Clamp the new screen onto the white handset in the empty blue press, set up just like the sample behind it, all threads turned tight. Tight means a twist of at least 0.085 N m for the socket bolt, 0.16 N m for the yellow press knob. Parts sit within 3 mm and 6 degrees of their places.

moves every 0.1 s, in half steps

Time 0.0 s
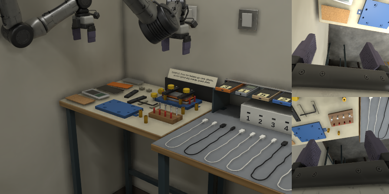C520 R528581617500600500574500433094e508540538 L426577668500600500575500433094e367559619

R500500500500500500460
R496508498500492500460 L497510477
R490522498500480500460 L493526441
R481546492500462500500 L489540414
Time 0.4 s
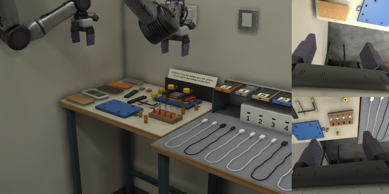C520 R527584617500600500581500441082e508541537 L425580661500600500575500433094e365560615

R471568490500444500460 L488542409
R466582490500432500460 L487540412
R463586489500426500460 L487540412
R463586489500424500465 L488542409
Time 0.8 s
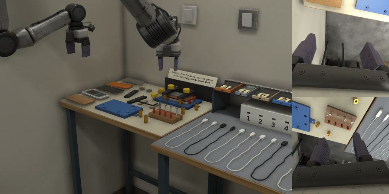C520 R520601614500600500599500487046e507543535 L423589642500600500575500433094e358563599

R463586489500424500500 L489542411
R461588488500424500500 L489540411
R460588489501424502500 L489540411
R463584489501426502500 L489540411
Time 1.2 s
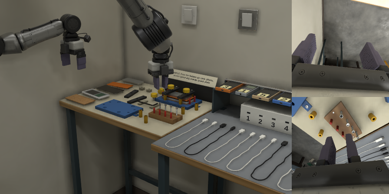C520 R511620612500600500591501542024e503545536 L420598623500600500575500433094e350564585

R466582490502428499500 L487540412
R471568493502438499500 L489540411
R478550495500454500500 L489540411
R489526496500474500500 L492530434
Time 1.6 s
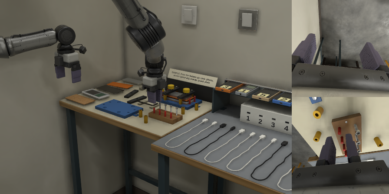C520 R506633610500600500567500574024e498547539 L418606604500600500574500433094e344561571

R496510498 L496514470
hold
R501500502500500500500
hold
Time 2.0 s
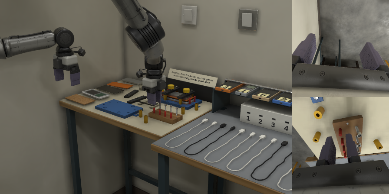C520 R506634610500600500566500575024e497547540 L417607602500600500575500433094e343560569

hold
hold
R497498500 B501500500
R496500495 B503500500
R495500494 B504500500
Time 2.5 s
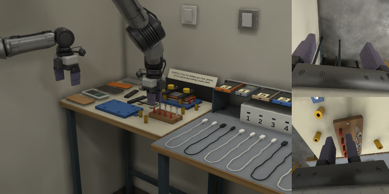C520 R506634610500600500566500575024e498547540 L418607603500600500574500433094e343560569

R494500492 B505500500
R491500489 B507500500
R489502486 B508500500
R488500489 B509500500
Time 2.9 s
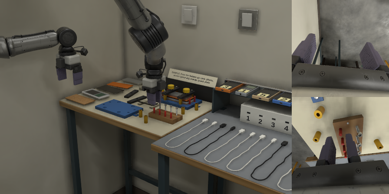C520 R506634610500600500566500575024e500548539 L420607605500600500574500433094e345560571

R486500486 B510500500
R486500483 B511500500
R486500480 B512500500
R483500480 B513501500
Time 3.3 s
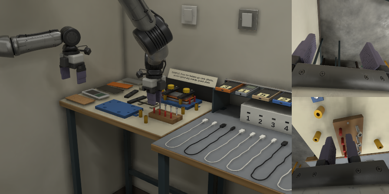C520 R506634610500600500566500575024e503549538 L423607609500600500574500433094e348560575

R481500480 B514501500
R478500479 B515500500
R481500474 B516500500
R481500474 B516500500
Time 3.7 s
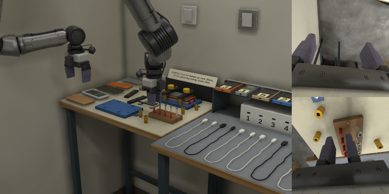C520 R506634610500600500566500575024e508551537 L427607613500600500574500433094e352560579

R478500477 B517500500
R477500475 B517500500
R477500475 B517500500
R477500475 B517500500
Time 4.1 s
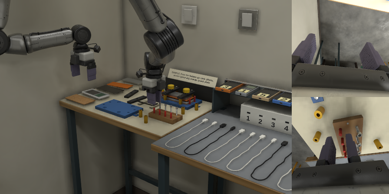C520 R505634610500600500566500575024e512552537 L432607619500600500574500433094e357560585

R477500472e504502476 B517501500
R478500474 B518501500
R477500475 B518500500
R478500474 B517500500
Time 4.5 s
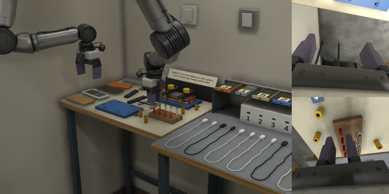C520 R506633610500600500566500575024e517553537 L437607625500600500574500433094e362560590

R478500474 B516500500
R477502475 B516500500
R481500477 B516500500
R481500480 B515500500
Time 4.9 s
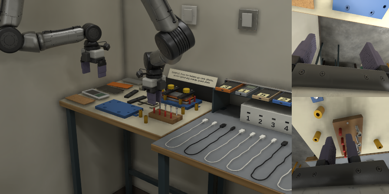C520 R506634610500600500566500575024e521553537 L441607630500600500574500433094e366560595

R481500480 B514500500
R482500478 B513500500
R483502480 B513500500
R485502481 B512501500
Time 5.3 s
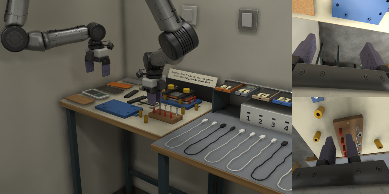C520 R506634610500600500566500575024e524554538 L445607634500600500574500433094e370560600

R486500486 B511501500
R487500487 B509500500
R490500485 B508499500
R493500488 B507500500
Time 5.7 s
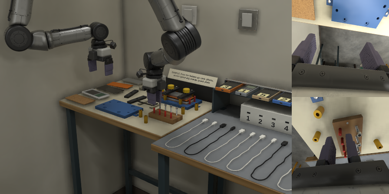C520 R506634610500600500566500575024e526554538 L448607637500600500574500433094e373560603

R491500492 B506501500
R492500496 B505500500
R495500494
B502500500
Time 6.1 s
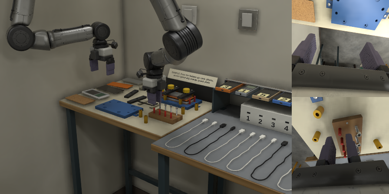C520 R506634610500600500566500575024e527554539 L449607638500600500574500433094e374560604

hold
R500500500
R503500497 B500500502
R502500496500502500500 B500500503
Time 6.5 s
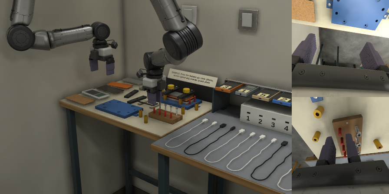C520 R506634610500600500566500575024e527554539 L449607638500600500575500434094e374560605

R500500497 B500500504
R502500496500502500500 B500500504
R502500493500502500500 B500500505
R502500493500502500500 B500500506
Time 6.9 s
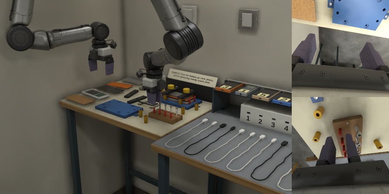C520 R506634610500600500566500575024e528554539 L448607638500600500576500435094e374560604

R504500492500504500500 B500500508
R505500493 B500500509
R505500491500504500500 B500500509
R505500491500504500500 B500500510
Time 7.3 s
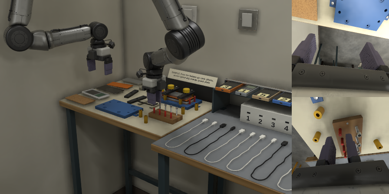C520 R506634610500600500566500575024e529554539 L446607639500600500577500436094e373560602

R507500489500504500500 B500500511
R507500489500504500500 B500500512
R505500488500506500500 B500500513
R506500485500506500500 B500500514
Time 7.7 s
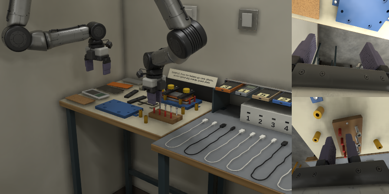C520 R506634610500600500566500575024e531553540 L444607639500600500580500439094e372560600

R506500485500506500500 B500500514
R509500485500506500500 B500500515
R509500485500506500500 B500500516
R509500482500506500500 B500500517
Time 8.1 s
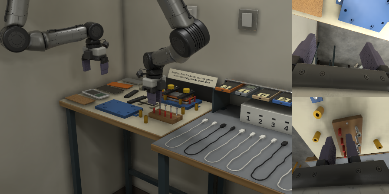C520 R506634610500600500566500575024e533553542 L441607640500600500582500443094e371560597

R509500482500506500500 B500500517
R509500482500508500500 B500500518
R508500481500508500500 B500500519
R509500480500508500500 B500500520
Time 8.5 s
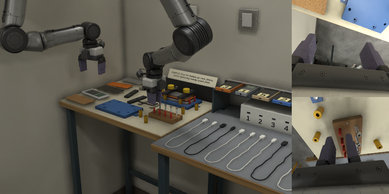C520 R506634610500600500566500575024e536552543 L437607640500600500585500448094e370560594

R509500480500508500500 B500500520
R511500478500508500500 B500500521
R511500478500508500500 B500500521
R511500478500508500500 B500500522
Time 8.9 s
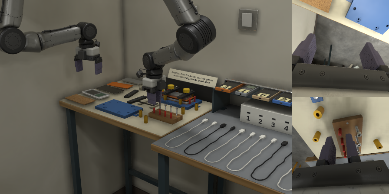C520 R506634610500600500566500575024e539551545 L433607640500600500588500453094e369560590

R511500478500510500500 B500500522
R509500477500510500500 B500500523
R511500475500510500500 B500500524
R512502477500510500500 B500500524
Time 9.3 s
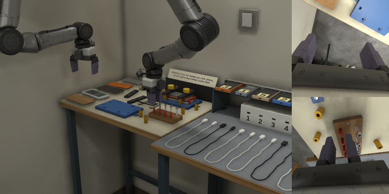C520 R506634610500600500566500575024e542549548 L429607640500600500591500459094e368560586

R512500477500508500500 B500500524
R512500477500508500500 B500500524
R511500475500510500500 B500500525
R512500474500510500500 B500500525
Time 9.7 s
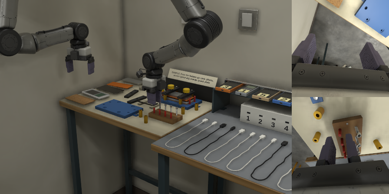C520 R506634611500600500566500575024e545547551 L424607639500600500594500466094e367560581

R512500474500510500500 B500500525
R512500474500510500500 B500500525
R512500474500510500500 B500500526
R512500474500510500500 B500500526
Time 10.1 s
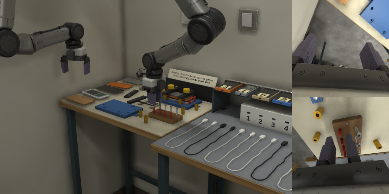C520 R506634610500600500566500575024e549545555 L419607638500600500596500473094e367560576

R511500473500510500500 B500500526
R512500474500510500500 B500500526
R512500474500510500500 B500500526
R512500474500510500500 B500500526
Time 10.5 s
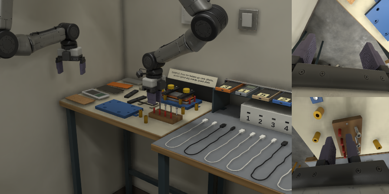C520 R506634611500600501566499575024e552543560 L414607637500600500598500480094e367560571

R511500473498512501500 B500500526
R512500474498512501500 B500500526
R512500474500510500500 B500500526
R512500474500510500500 B500500526
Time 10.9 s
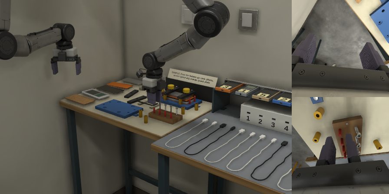C520 R505634611500600500566500575024e555541564 L410607635500600500599500488094e368560565

R512500474500510500500 B500500525
R512500477500510500500 B500500525
R511500475500510500500 B500500525
R511500475500510500500 B500500525
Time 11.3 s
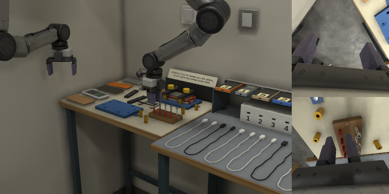C520 R505634611500600500566500575024e557539570 L405607633500600500600500495094e368560560

R512500474500508500500 B500500524
R512500477500508500500 B500500524
R512500477500510500500 B500500524
R511500478500510500500 B500500523
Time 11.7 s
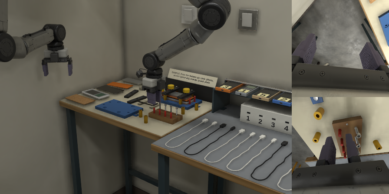C520 R506634611500600500566500575024e559537575 L401607631500600500600500503094e370560556

R509500477500510500500 B500500522
R511500478500508500500 B500500522
R511500478500508500500 B500500522
R512500480500508500500 B500500522
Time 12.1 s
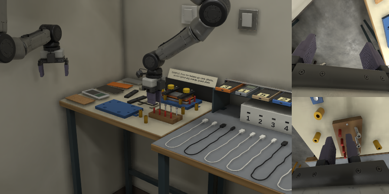C520 R505634611500600500566500575024e560535580 L397607629500600500600500509094e371560552

R511500478500508500500 B500500521
R509500480500508500500 B500500520
R508500481500508500500 B500500519
R509500482500508500500 B500500518
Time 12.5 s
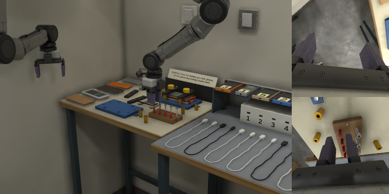C520 R505634611500600500566500575024e560533584 L394607626500600500599500515094e372560548

R509500482500506500500 B500500518
R509500482500506500500e506492495 B500500517
R507500484500506500500 B500500516
R509500485500506500500 B500500516
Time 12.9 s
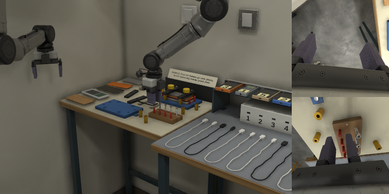C520 R505634611500600500565500576024e561532589 L392607624500600500598500520094e374560545

R509500485500506500500 B500500515
R507500486500506500500 B500500514
R505500488500506500500 B500500513
R505500488500506500500 B500500513
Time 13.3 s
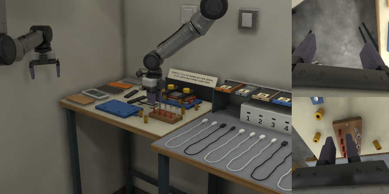C520 R505634611500600500566500575024e561530592 L390607623500600500597500524094e375560542

R505500488 B500500512
R507500489500504500500 B500500510
R505500491 B500500509
R505500491500504500500 B500500509
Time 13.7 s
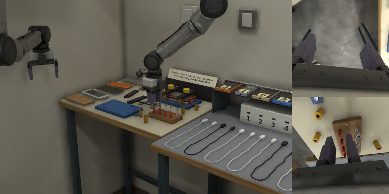C520 R505634611500600500565500576024e561530595 L388607621500600500596500527094e376560541

R504500492 B500500508
R503500495500502500500 B500500507
R503500495500502500500 B500500506
B500500505
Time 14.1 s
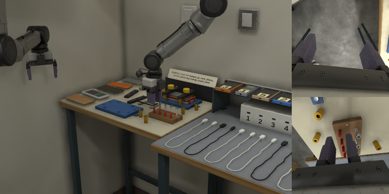C520 R505634611500600500565500576024e561529596 L387607620500600500596500529094e377560539

R502500496499502498500 B500500504
R502500496 B500500503
R500500497500502500500 B500500502
hold
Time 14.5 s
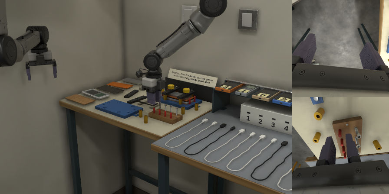C520 R505634611500600500566500576024e561529597 L387607620500600500596500529094e377560539

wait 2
L500502500
R500498500 L500506500
Re507504502 L500512500e500514500
Re511508504 L500520500e500524500
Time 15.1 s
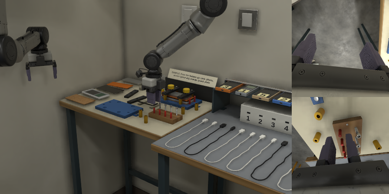C520 R505633611500600500566500576024e561529597 L387608620500600500596500529094e377561539

Re514512504 L500526500e500530500
Re515512506 L500530500e500532500
Re516514507 L500534500e500536500
Re516516507 L500538500e500540500
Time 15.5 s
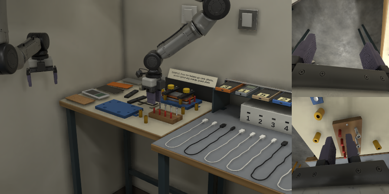C520 R505633611500600500566500576024e564532598 L387615620500600500596500529094e377568539

Re516516507 L500540500e500542500
Re518516509 L500542500e500542500
Re516516510 L500540500e500542500
Re516516510 L500540500e500542500
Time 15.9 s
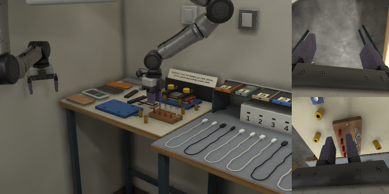C520 R505633611500600500566500576024e568536600 L387624620500600500596500529094e377577539

Re513516510 L500538500e500538500
Re510514510 L500532500e500534500
R500502500e509512508 L500528500e500528500
Re507510505 L500522500e500522500
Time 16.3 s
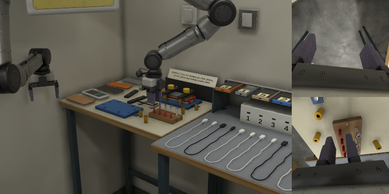C520 R505633611500600500566500576024e570538602 L387631620500600500596500529094e377584539

L500516500e500514500
Le500506500
hold
hold
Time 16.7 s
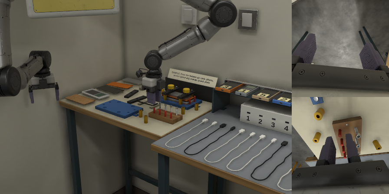C520 R505633611500600500566500575024e571539603 L387633620500600500596500529094e377586539

R500504500
R500514497
R499526496
R499536496
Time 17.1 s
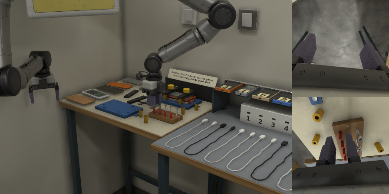C520 R505637611500600500566500576024e570541601 L387633620500600500596500529094e377586539

R499538498
R500530500
R500518500
hold
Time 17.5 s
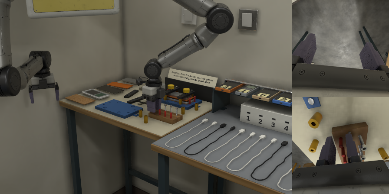C520 R505643610500600500566500576024e568545600 L387633620500600500596500529094e377586539

hold
R500500500500500500476
hold
hold
hold
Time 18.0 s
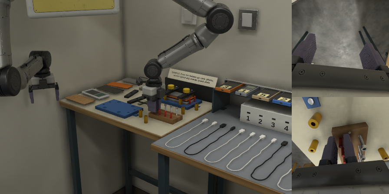C520 R505643610500600500566500576012e568545600 L387633620500600500596500529094e377586539

hold
hold
hold
hold
R500494500
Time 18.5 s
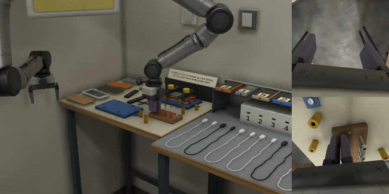C520 R505643610500600500566500576007e568545600 L387633620500600500596500529094e377586539

R500486500
R500470500
R495458504
R479458512
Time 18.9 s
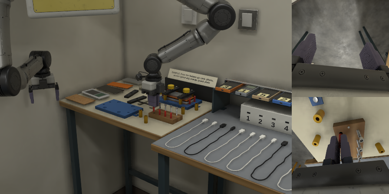C520 R505636611500600500566500576007e570542601 L387633620500600500596500529094e377586539

R458468524
R432484537
R416496546
R407504551
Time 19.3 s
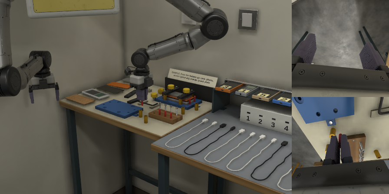C520 R490633619500600500566500575007e564551602 L387633620500600500596500529094e377586539

R405508552
R405508552
R407508553
R408510552
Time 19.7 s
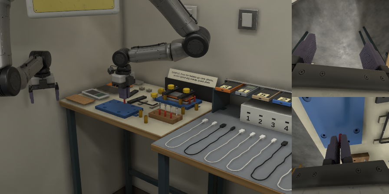C520 R470634630500600500566500576007e548568605 L387633620500600500596500529094e377586539

R407510551
R408510549
R413508548
R434506539
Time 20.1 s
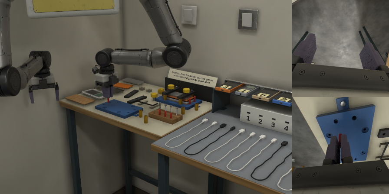C520 R451636641500600500566500576007e529580611 L387633620500600500596500529094e377586539

R458506524
R480504511
hold
hold
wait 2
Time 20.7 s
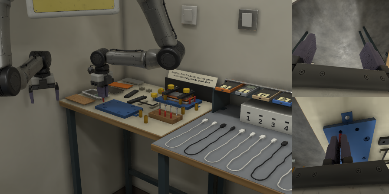C520 R447637643500600500565500576007e523582613 L387633620500600500596500529094e377586539

R502506499
R503512500
R503516500
R500518500
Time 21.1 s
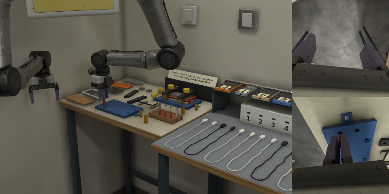C520 R448639643500600500566500576007e523582613 L387633620500600500596500529094e377586539

R499522498
R500522500
R500514500
R500504500
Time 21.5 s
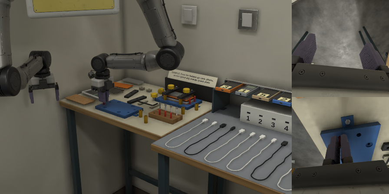C520 R448643643500600500566500576007e522583613 L387633620500600500596500529094e377586539

hold
hold
R500500500500500500513
hold
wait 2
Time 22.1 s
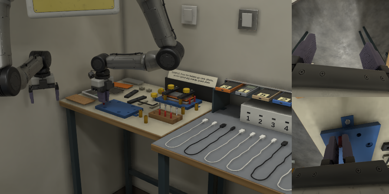C520 R448643643500600500566500576016e522583613 L387633620500600500596500529094e377586539

hold
hold
hold
hold
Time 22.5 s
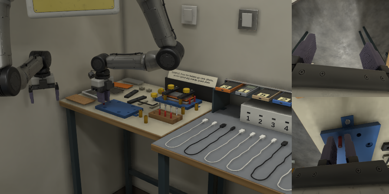C520 R448643643500600500566500576020e522583613 L387633620500600500596500529094e377586539

R500478500
R502458499
R507462496
R516478492500502500504
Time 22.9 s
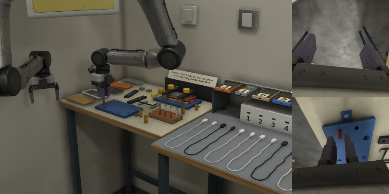C520 R449636642500600500566500575020e524582613 L387633620500600500596500529094e377586539

R541488477
R565490462e567468481
R586492450
R593494447
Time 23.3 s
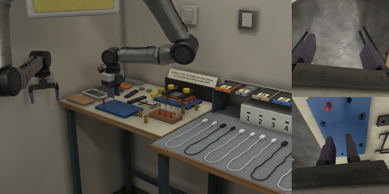C520 R463634634500600500566500575024e537576609 L387633620500600500596500529094e377586539

R595496443
R595498443
R596498444
R598496446
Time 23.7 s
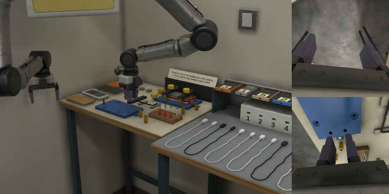C520 R483634622500600500566500575024e555561602 L387633620500600500596500529094e377586539

R596496444
R595496445
R592498445
R587500449
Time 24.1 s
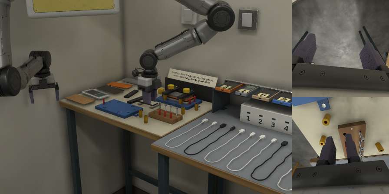C520 R503633610500600500566500575024e569543601 L387633620500600500596500529094e377586539

R569504458
R547506472
R521504488
hold
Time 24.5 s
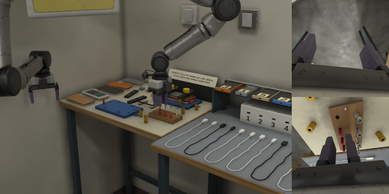C520 R512634605500600500566500575024e573534601 L387633620500600500596500529094e377586539

R500500500
hold
R500502500
R498514501
R497526503500498500500
R496534501
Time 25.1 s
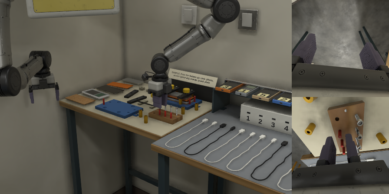C520 R511636605500600500566500575024e572536600 L387633620500600500596500529094e377586539

R497536500
R500528500
R500516500
hold
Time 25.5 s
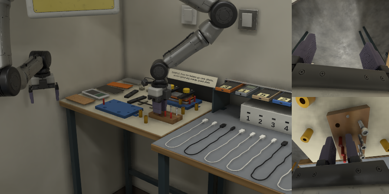C520 R511642605500600500566500576024e570540598 L387633620500600500596500529094e377586539

R500502500
R501500502500500500476
hold
hold
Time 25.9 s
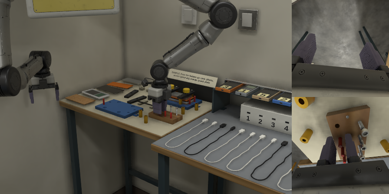C520 R511642606500600500566500576018e570540599 L387633620500600500596500529094e377586539

hold
hold
hold
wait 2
R500494500
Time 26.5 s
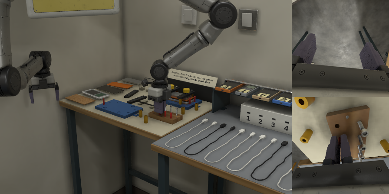C520 R511642606500600500566500576007e570540599 L387633620500600500596500529094e377586539

R500484500
R498468501
R494454505
R474456519
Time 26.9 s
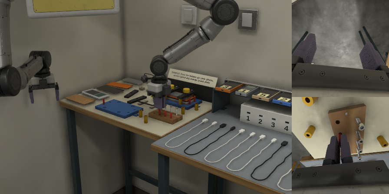C520 R511636606500600500566500576007e572536600 L387633620500600500596500529094e377586539

R452470537
R429486553
R416498564
R409504569
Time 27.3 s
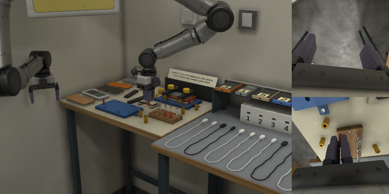C520 R497632616500600500566500575007e567546602 L387633620500600500596500529094e377586539

R411506571
R412508570
R412510570
R409510569
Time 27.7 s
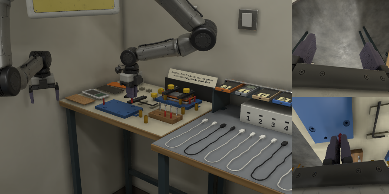C520 R479634631500600500566500576007e553564606 L387633620500600500596500529094e377586539

R411510568
R414510568
R418510564
R435506551
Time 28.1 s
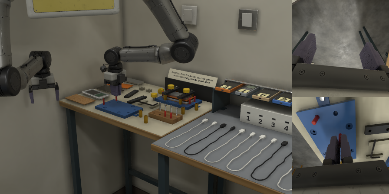C520 R460636645500600500566500576007e535577614 L387633620500600500596500529094e377586539

R455504534e456520531
R480504517
hold
R500500500
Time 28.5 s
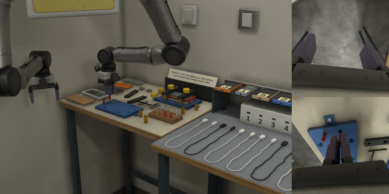C520 R454637650500600500565500576007e529579618 L387633620500600500596500529094e377586539

hold
hold
R501506502
R500512500
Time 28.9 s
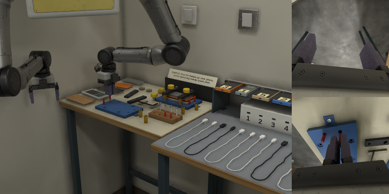C520 R454638650500600500566500576007e529579618 L387633620500600500596500529094e377586539

R500516500
R500520500
R502522499
R502520499
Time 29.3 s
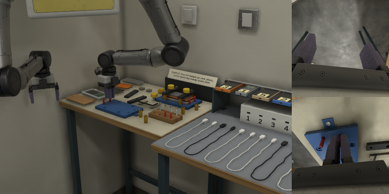C520 R454642650500600500566500576007e528580618 L387633620500600500596500529094e377586539

R500514500
R500506500
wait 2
R500502500500500500513
hold
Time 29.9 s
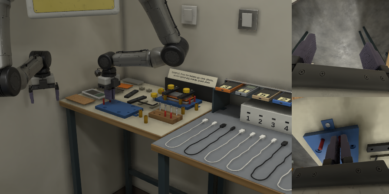C520 R454643650500600500566500576007e527580618 L387633620500600500596500529094e377586539

hold
R500500500
hold
hold
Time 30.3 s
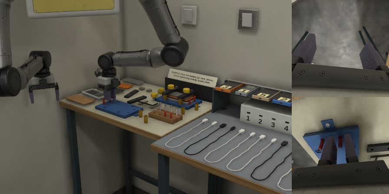C520 R454643650500600500566500576020e527580618 L387633620500600500596500529094e377586539

hold
hold
R500496500
R500478500
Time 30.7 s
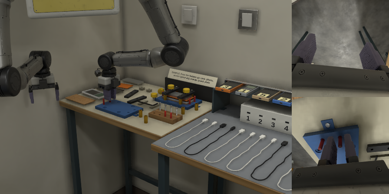C520 R454643650500600500566500576020e528580618 L387633620500600500596500529094e377586539

R502460499
R505464496
R512478490500500500504
R531488475
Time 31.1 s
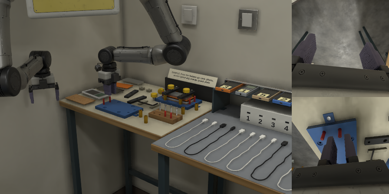C520 R455636649500600500566500576020e530579618 L387633620500600500596500529094e377586539

R554490458
R572492443
R580496437
R582498436
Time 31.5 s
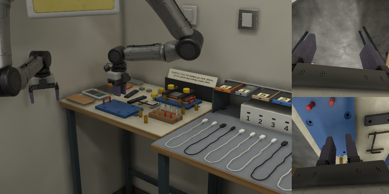C520 R469634638500600500566500576024e544571611 L387633620500600500596500529094e377586539

R582496436
R582496436
R583496434
R583498434
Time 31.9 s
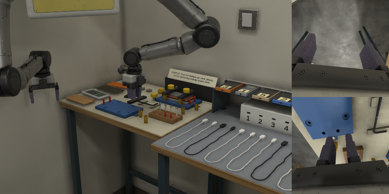C520 R486633625500600500565500576024e560557604 L387633620500600500596500529094e377586539

R583496434
R582496436
R582498436
R580500437
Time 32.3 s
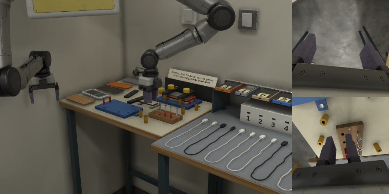C520 R504633611500600500565500576024e571540601 L387633620500600500596500529094e377586539

R575502441
R558504455
R537506470
R517504486
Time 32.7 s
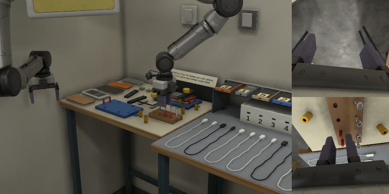C520 R516633601500600500565500576024e575530601 L387633620500600500596500529094e377586539

R506502495
hold
hold
R498514501
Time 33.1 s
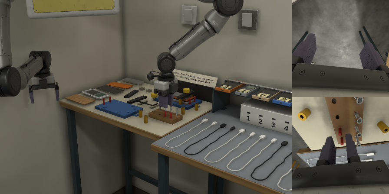C520 R517634600500600500566500576024e575530601 L387633620500600500596500529094e377586539

R497526503
R496534501
R498536501
R500528500
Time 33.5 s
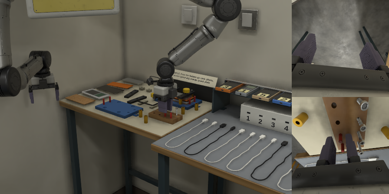C520 R517640600500600500565500576024e573535598 L387633620500600500596500529094e377586539

R498516501
R500506500
hold
hold
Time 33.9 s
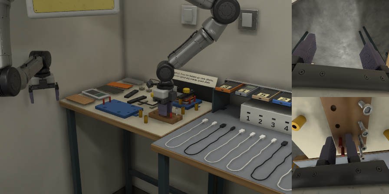C520 R517642601500600500566500576024e572536598 L387633620500600500596500529094e377586539

R500500500499500498476
hold
hold
hold
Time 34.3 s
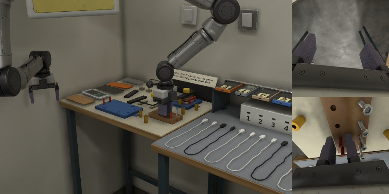C520 R517642601500600499565500576022e572536598 L387633620500600500596500529094e377586539

hold
hold
hold
hold
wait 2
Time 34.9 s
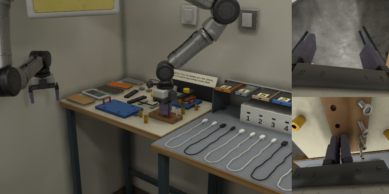C520 R517642601500600499566500576007e572536598 L387633620500600500596500529094e377586539

R500494500
R500486500
R500470500
R494458502
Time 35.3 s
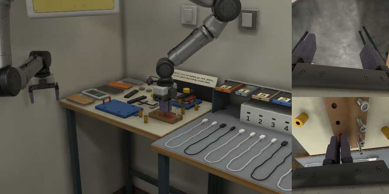C520 R516638601500600499565500576007e573534599 L387633620500600500596500529094e377586539

R478458511
R456466518
R428480528
R410494535
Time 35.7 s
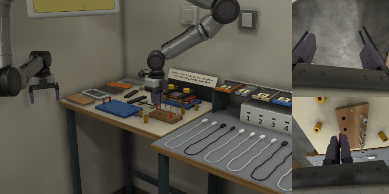C520 R506632605501600499566500576007e572536600 L387633620500600500596500529094e377586539

R401500540
R401502540
R405510539e438588497
R413518536e434582502
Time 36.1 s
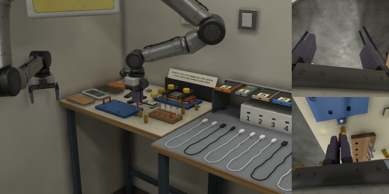C520 R485633613500600499566500576007e561555597 L387633620500600500596500529094e377586539

R435522528
R457520517
R482512507
hold
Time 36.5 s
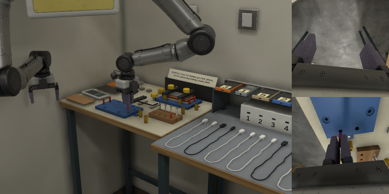C520 R477637617500600499565500576007e552564597 L387633620500600500596500529094e377586539

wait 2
R500500500
R500504500
R500508500501502502500
R500514500
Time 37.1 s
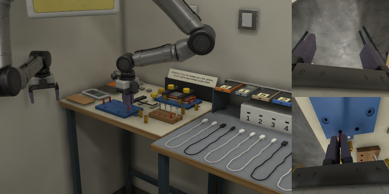C520 R477637617500600500566500575007e552564597 L387633620500600500596500529094e377586539

R500518500
R500522500
R500522500
R500518500
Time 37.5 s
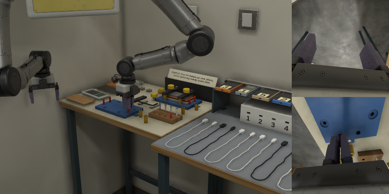C520 R477642617500600500566500575007e551565597 L387633620500600500596500529094e377586539

hold
hold
R500500500500500500513
hold
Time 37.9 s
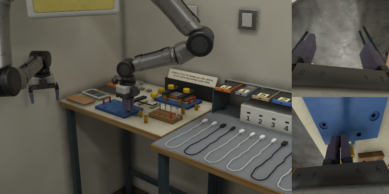C520 R477643617500600500566500575007e551566596 L387633620500600500596500529094e377586539

hold
hold
hold
hold
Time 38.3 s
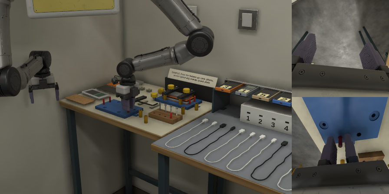C520 R477643617500600500566500575020e551566596 L387633620500600500596500529094e377586539

R500498500
R500478500
R502460499
R506464498
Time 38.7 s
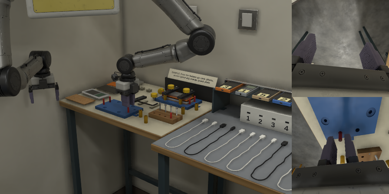C520 R478637617500600500566500575020e552565597 L387633620500600500596500529094e377586539

R515478493500500500504
R542486481
R567490468
R589494458
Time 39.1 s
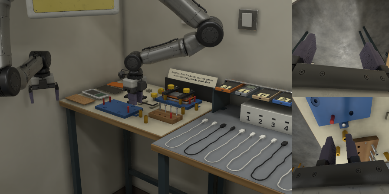C520 R488635612500600500566500575024e559557596 L387633620500600500596500529094e377586539

R597496454
R600498454
R601498453
R598498453
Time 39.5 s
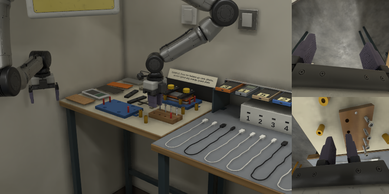C520 R509634602500600500566500575024e571538598 L387633620500600500596500529094e377586539

R592498455
R573498466
R549498478
R522500489
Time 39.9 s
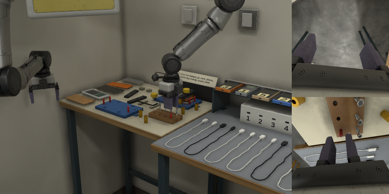C520 R523634595499600500566500575024e576526600 L387633620500600500596500529094e377586539

R507500496
hold
hold
R498514501
R495528504
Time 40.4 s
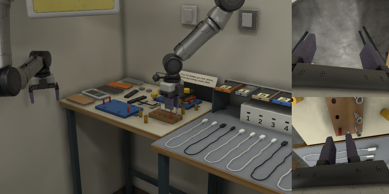C520 R523635595500600500566500575024e576526600 L387633620500600500596500529094e377586539

R494536502500498497500
R497536503
R500528500500500500500
R502516499
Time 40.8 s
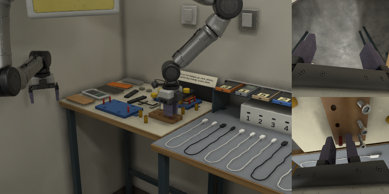C520 R522642596501600500566500575024e574532597 L387633620500600500596500529094e377586539

hold
hold
R498500501500500500476
hold
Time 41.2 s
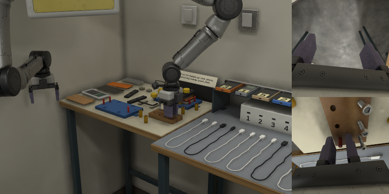C520 R522642596500600500566500575024e574533596 L387633620500600500596500529094e377586539

R500500500
hold
hold
hold
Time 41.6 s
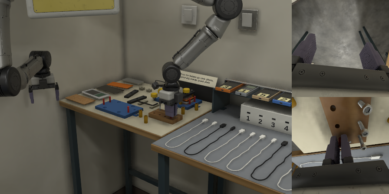C520 R522642596500600500566500575007e574533596 L387633620500600500596500529094e377586539

hold
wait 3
R500494500
R500488500
R500474500
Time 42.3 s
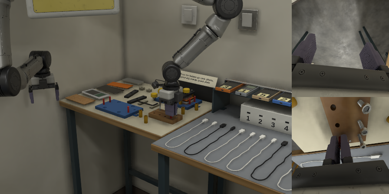C520 R522641596500600500566500575007e574532597 L387633620500600500596500529094e377586539

R497462503
R488458510
R471464521
R448478538
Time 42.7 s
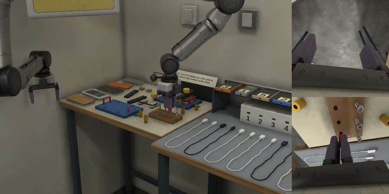C520 R520633598500600500566500575007e576528600 L387633620500600500596500529094e377586539

R431490552e484544508
R422498556e474562506
R419500559
R419502559
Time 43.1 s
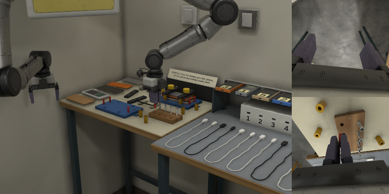C520 R504632609500600500566500575007e571540601 L387633620500600500596500529094e377586539

R420504558
R425510557
R433518550
R449520539
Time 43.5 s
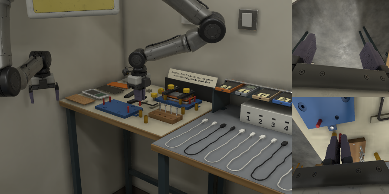C520 R488634621500600500566500575007e561555602 L387633620500600500596500529094e377586539

R468518524
R486512511
hold
hold
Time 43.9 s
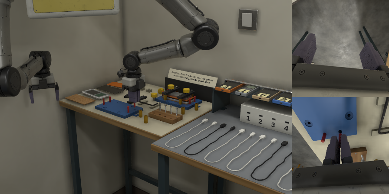C520 R484637624500600500566500575007e556560603 L387633620500600500596500529094e377586539

hold
R500504500
R500512500
R500518500
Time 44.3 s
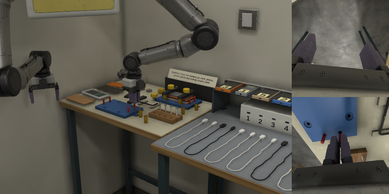C520 R484638624500600500566500575007e556561603 L387633620500600500596500529094e377586539

R502520499
R500520500
R500520500
R500514500
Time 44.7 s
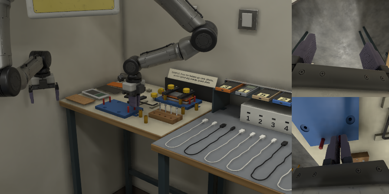C520 R484643624500600500566500575007e555562602 L387633620500600500596500529094e377586539

hold
hold
R500502500500500500513
hold
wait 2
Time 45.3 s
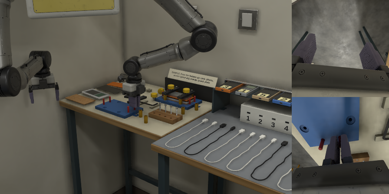C520 R484643624500600500566500575012e555562602 L387633620500600500596500529094e377586539

R500500500
hold
hold
hold
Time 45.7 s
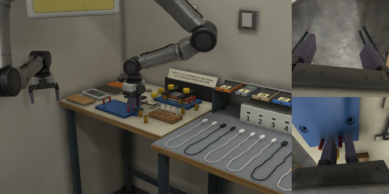C520 R484643624500600500566500575020e555562602 L387633620500600500596500529094e377586539

hold
hold
hold
hold
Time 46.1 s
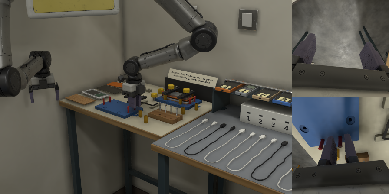C520 R484643624500600500566500575020e555562602 L387633620500600500596500529094e377586539

hold
hold
hold
R500478500
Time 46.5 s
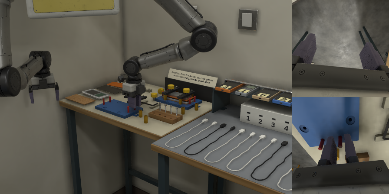C520 R484643624500600500566500575020e555562602 L387633620500600500596500529094e377586539

R498458501
R497462503
R488480507500500500540
R466490518500500500540
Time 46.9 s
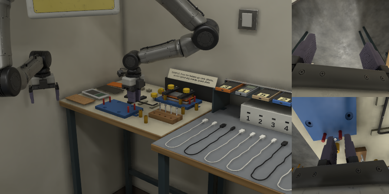C520 R483636625500600500566500575020e556561603 L387633620500600500596500529094e377586539

R443492531500500500540
R425494541500500500540
R414498547500500500540
R411500550500500500540
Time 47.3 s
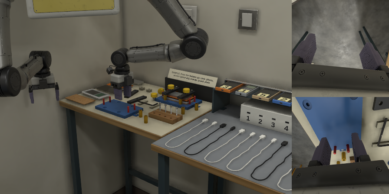C520 R469635633500600500566500575050e544572607 L387633620500600500596500529094e377586539

R410500551500500500540
R411498550
R411498550
R410500551
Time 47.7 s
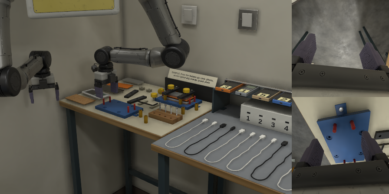C520 R450635643500600500566500575086e525582614 L387633620500600500596500529094e377586539

R411500550
R413500545
R419500543
R438498535
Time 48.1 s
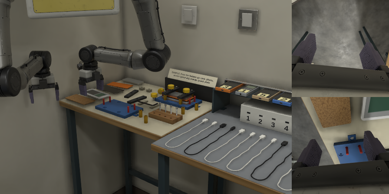C520 R431635653501600500566500575090e507586622 L387633620500600500596500529094e377586539

R458498524
R480500511
hold
hold
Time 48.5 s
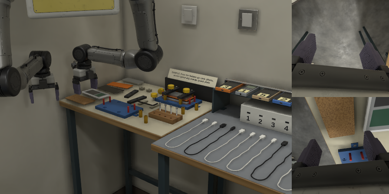C520 R426635657500600500566500575090e501587624 L387633620500600500596500529094e377586539

hold
R490510510
R477522522
R464534532
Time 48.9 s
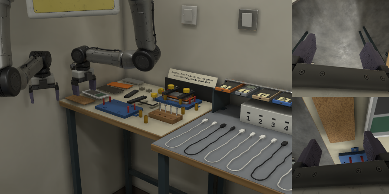C520 R423638660500600500566500575090e498587626 L387633620500600500596500529094e377586539

R458540534
R467544529
R477542519
R489532509
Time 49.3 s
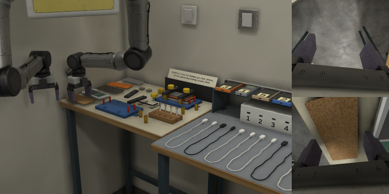C520 R416647665500600500566500575090e489587629 L387633620500600500596500529094e377586539

R497520503
hold
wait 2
R500500500500500500476
hold
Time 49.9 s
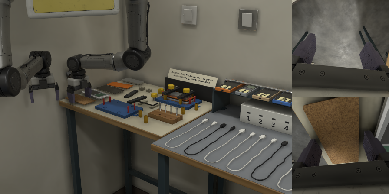C520 R416648665500600500566500575090e488587629 L387633620500600500596500529094e377586539

hold
R500500500
hold
hold
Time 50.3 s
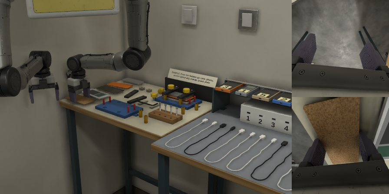C520 R416648665500600500566500575071e488587629 L387633620500600500596500529094e377586539

hold
hold
R500500500500500500494
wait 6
R500494500
R502484499
R505466496
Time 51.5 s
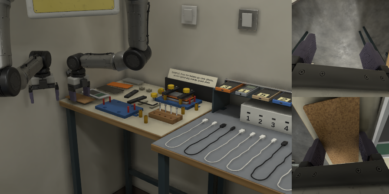C520 R416646665500600500566500575071e488587629 L387633620500600500596500529094e377586539

R512450493
R530446480
R551452468
R574472455
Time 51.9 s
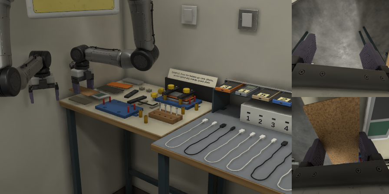C520 R424635660500600500566500575071e496587627 L387633620500600500596500529094e377586539

R588490446e593492465
R594502441
R593504439
R593506439
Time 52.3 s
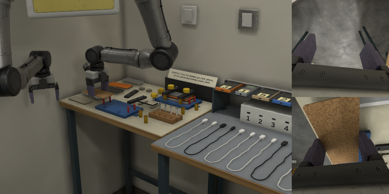C520 R443635648500600500566500575071e516584618 L387633620500600500596500529094e377586539

R592506442
R591506444
R585508446
R567510458
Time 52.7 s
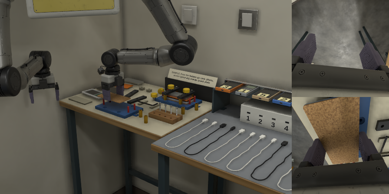C520 R462637636500600500566500575071e535577609 L387633620500600500596500529094e377586539

R542510473
R518506488
R505502496
hold
hold
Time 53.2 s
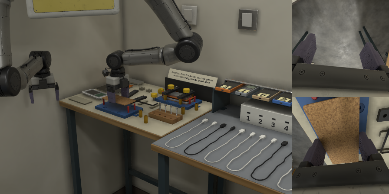C520 R466638634500600500566500575071e541574607 L387633620500600500596500529094e377586539

R500504500
R500508500
R500514500
R500518500
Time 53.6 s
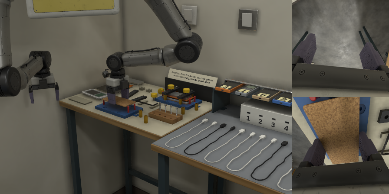C520 R466640634500600500566500575071e540574606 L387633620500600500596500529094e377586539

R500520500
R500522500
R500522500
R500520500
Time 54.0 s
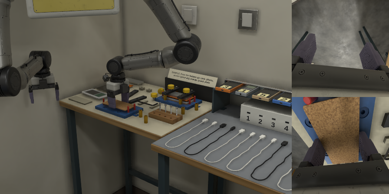C520 R466645633500600500566500575071e539575606 L387633620500600500596500529094e377586539

R500516500
R500510500
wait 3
R500500500500500500513
hold
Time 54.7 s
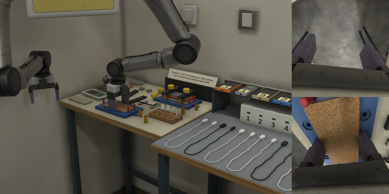C520 R466647633500600500566500575071e538575606 L387633620500600500596500529094e377586539

hold
hold
hold
hold
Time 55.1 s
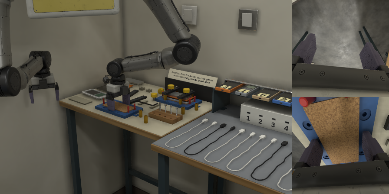C520 R466647633500600500566500575084e538575606 L387633620500600500596500529094e377586539

hold
hold
R500476500
R500456500
R499458506
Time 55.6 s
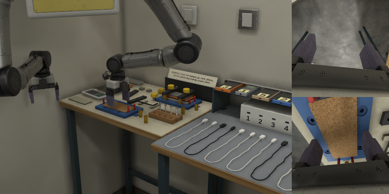C520 R466641634500600500566500575084e540574606 L387633620500600500596500529094e377586539

R495472512500500500506
R480476532500502500500
R468478555
R454484577500504500500
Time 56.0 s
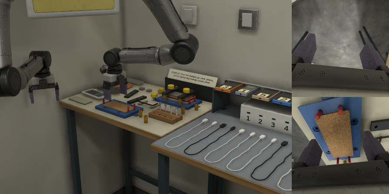C520 R461636642500600500567500575090e537576610 L387633620500600500596500529094e377586539

R447492587500506500500
R446496591500506500500
R446496591500504500500
R447496590500504500500
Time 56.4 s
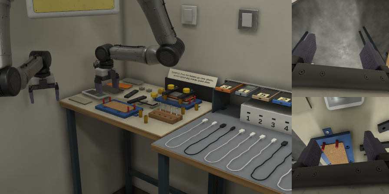C520 R450635661500600500569500572090e523581622 L387633620500600500596500529094e377586539

R451496585500506500500
R462498565
R476498543
R488500520
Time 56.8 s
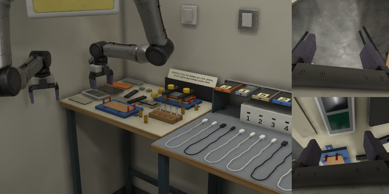C520 R442635674500600500571500570090e512582631 L387633620500600500596500529094e377586539

hold
R500500500
hold
hold
hold
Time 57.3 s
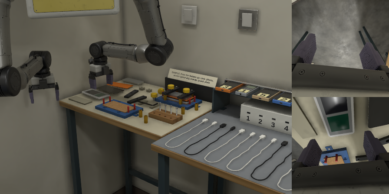C520 R442635674500600500571500570090e512582631 L387633620500600500596500529094e377586539

R489512512
R476522525
R462532536
R461538540
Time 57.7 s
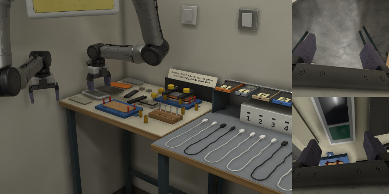C520 R438639678500600500571500570090e506583634 L387633620500600500596500529094e377586539

R467542532
R478542523
R489534512
R497520503
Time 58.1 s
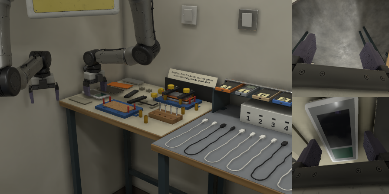C520 R433647684500600500571500570090e497583637 L387633620500600500596500529094e377586539

R500508500501500502500
R502504499
hold
R500500500500500500475
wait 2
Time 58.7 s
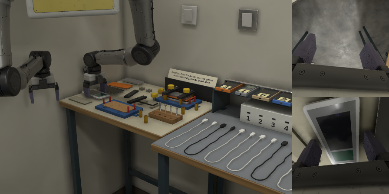C520 R433648684500600500571500570090e497583637 L387633620500600500596500529094e377586539

hold
hold
hold
hold
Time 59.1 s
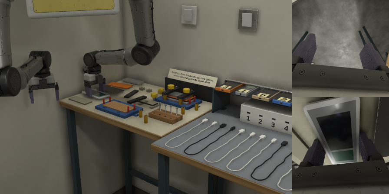C520 R433648684500600500571500570072e497583637 L387633620500600500596500529094e377586539

hold
R500500500500500500492
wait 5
R500494500
R502484499
R503464495
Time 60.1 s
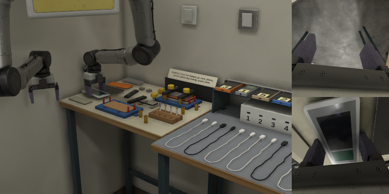C520 R433646683500600500571500570071e498583637 L387633620500600500596500529094e377586539

R508448488
R520444471500498500500
R535452448
R550472425499498498500e572498462
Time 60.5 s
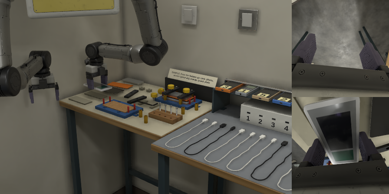C520 R438635675500600501570500571071e506583634 L387633620500600500596500529094e377586539

R558492413499496498500
R562502408500496500500
R560504406500496500500
R560504406500496500500
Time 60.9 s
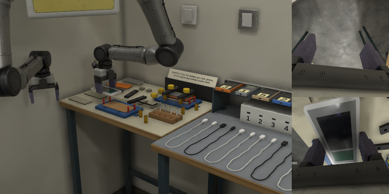C520 R451635656500600501568500573071e522581622 L387633620500600500596500529094e377586539

R562504408498496501500
R561506411498496501500
R558508416499496498500
R543508433
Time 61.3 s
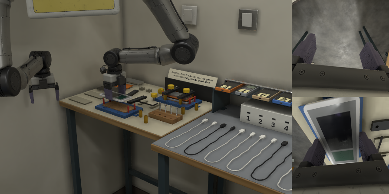C520 R463637638500600500566500575071e537576610 L387633620500600500596500529094e377586539

R528508456500498500500
R513506479
hold
hold
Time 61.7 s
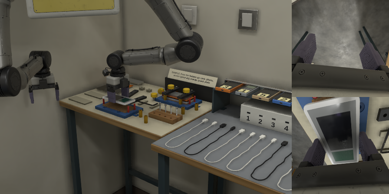C520 R466638633500600500566500575071e541573607 L387633620500600500596500529094e377586539

hold
R500504500
R500508500
R500512500
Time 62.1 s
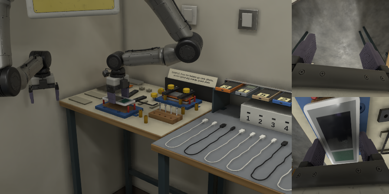C520 R466639633500600500566500575071e541574607 L387633620500600500596500529094e377586539

R500514500
R500518500
R500520500
R500520500
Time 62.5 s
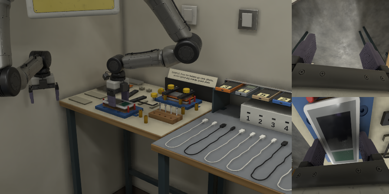C520 R466643633500600500566500575071e540574606 L387633620500600500596500529094e377586539

R501518502
R500512503
R500508500
hold
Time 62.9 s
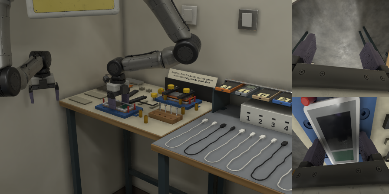C520 R466646633500600500566500575071e539575606 L387633620500600500596500529094e377586539

R500500500
hold
hold
hold
R500500500500500500513
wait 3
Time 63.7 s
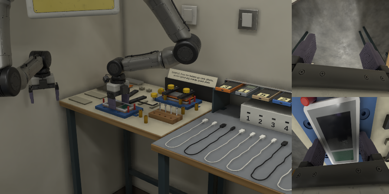C520 R466646634500600500566500575074e539575606 L387633620500600500596500529094e377586539

hold
hold
hold
hold
R500476500
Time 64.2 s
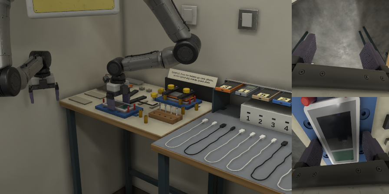C520 R466646634500600500566500575084e539575606 L387633620500600500596500529094e377586539

R500456500
R501460504
R500476513500500500505
R496482539
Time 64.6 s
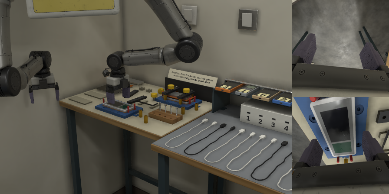C520 R466638635500600500566500575084e541574607 L387633620500600500596500529094e377586539

R494482565
R494486588
R493494599
R491498603
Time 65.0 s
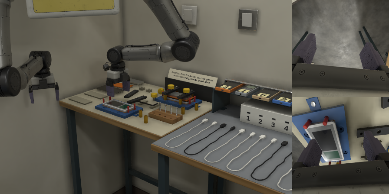C520 R465636651500600500566500575089e537575617 L387633620500600500596500529094e377586539

R490498604
R491498606
R493498604
R493498602
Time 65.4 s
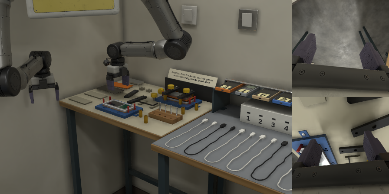C520 R463635674500600500566500575089e530575629 L387633620500600500596500529094e377586539

R492498594
R493498573
R495498551
R499500524
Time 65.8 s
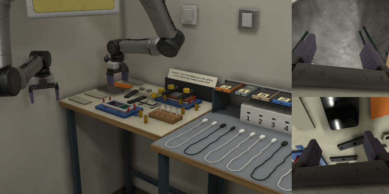C520 R461635690500600500566500575089e524575639 L387633620500600500596500529094e377586539

hold
hold
hold
hold
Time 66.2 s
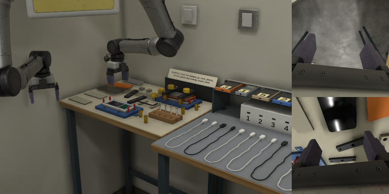C520 R461635690500600500566500575089e524575639 L387633620500600500596500529094e377586539

R488510510
R475522523
R460532533
R457538536
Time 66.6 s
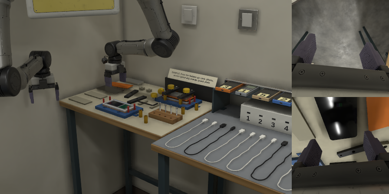C520 R457639695500600500566500575089e517576642 L387633620500600500596500529094e377586539

R463542530
R477542522
R489532512
R497520503
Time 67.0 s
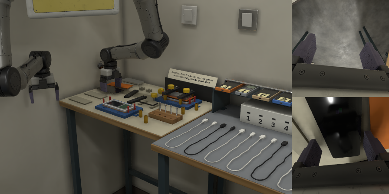C520 R451647700500600500566500575089e507577645 L387633620500600500596500529094e377586539

R500510500
hold
hold
R500500500499500498477
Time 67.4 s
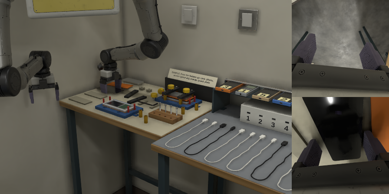C520 R451649700500600500566500575089e507578645 L387633620500600500596500529094e377586539

hold
hold
hold
hold
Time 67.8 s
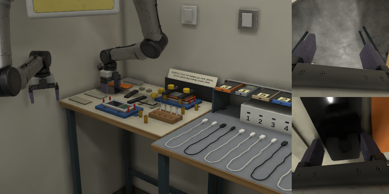C520 R451649700500600500566500575073e506578645 L387633620500600500596500529094e377586539

hold
hold
hold
R500494500500500500494
R502484499
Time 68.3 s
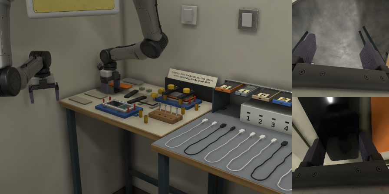C520 R451648699500600500566500575071e507578645 L387633620500600500596500529094e377586539

R502468493
R503454485
R509454461
R518464436
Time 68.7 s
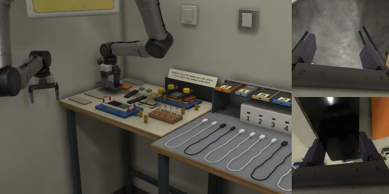C520 R452639694500600500566500575071e512577643 L387633620500600500596500529094e377586539

R524478413
R527488400500500500500
R526496396
R527498395
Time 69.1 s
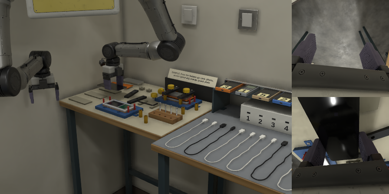C520 R458637673500600500566500575071e524578632 L387633620500600500596500529094e377586539

R526498393
R527500395
R527500395
R526500396
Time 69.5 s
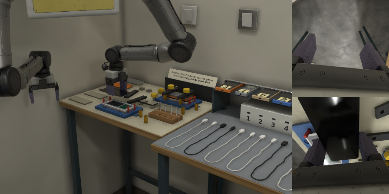C520 R463636651500600500566500575071e535576618 L387633620500600500596500529094e377586539

R526504399
R525506404
R519508425
R512508451
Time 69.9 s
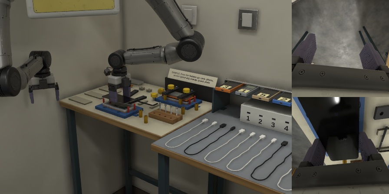C520 R468638633500600500566500575071e542573607 L387633620500600500596500529094e377586539

R506506479
hold
hold
hold
R498504501
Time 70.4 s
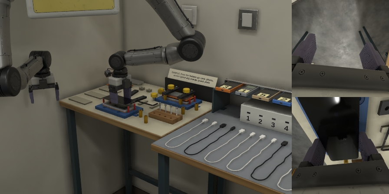C520 R469638631500600500566500575071e543572605 L387633620500600500596500529094e377586539

R498508501
R499514498
R500516500
R500518500
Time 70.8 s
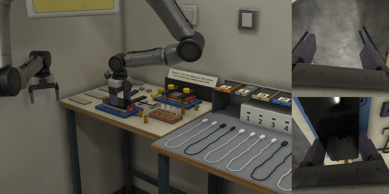C520 R468641631500600500566500575071e542573605 L387633620500600500596500529094e377586539

R500518500
R500514500
R500510500
hold
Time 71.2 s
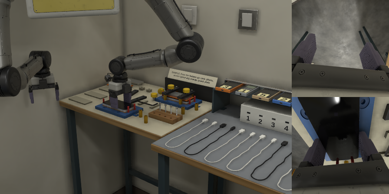C520 R468644631500600500566500575071e542573604 L387633620500600500596500529094e377586539

hold
hold
R500500500500500500513
hold
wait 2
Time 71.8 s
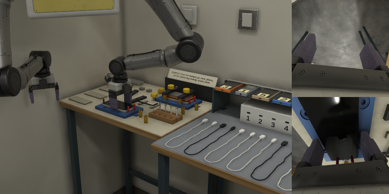C520 R468644631500600500566500575082e541573604 L387633620500600500596500529094e377586539

hold
hold
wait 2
R500476500e509492508
R500454500
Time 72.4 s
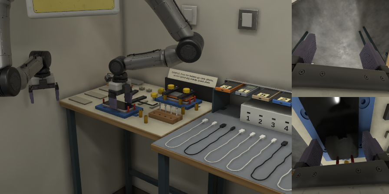C520 R468642631500600500566500575084e542573605 L387633620500600500596500529094e377586539

R504460499500504500500
R508478494500512500460
R519488482500530500460
R531492472500548500460
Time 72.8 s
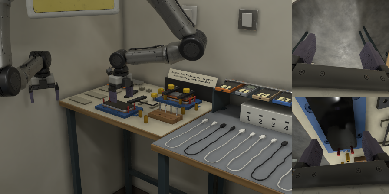C520 R470636630500600500573500568084e545571603 L387633620500600500596500529094e377586539

R544496462500562500500
R548498458500572500460
R550500457500576500462
R548500455500576500500
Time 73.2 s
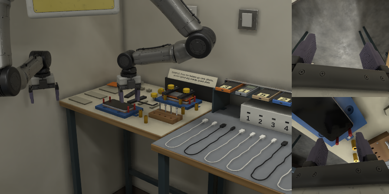C520 R480635621500600500597500524056e550565588 L387633620500600500596500529094e377586539

R548500455500574500500
R547500459500570500500
R537500470502554499500
R523500481502536499500e502480462
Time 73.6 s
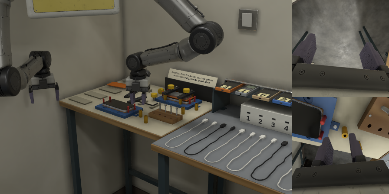C520 R489635613500600500597500476036e552557571 L387633620500600500596500529094e377586539

R510500490500518500500
hold
hold
R500500500
R500502500
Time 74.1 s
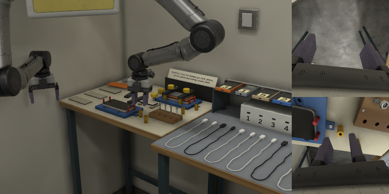C520 R491635612500600500595500468036e552556569 L387633620500600500596500529094e377586539

R500514500
R500528500
R500538500
R500538500
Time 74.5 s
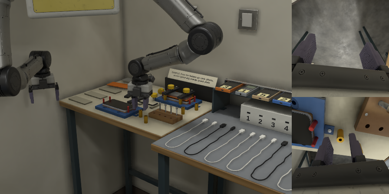C520 R491641611500600500595500468036e551558569 L387633620500600500596500529094e377586539

R500528500
R500518500
R500508500
hold
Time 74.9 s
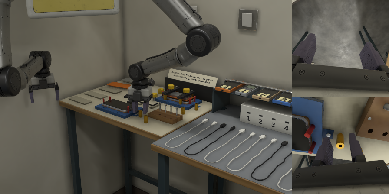C520 R491645612500600500595500468036e549560569 L387633620500600500596500529094e377586539

hold
R500500500500500500471
hold
hold
hold
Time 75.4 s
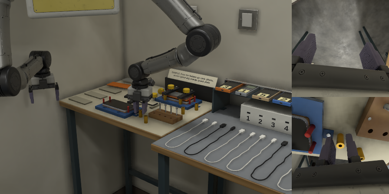C520 R491645612500600500595500468020e549560569 L387633620500600500596500529094e377586539

hold
hold
hold
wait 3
R500492500
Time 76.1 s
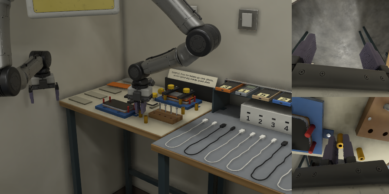C520 R491645612500600500595500468014e549560569 L387633620500600500596500529094e377586539

R498484501
R493466501500504500500
R483450504500510500500
R456444510500522500500
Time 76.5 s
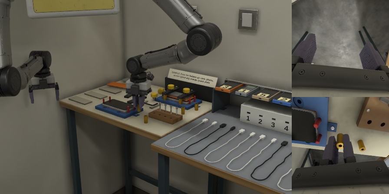C520 R488636612500600500593500463014e549559568 L387633620500600500596500529094e377586539

R430452516500532500500
R410476520500538500500e411562477
R408498521500538500500e399564484
R429514517500532500500e414548490
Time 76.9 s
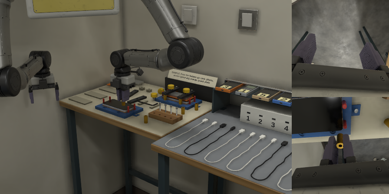C520 R470633616500600500580500440014e533570563 L387633620500600500596500529094e377586539

R455518511500522500500
R481514505
R496504501500504500500
R500500500
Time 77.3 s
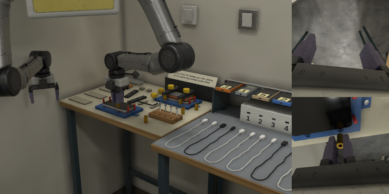C520 R466635617500600500575500434014e525573562 L387633620500600500596500529094e377586539

hold
R500502500
R500512500497500497500
R502524499495500494500
R498524501494500492500
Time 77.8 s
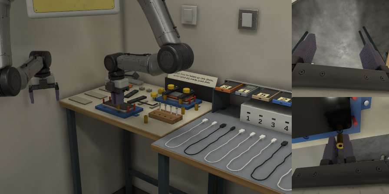C520 R466637617502600498575497434014e523574563 L387633620500600500596500529094e377586539

R498516501494500492500
R498510501492500491500
R500510503492500491500
R503508503
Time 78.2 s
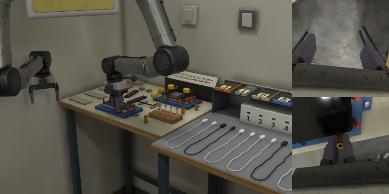C520 R466640617508599493575489434014e520577565 L387633620500600500596500529094e377586539

R503504503
R504502502
R501504502
hold
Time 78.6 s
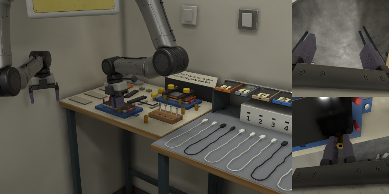C520 R467641618509599492575488434014e520577566 L387633620500600500596500529094e377586539

hold
R498500501
R498502501
R498502501501500502500
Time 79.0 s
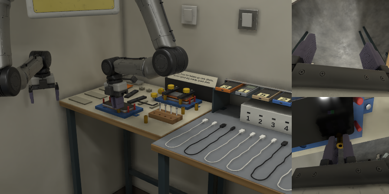C520 R466642618509599492575488434014e519578566 L387633620500600500596500529094e377586539

R500500500504500505500
R502500499505500506500
R503502497505500506500
R502502499505500506500
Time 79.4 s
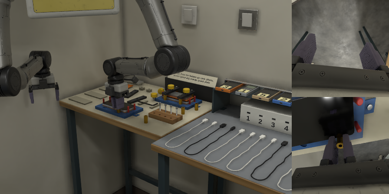C520 R467642618505600496575494434014e521576565 L387633620500600500596500529094e377586539

R502500499505498506500
R502500499506498508500
R502500499505500506500
hold
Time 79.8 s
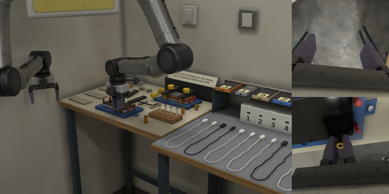C520 R467642618500600500575499434014e523574563 L387633620500600500596500529094e377586539

R499500498501500502500
hold
hold
R500500500500500500513
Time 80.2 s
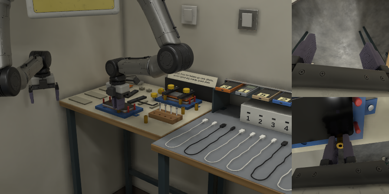C520 R467642618500600500575500434014e524574563 L387633620500600500596500529094e377586539

hold
hold
hold
hold
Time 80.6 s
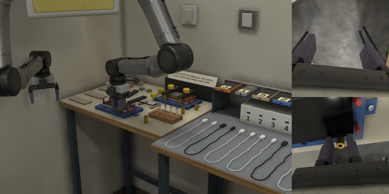C520 R467642618500600500575500434027e524574563 L387633620500600500596500529094e377586539

hold
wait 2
R500482500
R502464499
R507468496
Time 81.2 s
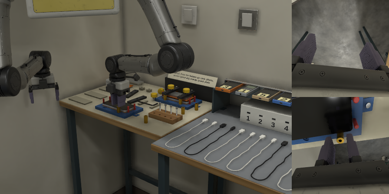C520 R467637617500600500575500434027e524574562 L387633620500600500596500529094e377586539

R515482490500500500509
R535490474e539472484
R558492457e557452474
R576496445e567434465
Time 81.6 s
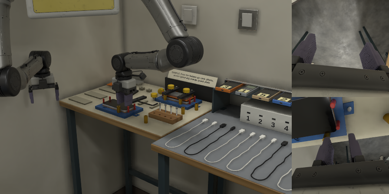C520 R476635611500600500575500434036e532568558 L387633620500600500596500529094e377586539

R581498438e569424464
R581500438e567420468
R578500441e558422473
R561500455e543438483
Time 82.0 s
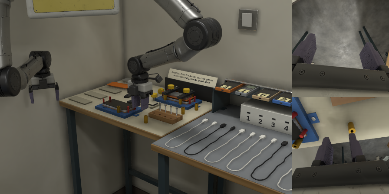C520 R493635598500600500575500434036e545551552 L387633620500600500596500529094e377586539

R540502470
R520502486
hold
hold
hold
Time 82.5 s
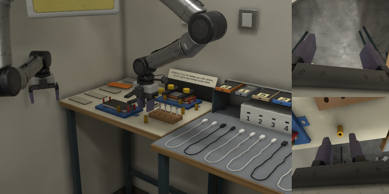C520 R496635596500600500575500434036e549546550 L387633620500600500596500529094e377586539

R500514500
R500528500
R498538501
R498540501
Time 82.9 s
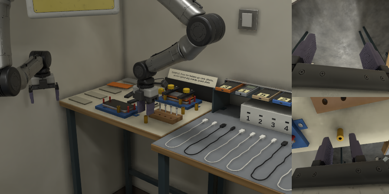C520 R496640596500600500576500434036e547548551 L387633620500600500596500529094e377586539

R500530500
R502516499
R502506499
R500502500
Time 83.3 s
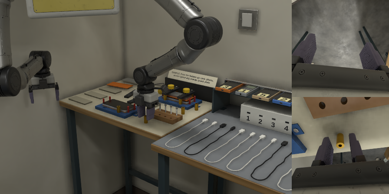C520 R497645596500600500575500434036e546550551 L387633620500600500596500529094e377586539

hold
R500500500500500500471
hold
hold
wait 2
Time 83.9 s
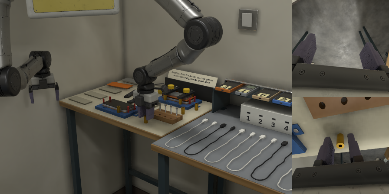C520 R496645596500600500575500434027e546550551 L387633620500600500596500529094e377586539

hold
hold
hold
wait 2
R500494500
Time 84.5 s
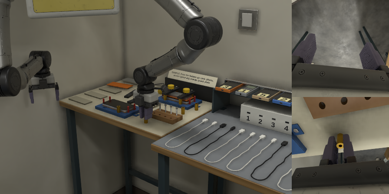C520 R497645596500600500575500434015e546550551 L387633620500600500596500529094e377586539

R498488501
R497476505
R496464514
R488460536e510506518
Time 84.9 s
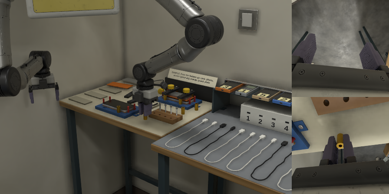C520 R496640597500600500575500434015e547549551 L387633620500600500596500529094e377586539

R479462559e504526533
R471468578e493544545
R469472588e485554551
R467480592e479560559
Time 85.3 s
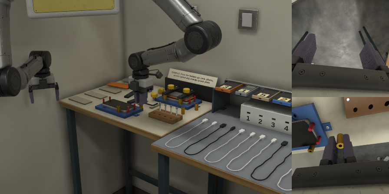C520 R491633612500600500575500434015e546557560 L387633620500600500596500529094e377586539

R467488592e472562564
R467500589e468560565
R469510579e466554562
R479516559
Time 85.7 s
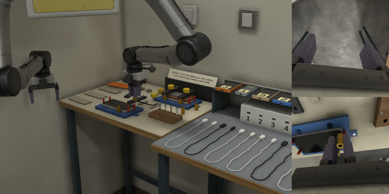C520 R484632630500600500575500434015e540569573 L387633620500600500596500529094e377586539

R486516537
R494512515
R498504504
hold
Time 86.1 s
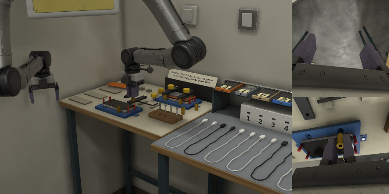C520 R482635635500600500575500434015e537573577 L387633620500600500596500529094e377586539

hold
R500514500497500497500
R500526500495500494500
R498524501492500491500
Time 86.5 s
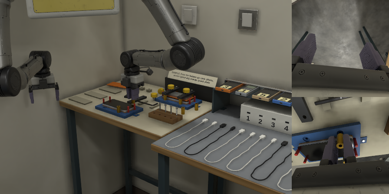C520 R482638635503600497575496434015e536574578 L387633620500600500596500529094e377586539

R498514501492500491500
R498512501492500491500
R498510501494500492500
R499508498495500494500
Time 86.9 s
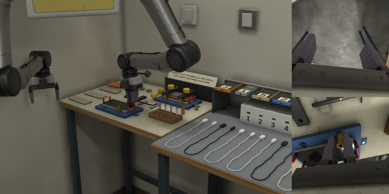C520 R482641635509599492575488435015e532576581 L387633620500600500596500529094e377586539

R497504497
R497504497
hold
hold
hold
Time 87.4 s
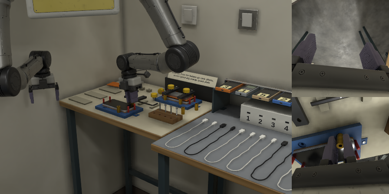C520 R481641635510599492575487435015e531577581 L387633620500600500596500529094e377586539

R498502501
hold
R498502501503500503500
R502502499505500506500
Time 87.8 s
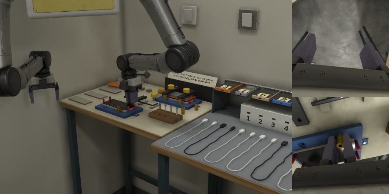C520 R481642635508599493575489435015e531577581 L387633620500600500596500529094e377586539

R503500500506500508500
R503500500505500506500
R502500499505500506500
R502502499505500506500
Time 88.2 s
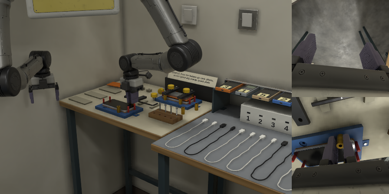C520 R482642635503600497575495434015e533575579 L387633620500600500596500529094e377586539

R502502499505500506500
R500500500507500505500
hold
hold
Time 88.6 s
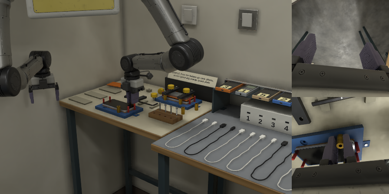C520 R482642635501600500575500434015e535574577 L387633620500600500596500529094e377586539

R500500500
hold
R500500500498500501512
hold
R500500500500500500500
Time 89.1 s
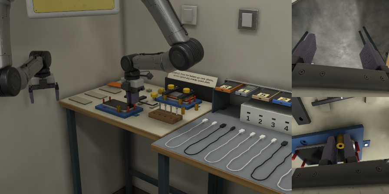C520 R482642635500600500575500434022e535574577 L387633620500600500596500529094e377586539

hold
hold
hold
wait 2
R500482500
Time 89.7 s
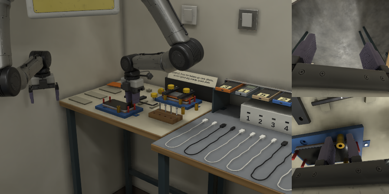C520 R482642635500600500575500434027e535574577 L387633620500600500596500529094e377586539

R503464500
R509466498
R517480496500500500509
R540486488e539470491
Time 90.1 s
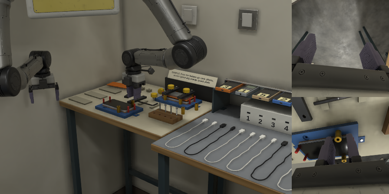C520 R484636634500600500575500434027e537572576 L387633620500600500596500529094e377586539

R566486479e557450484
R589486473e567434478
R597490470e569426477
R598492471
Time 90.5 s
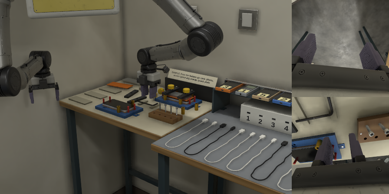C520 R502633628500600500575500434036e551559572 L387633620500600500596500529094e377586539

R598494471 L500500500
R601498472
R600502470
R598508471
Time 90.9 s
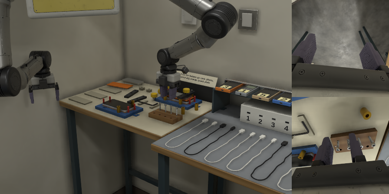C520 R524633622500600500575500434036e562542568 L387633620500600500596500529094e377586539

R589512473
R569512480
R545510486e514474504
R523506494
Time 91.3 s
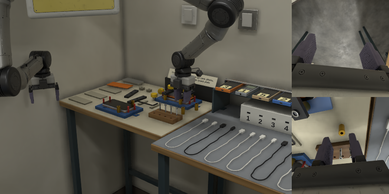C520 R537635618500600500575500434036e567533567 L387633620500600500596500529094e377586539

hold
hold
hold
hold
R499516498
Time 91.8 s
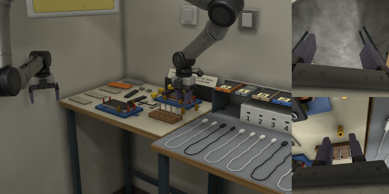C520 R537635618500600500575500434036e567532567 L387633620500600500596500529094e377586539

R499530498
R499538498
R500538500
R500530500
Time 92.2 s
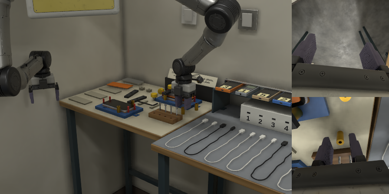C520 R537643618500600500575500434036e565538568 L387633620500600500596500529094e377586539

R500518500
hold
R501502502
R500500500500500500471
R500500500
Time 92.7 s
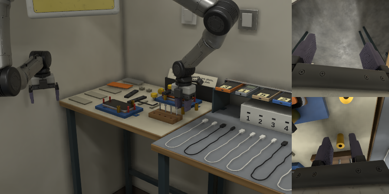C520 R537645618500600500575500434036e564540568 L387633620500600500596500529094e377586539

hold
hold
hold
hold
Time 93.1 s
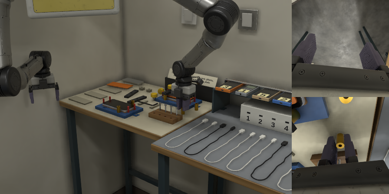C520 R537645618500600500575500434015e564540568 L387633620500600500596500529094e377586539

hold
hold
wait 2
R500494500
R498486501
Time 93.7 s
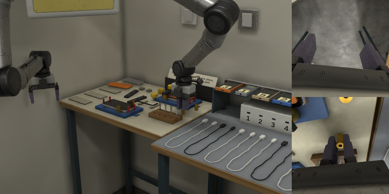C520 R537644618500600500575500434015e564539568 L387633620500600500596500529094e377586539

R493474504
R484466508
R461468516
R438474528
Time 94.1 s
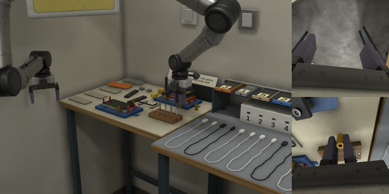C520 R531638621500600500575500434015e564538568 L387633620500600500596500529094e377586539

R418480536e480546514
R408484539e472558520
R407486541e465566524
R405488542e458570527
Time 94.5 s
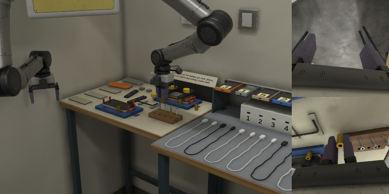C520 R512634629500600500575500434015e559550571 L387633620500600500596500529094e377586539

R405488542
R407486541
R407488541
R407490541
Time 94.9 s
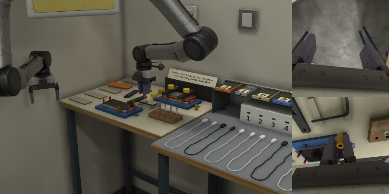C520 R492632638500600500575500434015e547565578 L387633620500600500596500529094e377586539

R405496542
R408504542
R409512541
R417516537
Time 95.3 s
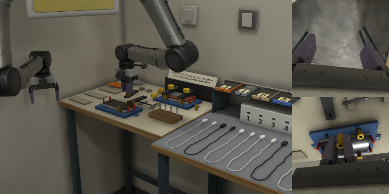C520 R473633646500600500575500434015e532578587 L387633620500600500596500529094e377586539

R435514528
R456510518
R481504508
hold
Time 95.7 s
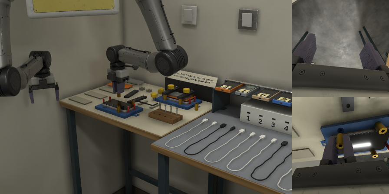C520 R465635650500600500575500434015e522583592 L387633620500600500596500529094e377586539

hold
hold
R500500500
R500508500499500498500e501500507
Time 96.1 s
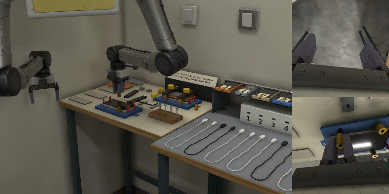C520 R465635650500600500575500434015e522583592 L387633620500600500596500529094e377586539

R500520500496500495500e496504511
R501524502495500494500e490506513
R498520501494500492500
R497514500492500491500
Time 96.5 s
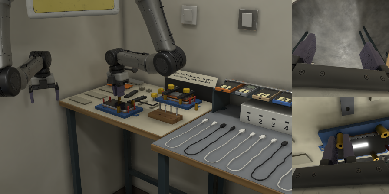C520 R465639650505600496575493435015e521584594 L387633620500600500596500529094e377586539

R498510501492500491500
R498508501494500492500
R497506497
R496504495
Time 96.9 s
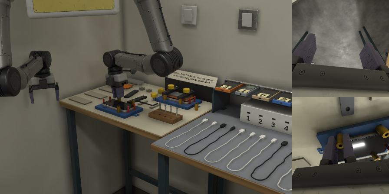C520 R465641650510599492575487435015e518585596 L387633620500600500596500529094e377586539

R497504497
hold
hold
R500500503
R500502503
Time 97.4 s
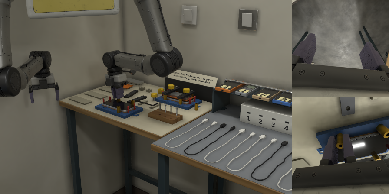C520 R464642650510599492575488435015e517586596 L387633620500600500596500529094e377586539

R498502501501500502500
R500502500504500505500
R502500499505500506500
R502500499505500506500
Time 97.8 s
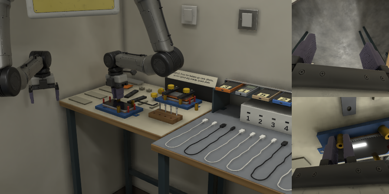C520 R464642650506600495575492435015e518585595 L387633620500600500596500529094e377586539

R502502499505500506500
R502502499505500506500
R502500499505500506500
R502500499505500506500
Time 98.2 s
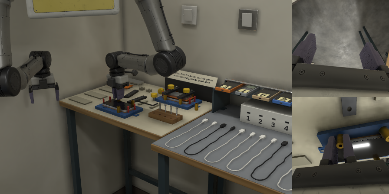C520 R465642650502600498575498434015e520584593 L387633620500600500596500529094e377586539

R502502499504500505500
hold
R500500500
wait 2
R500500500500500500512
hold
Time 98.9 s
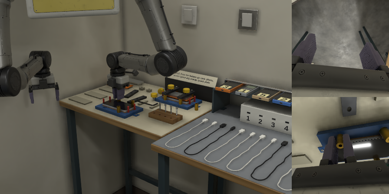C520 R465642649500600500575500434015e521584592 L387633620500600500596500529094e377586539

hold
hold
hold
hold
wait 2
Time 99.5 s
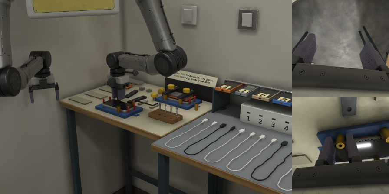C520 R465642649500600500575500434027e521584592 L387633620500600500596500529094e377586539

R500482500
R502464499
R509466498
R520478496500500500509
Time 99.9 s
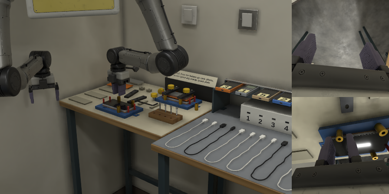C520 R466636649500600500575500434027e523583592 L387633620500600500596500529094e377586539

R546484490
R571486483e565466478
R593486478e581452472
R603486477e584442470
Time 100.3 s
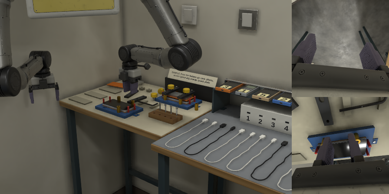C520 R482633646500600500575500434036e535577587 L387633620500600500596500529094e377586539

R605488476e583436468
R605488476
R606488475
R606488475
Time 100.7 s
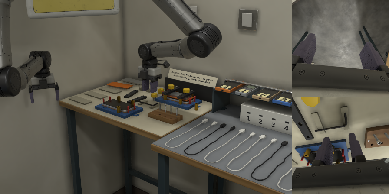C520 R504630640500600500575500434036e551562581 L387633620500600500596500529094e377586539

R605490476
R605488476
R606488475
R606488475
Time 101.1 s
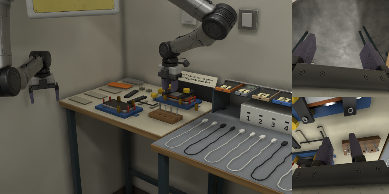C520 R526628635500600500575500434036e563545575 L387633620500600500596500529094e377586539

R605492476e539420484
R603496477e521440475
R594514479e489488455
R580534481e463530445
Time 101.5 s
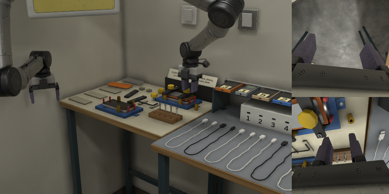C520 R547629631500600500575500434036e567534569 L387633620500600500596500529094e377586539

R553542485e460544461
R531536493e473532483
R514522499e489516496
Re497504500
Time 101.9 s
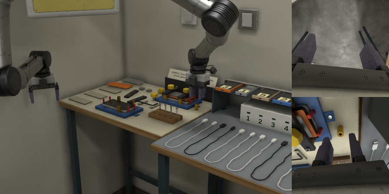C520 R553635629500600500575500434036e562540564 L387633620500600500596500529094e377586539

hold
hold
hold
R500514500
R499530498
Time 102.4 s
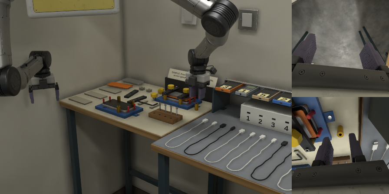C520 R553636629500600500575500434036e561541564 L387633620500600500596500529094e377586539

R497540500
R500538500
R500528500
R500516500
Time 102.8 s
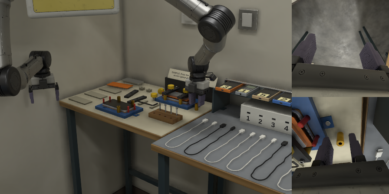C520 R553644629500600500575500434036e559546566 L387633620500600500596500529094e377586539

R500508500
hold
R500500500
R500500500500500500471
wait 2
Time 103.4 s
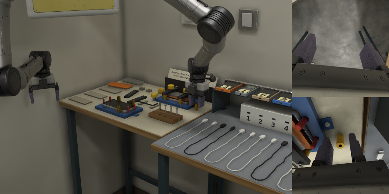C520 R553645629500600500575500434036e559546566 L387633620500600500596500529094e377586539

hold
hold
hold
hold
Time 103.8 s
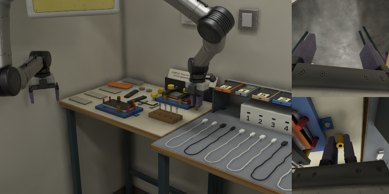C520 R553645629500600500575500434015e559546566 L387633620500600500596500529094e377586539

hold
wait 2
R500494500
R500484500
R494464499
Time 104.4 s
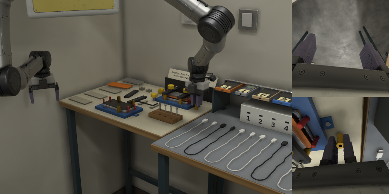C520 R553643629500600500575500434015e559545566 L387633620500600500596500529094e377586539

R484446500
R467436501
R447434502
R422452502
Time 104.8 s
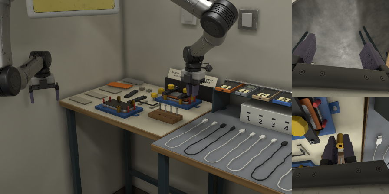C520 R547631629500600500575500434015e561540562 L387633620500600500596500529094e377586539

R406476502
R394494504
R390502505
R389506503e458560506
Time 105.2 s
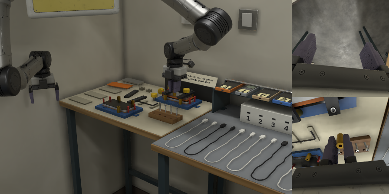C520 R525628630501600500575499434015e554549561 L387633620500600500596500529094e377586539

R389508503e454562510
R390508502e446562510
R390506502e439562511
R390506505e434562511
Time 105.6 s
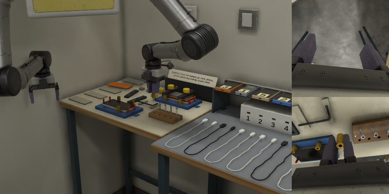C520 R502629630501600500575499434015e543562563 L387633620500600500596500529094e377586539

R392508504e429562512
R390508502e426558514
R390508502e422552515
R392508504e417548516
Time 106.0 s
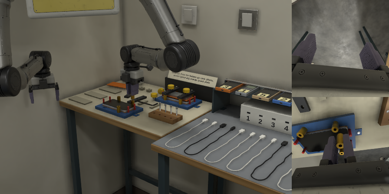C520 R479631631500600500575500434015e527574566 L387633620500600500596500529094e377586539

R392512504e416544517
R393514502e417538519
R399514503e422532518
R422512502e439522514
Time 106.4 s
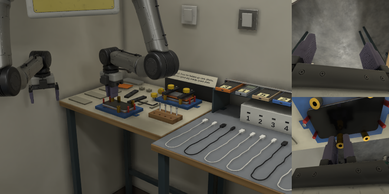C520 R457634632501600500575499434015e509582570 L387633620500600500596500529094e377586539

R447508502e459514510
R476502499
R492500499
hold
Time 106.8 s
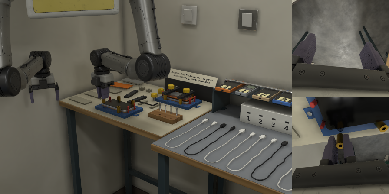C520 R449635632500600500575500434015e504584571 L387633620500600500596500529094e377586539

hold
hold
R503514500497500497500
R503526500495500494500
R498524501494500492500
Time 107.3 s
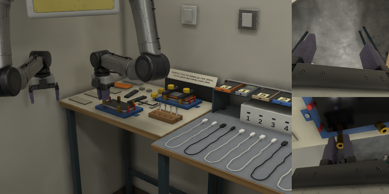C520 R450638632502600498575497434015e503585572 L387633620500600500596500529094e377586539

R498514501494500492500
R498510501492500491500
R498510501494500492500
R500508503496500495500
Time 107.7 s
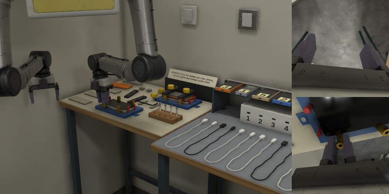C520 R449640632508599493575489435015e500586575 L387633620500600500596500529094e377586539

R502504506
R503504503
hold
R500502500
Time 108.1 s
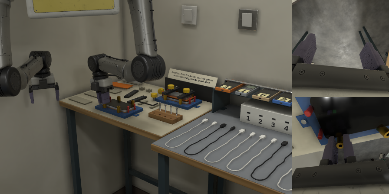C520 R449641633509599493575488435015e500586576 L387633620500600500596500529094e377586539

hold
hold
R498502501
R498502501501500502500
R500502500504500505500
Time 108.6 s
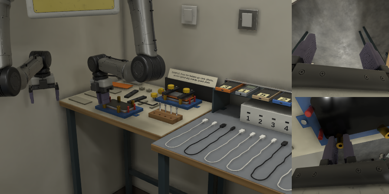C520 R449642633509599493575489435015e499586576 L387633620500600500596500529094e377586539

R502500499505500506500
R502500499505500506500
R500500500505500506500
R502502499506500508500
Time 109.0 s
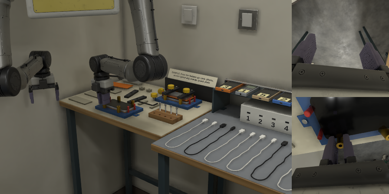C520 R450642633504600496575494434015e502585574 L387633620500600500596500529094e377586539

R502502499506500508500
R502500499505500506500
hold
hold
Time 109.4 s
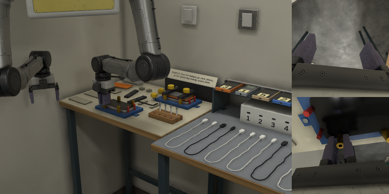C520 R450642633500600500575500434015e504584572 L387633620500600500596500529094e377586539

hold
R500502500500500500512
hold
hold
hold
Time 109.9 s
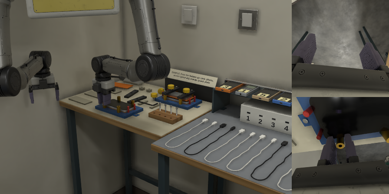C520 R450642633500600500575500434025e504584572 L387633620500600500596500529094e377586539

hold
hold
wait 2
R500480500
R500462500
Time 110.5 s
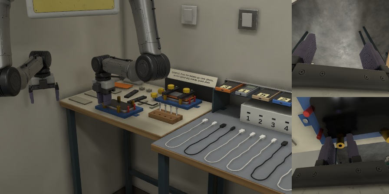C520 R450641633500600500575500434027e504584572 L387633620500600500596500529094e377586539

R502466506500496500500
R505482519500490500540
R514490545500472500540e526510557
R523492572500456500540e540514586
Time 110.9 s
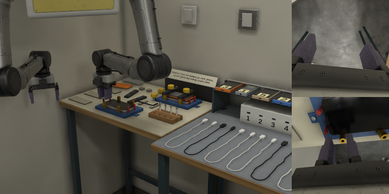C520 R451636637500600500581500442027e506585577 L387633620500600500596500529094e377586539

R531494594500444500540e546510607
R531498601500438500540e546504615
R531498604500436500540
R532500605500436500538
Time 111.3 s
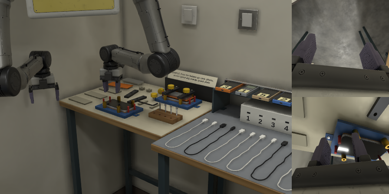C520 R458635657500600500598500482051e516586600 L387633620500600500596500529094e377586539

R532500605500436500500
R533500603500436500500
R533498603500436500500
R533498603500434500500
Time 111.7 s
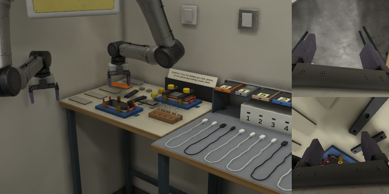C520 R464635679500600500596500528080e522581622 L387633620500600500596500529094e377586539

R532498605500434500500
R531500604500436500500
R531498601501438502500
R531498594501440502500
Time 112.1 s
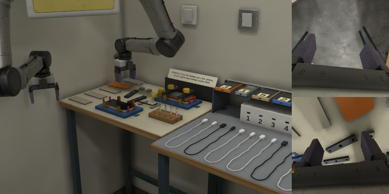C520 R471635701500600500573500569080e524574640 L387633620500600500596500529094e377586539

R524498573500452500500
R515500550500468500500
R508500525500484500500
hold
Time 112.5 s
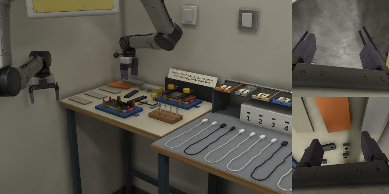C520 R475635713500600500553501585080e522570649 L387633620500600500596500529094e377586539

R500500500
hold
hold
hold
R485510507
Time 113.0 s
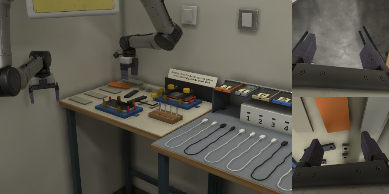C520 R475635713500600500553500585080e522570649 L387633620500600500596500529094e377586539

R470522517
R455534527
R450540531
R458542524
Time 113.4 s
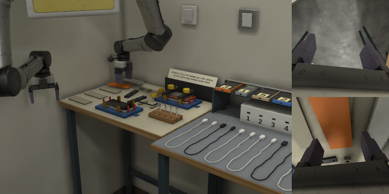C520 R466642719500600499553501585080e511571654 L387633620500600500596500529094e377586539

R471540516502500499500
R488532507
R497522503
hold
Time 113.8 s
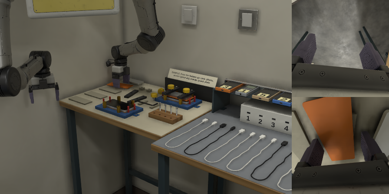C520 R463649720500600500553500585080e503572656 L387633620500600500596500529094e377586539

R501502502
hold
R500500500500500500476
R500500500
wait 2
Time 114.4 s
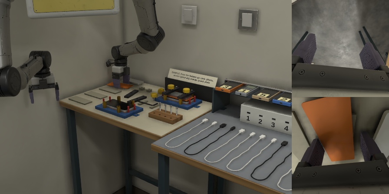C520 R463649720500600500553500585073e503572656 L387633620500600500596500529094e377586539

hold
hold
hold
hold
R500500500500500500493
R500500500500500500504
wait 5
R500494500
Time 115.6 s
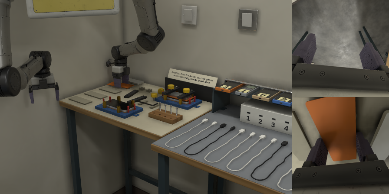C520 R463648720500600500553500585061e503572656 L387633620500600500596500529094e377586539

R500484500
R502466496
R501450489
R501434473500502500500
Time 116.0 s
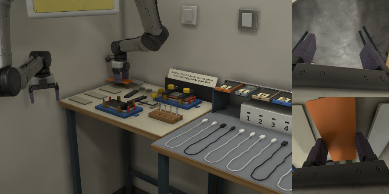C520 R463640719500600500553499585061e508571655 L387633620500600500596500529094e377586539

R502428455500504500500
R504442432498506501500
R505466415498506501500
R505490402500506500500
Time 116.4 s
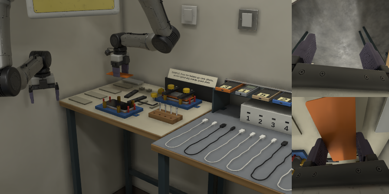C520 R464630704500600501556499583061e519572647 L387633620500600500596500529094e377586539

R503504394500506500500
R505512390
R506512391497504500500
R505512392497506500500
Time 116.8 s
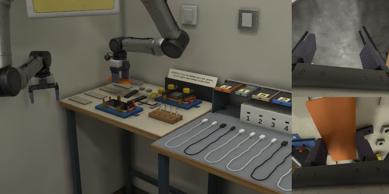C520 R465631681500600500559500581061e529575633 L387633620500600500596500529094e377586539

R503512394500506500500
R505512392500506500500
R506512391500506500500
R505512392500504500500
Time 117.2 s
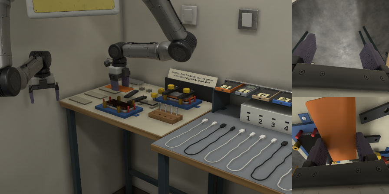C520 R466634658500600501563499578061e535575619 L387633620500600500596500529094e377586539

R503512394500504500500
R505512395498506501500
R505514402498506501500
R506514425
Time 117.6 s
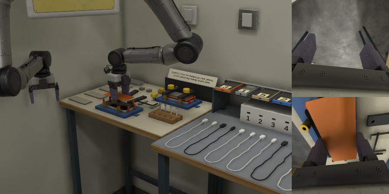C520 R467637637499600500565500576061e540574605 L387633620500600500596500529094e377586539

R502514452499502498500
R499508477
hold
hold
hold
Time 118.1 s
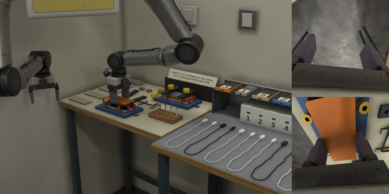C520 R467638632500600500566500575061e540574601 L387633620500600500596500529094e377586539

R500504500
R500508500
R500512500
R500514500
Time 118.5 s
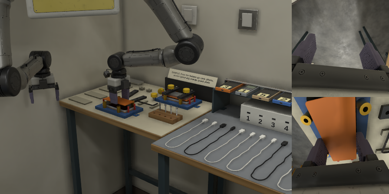C520 R467640632500600500566500575061e540574601 L387633620500600500596500529094e377586539

R500516500
R500516500
R500512500501500502500
R500508500
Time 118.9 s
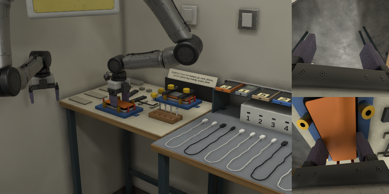C520 R467643632500600500566500575061e539575601 L387633620500600500596500529094e377586539

hold
R500502500
hold
hold
R500500500500500500513
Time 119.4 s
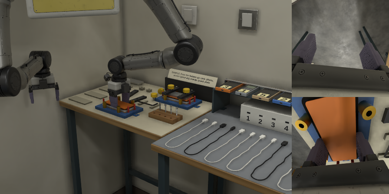C520 R467643632500600500566500575061e539575600 L387633620500600500596500529094e377586539

hold
hold
hold
hold
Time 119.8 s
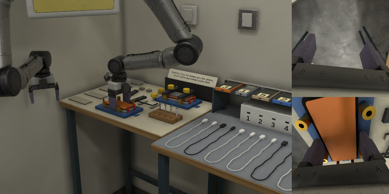C520 R467643632500600500566500575074e539575600 L387633620500600500596500529094e377586539

hold
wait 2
R500476500
R500456500
R502460506
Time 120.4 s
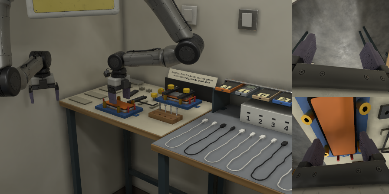C520 R467638632500600500566500575074e541574601 L387633620500600500596500529094e377586539

R504476515500500500496
R508480538502500499500
R514478564
R517480587502500499500
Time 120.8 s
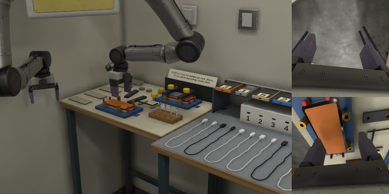C520 R469633642500600501566499575070e542573605 L387633620500600500596500529094e377586539

R519482598502500499500
R521482602
R521482602503500497500
R521482602
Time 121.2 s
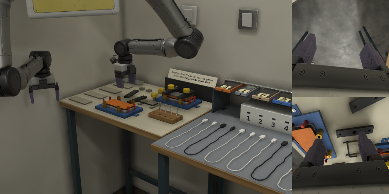C520 R474629663501600502566497575070e542572617 L387633620500600500596500529094e377586539

R521482602503500497500
R523482603
R521482602
R520482603502500499500
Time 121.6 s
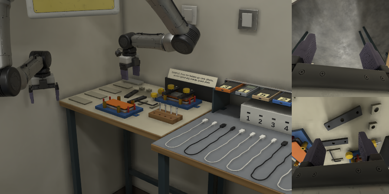C520 R478626685502600503566496575070e539570629 L387633620500600500596500529094e377586539

R520482603503500497500
R521482602503500497500
R522484599503500497500
R520496597
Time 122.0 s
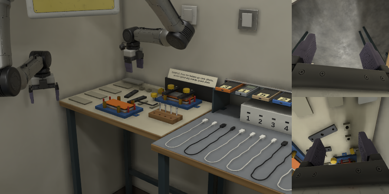C520 R483622706504600505566494575070e535567641 L387633620500600500596500529094e377586539

R518510591503500497500
R515536581
R512556565
R510554544502500499500
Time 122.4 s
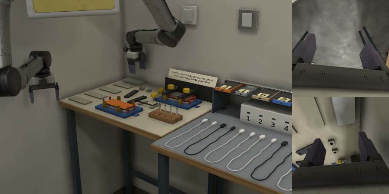C520 R486630722505600506566493575070e526567651 L387633620500600500596500529094e377586539

R506540526
R503522513
hold
hold
hold
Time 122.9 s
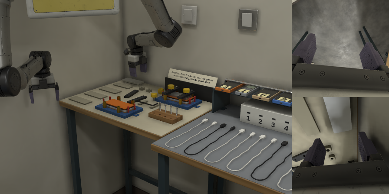C520 R487634725505600506566492575070e522567653 L387633620500600500596500529094e377586539

R488512510
R475524523
R461532535502500499500
R458538540
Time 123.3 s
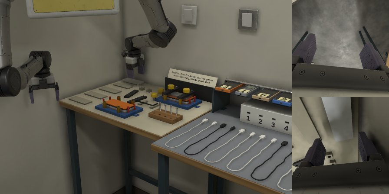C520 R482639729506600507566491575070e515568657 L387633620500600500596500529094e377586539

R467542535
R479542525
R492532512
R497520503
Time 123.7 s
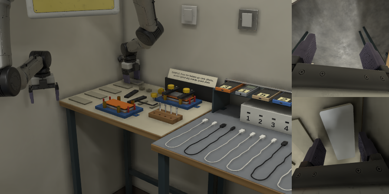C520 R477647735506600507566491575070e501567663 L387633620500600500596500529094e377586539

R500508500
hold
hold
R500500500500500500469
hold
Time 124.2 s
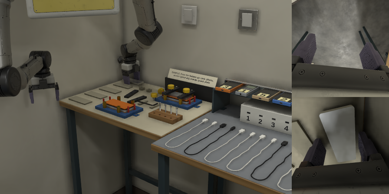C520 R477648735506600507565491575070e501567663 L387633620500600500596500529094e377586539

R500500500
hold
hold
hold
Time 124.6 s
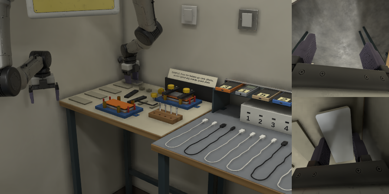C520 R477648735506600507565491575048e501567663 L387633620500600500596500529094e377586539

hold
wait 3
R500494500
R499484498
R499462496
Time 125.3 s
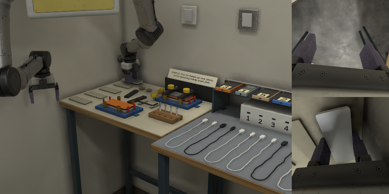C520 R477646734506600507566491575048e502567662 L387633620500600500596500529094e377586539

R501444489
R498424473
R495416453498500501500
R494420435
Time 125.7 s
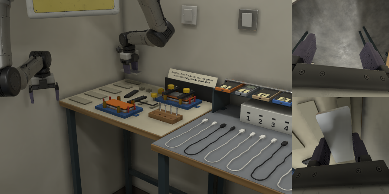C520 R476630727506600507565491575048e514567657 L387633620500600500596500529094e377586539

R492434424
R489464411498500501500
R489492398497500503500
R488510388
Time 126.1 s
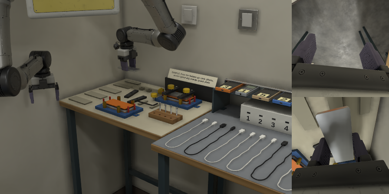C520 R474623708505600506566492575048e526569647 L387633620500600500596500529094e377586539

R488518388
R487520389
R487520389498500501500
R488520388
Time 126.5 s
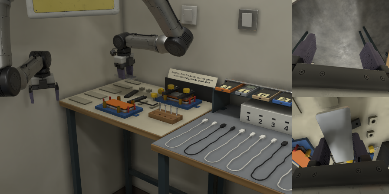C520 R471627684504600506566493575048e533573633 L387633620500600500596500529094e377586539

R488520388
R487520389498500501500
R487520389
R487520389498500501500
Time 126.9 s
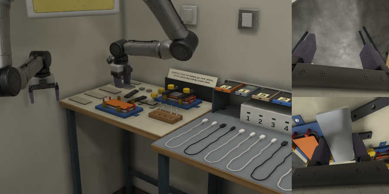C520 R469631661504600505566494575048e537574619 L387633620500600500596500529094e377586539

R488518388
R488518391497500500500
R489520398
R491520420498500501500
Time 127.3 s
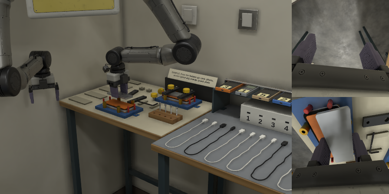C520 R466636639504600504566495575048e539575606 L387633620500600500596500529094e377586539

R494516445
R497508474498500501500
hold
hold
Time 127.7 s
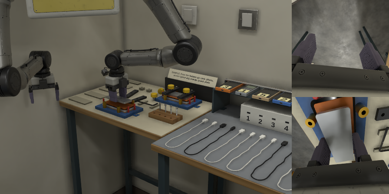C520 R466637633503600503566496575048e539575602 L387633620500600500596500529094e377586539

hold
R501502502
R501506502
R500510500
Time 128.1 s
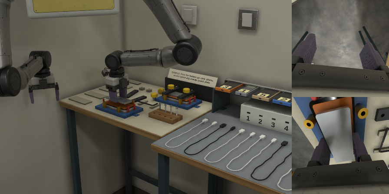C520 R466638634503600503566496575048e539575602 L387633620500600500596500529094e377586539

R500512500
R500514500
R500514500
R500512500
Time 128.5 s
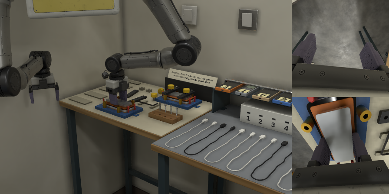C520 R466641634503600503566496575048e538576602 L387633620500600500596500529094e377586539

R500508500
hold
hold
R500502500500500500512
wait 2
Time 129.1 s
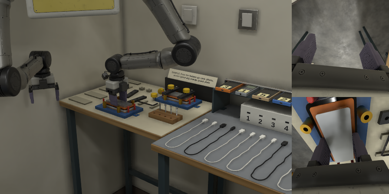C520 R466642634503600504566495575050e538576601 L387633620500600500596500529094e377586539

hold
hold
hold
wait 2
R500476500
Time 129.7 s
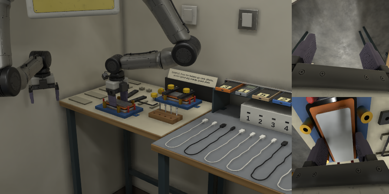C520 R466642634503600504566495575060e538576601 L387633620500600500596500529094e377586539

R500456500
R504460505500496500500
R509478511500488500486
R519490526500468500500
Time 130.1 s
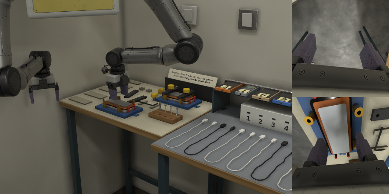C520 R467635635502600504561496579060e540574603 L387633620500600500596500529094e377586539

R530496543497448500500
R543500558497434500500
R545504564497426500500
R548506564497422500500
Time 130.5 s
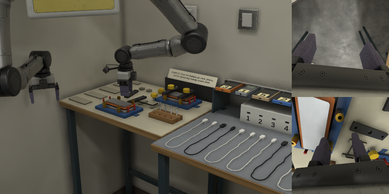C520 R475635647501600503516497599046e548567617 L387633620500600500596500529094e377586539

R548506564497422500500
R549504566497422500500
R548506564497422500500
R546506563498422501500
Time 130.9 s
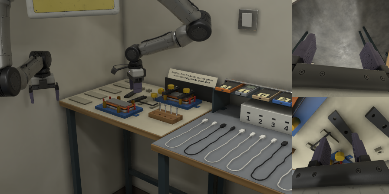C520 R486636661500600501460499592046e554556631 L387633620500600500596500529094e377586539

R544506560498426501500
R535504549497442500500
R524504532499460498500
R510502515500480500500
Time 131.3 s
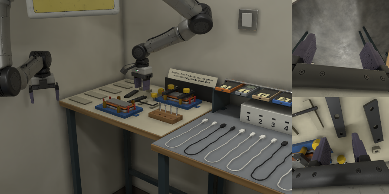C520 R492637670500600500429500570046e555550638 L387633620500600500596500529094e377586539

hold
hold
hold
R492510494500500500500
R484522484
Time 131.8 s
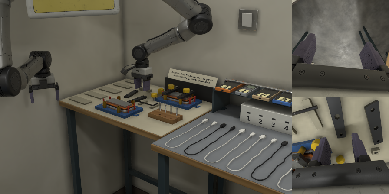C520 R492639669500600500428500570046e555550638 L387633620500600500596500529094e377586539

R477536475
R473542473500498500500
R481542480
R491536492
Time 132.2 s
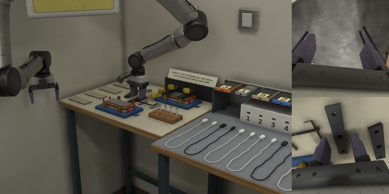C520 R487647664500600500428500569046e551557636 L387633620500600500596500529094e377586539

R499524498
R500514500
hold
R500502500
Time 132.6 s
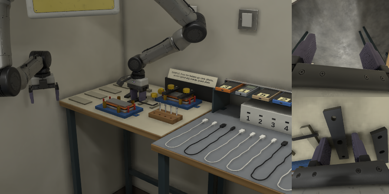C520 R487650664500600500428500569046e549559635 L387633620500600500596500529094e377586539

R500500500500500500469
hold
hold
hold
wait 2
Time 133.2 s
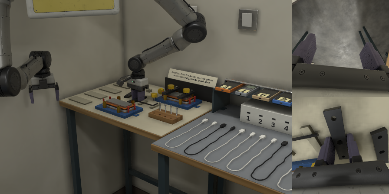C520 R487650664500600500428500569024e549559635 L387633620500600500596500529094e377586539

hold
hold
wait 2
R500494500
R500486500
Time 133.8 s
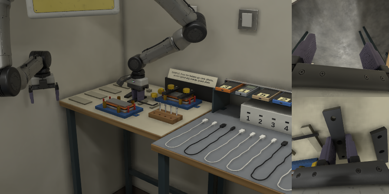C520 R487649664500600500428500569023e549559636 L387633620500600500596500529094e377586539

R496468498
R489452493
R471446477
R450450461500498500500
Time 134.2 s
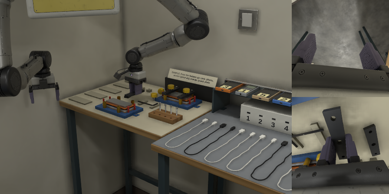C520 R483639661500600500428500569023e551556636 L387633620500600500596500529094e377586539

R429468445500496500500
R420484437500496500500
R415494435500496500500
R421498438500496500500
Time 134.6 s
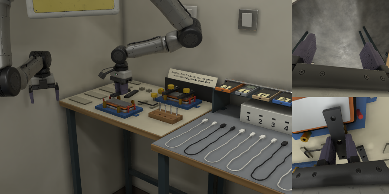C520 R466636648500600501426499567023e544564634 L387633620500600500596500529094e377586539

R438500453
R459502466
R482500484498498501500
R493500495
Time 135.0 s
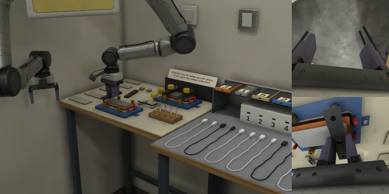C520 R459636642499600500425500566023e537570632 L387633620500600500596500529094e377586539

hold
R500500500
hold
R502504499
R501510502
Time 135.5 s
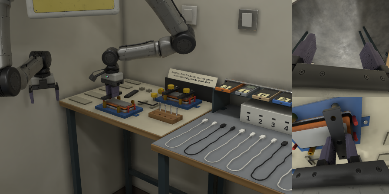C520 R459637642499600500425500566023e537570632 L387633620500600500596500529094e377586539

R500512500500500497500
R500512500
R497510500
R500508500
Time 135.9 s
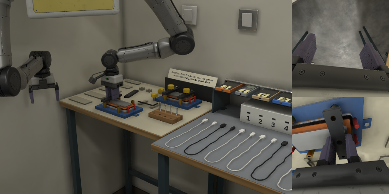C520 R458639642501600500425500566023e536571632 L387633620500600500596500529094e377586539

hold
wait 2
R500502500500500500510
hold
hold
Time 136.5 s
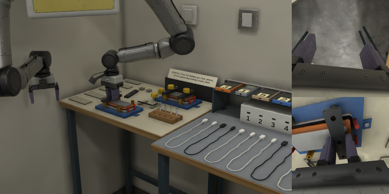C520 R458639642500600500425500566025e536571632 L387633620500600500596500529094e377586539

R500500500
hold
hold
hold
R500482500
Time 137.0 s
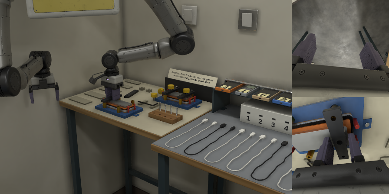C520 R458639642500600500425500566033e536571632 L387633620500600500596500529094e377586539

R501466502
R504468507
R507482515500498500513
R516492536500494500500
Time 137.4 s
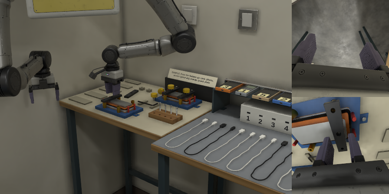C520 R459634644500600500424500565033e538569633 L387633620500600500596500529094e377586539

R527494558500492500500
R535498577500488500500
R540502586500486500500
R541506591500486500500
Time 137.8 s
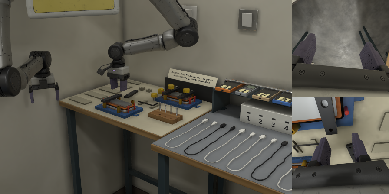C520 R466633659500600500419500559046e542563640 L387633620500600500596500529094e377586539

R542506592500488500500
R542510592500486500500
R541512591500486500500
R540512586500486500500
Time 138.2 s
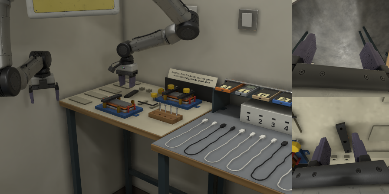C520 R475635678500600499414500550046e543557647 L387633620500600500596500529094e377586539

R538510580503488500500
R528508562503492500500
R519506542500494500500
R508504519
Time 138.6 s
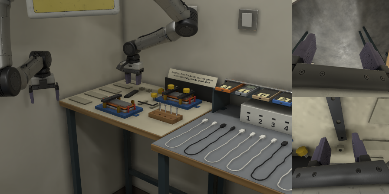C520 R481637691500600500410500544046e542555651 L387633620500600500596500529094e377586539

hold
hold
hold
hold
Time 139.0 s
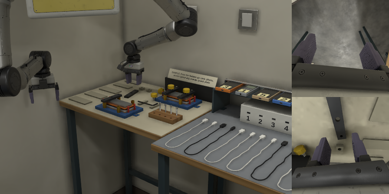C520 R481637692500600500410500544046e542555651 L387633620500600500596500529094e377586539

R497510490
R492522481
R486534470
R482540468
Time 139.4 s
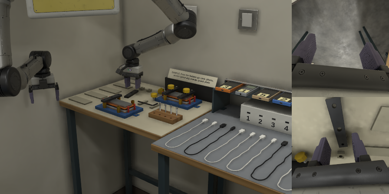C520 R479642688500600500410500544046e541557650 L387633620500600500596500529094e377586539

R488542476
R495538488
R497526497
R500514500
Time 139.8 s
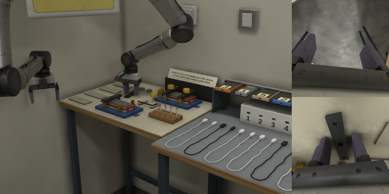C520 R478649685500600500410500544046e537561648 L387633620500600500596500529094e377586539

R500506500
hold
hold
R500500500500500500468
hold
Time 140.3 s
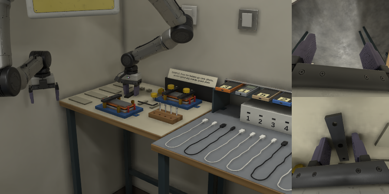C520 R478650685500600500410500544046e537561648 L387633620500600500596500529094e377586539

hold
hold
hold
hold
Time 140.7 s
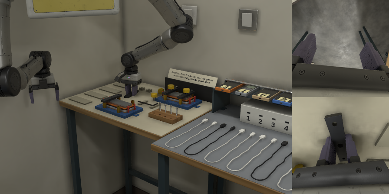C520 R478650685500600500410500544023e537561648 L387633620500600500596500529094e377586539

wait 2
R500494500
R500484500
R499470493
R499458483500502500500
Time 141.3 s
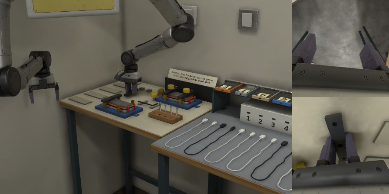C520 R478647685500600500410500544023e539560648 L387633620500600500596500529094e377586539

R499454454500506500500
R496456429500510500500
R495460409500512500500
R494466401500512500500
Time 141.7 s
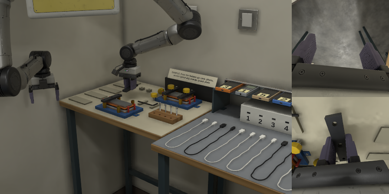C520 R477637672500600501413500550023e546557643 L387633620500600500596500529094e377586539

R493476397500512500500
R493486394497514500500
R494494391497514500500
R492500393500514500500
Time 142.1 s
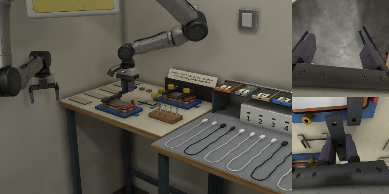C520 R476633649500600500418500558023e550558635 L387633620500600500596500529094e377586539

R493506394500512500500
R494510401500512500500
R495512424500510500500
R495510450500506500500
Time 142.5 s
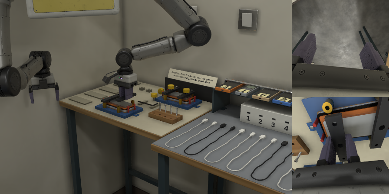C520 R474635629500600500424500565023e551561625 L387633620500600500596500529094e377586539

R498506476
hold
hold
hold
hold
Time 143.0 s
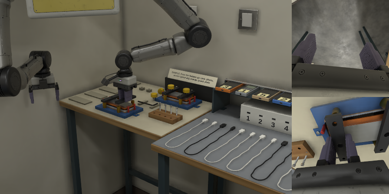C520 R474636626500600500424500565023e551562623 L387633620500600500596500529094e377586539

R500506500
R500510500
R500512500
R500512500
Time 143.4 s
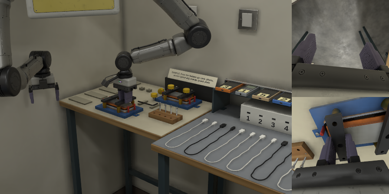C520 R474638626500600500424500565023e550563623 L387633620500600500596500529094e377586539

R500510500
R500508500
hold
R501500502500502500500
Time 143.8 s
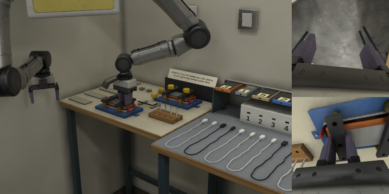C520 R474639626500600500424500565023e550563623 L387633620500600500596500529094e377586539

hold
R500500500500500500500
R500500500500500500510
hold
hold
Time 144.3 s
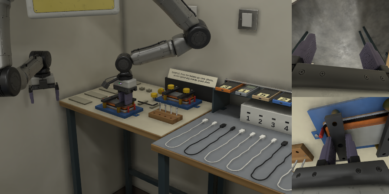C520 R474639626500600500425500566024e550563623 L387633620500600500596500529094e377586539

hold
hold
hold
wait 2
R500482500
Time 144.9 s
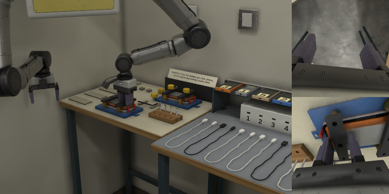C520 R474639626500600500425500566033e550563623 L387633620500600500596500529094e377586539

R500466500500498500491
R506468501500494500500
R513480497500486500500
R531488493500464500500
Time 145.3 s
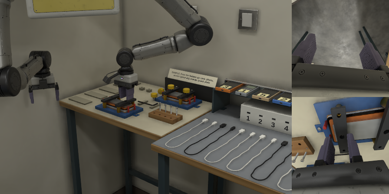C520 R476633626500600500420500560025e552560624 L387633620500600500596500529094e377586539

R548490489500444500500
R561492486500430500500
R564494486500424500500
R567496487500420500500
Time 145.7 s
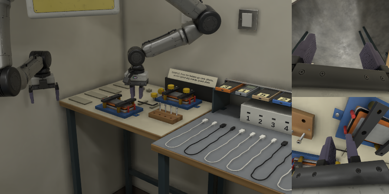C520 R489632623500600501401500512024e560550628 L387633620500600500596500529094e377586539

R567496487500420500500
R568494485499422498500
R568494485499422498500
R565496488500422500500
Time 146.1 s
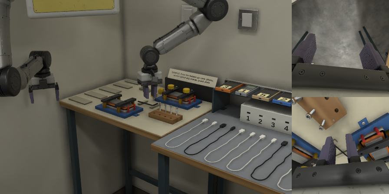C520 R503631620500600500410500456024e567537631 L387633620500600500596500529094e377586539

R562496488500426500500
R548496489500442500500
R532498492500460500500
R515500496500480500500
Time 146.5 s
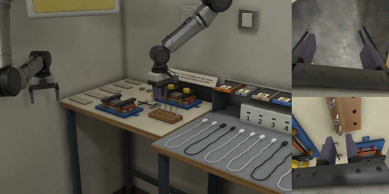C520 R512630618500600500433500426024e570529631 L387633620500600500596500529094e377586539

hold
hold
R500512500498500501500
R500524500
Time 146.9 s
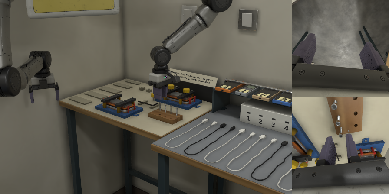C520 R512632618499600500434500425024e570529631 L387633620500600500596500529094e377586539

R497532500
R497532500
R499524498
R500514500
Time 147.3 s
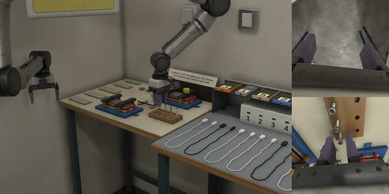C520 R512637618499600500434499425024e569533631 L387633620500600500596500529094e377586539

R500506500
hold
hold
R501500502500500500476
hold
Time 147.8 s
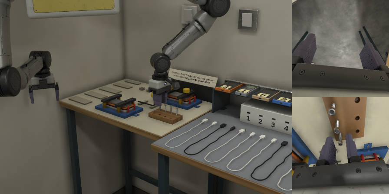C520 R512638618499600500434499425024e568534631 L387633620500600500596500529094e377586539

R500500500
hold
hold
hold
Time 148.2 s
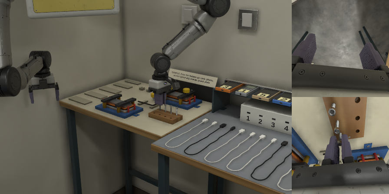C520 R512638618499600500434499425009e568534631 L387633620500600500596500529094e377586539

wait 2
R500494500
R500484500
R501468502
R497456503
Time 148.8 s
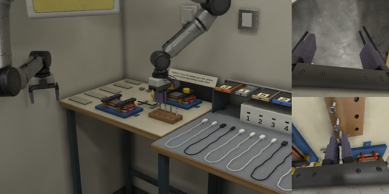C520 R512634618499600500434499425009e569531631 L387633620500600500596500529094e377586539

R483452504499502498500
R462456508499504498500
R435466515500508500500
R411478521500510500500
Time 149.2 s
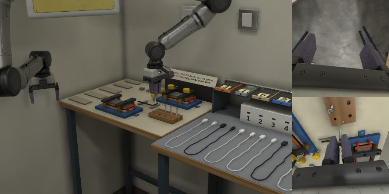C520 R505625620500600500432500427009e569531632 L387633620500600500596500529094e377586539

R397486523500512500500
R395488524500512500500
R397490523500512500500
R398494524501514502500
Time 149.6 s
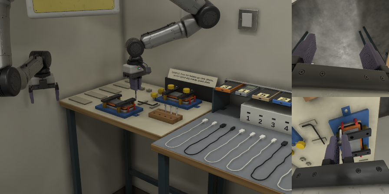C520 R483623625500600499426500433009e558547637 L387633620500600500596500529094e377586539

R397498525501514502500
R397500523500512500500
R397502523500512500500
R404504522500512500500e415562510
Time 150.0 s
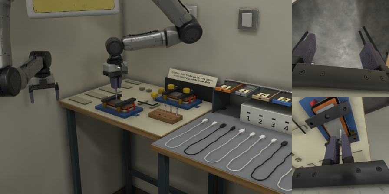C520 R461623630500600500420500441009e541562641 L387633620500600500596500529094e377586539

R427504518500508500500
R454504510500506500500
R478504505
hold
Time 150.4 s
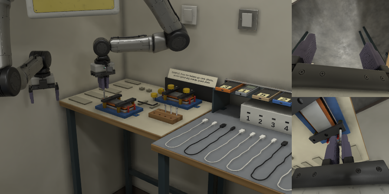C520 R450623632500600500417500445009e531569642 L387633620500600500596500529094e377586539

hold
hold
R500504500
R501510502
R501514502
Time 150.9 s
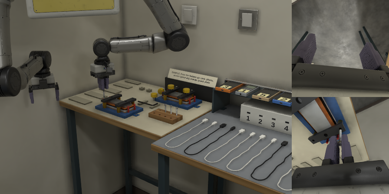C520 R450624633500600500417500445009e531569642 L387633620500600500596500529094e377586539

R500516500
R499516498
R500514500
R500512500
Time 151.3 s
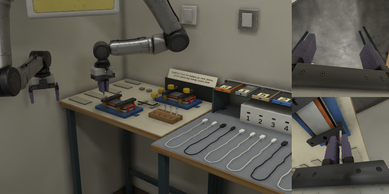C520 R450628633500600500417500444009e530570642 L387633620500600500596500529094e377586539

R500510500
R500506500
hold
hold
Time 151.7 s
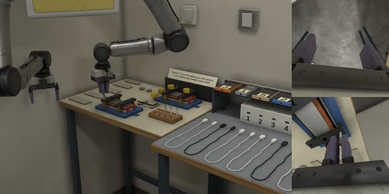C520 R450629633500600500417500444009e530570641 L387633620500600500596500529094e377586539

hold
R500510500
R500520497
R500530497
R499532498
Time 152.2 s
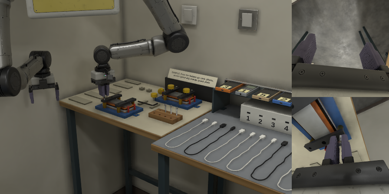C520 R450633632500600500417500444009e530571641 L387633620500600500596500529094e377586539

R500524500
R498512501502508499500
R500506500502548499500
R500502500500592500500
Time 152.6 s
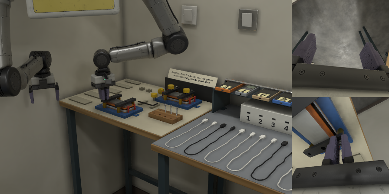C520 R450636632500600500410500456009e529572638 L387633620500600500596500529094e377586539

R500502500501616502500e508526428
R500502500500620500500
R500502500500622500500
R500502500500622500500
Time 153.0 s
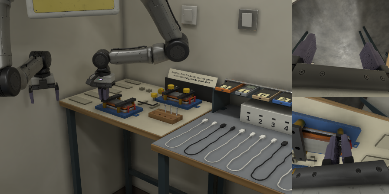C520 R450636632500600500408500538009e530577623 L387633620500600500596500529094e377586539

R500502500500622500500e487522412
R500502500500612500500
R501502502500572500500
R501502502500530500500
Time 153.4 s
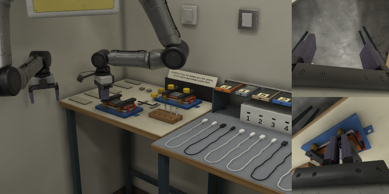C520 R450636632500600500457500590009e527581608 L387633620500600500596500529094e377586539

hold
hold
R500500500
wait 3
R500500500500500500510
R500500500500500500503
hold
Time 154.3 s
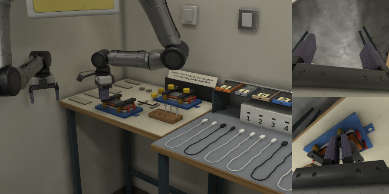C520 R450636632500600500460500592009e527581608 L387633620500600500596500529094e377586539

R503500495
R507500489
R518500493
R527500501
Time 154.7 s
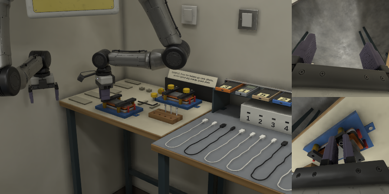C520 R451636632499600501460499592014e529581607 L387633620500600500596500529094e377586539

R523500512
R505502519
R485500513
R470500501
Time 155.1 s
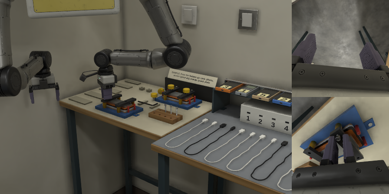C520 R452636634501600499460501592014e529580609 L388633620500600500596500529094e377586539

R461498496
R459498495
R474498488
R495498481
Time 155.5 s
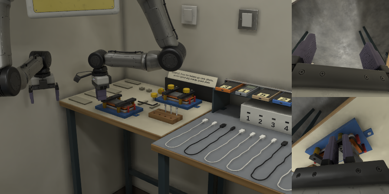C520 R446636631500600500460500592012e524583608 L387633620500600500596500529094e377586539

R514498486
R530502499
R539502504
R542502507
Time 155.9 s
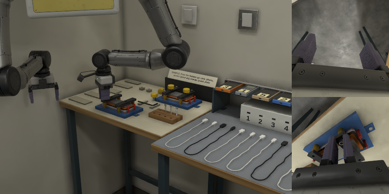C520 R451636632499600501460499592014e529581607 L387633620500600500596500529094e377586539

R526502512
R505502519
R486502514
R470500501
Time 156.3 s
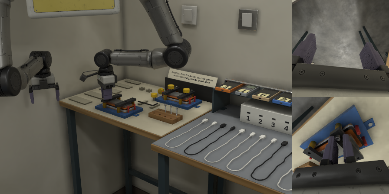C520 R452636634501600499460501592014e529580609 L388633620500600500596500529094e377586539

R459500495
R458498493
R474498488
R495498481
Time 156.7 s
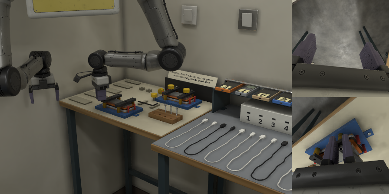C520 R446636631500600500460500592012e524583608 L387633620500600500596500529094e377586539

R515498487
R530500499
R539502504
R541502505
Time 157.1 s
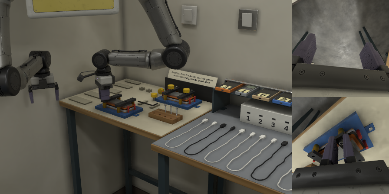C520 R451636632499600501460499592014e529581608 L387633620500600500596500529094e377586539

R526502512
R505502519
R486502514
R470500501
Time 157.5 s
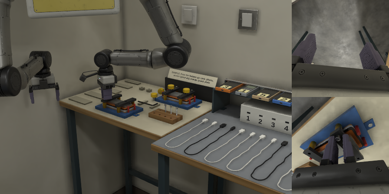C520 R452637634501600499460501592014e529580610 L388633620500600500596500529094e377586539

R461500496
R459498495
R474498488
R495498481
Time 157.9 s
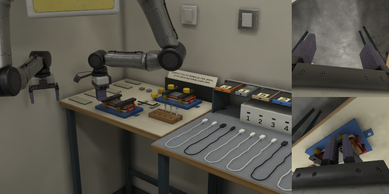C520 R446637631500600500460500592012e524583609 L387633620500600500596500529094e377586539

R515500487e517494483
R530500499e525488492
R539502504e530486499
R541502505
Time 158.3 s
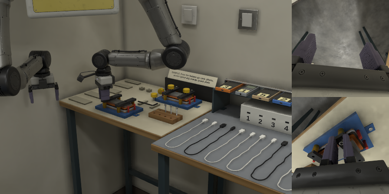C520 R451636632499600501460499592014e528581607 L387633620500600500596500529094e377586539

R526502512
R505502519
R486502514
R470500501
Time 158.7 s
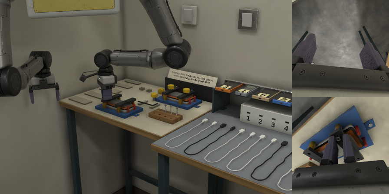C520 R452637634501600499460501592014e529580609 L388633620500600500596500529094e377586539

R461500496
R459498495
R474498488
R495498481
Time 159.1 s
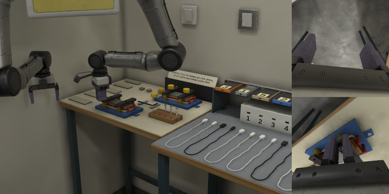C520 R446637631501600500460500592012e524583608 L387633620500600500596500529094e377586539

R515498487
R530500499
R539502504
R539502507
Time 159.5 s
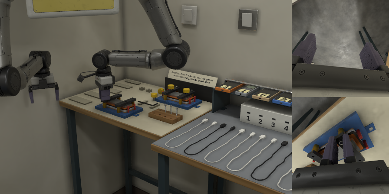C520 R451637632499600501460499592014e529581608 L387633620500600500596500529094e377586539

R523502512
R505502519
R486502514
R473500502
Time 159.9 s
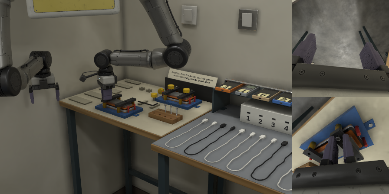C520 R452637634501600499460501592014e529580610 L388633620500600500596500529094e377586539

R462500495
R458498493
R474498488
R491498479
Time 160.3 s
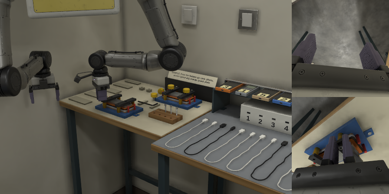C520 R447637631501600500460500592012e524583609 L387633620500600500596500529094e377586539

R511498485
R527500498
R525502505
R514502507499500498508
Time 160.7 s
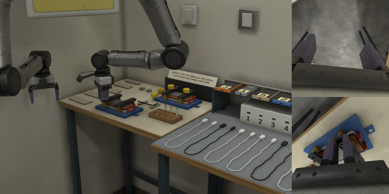C520 R450637632500600501460499592013e528581608 L387633620500600500596500529094e377586539

R504502505
hold
R500500503
hold
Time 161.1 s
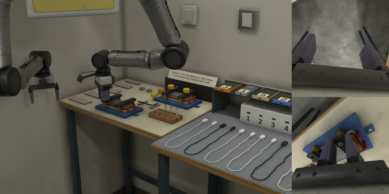C520 R450637633500600500460500592022e528581609 L387633620500600500596500529094e377586539

hold
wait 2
R500484500
R502468499
R507470499500494500500
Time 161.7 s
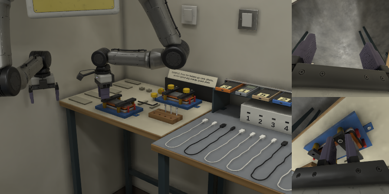C520 R450634632500600500460500592022e528581609 L387633620500600500596500529094e377586539

R517484496500486500503
R538492490500468500500
R560494482500448500500
R579496479500434500500e578444526
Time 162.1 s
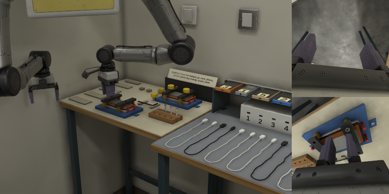C520 R457631630500600500440500580025e537576613 L387633620500600500596500529094e377586539

R586498479499428498500
R586498476499426498500
R586498476500426500500
R586498476500426500500
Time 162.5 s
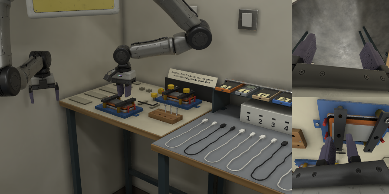C520 R475630625500600500408500538025e553561619 L387633620500600500596500529094e377586539

R589500476500426500500
R586500476498426501500
R588500474498426501500
R587498477500424500500
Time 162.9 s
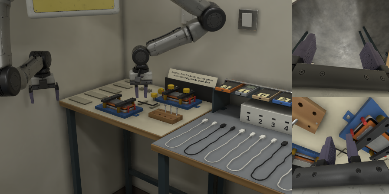C520 R494630620499600500401500485025e565544624 L387633620500600500596500529094e377586539

R587498477500426500500
R585500477500428500500
R580500478500432500500
R562500480499446498500
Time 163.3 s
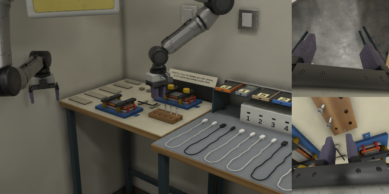C520 R512630615499600500422500437025e572529626 L387633620500600500596500529094e377586539

R541500487499464498500
R519500495500482500500
hold
hold
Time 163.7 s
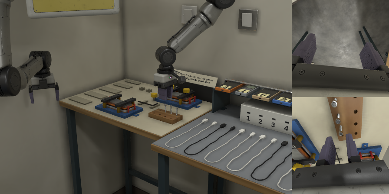C520 R517630614500600500434500425025e573525626 L387633620500600500596500529094e377586539

hold
hold
R502512499
R500524497
R499532496
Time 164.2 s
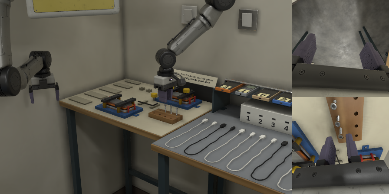C520 R517633613500600500434500425025e573527626 L387633620500600500596500529094e377586539

R500532497
R502524499
R501514502
R500506500
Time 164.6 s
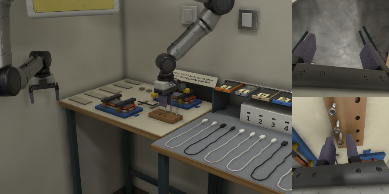C520 R518638613500600500434500425025e571531625 L387633620500600500596500529094e377586539

hold
hold
R500500500500500500475
hold
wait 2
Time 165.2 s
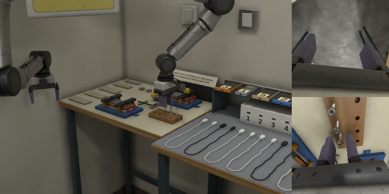C520 R517638613500600500434500425023e571531625 L387633620500600500596500529094e377586539

hold
hold
hold
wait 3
R500494500
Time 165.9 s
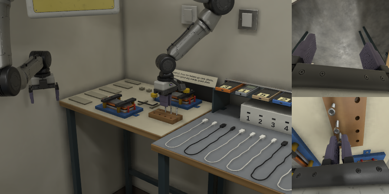C520 R517638613500600500434500425009e571531625 L387633620500600500596500529094e377586539

R500484500
R501468502
R498456504
R485452510500502500500
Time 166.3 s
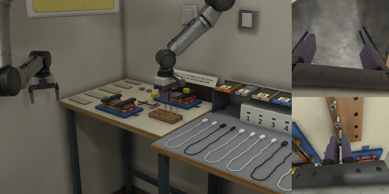C520 R517632613500600500434500425009e573527626 L387633620500600500596500529094e377586539

R467456522500504500500
R444468539500508500500
R425480551500512500500
R415486557500512500500
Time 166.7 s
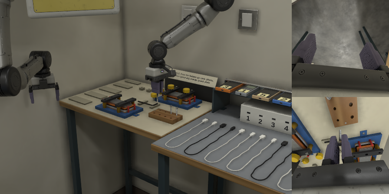C520 R507625621500600500430500429009e571529628 L387633620500600500596500529094e377586539

R412488560500512500500
R412490560500512500500
R412494560500512500500
R412498560500512500500
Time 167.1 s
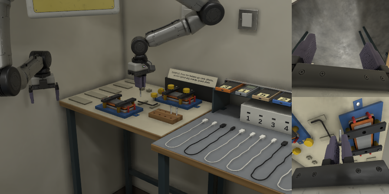C520 R488622633500600500424500435009e563542633 L387633620500600500596500529094e377586539

R413500561503512500500
R413500558503512500500
R419502556500512500500
R437504544500510500500
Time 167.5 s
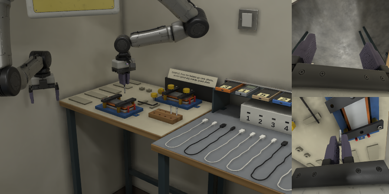C520 R470623646500600500419500442009e549556640 L387633620500600500596500529094e377586539

R459506529500506500500
R482504512
hold
hold
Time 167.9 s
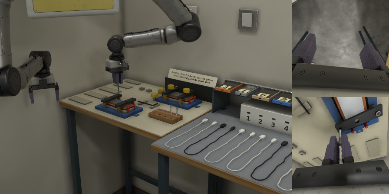C520 R465623650500600500417500444009e544559642 L387633620500600500596500529094e377586539

hold
R499504498
R499510498
R500514500
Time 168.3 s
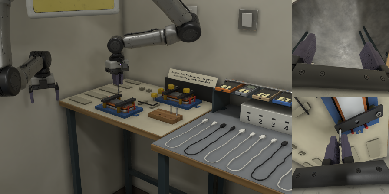C520 R465625649500600500417500444009e544559642 L387633620500600500596500529094e377586539

R500516500
R500516500
R500516500
R500512500
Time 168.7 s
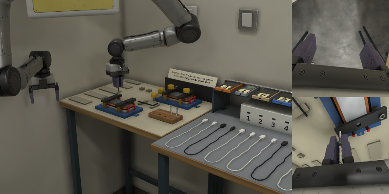C520 R465628649500600500417500444009e543560642 L387633620500600500596500529094e377586539

R500510500
hold
hold
hold
R500510500
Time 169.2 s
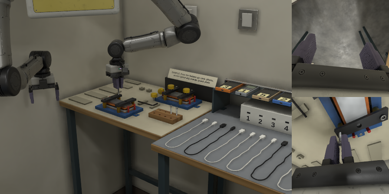C520 R465629649500600500417500444009e543561641 L387633620500600500596500529094e377586539

R500520500
R502530499
R502532499e494512487
R500526500
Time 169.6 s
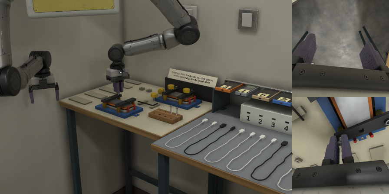C520 R465635649500600500417500444009e542563640 L387633620500600500596500529094e377586539

R500514500500510500500
R500504500500550500500
R500502503500592500500
R501502502500614500500
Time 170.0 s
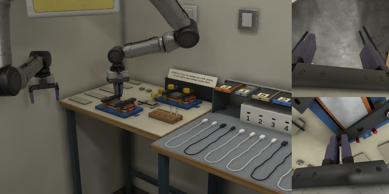C520 R465636649500600500403500475009e541565635 L387633620500600500596500529094e377586539

R501502502500620500500
R501502502500622500500e491532435
R501502502502622499500
R501502502502622499500
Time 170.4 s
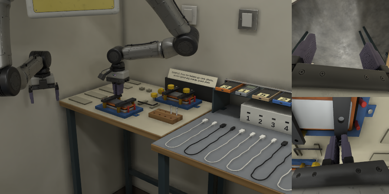C520 R464636649500600500418500558009e540571623 L387633620500600500596500529094e377586539

R501502502500612500500
R503502500500572500500
R503502500500528500500
hold
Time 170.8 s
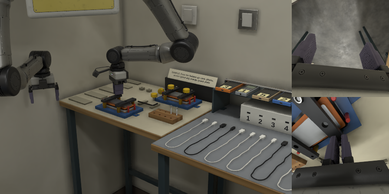C520 R464636649500600500459500591009e537575614 L387633620500600500596500529094e377586539

hold
R502500499
hold
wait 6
R502500499500500500510
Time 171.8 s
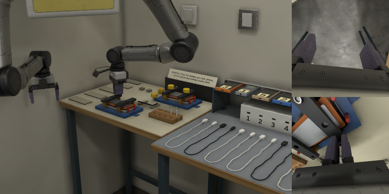C520 R464636649500600500460500591008e537575614 L387633620500600500596500529094e377586539

R502500499500500500504
hold
R502500496
R505498491
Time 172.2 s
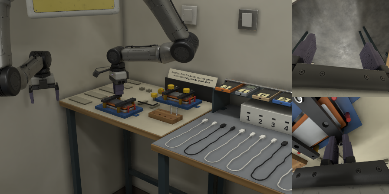C520 R465636649500600500460500591013e537575614 L387633620500600500596500529094e377586539

R515498493
R527500498499500498500
R526502510
R510502518
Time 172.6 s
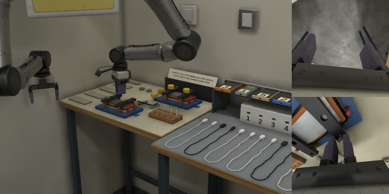C520 R468636650500600501460499591013e540573614 L387633620500600500596500529094e377586539

R489500515
R473500504
R462500495
R458500493
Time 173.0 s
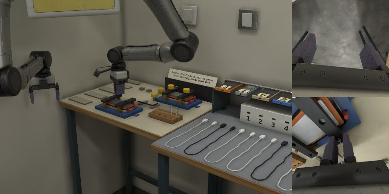C520 R465636650501600499459501591014e536575615 L388633620500600500596500529094e377586539

R471498487
R492498481
R513498484
R527500496
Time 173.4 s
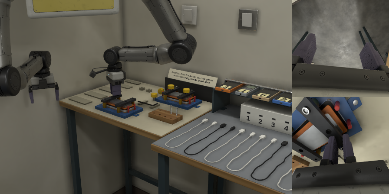C520 R462636647500600500459499591015e536576614 L387633620500600500596500529094e377586539

R538502505
R542502507
R530502511
R507502518
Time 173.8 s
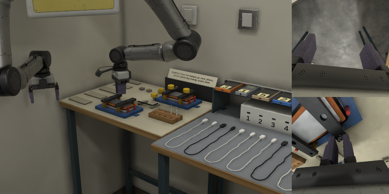C520 R468636650499600501460499591013e540573615 L387633620500600500596500529094e377586539

R489502515
R473500504
R465500495
R458500493
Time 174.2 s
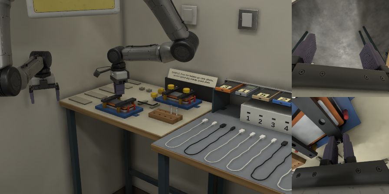C520 R465637650501600499459501591014e536575616 L388633620500600500596500529094e377586539

R471498487
R492498481
R513498484
R527500496
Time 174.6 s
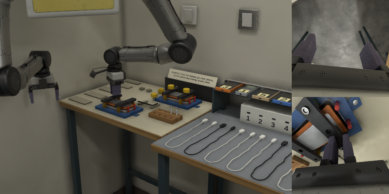C520 R462636648500600500459499591014e536576614 L387633620500600500596500529094e377586539

R537502504e523486494
R541502505
R530502511
R510502518
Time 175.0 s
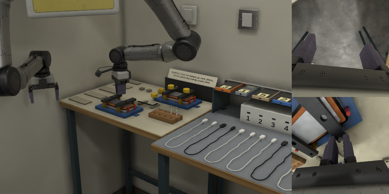C520 R468636650499600501460499591013e540573614 L387633620500600500596500529094e377586539

R489502515
R473500504
R462500495
R458498493
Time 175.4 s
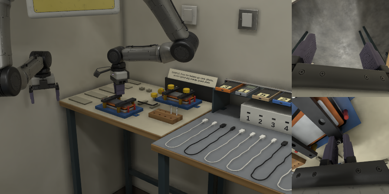C520 R465637650501600499459501591014e536575615 L388633620500600500596500529094e377586539

R471498487
R492498481
R513500484
R527500496
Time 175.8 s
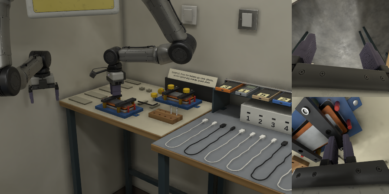C520 R462636647500600500459499591015e535576614 L387633620500600500596500529094e377586539

R537502504
R541502505
R530502511
R510502518
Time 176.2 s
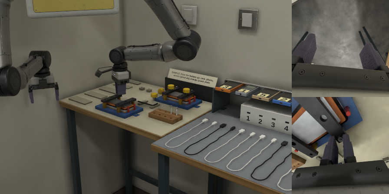C520 R468636650499600501460499591013e540573615 L387633620500600500596500529094e377586539

R489502515
R473500504
R462500495
R458498493
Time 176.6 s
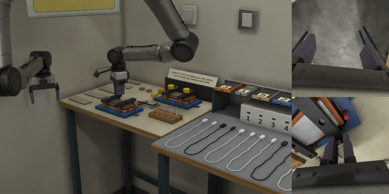C520 R465637650501600499459501591014e536575616 L388633620500600500596500529094e377586539

R471498487
R491498479
R511498485
R527500496
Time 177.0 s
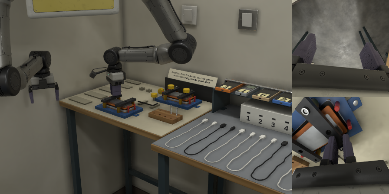C520 R462637648500600500459499591014e536576614 L387633620500600500596500529094e377586539

R537502504
R541502505
R530502511
R511502520
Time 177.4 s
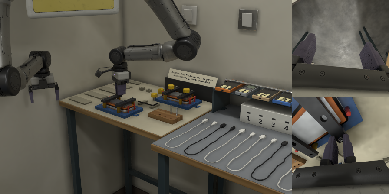C520 R468637650499600500460499591013e540573615 L387633620500600500596500529094e377586539

R490502516
R474502506e473518499
R463500496
R458498493
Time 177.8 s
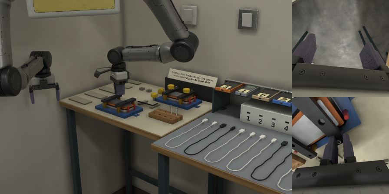C520 R465637650501600499459501591014e536575615 L388633620500600500596500529094e377586539

R469498487
R488498479
R507498484
R527500496
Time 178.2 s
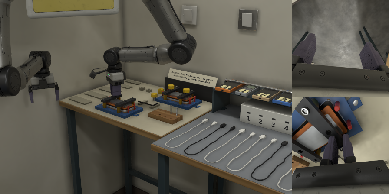C520 R462637647500600500459500591014e535576614 L387633620500600500596500529094e377586539

R528500506
R518502509499502498507
R506502508
hold
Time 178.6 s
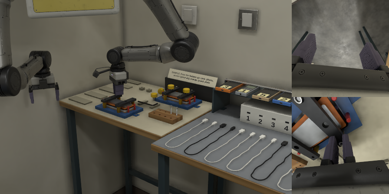C520 R465637649500600500460500592012e537575614 L387633620500600500596500529094e377586539

hold
hold
hold
hold
hold
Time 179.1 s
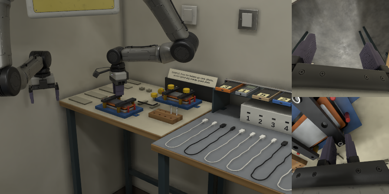C520 R465637649500600500460500592021e537575615 L387633620500600500596500529094e377586539

R500484500
R502468499500498500500
R506470498500494500500
R514484491500486500503
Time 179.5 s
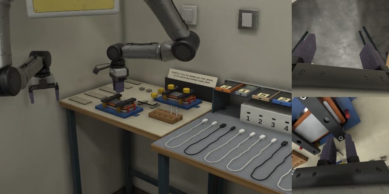C520 R465632649500600500458500591021e539574615 L387633620500600500596500529094e377586539

R532492476500468500500
R554494461500448500500
R570496453500434500500
R575498449500428500500
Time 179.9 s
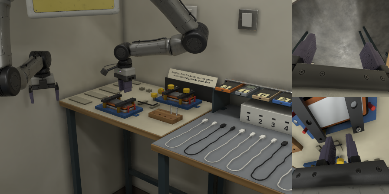C520 R475631642500600500430500572024e550564617 L387633620500600500596500529094e377586539

R575498449500426500500
R576498448500426500500
R578498447499426498500
R575500446499426498500
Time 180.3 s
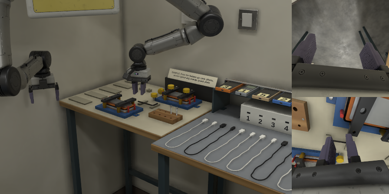C520 R491630631500600500403500525024e564548620 L387633620500600500596500529094e377586539

R575500449500426500500
R576500448498426501500
R578498447500426500500
R575498446500426500500
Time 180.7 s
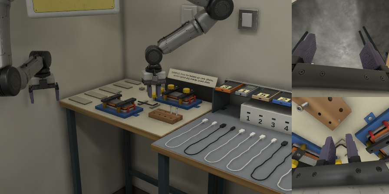C520 R507630620500600500404500471024e571533622 L387633620500600500596500529094e377586539

R573498447500428500500
R570500453500432500500
R555500463499448498500
R537500475499464498500
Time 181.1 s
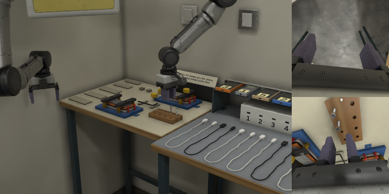C520 R521630610500600500428500430024e575523623 L387633620500600500596500529094e377586539

R515500487500482500500
R506500495
hold
hold
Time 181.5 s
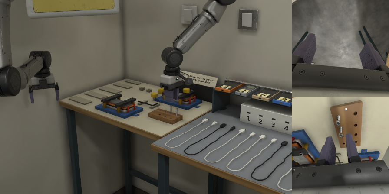C520 R524630608500600500434500425024e575522623 L387633620500600500596500529094e377586539

hold
hold
R498512501
R497524500
R497532500
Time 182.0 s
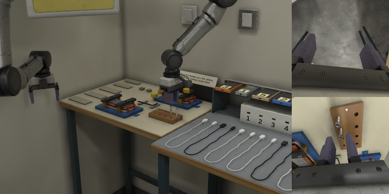C520 R523633608500600500434500425024e575524622 L387633620500600500596500529094e377586539

R497532500
R500524500
R500514500
R500506500
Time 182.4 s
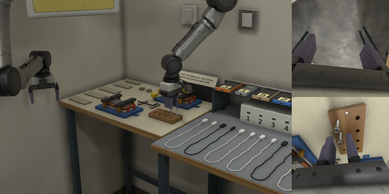C520 R523638608500600500434500425024e573528621 L387633620500600500596500529094e377586539

hold
hold
R500500500500500500475
hold
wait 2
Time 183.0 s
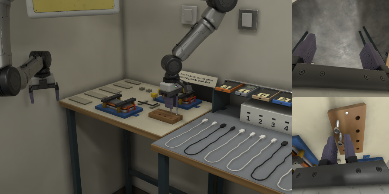C520 R523638608500600500434500425013e573528621 L387633620500600500596500529094e377586539

hold
hold
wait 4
R500492500
R500484500
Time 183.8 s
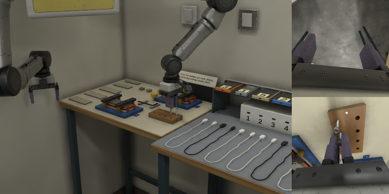C520 R523637608500600500434500425009e573528621 L387633620500600500596500529094e377586539

R500466500
R496452501
R477452503500502500500
R452460508500506500500
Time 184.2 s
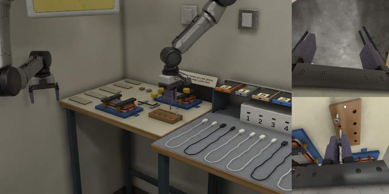C520 R521629609500600500434500425009e575523623 L387633620500600500596500529094e377586539

R422472512500510500500
R402484516500514500500
R390490518500516500500
R389492519500514500500e459596482
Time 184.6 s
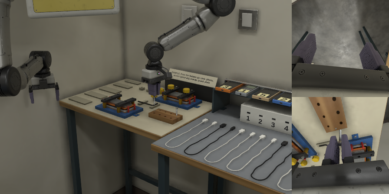C520 R502624612500600500427500432009e571534621 L387633620500600500596500529094e377586539

R389492519500514500500e451600481
R390492518500516500500
R392494519501514502500
R397498517501514502500
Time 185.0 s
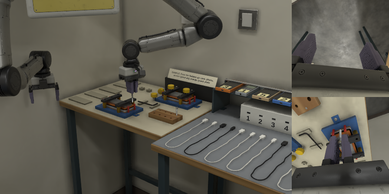C520 R479623616500600500420500440009e558555618 L387633620500600500596500529094e377586539

R421502514500510500500
R445504509500508500500
R475504505500504500500
hold
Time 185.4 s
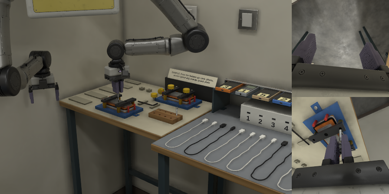C520 R467623618500600500417500445009e548566618 L387633620500600500596500529094e377586539

R500500500
hold
hold
R501504502
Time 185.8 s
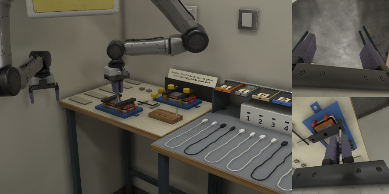C520 R467623618500600500417500445009e548566618 L387633620500600500596500529094e377586539

R501510502
R501514502
R500516500
R500516500
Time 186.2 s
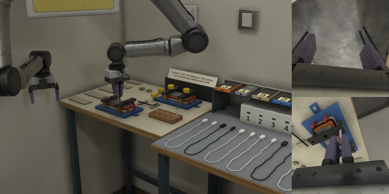C520 R467626618500600500417500445009e547567618 L387633620500600500596500529094e377586539

R500514500
R500512500
R500510500
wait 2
R500502500
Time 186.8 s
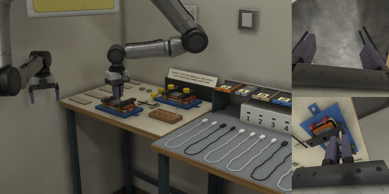C520 R467628618500600500417500445009e547567618 L387633620500600500596500529094e377586539

R500496500
hold
R500500500
R500506500
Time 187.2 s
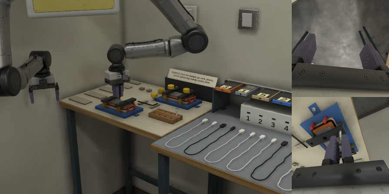C520 R467628618500600500417500445009e547567618 L387633620500600500596500529094e377586539

R499508498
hold
hold
R500500500
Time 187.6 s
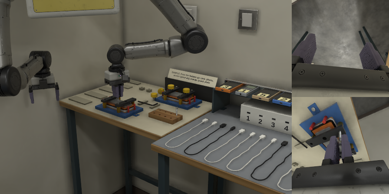C520 R467628618500600500417500445009e547567618 L387633620500600500596500529094e377586539

R500496500
R502496499
hold
R502504499
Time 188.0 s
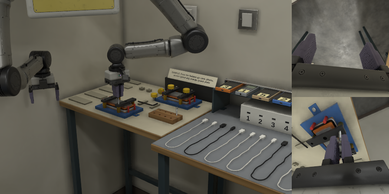C520 R467628618500600500417500445009e547567618 L387633620500600500596500529094e377586539

R500510500
R500508500
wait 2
R502500499
R502496499
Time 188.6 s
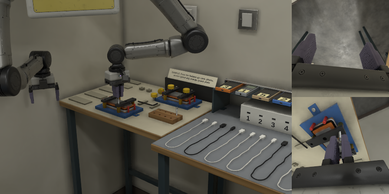C520 R467628618500600500417500445009e547567618 L387633620500600500596500529094e377586539

R500496500
R497500500
R497506500
R500508500
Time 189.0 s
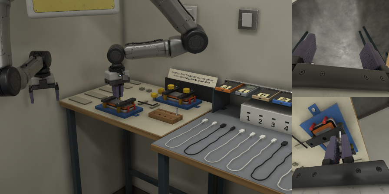C520 R467628618500600500417500445009e547567618 L387633620500600500596500529094e377586539

R500506500
hold
hold
hold
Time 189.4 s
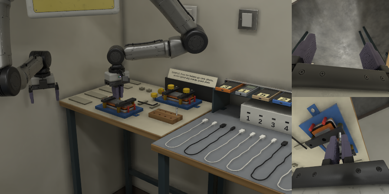C520 R467629618500600500417500445009e547567618 L387633620500600500596500529094e377586539

R501510502
R501520502
R500528500e495506491
R500532500e494508489
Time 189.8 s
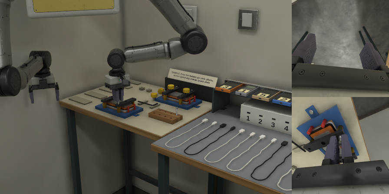C520 R467634618500600500417500445009e546568617 L387633620500600500596500529094e377586539

R500526500
R500514500500508500500
R500504500500548500500
R500502500500592500500
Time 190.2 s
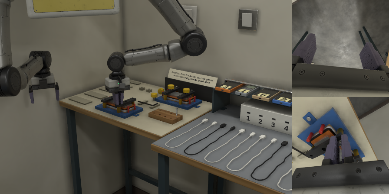C520 R467636618500600500406500465009e546569614 L387633620500600500596500529094e377586539

R500502500500616500500e496512423
R500502500500620500500
R500502500500620500500
R500502500500620500500e477510405
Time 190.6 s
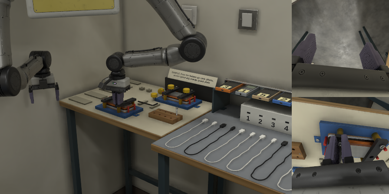C520 R467636618500600500413500549009e544571598 L387633620500600500596500529094e377586539

R500502500500620500500
R500502500500612500500
R502502499500572500500
R502502499500528500500
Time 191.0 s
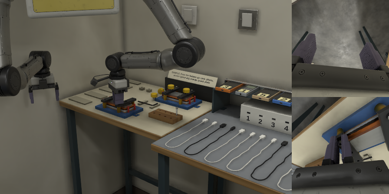C520 R467636618500600500460500592009e538573580 L387633620500600500596500529094e377586539

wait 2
R502502499500498500510
R502502499500498500503
hold
R504500492
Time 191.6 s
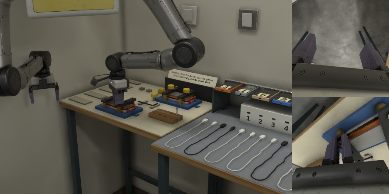C520 R467636618500600500460500592014e537573580 L387633620500600500596500529094e377586539

R508498488
R517498496500500500500
R527498501
R520500512e506498508
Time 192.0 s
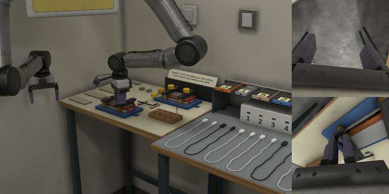C520 R470636619499600501461499592013e540571580 L387633620500600500596500529094e377586539

R502500519e490510510
R480500511
R466500500
R459500495
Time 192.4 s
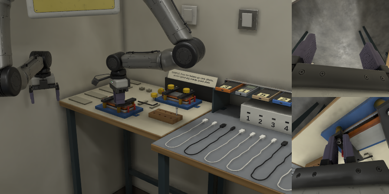C520 R467636618501600499460501592014e537573580 L388633620500600500596500529094e377586539

R462500492
R479498487
R498498481
R518500488
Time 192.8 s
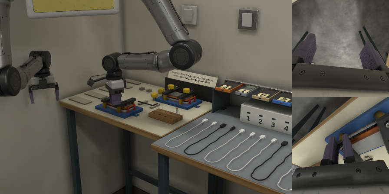C520 R464636616499600501460499592014e535574578 L387633620500600500596500529094e377586539

R531500500
R541500505
R539502507
R521502513
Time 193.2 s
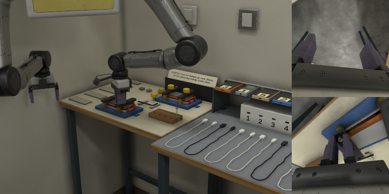C520 R470636619499600501460499592013e540571580 L387633620500600500596500529094e377586539

R502502519
R480500511
R469500500
R459500495
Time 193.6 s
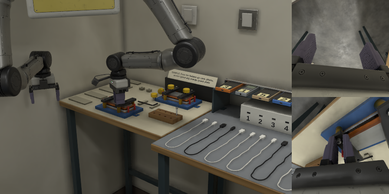C520 R467637618501600499460501592014e538573581 L388633620500600500596500529094e377586539

R462500492
R479498487
R500498482e503492479
R518500488
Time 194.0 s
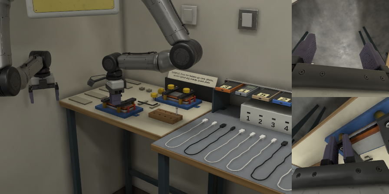C520 R464636616499600501460499592014e535574578 L387633620500600500596500529094e377586539

R531500500
R541500505
R539502507
R521502513
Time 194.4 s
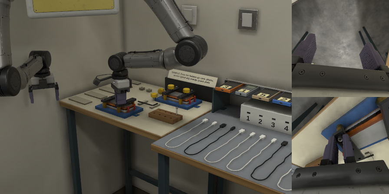C520 R470636619499600501460499592013e540571580 L387633620500600500596500529094e377586539

R501502517
R480502511
R469500500
R461500496
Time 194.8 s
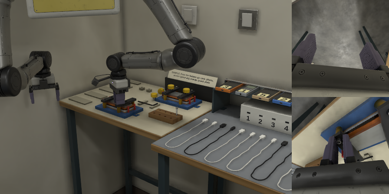C520 R467637618501600499460501592014e537573581 L388633620500600500596500529094e377586539

R462498492
R479498487
R498498481
R518500488
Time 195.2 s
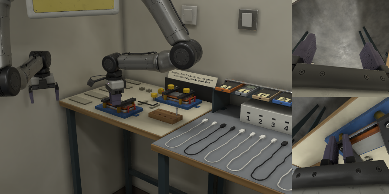C520 R464636616499600501460499592014e535574579 L387633620500600500596500529094e377586539

R531500500
R541502505
R539502507
R521502513
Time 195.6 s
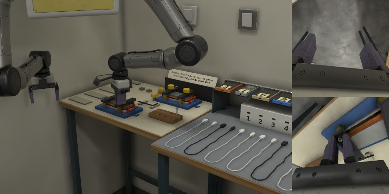C520 R470636619499600501460499592013e540571580 L387633620500600500596500529094e377586539

R500502518e490508510
R480500511e477516503
R469500500e473516496
R459500495e471518493
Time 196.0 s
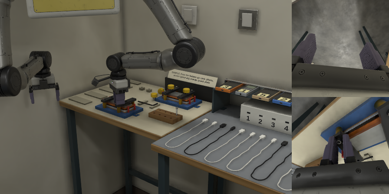C520 R467637618501600499460501592014e537573581 L388633620500600500596500529094e377586539

R462500492e474514490
R479498487e489504486
R500498482
R518498488
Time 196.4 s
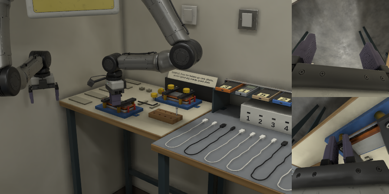C520 R464637616499600501460499592014e535574579 L387633620500600500596500529094e377586539

R531500500
R539502504
R538502508
R523502515
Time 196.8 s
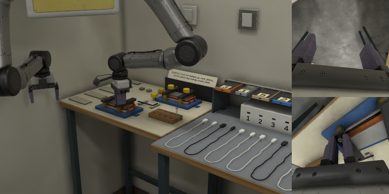C520 R470637619499600501460499592013e540571580 L387633620500600500596500529094e377586539

R502502519
R483502511
R469500500
R459500495
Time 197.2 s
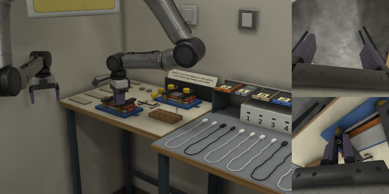C520 R467637618501600499460501592014e538573582 L388633620500600500596500529094e377586539

R461498493
R479498487
R498498481
R518500488
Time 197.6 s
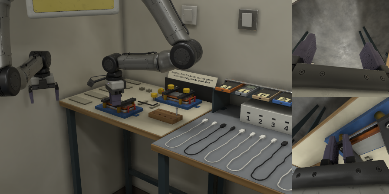C520 R464637616499600501460499592014e535574579 L387633620500600500596500529094e377586539

R528500500
R522500505
R508500506499500498508
R501502504499500498500
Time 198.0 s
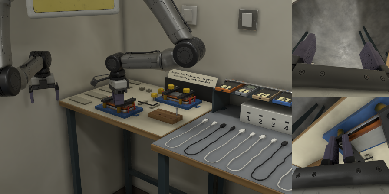C520 R467637617500600501460499592012e538573581 L387633620500600500596500529094e377586539

hold
R501500502
hold
hold
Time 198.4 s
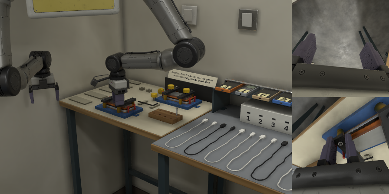C520 R467637618500600500460500592022e538573581 L387633620500600500596500529094e377586539

hold
hold
R500484500
R500468500e503496495
R506472498500494500500e509492498
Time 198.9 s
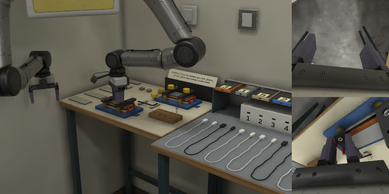C520 R467633618500600500460500592022e538573581 L387633620500600500596500529094e377586539

R515484496500486500503e521488506
R535492492500468500500e547472526
R555494488500448500500e570454541
R574494486500434500500e583438554
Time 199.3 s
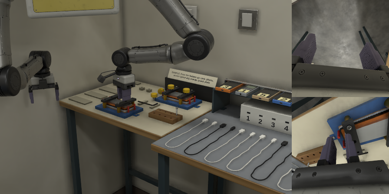C520 R476631616500600500436500576022e547567585 L387633620500600500596500529094e377586539

R580496484500428500500e585428559
R580498481500426500500e576422561
R580500481500426500500e566420562
R581500482499426498500e558420561
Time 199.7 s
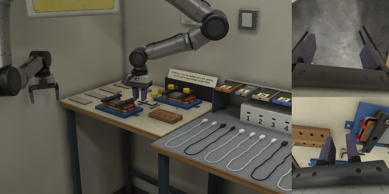C520 R493631612500600501405500532025e564551598 L387633620500600500596500529094e377586539

R581500482499426498500e549422556
R580498481500426500500
R580498481500426500500
R581500482500426500500
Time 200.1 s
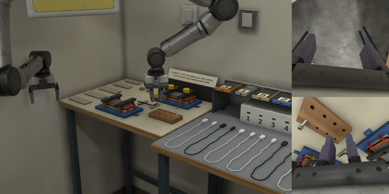C520 R510630608500600500402500478025e573535609 L387633620500600500596500529094e377586539

R581500482500426500500
R578498482500426500500
R574498483499432498500
R557500487499448498500
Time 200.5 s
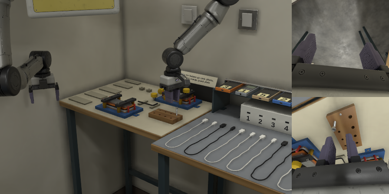C520 R526630604500600500426500433025e576522617 L387633620500600500596500529094e377586539

R536500491500464500500
R516500494498482501500
hold
R501500502500500500500
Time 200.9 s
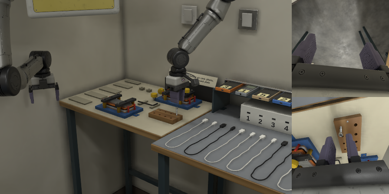C520 R529630603500600500434500425025e577519619 L387633620500600500596500529094e377586539

R500500500
hold
R500502500
R500512500
R497522500
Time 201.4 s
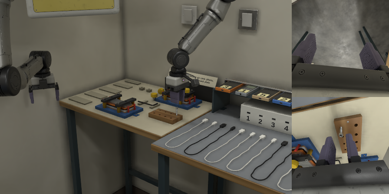C520 R529631603500600500434500425025e577520618 L387633620500600500596500529094e377586539

R496530498
R497532500
R500526500
R501514502
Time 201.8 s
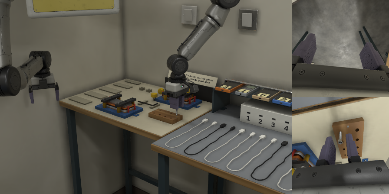C520 R529637603500600500434500425025e576525616 L387633620500600500596500529094e377586539

R500506500
hold
hold
R500500500500500500475
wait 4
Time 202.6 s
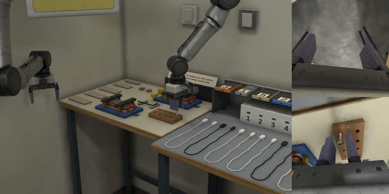C520 R529638603500600500434500425025e575525615 L387633620500600500596500529094e377586539

hold
hold
hold
hold
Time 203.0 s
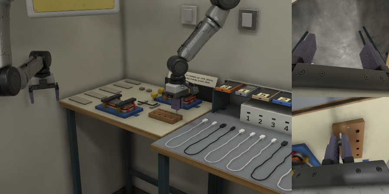C520 R529638603500600500434500425009e575525615 L387633620500600500596500529094e377586539

hold
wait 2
R500492500
R500484500
R500466500
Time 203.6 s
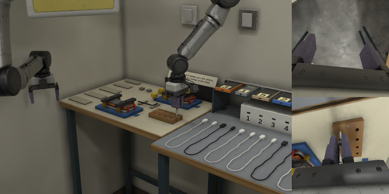C520 R529636603500600500434500425009e576524616 L387633620500600500596500529094e377586539

R495452504
R481450515500504500500
R462460526500506500500
R435474541500510500500
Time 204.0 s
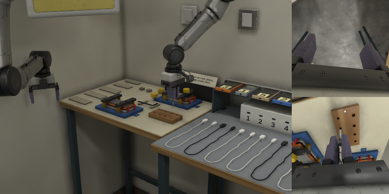C520 R523626607500600500432500427009e577519620 L387633620500600500596500529094e377586539

R417484553500514500500
R407490561500514500500
R406492562500514500500
R406492562500514500500e468582490
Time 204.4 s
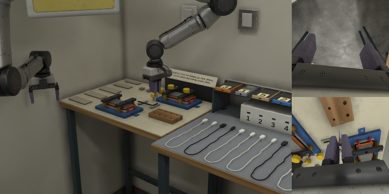C520 R504624620500600500425500434009e573530619 L387633620500600500596500529094e377586539

R407492561500514500500
R409494559501514502500
R413496558503514500500
R433502545502512499500
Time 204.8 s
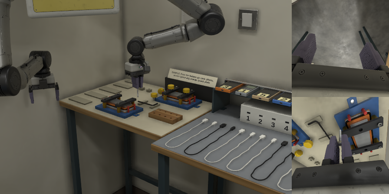C520 R485623632500600500418500442009e563548619 L387633620500600500596500529094e377586539

R454506530500508500500
R480504514
hold
R501500502
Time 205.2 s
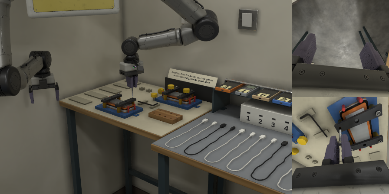C520 R482623635500600500417500444009e559554620 L387633620500600500596500529094e377586539

hold
hold
R500504500
R502510499
R500514500
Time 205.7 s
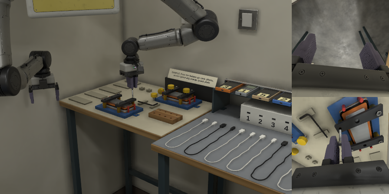C520 R482624635500600500417500444009e558555620 L387633620500600500596500529094e377586539

R500516500
R500516500
R500516500
R499512498
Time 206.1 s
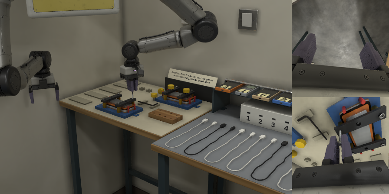C520 R482628635500600500417500444009e558556619 L387633620500600500596500529094e377586539

R499510498
hold
hold
hold
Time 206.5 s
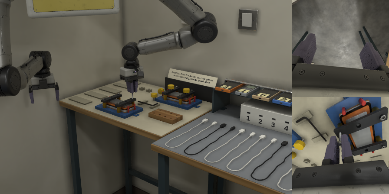C520 R481629635500600500417500444009e557556619 L387633620500600500596500529094e377586539

R501510502
R501520502
R500528500
R500532500
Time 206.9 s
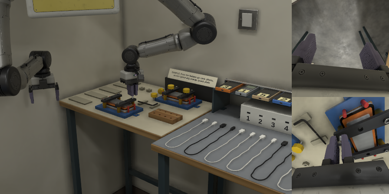C520 R482634635500600500417500444009e556557619 L387633620500600500596500529094e377586539

R500526500
R500514500500508500500e495510488
R500504500500548500500e495514468
R500502500500594500500
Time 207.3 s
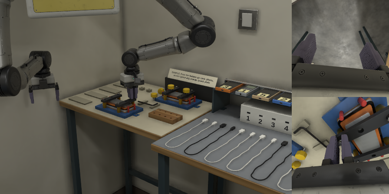C520 R482636635500600500406500465009e555560615 L387633620500600500596500529094e377586539

R500502500500616500500
R500502500500620500500e482526427
R500502500500620500500
R500502500500622500500e467530413
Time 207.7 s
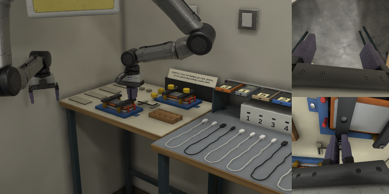C520 R482636635500600500412500548009e552565601 L387633620500600500596500529094e377586539

R500502500500620500500
R500502500500612500500e450528411
R503502500500574500500
hold
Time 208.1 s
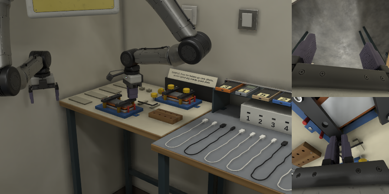C520 R482636635500600500459500591009e543570585 L387633620500600500596500529094e377586539

hold
hold
R500500500
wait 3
R500500500500500500510
R500500500500500500503
R502500499
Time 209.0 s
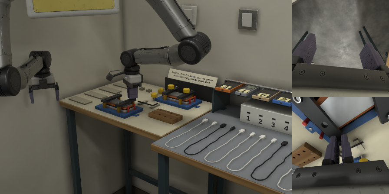C520 R482636635500600500460500592010e543570585 L387633620500600500596500529094e377586539

R503500495
R507500489
R516500494
R528500500
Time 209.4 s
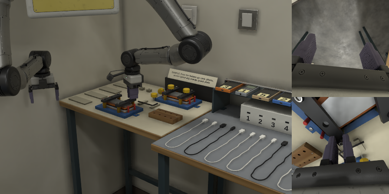C520 R482636634499600501460499592014e544569584 L387633620500600500596500529094e377586539

R525500511
R505500519
R485500513
R470500501
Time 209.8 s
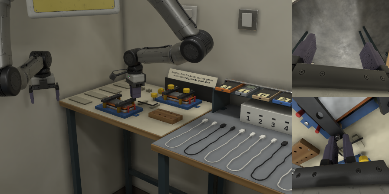C520 R484636636500600500460501591014e545569587 L388633620500600500596500529094e377586539

R462500495
R458500493
R474498488
R495498481
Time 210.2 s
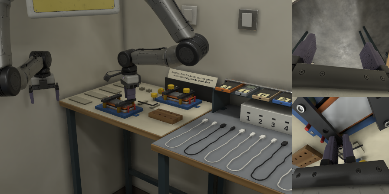C520 R478636634500600500460501592012e541572585 L387633620500600500596500529094e377586539

R515498487
R529500497e516486492
R537502504
R539502507
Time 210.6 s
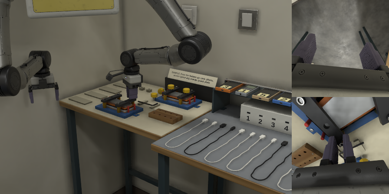C520 R482636634499600501460499591014e544569584 L387633620500600500596500529094e377586539

R526502512
R507502521
R485502513
R470500501
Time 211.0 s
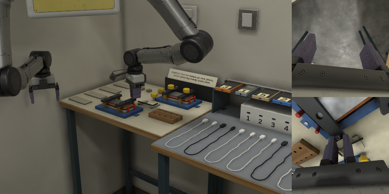C520 R484637637500600499460501591014e545569587 L388633620500600500596500529094e377586539

R462498495
R458498493
R474498488
R495498481
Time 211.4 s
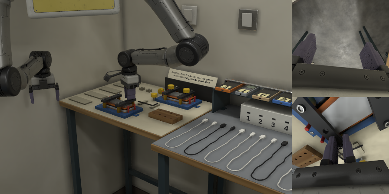C520 R478637634500600500460501592012e541572585 L387633620500600500596500529094e377586539

R515500487
R530500499
R539500504
R541502505e520484502
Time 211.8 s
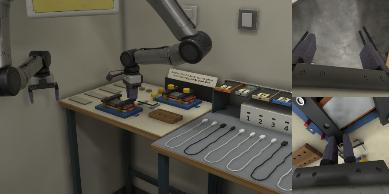C520 R482636634499600501459499591014e545569585 L387633620500600500596500529094e377586539

R526502512e505496506
R505502519
R486502514
R470500501
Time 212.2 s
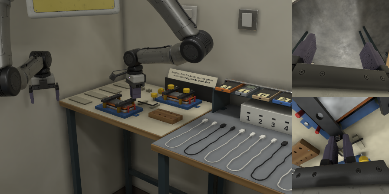C520 R485637637500600500460501591014e545569587 L388633620500600500596500529094e377586539

R461500493
R458498493
R477498488
R495498481
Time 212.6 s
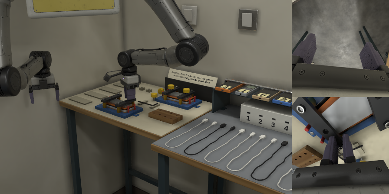C520 R478637634500600500460501592012e541572585 L387633620500600500596500529094e377586539

R515500487
R529500497
R539500504
R542502507
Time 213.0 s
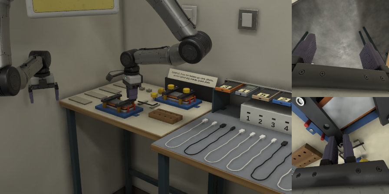C520 R482636634499600501459499591014e545569585 L387633620500600500596500529094e377586539

R526502512
R505502519
R485502513
R470500501e475520498
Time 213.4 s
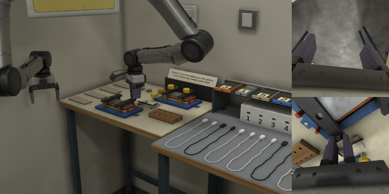C520 R484637636500600500460501591014e545569587 L388633620500600500596500529094e377586539

R462498495e471520490
R458498493
R474498488
R495498481
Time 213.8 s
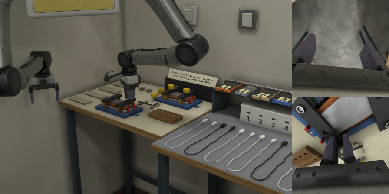C520 R478637634500600500460501592012e541572585 L387633620500600500596500529094e377586539

R515500487
R530500499
R539502504
R542502507
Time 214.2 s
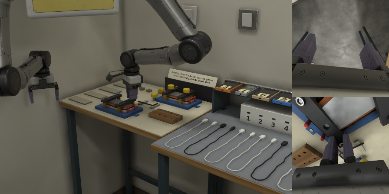C520 R482637634499600501459499591014e545569585 L387633620500600500596500529094e377586539

R526502512
R505502519
R489500515
R473500502
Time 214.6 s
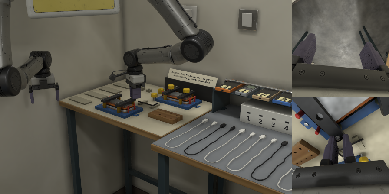C520 R484637636500600499460501591014e545569587 L388633620500600500596500529094e377586539

R462500495e471520490
R458498493
R473498486
R495498481
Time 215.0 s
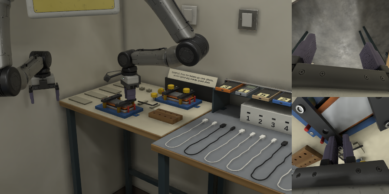C520 R478637634500600500460500592012e541572585 L387633620500600500596500529094e377586539

R515498487
R527500498
R525502505
R515502509499500498508
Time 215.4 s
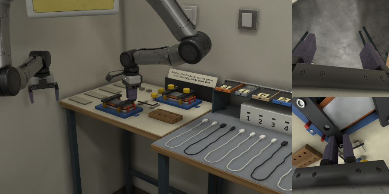C520 R481637634499600501459499591013e544569585 L387633620500600500596500529094e377586539

R505500506
hold
R498500501
hold
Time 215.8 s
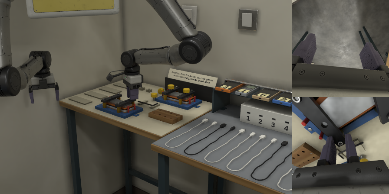C520 R482637635500600500459499591022e544570586 L387633620500600500596500529094e377586539

hold
hold
hold
R500484500
R500468500500502500500
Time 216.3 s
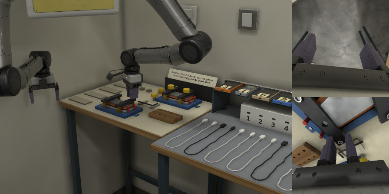C520 R482635635500600500460500591022e544570586 L387633620500600500596500529094e377586539

R503472500500506500500
R508486501502514499493
R519494505509530498500
R529496507514548499500e487494446
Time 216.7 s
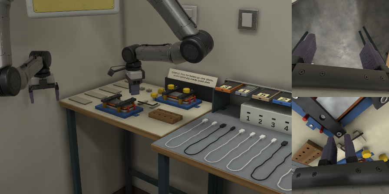C520 R484631635501600504475496597015e545568583 L387633620500600500596500529094e377586539

R536500506516562497500e476496429
R540504508519568498500e466498427
R540510511520570496500
R540516508520572496500
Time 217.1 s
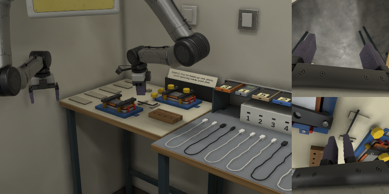C520 R493633637508598515524483596015e538568568 L387633620500600500596500529094e377586539

R536522506520570496500
R531524506517564496500
R522520505513550497500
R514512504510534497500
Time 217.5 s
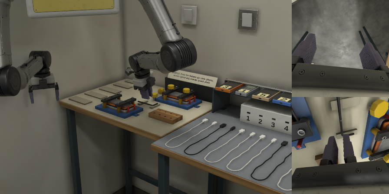C520 R499637638518596521560472575015e526570558 L387633620500600500596500529094e377586539

R510506502506518498500
R503502500
hold
hold
R497510505
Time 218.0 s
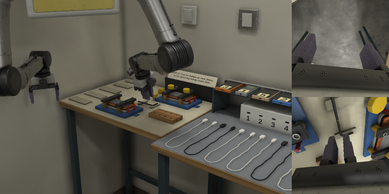C520 R499638638519596522563471572015e523571557 L387633620500600500596500529094e377586539

R495522512
R492532519500498500500
R494536521
R497534515
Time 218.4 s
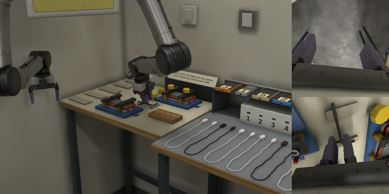C520 R498644642519596522563471572015e521574561 L387633620500600500596500529094e377586539

R502530509
R504520505
R504512502
R501506502
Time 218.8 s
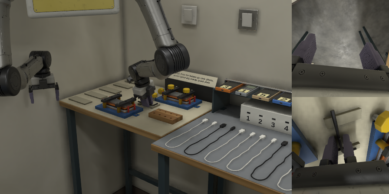C520 R499648643519596522563471572015e521575563 L387633620500600500596500529094e377586539

hold
hold
R500500500500500500485
hold
hold
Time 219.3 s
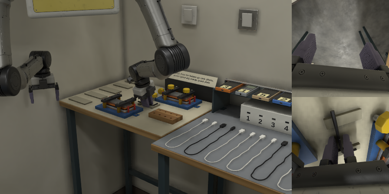C520 R499649643519596522563471572012e521575563 L387633620500600500596500529094e377586539

hold
hold
hold
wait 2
R500496500
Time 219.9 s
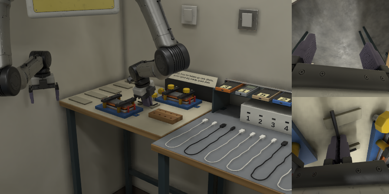C520 R499649643519596522563471572005e521575563 L387633620500600500596500529094e377586539

R500490500
R500474500
R500460500499498498500
R497458497490492498500
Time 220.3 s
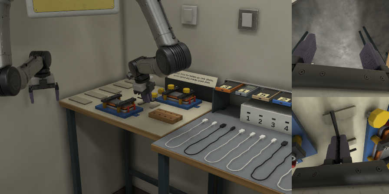C520 R499642643519596521562471573005e522574562 L387633620500600500596500529094e377586539

R495462494482484497500
R491468492471474496500
R488474489464468494500
R487476487458466493500
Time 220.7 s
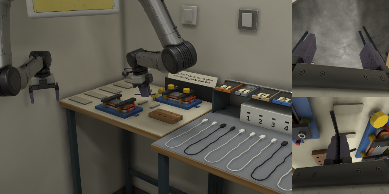C520 R497636641520598504545487588005e527575569 L387633620500600500596500529094e377586539

R487478487458466493500
R487476487458466493500
R489476486460466492500
R487476487460466492500
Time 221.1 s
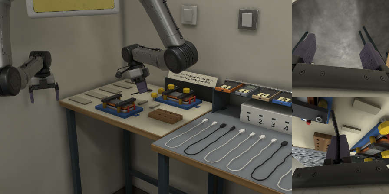C520 R494631638528594481521513597005e530577581 L387633620500600500596500529094e377586539

R484478490459466495500e518504576
R482484491463468496500e560480624
R490488490468474495500e572462648
R495490488469476494500e553460643
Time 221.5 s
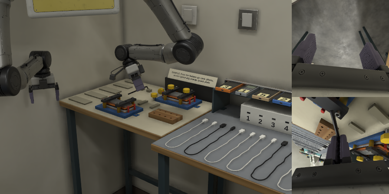C520 R491627636538586465501537593005e539574604 L387633620500600500596500529094e377586539

R484492484465472495500e520468634
R478496482461468493500e494474632
R477496485460468492500e475478621
R480496485458468493500e462480609
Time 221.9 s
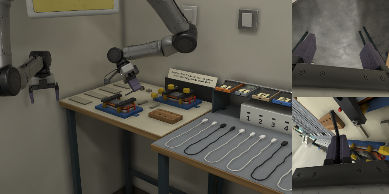C520 R487626633552572454484562577005e539569631 L387633620500600500596500529094e377586539

R479496484459468495500e451484597
R477496485459466495500e443488588
R476496486459466495500e434492580
R477496488461466493500e426492571
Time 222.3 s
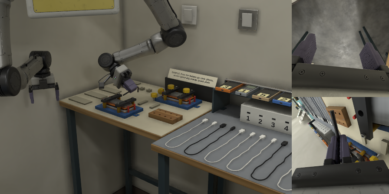C520 R483625629567554450471582549005e528566650 L387633620500600500596500529094e377586539

R477496488461466493500e421494562
R480498491461468493500e423494551
R484500493469476494500e438498535
R491500495481484495500e458498521
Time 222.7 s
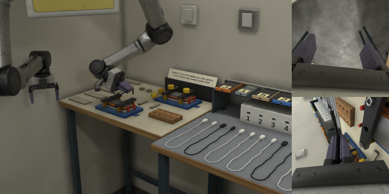C520 R479625628580539454468592521005e513565660 L387633620500600500596500529094e377586539

R497500497492492499500e479500509
hold
R500500500
hold
R499502498499498498500
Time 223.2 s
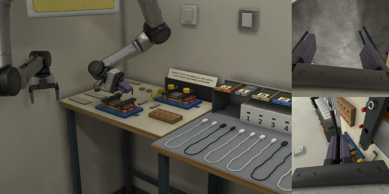C520 R479625628581538454467593518005e510565662 L387633620500600500596500529094e377586539

R503504497497488497500e478498511
R505506496496478493500e460496517
R504506499497472490500e448496519
R506508501495472491500e449496516
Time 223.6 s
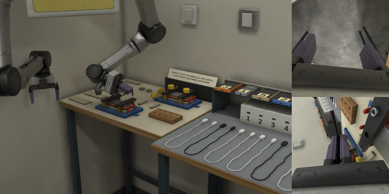C520 R480626627588533465470595512005e503564664 L387633620500600500596500529094e377586539

R506510501498480494500e459496513
R503510500e474496509
R500510500500498500500e482496507
R500508500500502500500e485494507
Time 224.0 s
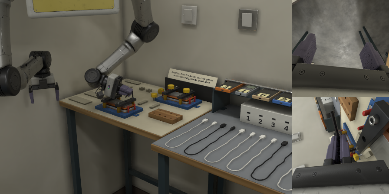C520 R481628627592530473471595508005e497564666 L387633620500600500596500529094e377586539

R497506500500512500500e489490512
R496506501498522501500e499486514
R494506502500528503500
R494506502500530503500
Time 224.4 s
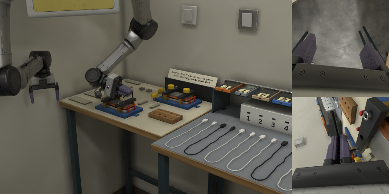C520 R480628627588529461474596512005e496561669 L387633620500600500596500529094e377586539

R494506502500528503500
R494506502500522503500
R497502500501514502500
R500502500
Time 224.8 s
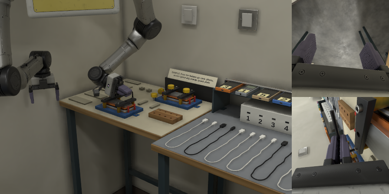C520 R478629628580530448475595516005e500561669 L387633620500600500596500529094e377586539

hold
hold
R498502501498510501500
R497502503498520501500
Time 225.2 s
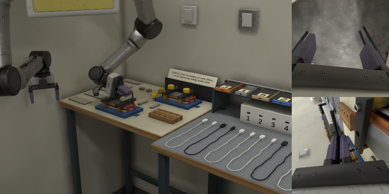C520 R478629628577530444476595517005e501561669 L387633620500600500596500529094e377586539

R495502504500528500500
R494502502500532500500
R494502505500532500500
R494502505501534502500
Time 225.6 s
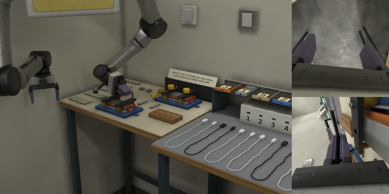C520 R477629629563529428480596522005e506560668 L387633620500600500596500529094e377586539

R494502505501536502500
R494502505500536500500e532492497
R495502507500534500500
R495502507500534500500
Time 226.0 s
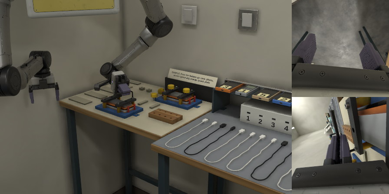C520 R475629630544530415486595526005e513558667 L387633620500600500596500529094e377586539

R495502507500532500500
R497502505502526499500
R498502504502516499500
hold
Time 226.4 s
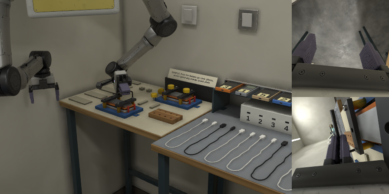C520 R475629631532529410489596527005e518558666 L387633620500600500596500529094e377586539

hold
R500502500502498499500
R502500499502494499500
R502496499502490499500
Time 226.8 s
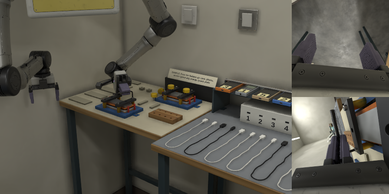C520 R475629631535530411489595528005e517558666 L387633620500600500596500529094e377586539

R503490497500488500500
R501480494500490500500
R495474488499488498500
R486484473500476500500
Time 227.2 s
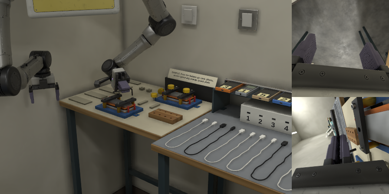C520 R475625629543530415486595527004e516557667 L387633620500600500596500529094e377586539

R476494458500462500500
R471498449500454500500e427524503
R471500446500452500500e418526498
R471502449500452500500e414528490
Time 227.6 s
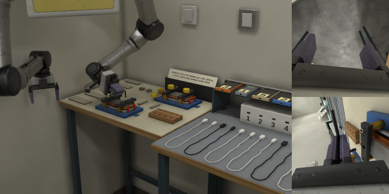C520 R469625618569530434478595521004e503561667 L387633620500600500596500529094e377586539

R472502450500454500500e416528483
R477502459500464500500e430522485
R484500471500474500500e442510493
R493500488500486500500
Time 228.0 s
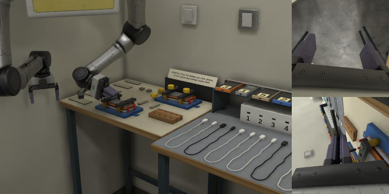C520 R464625610583530452474595515004e487566665 L387633620500600500596500529094e377586539

hold
R500500500
hold
hold
R500506500500498503500
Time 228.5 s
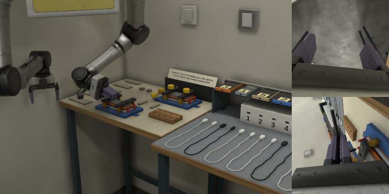C520 R464625610583530453474595515004e486566665 L387633620500600500596500529094e377586539

R502512499
R502514499500498503500
R502514499500498503500
R500512500
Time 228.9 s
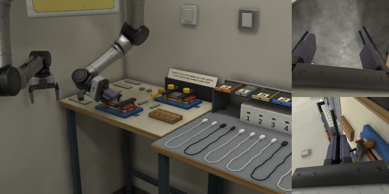C520 R464628610583532454471595514004e485567664 L387633620500600500596500529094e377586539

R500508500500502500500
R497506500500510500500
R496506501501520502500
R494506502500528503500
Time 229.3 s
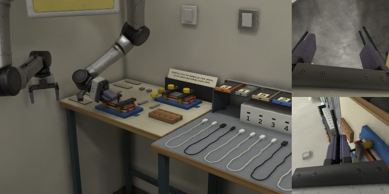C520 R464628610580532449473595517005e487567664 L387633620500600500596500529094e377586539

R493506504500532503500
R495506504500530503500
R497506503500524503500
R498504501498514501500
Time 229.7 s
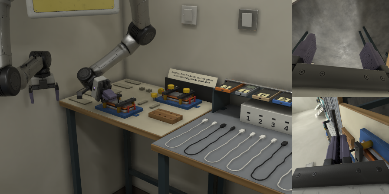C520 R462629611567532434476595522004e494566664 L387633620500600500596500529094e377586539

R500502500
hold
hold
R500502500501510502500
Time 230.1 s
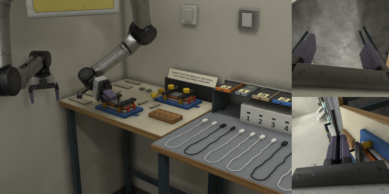C520 R462629611566532432477595522004e494566664 L387633620500600500596500529094e377586539

R497502503501520502500
R495502504498528501500
R495502504498532501500e535492502
R495502507500534500500
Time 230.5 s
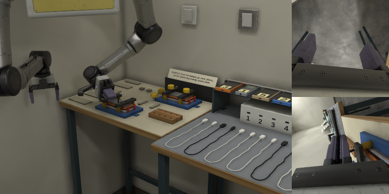C520 R461629612550532420481595526004e500565664 L387633620500600500596500529094e377586539

R495502507500534500500
R495502507500534500500
R495502507501536502500
R495502507501536502500
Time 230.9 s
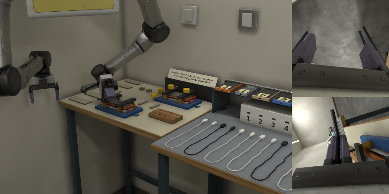C520 R460629614529532410488595530004e509564663 L387633620500600500596500529094e377586539

R496502508500534500500
R498502507500530500500
R498502504500526500500
R500502503502516499500
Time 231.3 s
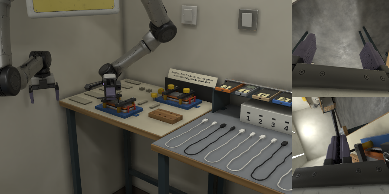C520 R459629615512532406494595531004e517563661 L387633620500600500596500529094e377586539

R498502501502508499500
R500502500
hold
hold
R502502499500496500500
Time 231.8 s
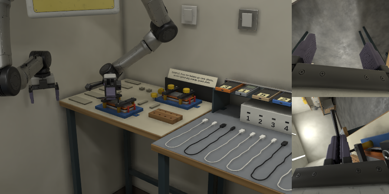C520 R459629615511532406495595532004e518563660 L387633620500600500596500529094e377586539

R500500497500492500500
R502496496500490500500
R502490496500488500500
R500482500500490500500
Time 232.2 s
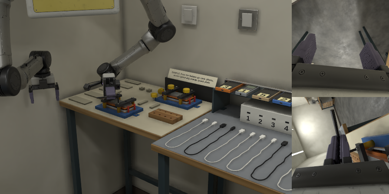C520 R459627615518532407492595531004e516563661 L387633620500600500596500529094e377586539

R495478504500488500500
R489484509500476500500
R480492514500464500500e432502525
R474498519498456501500e414504524
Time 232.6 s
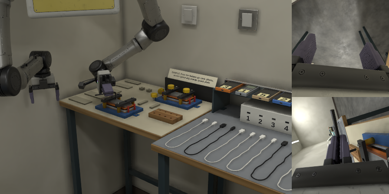C520 R457625617536532412486595529004e509562665 L387633620500600500596500529094e377586539

R474500522500452500500
R474500522500450500500
R474500522500450500500
R472502523500450500500e404494506
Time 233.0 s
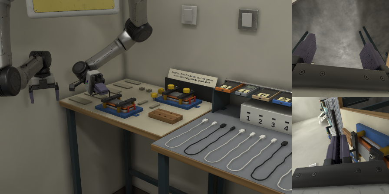C520 R451625621565532431477595522004e489563667 L387633620500600500596500529094e377586539

R474502522500452500500e400482510
R478500521500462500500e420482506
R486500514500474500500
R495500507502486499500
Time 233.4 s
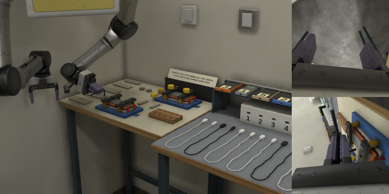C520 R447625625580532449472595515004e473561668 L387633620500600500596500529094e377586539

R498500501
hold
hold
R499506498498506501500
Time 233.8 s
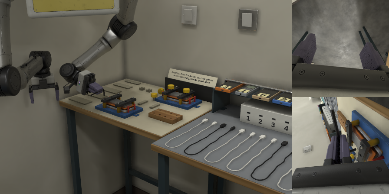C520 R447625625580532449472595516004e472561668 L387633620500600500596500529094e377586539

R497512500500510503500
R498514501
R498512501500504500500
R499512498
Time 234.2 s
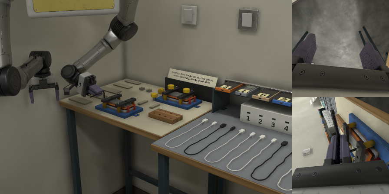C520 R447628625577532445473595517004e473562667 L387633620500600500596500529094e377586539

R500510500500502500500
R498506501500510500500
R495506504500520503500
R495506504500528503500
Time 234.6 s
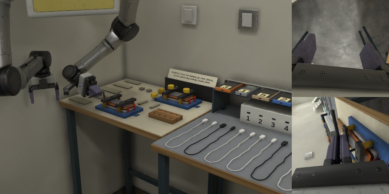C520 R446628626572532438475595519004e474562667 L387633620500600500596500529094e377586539

R495506504500530503500
R497506503500530503500
R497506503500524503500
R500502500500514500500
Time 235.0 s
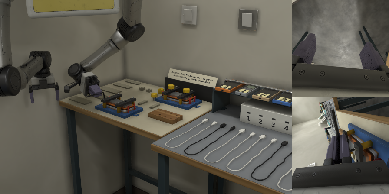C520 R445629627559532426478595524004e481563668 L387633620500600500596500529094e377586539

hold
R502502499500502500500
hold
R502502499500502500500
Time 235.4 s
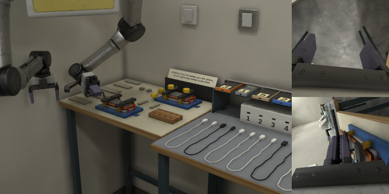C520 R444629627558532425478595524004e481563668 L387633620500600500596500529094e377586539

R500502500500510500500
R498502501500520500500e519498505
R497502503500528500500
R497502505500532500500
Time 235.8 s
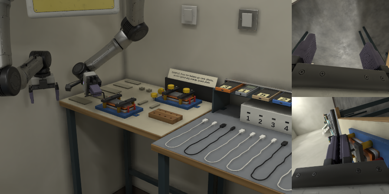C520 R444629628546532417483595527004e485562668 L387633620500600500596500529094e377586539

R497502505500534500500
R497502505500534500500
R497502505500534500500
R497502505500534500500
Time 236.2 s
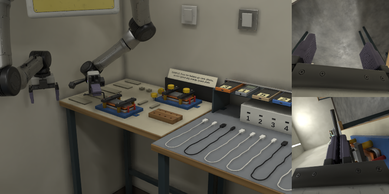C520 R443629629525532409489595531004e494563668 L387633620500600500596500529094e377586539

R498502507500534500500
R498502507500534500500e543496496
R498502507500532500500
R498502507500526500500
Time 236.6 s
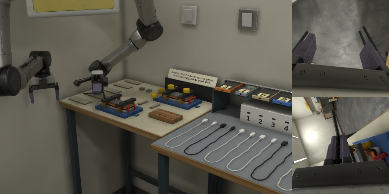C520 R442629631504532405496595532004e502562667 L387633620500600500596500529094e377586539

R498502504500516500500
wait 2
R500502500
hold
R500502500501498502500
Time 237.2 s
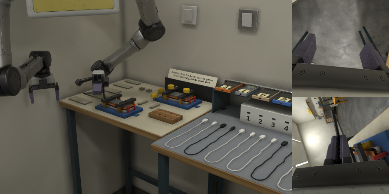C520 R442629631501532405498595532004e504562666 L387633620500600500596500529094e377586539

R500500497501494502500
R500496497500490500500
R502492496500488500500
R503484497500490500500
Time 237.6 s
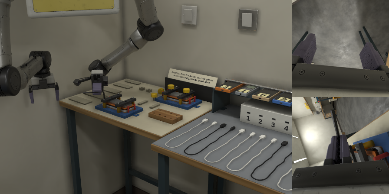C520 R442628630507532406495595532004e503562667 L387633620500600500596500529094e377586539

R507480502500490500500
R515482509500480500500
R524490514500468500500
R528496516500460500500
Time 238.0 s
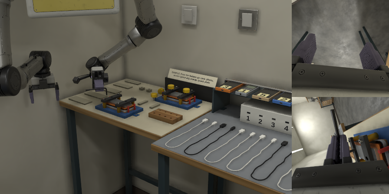C520 R446625632523533408490595531004e501560669 L387633620500600500596500529094e377586539

R534500519500456500500e460488517
R535500520500454500500e458488519
R533500522500452500500
R535502520500452500500
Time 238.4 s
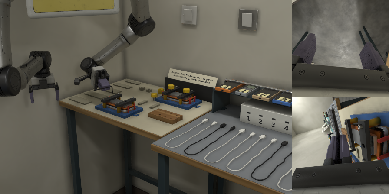C520 R453625636552532421480595526004e493558672 L387633620500600500596500529094e377586539

R535502520500452500500
R533500522500454500500
R531500521500456500500
R525500518500464500500
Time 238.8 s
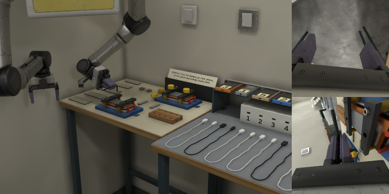C520 R460625641575532442473595518004e487556674 L387633620500600500596500529094e377586539

R516500513500474500500
R508500506500486500500
hold
hold
R500500500
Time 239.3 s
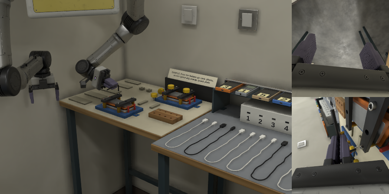C520 R462625642580532449471595515004e486556674 L387633620500600500596500529094e377586539

R500500500500498500500
R503502500500490500500e487496503
R507502499500480500500
R507502499501470502500
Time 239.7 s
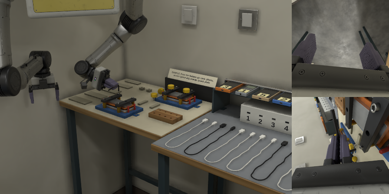C520 R463625642584532457470595512004e483555675 L387633620500600500596500529094e377586539

R509504498501466502500
R509504498500464500500
R510504500500464500500
R510504500501464502500
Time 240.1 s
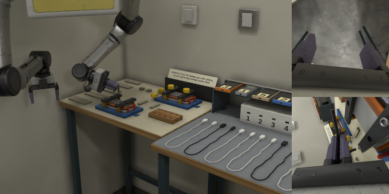C520 R465626642592533481467594504004e479556674 L387633620500600500596500529094e377586539

R507504499501466502500
R504506499500476500500
R502510499500488500500
R501512502
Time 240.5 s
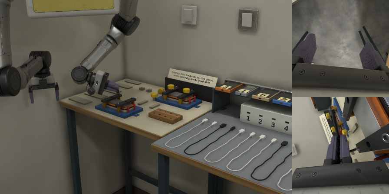C520 R466628642594534495466594500004e475556673 L387633620500600500596500529094e377586539

R500510500500502500500
R497506500500510500500
R494506499498520501500
R494506499498528501500
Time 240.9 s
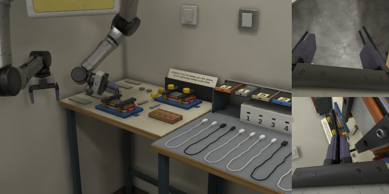C520 R465628642593533486467594503004e476557672 L387633620500600500596500529094e377586539

R493506501500530503500e515498503
R494506499500528503500
R496506501498524501500
R498502501500516500500
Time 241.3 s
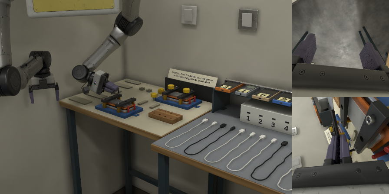C520 R463629642589533469468594509004e479557673 L387633620500600500596500529094e377586539

R500502500
hold
hold
R500502500498510501500
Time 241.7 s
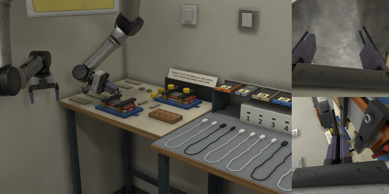C520 R463629642588534468468594510004e479557673 L387633620500600500596500529094e377586539

R497502500498520501500
R496502501500528500500
R494502502500532500500
R494502502500536500500
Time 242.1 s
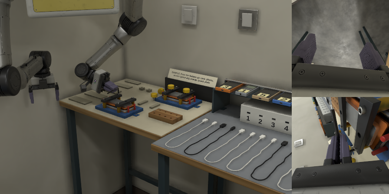C520 R462629642580534450470594516004e483557673 L387633620500600500596500529094e377586539

R493502504500536500500
R493502504500536500500
R493502504500534500500
R494502505500534500500e525498502
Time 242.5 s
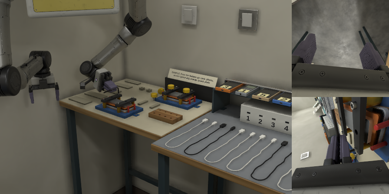C520 R460629643566533433475594523004e489558673 L387633620500600500596500529094e377586539

R494502505500536500500e528496503
R494502505501532502500
R495502504501526502500
R497502503500518500500
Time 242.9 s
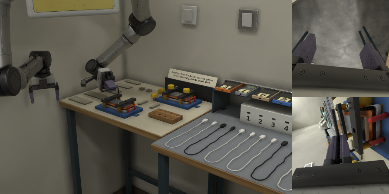C520 R459629644552534421479594527004e494557673 L387633620500600500596500529094e377586539

hold
hold
R502502499502498499500
R502500499500492500500
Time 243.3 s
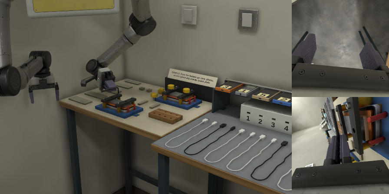C520 R459629644552533421480594527004e494557673 L387633620500600500596500529094e377586539

R503494497500488500500
R503488497503490500500
R509480498507500499500
R514478499514510499500
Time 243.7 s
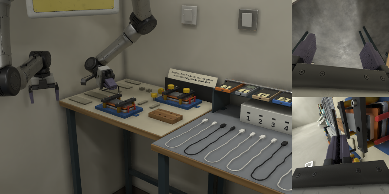C520 R460626643555536425479593530004e495556674 L387633620500600500596500529094e377586539

R529488497528522500500
R542500494544530500500
R552504494551536499500
R550506495554538500500e603454496
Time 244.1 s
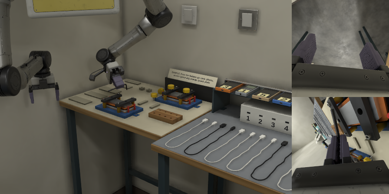C520 R469626642538560430489578561004e513549675 L387633620500600500596500529094e377586539

R549508496555538501500e598454490
R550506498555538501500
R553506498552538501500
R553506498552538501500
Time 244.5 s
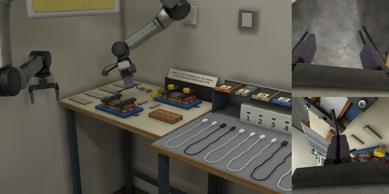C520 R480627642521585451510548587004e533540671 L387633620500600500596500529094e377586539

R551506499554538500500
R551506502556538498500
R548514502556538498500
R544526503554538500500
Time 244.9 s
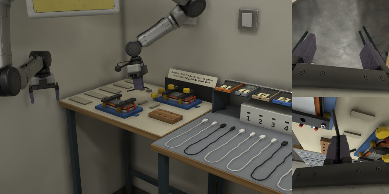C520 R490629642512598483536511593004e548536661 L387633620500600500596500529094e377586539

R538536505554536500500
R532544507557536500500
R529546507551534499500
R524546504544530500500
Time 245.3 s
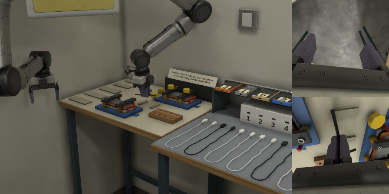C520 R497638643513598517558479579004e553541651 L387633620500600500596500529094e377586539

R517546504528518500500
R507544502514508499500e482530494
R500536503
R498524501
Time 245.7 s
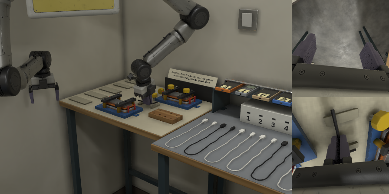C520 R498647643515595526563471572004e550548648 L387633620500600500596500529094e377586539

R500514500
R503508500
R500506500
hold
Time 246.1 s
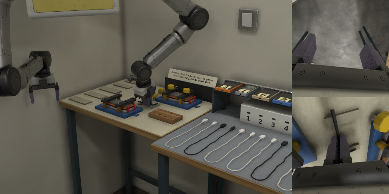C520 R499648643515595527563470572004e550549648 L387633620500600500596500529094e377586539

hold
hold
R500500500500500500500
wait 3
R500500500500500500510
hold
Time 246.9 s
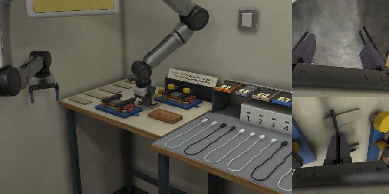C520 R499648643515595527563470572004e550549648 L387633620500600500596500529094e377586539

hold
hold
hold
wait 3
R495480494
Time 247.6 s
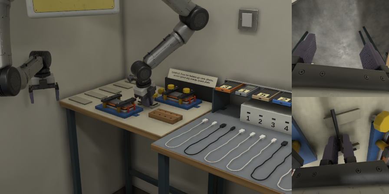C520 R499648643515595527563470572014e550549648 L387633620500600500596500529094e377586539

R494460489498500501500
R498462494498504501500
R504476505497512503527
R508480522494532508500
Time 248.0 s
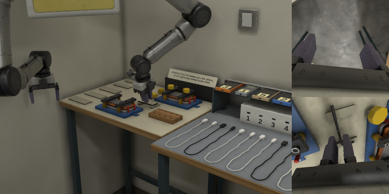C520 R498641642514596525566472570014e553545648 L387633620500600500596500529094e377586539

R515476537491550515500
R522474552490564519500
R526474557485572520500e529446504
R525478559484574521500
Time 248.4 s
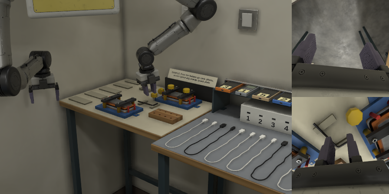C520 R502636652510599511592486537032e559536648 L387633620500600500596500529094e377586539

R521482558487572521500
R517488546490556516500
R511494532493538511500
R506500516497520505500
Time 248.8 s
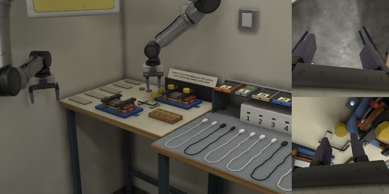C520 R506633662501600501600499496041e562530647 L387633620500600500596500529094e377586539

hold
hold
R500500500
R500502500
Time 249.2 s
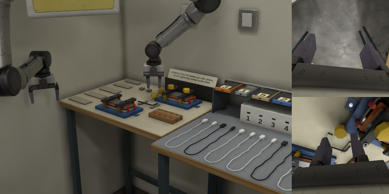C520 R506633662500600500600500493041e562529647 L387633620500600500596500529094e377586539

R500516500
R500532497
R499542498
R500542500
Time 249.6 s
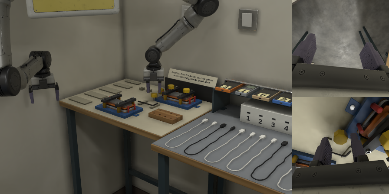C520 R506640662500600500600500493041e560533648 L387633620500600500596500529094e377586539

R500532500
R502524499
R500526500500498503480
R500526500500498503500
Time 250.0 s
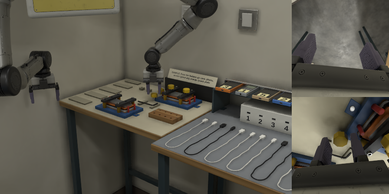C520 R506641662502600500600498493041e559535648 L387633620500600500596500529094e377586539

hold
hold
R494524499
hold
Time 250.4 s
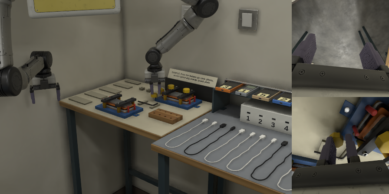C520 R508641662504600500600496493023e559535648 L388633620500600500596500529094e377586539

hold
hold
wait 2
R490504500
R497484500
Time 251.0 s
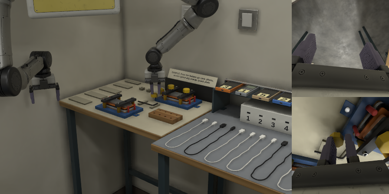C520 R508640662502600500600498494021e560534648 L387633620500600500596500529094e377586539

R497464500
R506448501500500503527
R496450501
R487458500e508474504
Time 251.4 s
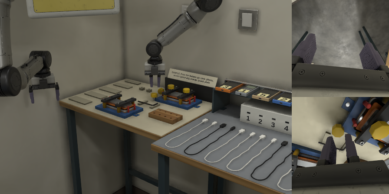C520 R507631662500600500600500494027e563528646 L387633620500600500596500529094e377586539

R490474500
hold
R499500498
hold
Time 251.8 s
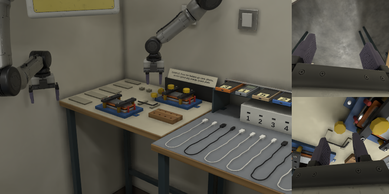C520 R506628662500600500600500494048e564526647 L387633620500600500596500529094e377586539

hold
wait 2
R500502500500498500500
R497502500500492500500
R493502501501486502500e499508496
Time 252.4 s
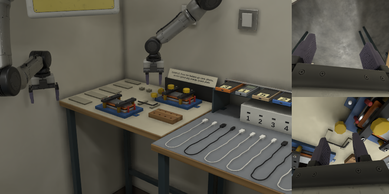C520 R506629662500600500600500496048e564526647 L387633620500600500596500529094e377586539

R490504503501478502500
R487504503501470502500e498518491
R484504506501464502500e499522486
R484506503501458502500e499524483
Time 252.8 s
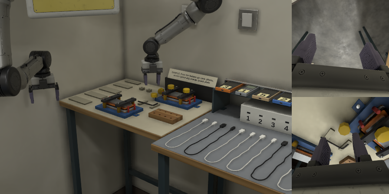C520 R503629663499600501599501517048e563530645 L387633620500600500596500529094e377586539

R484506503501452502500e499524483
R484508503501450502500e499528480
R488508502501448502500e498530476
R491506502503446500500e500528472
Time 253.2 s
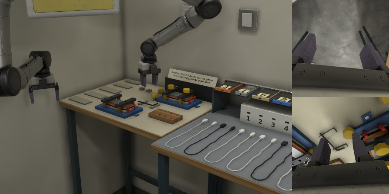C520 R500631663497600501586502551048e563535641 L387633620500600500596500529094e377586539

R496506501503446500500e500526469
R500506500502446499500e502526467
R507506499502448499500e502524465
R510506500502450499500e504522463
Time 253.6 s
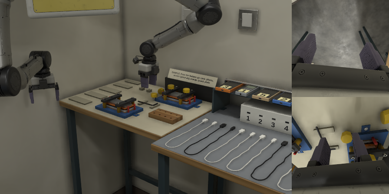C520 R500632663497600501560501580048e563541634 L387633620500600500596500529094e377586539

R514506499500454497500e502518465
R515504496500460497500e503516466
R517504496500464497500e503512469
R517504496499470498500e504510473
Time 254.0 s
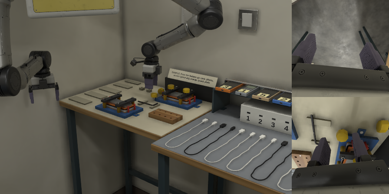C520 R503633663499600501534500594048e564544627 L387633620500600500596500529094e377586539

R516502497499476498500e502506477
R512502498500482497500e502506483
R509500498502488499500e501502489
R504500499500494500500e501502494
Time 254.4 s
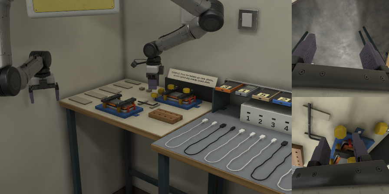C520 R506633662500600500520500598048e564545623 L387633620500600500596500529094e377586539

hold
hold
hold
R500504500
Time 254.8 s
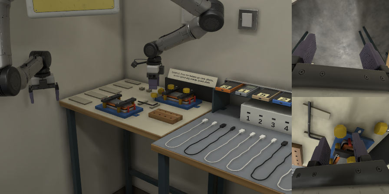C520 R506633662500600500519500598048e565545623 L387633620500600500596500529094e377586539

R500508500
R500510500
R500512500
R500512500
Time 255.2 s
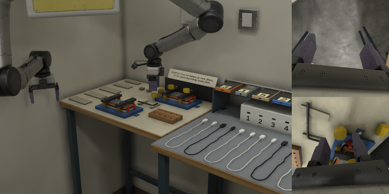C520 R506636662500600500519500598048e564546623 L387633620500600500596500529094e377586539

R499512498
R500512500
R500512500
R500510500
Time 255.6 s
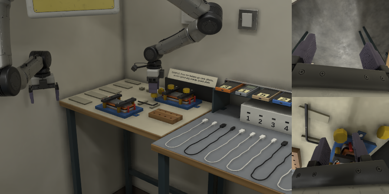C520 R506638662500600500519500598048e563548622 L387633620500600500596500529094e377586539

R500512500
R500512500
R498512501
R500512500
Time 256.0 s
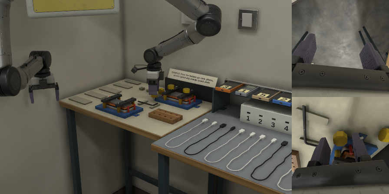C520 R506640662500600500519500598048e562550622 L387633620500600500596500529094e377586539

R500512500
R500512500
R500512500500502500500
R499512498
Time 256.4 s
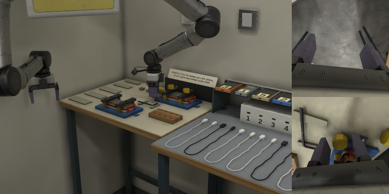C520 R506643662500600500520500598048e561551622 L387633620500600500596500529094e377586539

hold
hold
R501500502
hold
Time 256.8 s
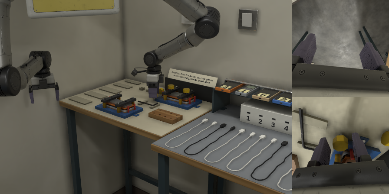C520 R506644662500600500520500598048e560552621 L387633620500600500596500529094e377586539

R500500500500500500473
hold
hold
hold
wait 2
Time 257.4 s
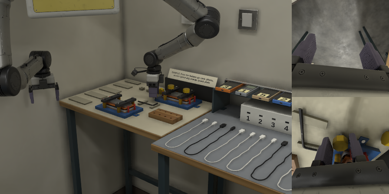C520 R506644662500600500520500598032e560552621 L387633620500600500596500529094e377586539

hold
hold
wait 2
R500494500
R500486500
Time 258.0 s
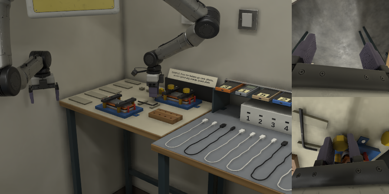C520 R506643662500600500520500598030e560552621 L387633620500600500596500529094e377586539

R500472500500496500500
R497462497500490500500
R491460489500474500500
R483466480500456500500
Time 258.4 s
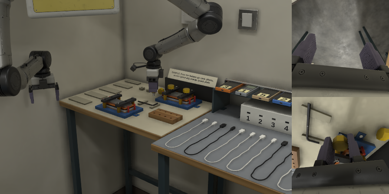C520 R505636661500600500511500599030e563547623 L387633620500600500596500529094e377586539

R476476473500440500500
R471482467500430500500
R471484467500426500500
R471484467500426500500
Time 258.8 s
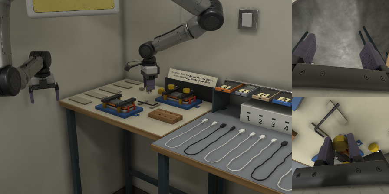C520 R500632655500600500463500593030e564545626 L387633620500600500596500529094e377586539

R471486467500426500500
R469486466498426501500
R469486466500426500500
R471484467500424500500
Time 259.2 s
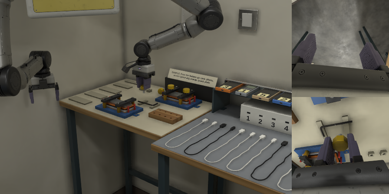C520 R493629648500600500420500560030e563545628 L387633620500600500596500529094e377586539

R469486466500424500500
R471488467500426500500
R469492466500426500500
R469496466499426498500
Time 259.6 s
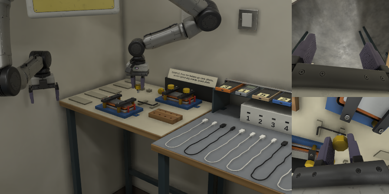C520 R487626641500600500400500510030e561546631 L387633620500600500596500529094e377586539

R469498466500424500500
R468498464498424501500
R470500463500426500500
R469502466500426500500
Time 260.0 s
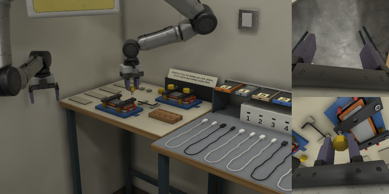C520 R481626633500600500410500456030e557551633 L387633620500600500596500529094e377586539

R471504467500428500500
R473506470500432500500
R481508477500446500500
R487508485500464500500
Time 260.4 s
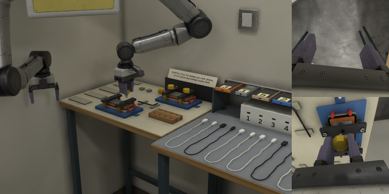C520 R475627627500600500441500419030e552555636 L387633620500600500596500529094e377586539

R495506494500482500500
R499502498
hold
hold
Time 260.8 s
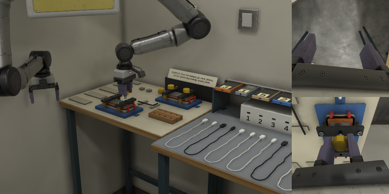C520 R474628626500600500448500415030e551556636 L387633620500600500596500529094e377586539

R500504500499500498500
R502510499
R502512499
R502510499
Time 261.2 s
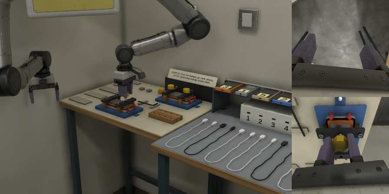C520 R475630626501600500448500415030e551556636 L387633620500600500596500529094e377586539

R500508500498500501500
R500506500
R500504500
hold
hold
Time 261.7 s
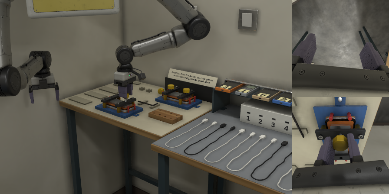C520 R475631626500600499448499415030e551556636 L387633620500600500596500529094e377586539

R500502500500548500500e506510472
R499502498500598500500
R499502498502622499500
R499502498500624500500
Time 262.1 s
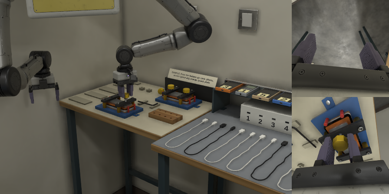C520 R474631626500600499411499455030e552559629 L387633620500600500596500529094e377586539

R500502500500622500500
R500502500500622500500
R500502500500622500500
R500502500500622500500e494520430
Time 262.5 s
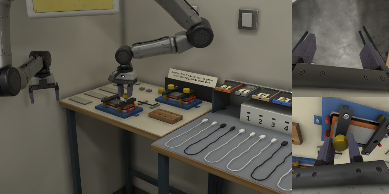C520 R474631626499600500409499541030e553562618 L387633620500600500596500529094e377586539

R500502500500622500500
R500502500500622500500
R500502500500622500500
R500502500500622500500
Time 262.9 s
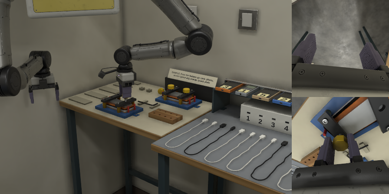C520 R474631626499600501475499597030e550566602 L387633620500600500596500529094e377586539

R500502500500622500500e464522406
R500502500500622500500
R500502500498622501500
R500502500498622501500
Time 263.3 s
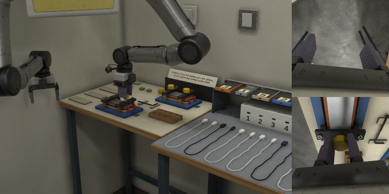C520 R474631626500600501559499580030e541571581 L387633620500600500596500529094e377586539

R500502500500622500500
R502502499500614500500e410514403
R502502499500572500500
R502502499500526500500
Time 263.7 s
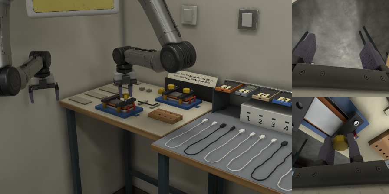C520 R474631626501600501598499518030e525573563 L387633620500600500596500529094e377586539

hold
hold
R502500499500500500500
hold
hold
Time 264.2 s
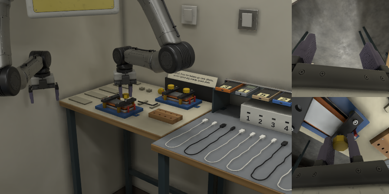C520 R474631626500600501599499515030e525573563 L387633620500600500596500529094e377586539

hold
R502500499500498500510
R502500499500498500503
hold
R497500497
R490500498
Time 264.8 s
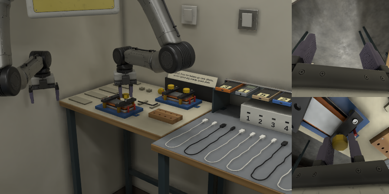C520 R474631626501600501599499516033e525573563 L387633620500600500596500529094e377586539

R491500486
R497502474498498501500
R506502472
R513500487
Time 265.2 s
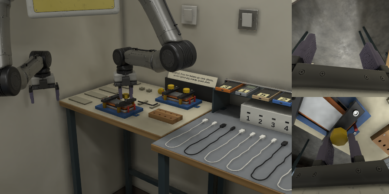C520 R475632622500600500599500516033e526571560 L387633620500600500596500529094e377586539

R510500512
R504500533
R500500544
R500500547
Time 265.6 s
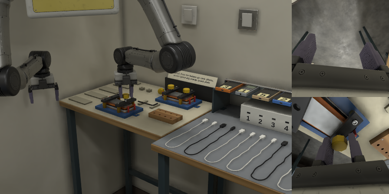C520 R475632627500600499599501517034e526573563 L387633620500600500596500529094e377586539

R493500532
R487500513
R490500490
R496500470
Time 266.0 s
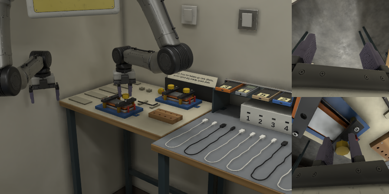C520 R473632629501600500599499517034e523575566 L387633620500600500596500529094e377586539

R500500459
R502500455
R506500469
R514500489
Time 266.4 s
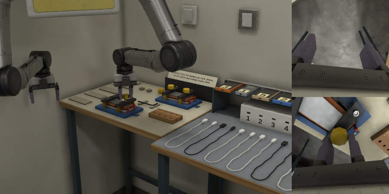C520 R475632622500600500599500517033e526571560 L387633620500600500596500529094e377586539

R510502512
R504502530
R501500543
R500500547
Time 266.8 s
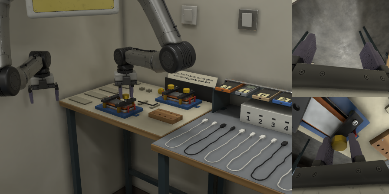C520 R475632627499600499599501517034e526573563 L387633620500600500596500529094e377586539

R494500534
R487500513
R488500489
R496500470
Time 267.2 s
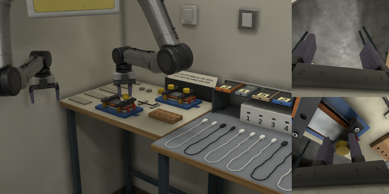C520 R473632629501600500599499517034e523576566 L387633620500600500596500529094e377586539

R501500457
R502500455
R506502469
R514502489
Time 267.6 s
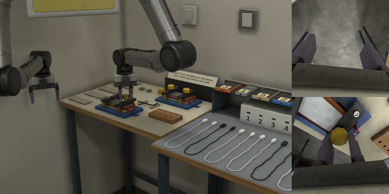C520 R475632622500600500599500517033e526572560 L387633620500600500596500529094e377586539

R510500512
R504500530
R500500544
R500500547
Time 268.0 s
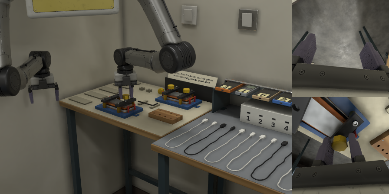C520 R475633627499600500599501517034e526573564 L387633620500600500596500529094e377586539

R493500532
R487500513
R490500488
R496500470
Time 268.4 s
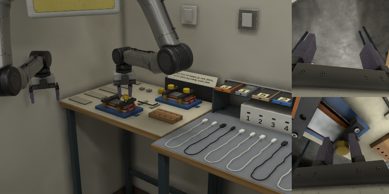C520 R473633629501600500599499517034e523576566 L387633620500600500596500529094e377586539

R500500456
R502500455
R506500469
R514500489
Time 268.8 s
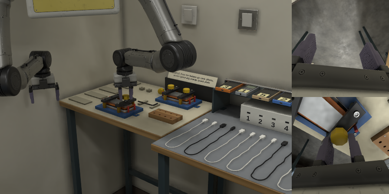C520 R475633622500600500599500517033e526572560 L387633620500600500596500529094e377586539

R510502512
R504502530
R500500544
R500500547
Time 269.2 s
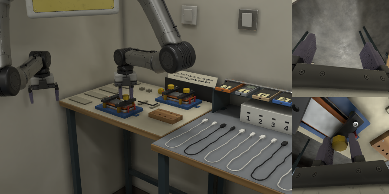C520 R475633627499600500599501517034e526573564 L387633620500600500596500529094e377586539

R494500531
R487500513
R488500489
R496500470
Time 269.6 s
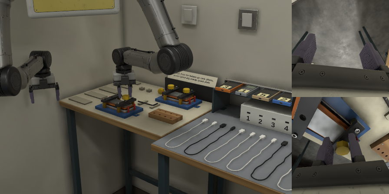C520 R473633629501600500599499517034e523576566 L387633620500600500596500529094e377586539

R500500456
R502500455
R506502469
R514502489
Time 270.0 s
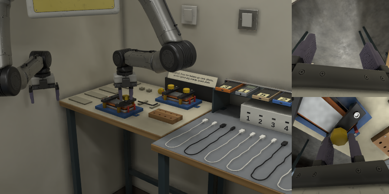C520 R475633622500600500599500517033e526572560 L387633620500600500596500529094e377586539

R512500511
R504500530
R500500544
R500500547
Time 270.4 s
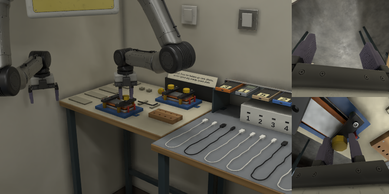C520 R475634627499600500599501517034e526573564 L387633620500600500596500529094e377586539

R503500532
R506498516
hold
hold
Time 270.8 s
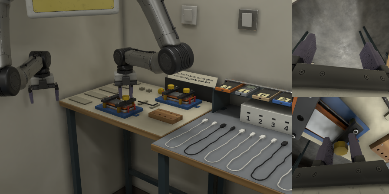C520 R474634630499600500599501517034e525575567 L387633620500600500596500529094e377586539

R495498504
R489498499
R492500484
R498502466
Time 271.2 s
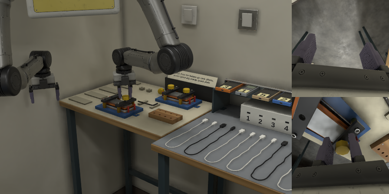C520 R474633629501600501599499517034e523575566 L387633620500600500596500529094e377586539

R502502455
R501502457e515478474
R508500472e519482485
R514500491
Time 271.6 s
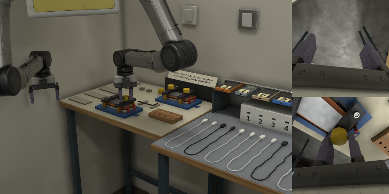C520 R475634622500600500599500517033e526571561 L387633620500600500596500529094e377586539

R510502515
R504502533
R500502544
R498500545
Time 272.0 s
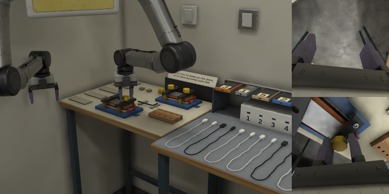C520 R474634628499600500599501517034e526573565 L387633620500600500596500529094e377586539

R493500529
R488500510
R490500485
R498500466
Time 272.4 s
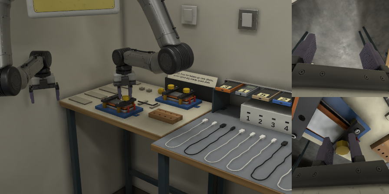C520 R474634629501600501599499517034e524575567 L387633620500600500596500529094e377586539

R500502453
R502502455
R510502468
R514500489
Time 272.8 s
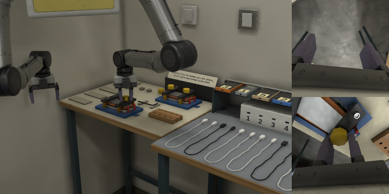C520 R475634622500600500599500517033e526572561 L387633620500600500596500529094e377586539

R510500515
R502500534
R501500546
R498500545
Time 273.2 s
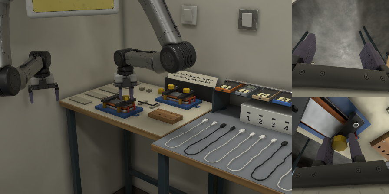C520 R475634627499600499599501517034e526573565 L387633620500600500596500529094e377586539

R493498532
R486498514
R490500488
R497502468
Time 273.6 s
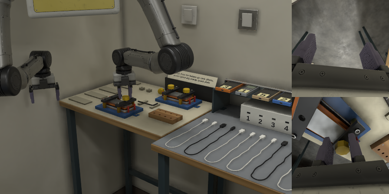C520 R473634629501600501599499517034e524575567 L387633620500600500596500529094e377586539

R504500471
R506500485498500501487
hold
hold
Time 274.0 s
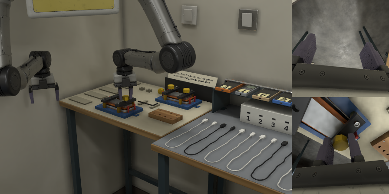C520 R474634626500600500599500517033e526574564 L387633620500600500596500529094e377586539

hold
hold
hold
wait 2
R500500500500548500500
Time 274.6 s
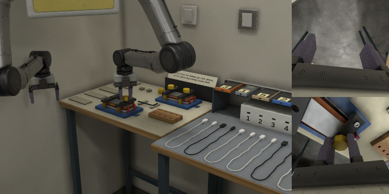C520 R474634626500600500599500517030e526574564 L387633620500600500596500529094e377586539

R500500500500598500500
R500500500502620499500
R500500500500622500500
R500502500500622500500e367494451
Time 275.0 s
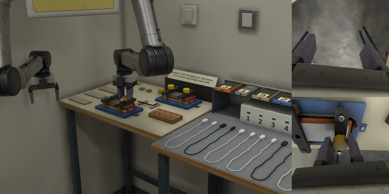C520 R474634626500600500583500444031e503574551 L387633620500600500596500529094e377586539

R502502499500614500500e402494472
R500502497500576500500e453496487
hold
hold
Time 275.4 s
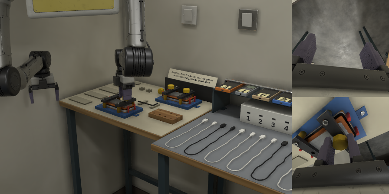C520 R474634626500600500542500409030e490573547 L387633620500600500596500529094e377586539

hold
R503502500502502499514
hold
hold
hold
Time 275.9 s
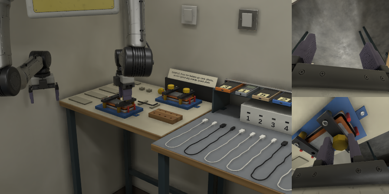C520 R474634626500600500541500409036e490573547 L387633620500600500596500529094e377586539

hold
hold
hold
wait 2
R500500500500492500500
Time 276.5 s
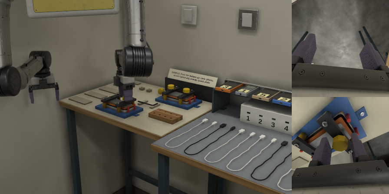C520 R474634626500600500541500409044e490573547 L387633620500600500596500529094e377586539

R500500500500450500500
R500500500500406500500
R503498500499384498500e633506551
R501498502500390500474
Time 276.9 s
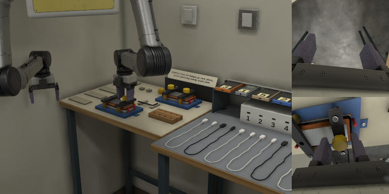C520 R474634626501600500583499445044e508574553 L387633620500600500596500529094e377586539

R500500500498430501500
R500502500498472501500
hold
hold
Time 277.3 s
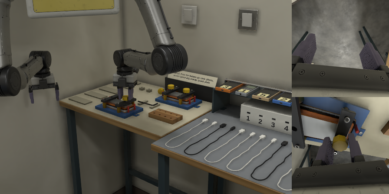C520 R474634626500600500597500474031e518574558 L387633620500600500596500529094e377586539

hold
R500498500500510500500
R500498500500550500500
R500498500500594500500
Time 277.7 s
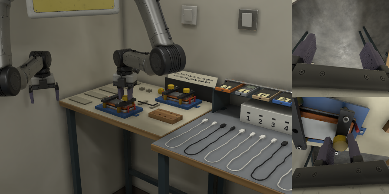C520 R474634626500600500592500462031e514574556 L387633620500600500596500529094e377586539

R500500500500618500500e372496445
R500500500500614500500
R502500499502574499500
R500502497502530499500
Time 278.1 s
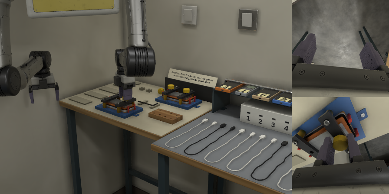C520 R474634626500600500545500410030e491573547 L387633620500600500596500529094e377586539

R502502499500508500500
hold
hold
R502500499499500498514
hold
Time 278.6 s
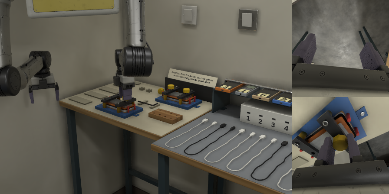C520 R474634626500600500542500409030e490573547 L387633620500600500596500529094e377586539

hold
hold
hold
hold
hold
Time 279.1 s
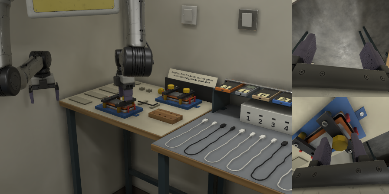C520 R474634626501600499542499409044e490573547 L387633620500600500596500529094e377586539

hold
R500480500
R501462502
R501464504
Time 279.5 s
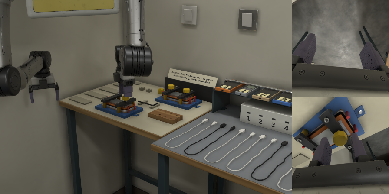C520 R475629626501600499542499409044e490573547 L387633620500600500596500529094e377586539

R506476511503498497500
R518482529506492495500e524512517
R532484546508486491500e538520531
R546488563513482487500e544524544
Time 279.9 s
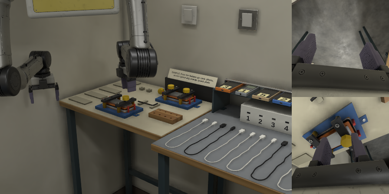C520 R479625633505600505548501412044e494575550 L387633620500600500596500529094e377586539

R550496570514480486500e546524550
R551500575514480486500e549522553
R551500575514480486500e550518555
R551498575514480486500
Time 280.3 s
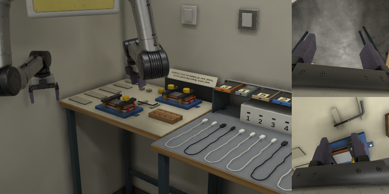C520 R490625649514598516561504421044e504580561 L387633620500600500596500529094e377586539

R553498573513480484500
R551498575513480484500
R551498575514480486500
R551498575514480486500
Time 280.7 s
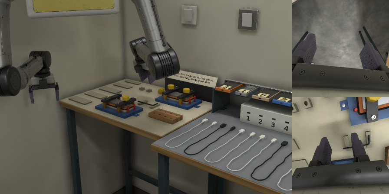C520 R501625665521594528572504431044e513582572 L387633620500600500596500529094e377586539

R550500573514478486500
R547506570514478486500e548496546
R545516567514480486500e544494541
R539534556514480486500
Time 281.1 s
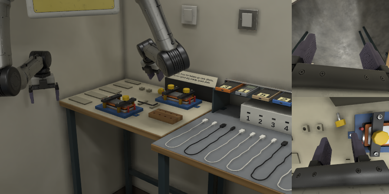C520 R511627679526587541582502443044e523581582 L387633620500600500596500529094e377586539

R531546547513482487500
R521544532510486490500
R514532520506490492500
R505516509
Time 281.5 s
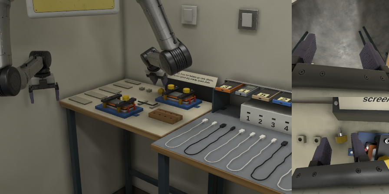C520 R515635686528583549587499451044e526581586 L387633620500600500596500529094e377586539

hold
hold
hold
R503514503501498502500
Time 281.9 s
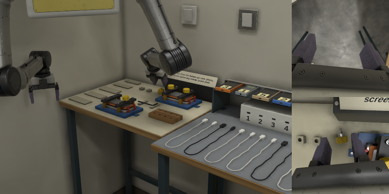C520 R515635686528583549588499452044e525581586 L387633620500600500596500529094e377586539

R502528506501494502500
R504538507500494500500
R502540506500496500500
R501536504
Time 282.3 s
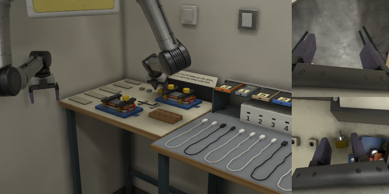C520 R516643687526583550589500455044e525582588 L387633620500600500596500529094e377586539

R498530501
R500522500
R500514500
hold
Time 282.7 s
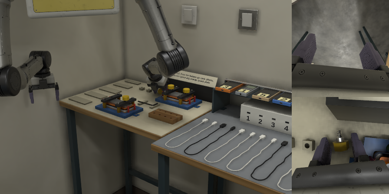C520 R516647687525583550589500455044e523582589 L387633620500600500596500529094e377586539

hold
R502500499500498500474
hold
hold
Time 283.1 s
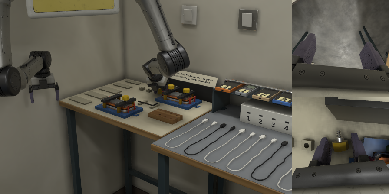C520 R516647687525583550590500456040e524582589 L387633620500600500596500529094e377586539

hold
hold
hold
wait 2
R498494501
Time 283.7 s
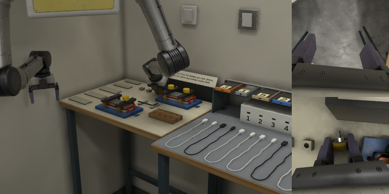C520 R516647687525583550590500456030e524582589 L387633620500600500596500529094e377586539

R498488501
R500476500
R500462497498500501500
R496450495494500502500e524488498
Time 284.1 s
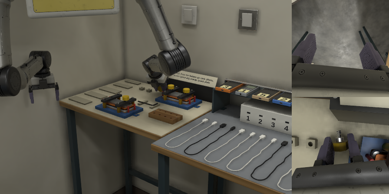C520 R516643687525583550590500455030e525581588 L387633620500600500596500529094e377586539

R489444493488500505500e527488504
R479440484476500509500e526488512
R464440472466498515500
R450450461457496517500
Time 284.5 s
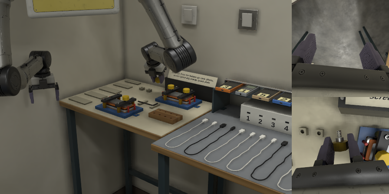C520 R512630683519591537590499456030e530579590 L387633620500600500596500529094e377586539

R439464451453496518500
R430478443451496519500
R425488440451496522500
R422492440450496521500
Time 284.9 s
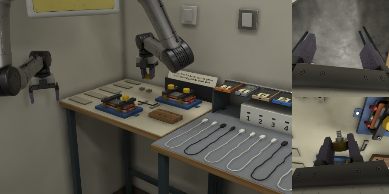C520 R498624672505600504591498459030e527581595 L387633620500600500596500529094e377586539

R422492440450496521500e463518525
R422490440450496521500e477512529
R422490440450498521500e488506533
R425492440451498519500e494502534
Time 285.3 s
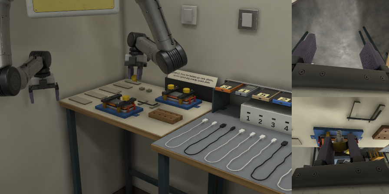C520 R482622659491595469593497463030e522584601 L387633620500600500596500529094e377586539

R425494440452498521500e493502532
R425498440451498522500e494502534
R426502442450496521500e490502534
R432516449451496519500e485502535
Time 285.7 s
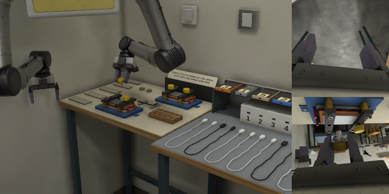C520 R466622647479576438594498466030e521584607 L387633620500600500596500529094e377586539

R444528458454498520500e484502534
R462532469463500515500e490500532
R478528482476500509500e497498528
R489516493488500505500e500498518
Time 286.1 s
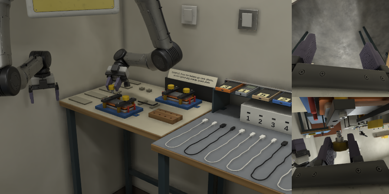C520 R457627640473555421595500468030e519584614 L387633620500600500596500529094e377586539

R496506498
hold
hold
R500504500
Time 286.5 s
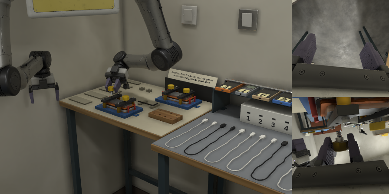C520 R457628640473553420595500468030e519584615 L387633620500600500596500529094e377586539

R500510500e506496511
R498512501e510494515
R500510503e510494515
R501510502e510494512
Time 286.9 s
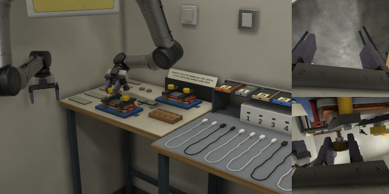C520 R457630640473553420595500468030e520583617 L387633620500600500596500529094e377586539

Re510494512
R500504500
hold
hold
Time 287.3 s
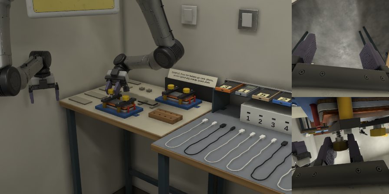C520 R457631640473553420595500468030e521582619 L387633620500600500596500529094e377586539

hold
R500498500500530500500e533488483
R498498501500562500500
R498498501500576500500
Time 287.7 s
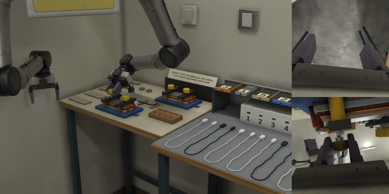C520 R457631640451553431582501443030e526581614 L387633620500600500596500529094e377586539

R498498501499572498500
R500498503499546498500
R501498502
hold
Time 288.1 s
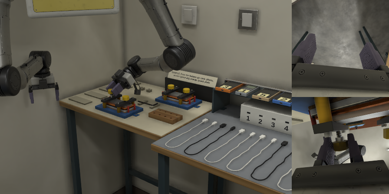C520 R456631640435553446564500423030e530580602 L387633620500600500596500529094e377586539

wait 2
R501496502
R500494500
R500492500
R500490500498502501500
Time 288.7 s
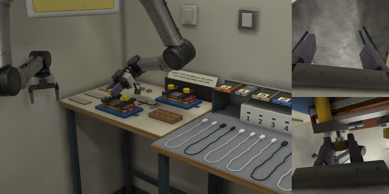C520 R456631640435554447564500423030e531580602 L387633620500600500596500529094e377586539

hold
R500500500500500500500
hold
R500500500498500501500
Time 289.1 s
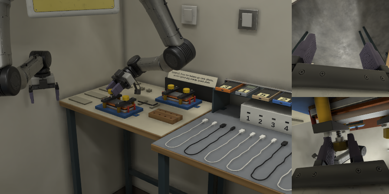C520 R456631640435554447563500423030e531580602 L387633620500600500596500529094e377586539

hold
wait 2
R500500500500500500510
R500500500498500501500
hold
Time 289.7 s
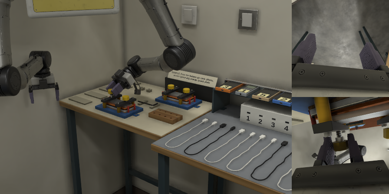C520 R456631640435553446563500423034e530580602 L387633620500600500596500529094e377586539

hold
hold
R500500500511496494500
R502502499524488482500
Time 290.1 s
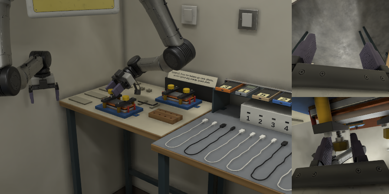C520 R456631640436555447564501423040e531580602 L387633620500600500596500529094e377586539

R502502499532482473500
R500502500536482471500
R501500502537482472500
R503500500537482472500
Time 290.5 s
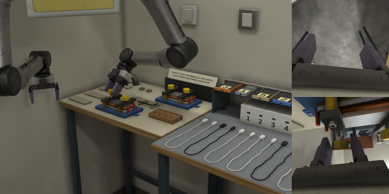C520 R457632640456579457574505433040e534578604 L387633620500600500596500529094e377586539

R503500500536482471500
R501500502536482471500
R501500502536482471500
R501498502536482471500
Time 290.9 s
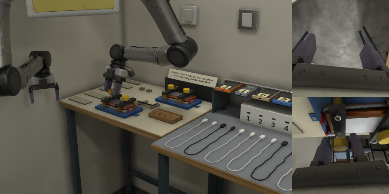C520 R457632640479595476583504445040e534578605 L387633620500600500596500529094e377586539

R501496504535482474500
R501496504535482474493
R501498502526486478500
R500498500514494489500
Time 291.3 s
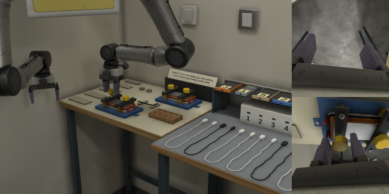C520 R457631641499600498590500456040e531579606 L387633620500600500596500529094e377586539

hold
hold
hold
hold
R497502503
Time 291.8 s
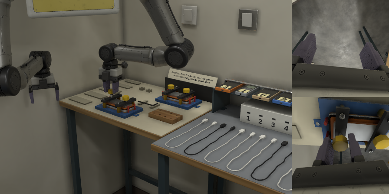C520 R457631641500600499590500457033e531579606 L387633620500600500596500529094e377586539

R493502504
R488500495
R482500478
R487500472
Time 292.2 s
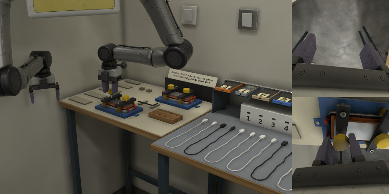C520 R456631640501600499590499457035e529580605 L388633620500600500596500529094e377586539

R501500479
R514500499
R522500521
R525500534
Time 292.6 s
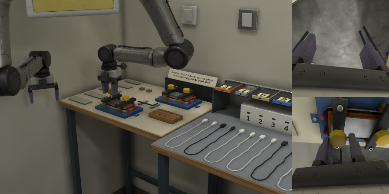C520 R457631639499600499590500457035e531579605 L387633620500600500596500529094e377586539

R526500538
R515500531
R499500521
R487500503
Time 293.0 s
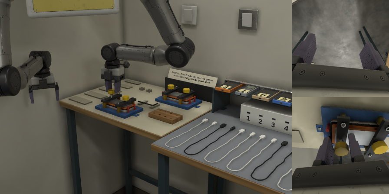C520 R459632645500600499590500457033e532579608 L387633620500600500596500529094e377586539

R481500480
R476500465
R474500462
R485500469
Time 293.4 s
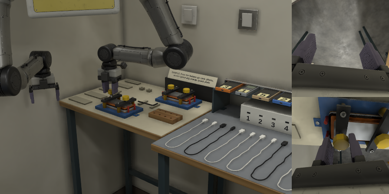C520 R456632640501600499590499457035e529580605 L387633620500600500596500529094e377586539

R501500479
R514500499
R521502519
R525502534
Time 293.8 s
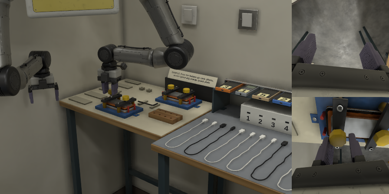C520 R457632639499600499590500457035e531579604 L387633620500600500596500529094e377586539

R526500538
R515500531e508496525
R499500521
R488500505
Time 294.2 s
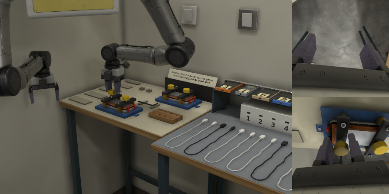C520 R459632645500600499590500457033e532579608 L387633620500600500596500529094e377586539

R479500481
R476502465
R475502461
R485500469
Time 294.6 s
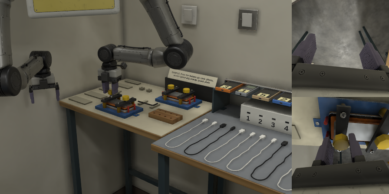C520 R456632640501600499590499457035e529580606 L387633620500600500596500529094e377586539

R501500479
R513500497
R521500519
R525500534
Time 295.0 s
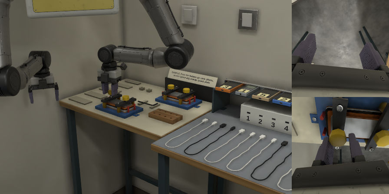C520 R457632638499600499590500457035e531579605 L387633620500600500596500529094e377586539

R527500540
R515502531
R499500521
R487500503
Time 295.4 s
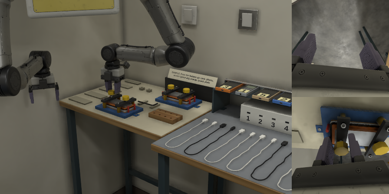C520 R459632645500600499590500457033e532579608 L387633620500600500596500529094e377586539

R480500482
R476502465
R474502459
R483500467
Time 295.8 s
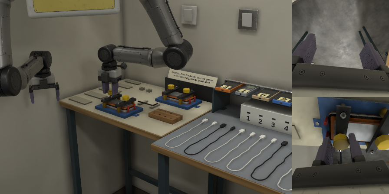C520 R456632640501600499590499457035e529580605 L387633620500600500596500529094e377586539

R502500480
R514500499
R521500519
R520500525
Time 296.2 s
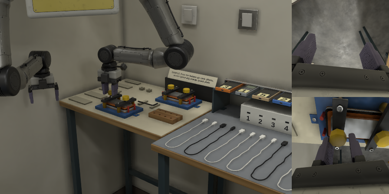C520 R457632639499600499590500457035e531579604 L387633620500600500596500529094e377586539

R516500516e509494514
hold
hold
R508500501
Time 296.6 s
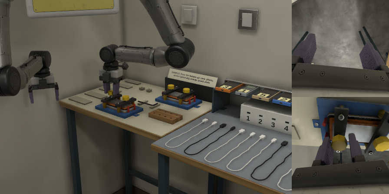C520 R458632641499600500590501457035e532579606 L387633620500600500596500529094e377586539

R514500514
R519500526
R509500526
R494500515
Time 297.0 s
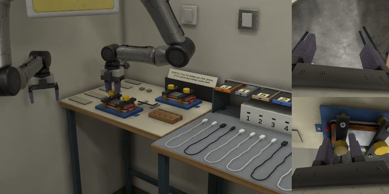C520 R459633644499600499590500457033e532579608 L387633620500600500596500529094e377586539

R484502493
R480502475
R475502463
R477500462
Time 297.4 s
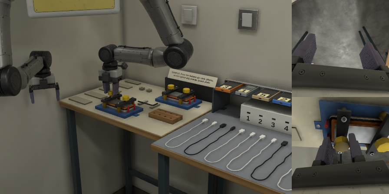C520 R457633641501600499590499457035e530580606 L388633620500600500596500529094e377586539

R491500471
R507500486
R518500506
R522500526
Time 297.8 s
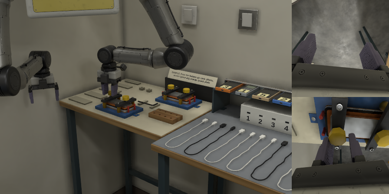C520 R456633638499600499590500457035e531580604 L387633620500600500596500529094e377586539

R526500538
R523500538
R509500526
R494500515
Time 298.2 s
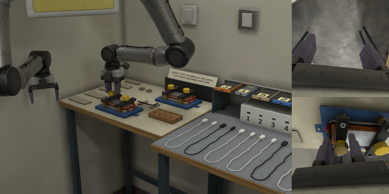C520 R459633644499600499590500457033e532579607 L387633620500600500596500529094e377586539

R485500494
R480502475e489506493
R475502463
R477500462
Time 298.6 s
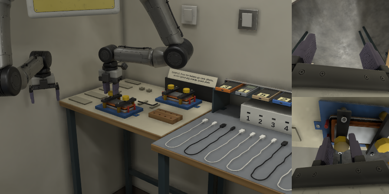C520 R457633641501600499590499457035e530580606 L388633620500600500596500529094e377586539

R491500471
R507500484
R518500506
R522500526
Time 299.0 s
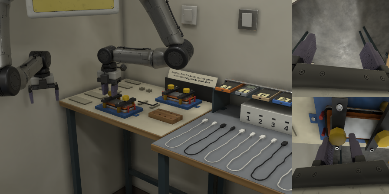C520 R456633638499600499590500457035e531579604 L387633620500600500596500529094e377586539

R526500538
R523500538
R509500526
R494500515
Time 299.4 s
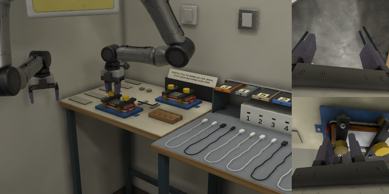C520 R459633644500600499590500457033e532579608 L387633620500600500596500529094e377586539

R484502493
R480502475
R475502463
R477500462
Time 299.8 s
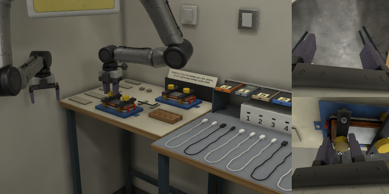C520 R457633641501600499590499457035e529580606 L388633620500600500596500529094e377586539

R491500471
R506500485
R518500506
R522500526e517490520
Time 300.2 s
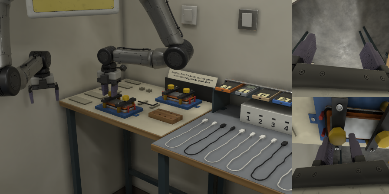C520 R456634637499600499590500457035e531580604 L387633620500600500596500529094e377586539

R526500538
R523500538
R510500528
R496500517
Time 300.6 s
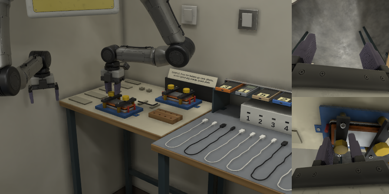C520 R459634644499600499590500457033e532579608 L387633620500600500596500529094e377586539

R483500496
R478502474
R474502459
R474502459
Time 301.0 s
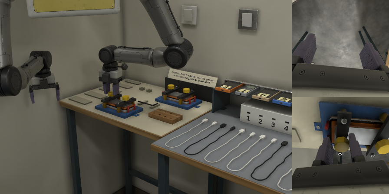C520 R457634641501600500590499457034e530580606 L388633620500600500596500529094e377586539

R490500469
R507500484
R518500506
R522500526
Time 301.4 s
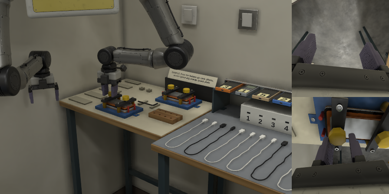C520 R456634637499600499590500457035e531579604 L387633620500600500596500529094e377586539

R526502538
R525502539
R511500530
R496500517
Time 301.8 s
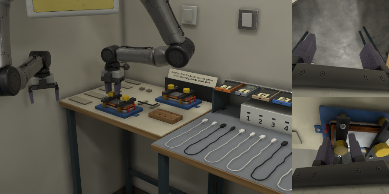C520 R459634644499600499590500457034e532579608 L387633620500600500596500529094e377586539

R483500496
R480500475
R474500462e491506486
R474500459
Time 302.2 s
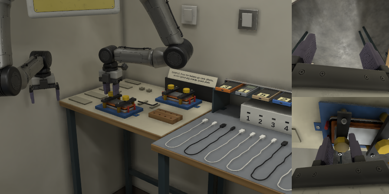C520 R457634641501600500590499457035e530580606 L388633620500600500596500529094e377586539

R490500469
R506500482
R518500506
R522500526
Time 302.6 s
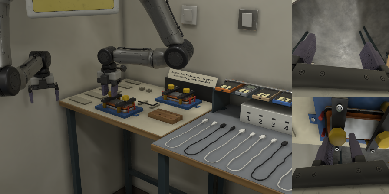C520 R456634638499600499590500457035e531579605 L387633620500600500596500529094e377586539

R526500538
R526500538
R513500531
R495500519
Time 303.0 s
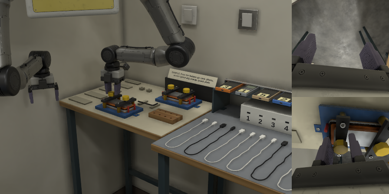C520 R459634644499600499590500457034e532579608 L387633620500600500596500529094e377586539

R483500496
R480500475
R486500473
R496500483500500503483
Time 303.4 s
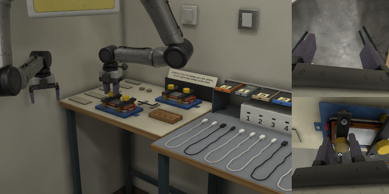C520 R457634642501600500590499457034e530580607 L387633620500600500596500529094e377586539

hold
hold
hold
hold
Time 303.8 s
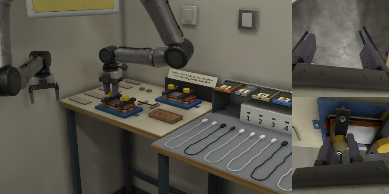C520 R457634641500600499590500457030e531579606 L387633620500600500596500529094e377586539

hold
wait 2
R500500500500550500500
R500500500500598500500e464518431
R500500500500620500500
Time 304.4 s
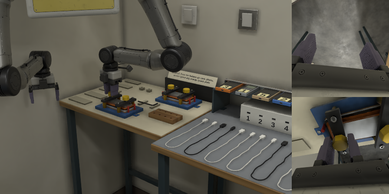C520 R457634641500600499564500423031e527581599 L387633620500600500596500529094e377586539

R500500503500622500500
R497502500500622500500e427516408
R496502498501614502500
R496502501501574502500
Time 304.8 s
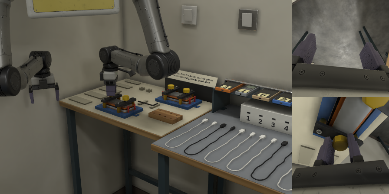C520 R457634641499600500488500401030e513584581 L387633620500600500596500529094e377586539

R500502503500530500500
hold
hold
R500500500
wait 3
R501500502500500500514
hold
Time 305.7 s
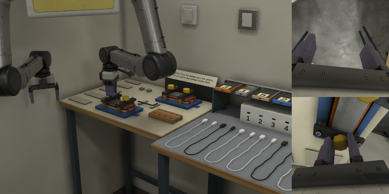C520 R457634641499600500482499402030e510585578 L387633620500600500596500529094e377586539

hold
hold
R500500500
hold
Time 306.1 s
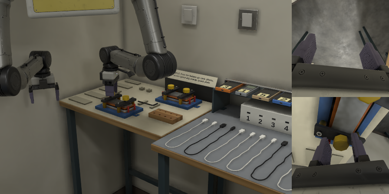C520 R457634641499600500482500402044e510585579 L387633620500600500596500529094e377586539

hold
hold
R500480500
R500462500500502500500
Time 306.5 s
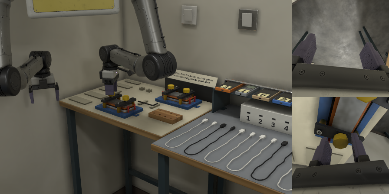C520 R457631641499600500482500402044e510585578 L387633620500600500596500529094e377586539

R501462502
R500472500
R494466499
R486452501500500500540e490506510
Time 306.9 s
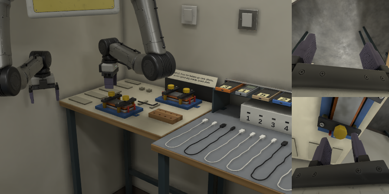C520 R457623641499600500481500402044e509585578 L387633620500600500596500529094e377586539

R466448502500500500540e474510519
R447452502502500499540e454514522
R430460500500500500540e438516522
R426466501500500500538e435514525
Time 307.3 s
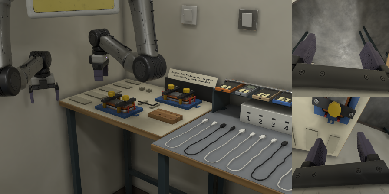C520 R445614641499600500481500402069e501587582 L387633620500600500596500529094e377586539

R442476501
R462486501
R483494498
hold
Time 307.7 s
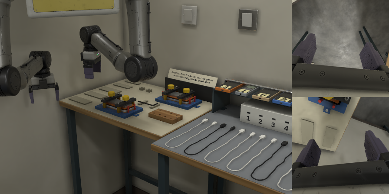C520 R438611641499600500481500402094e492589585 L387633620500600500596500529094e377586539

hold
R500500500
hold
hold
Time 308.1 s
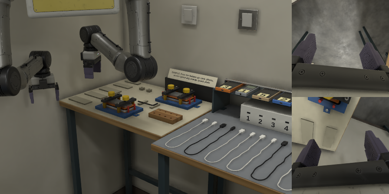C520 R438611641499600500481500402094e492589585 L387633620500600500596500529094e377586539

hold
hold
hold
hold
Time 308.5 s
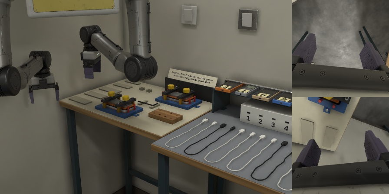C520 R438611641499600500481500402094e492589585 L387633620500600500596500529094e377586539

done
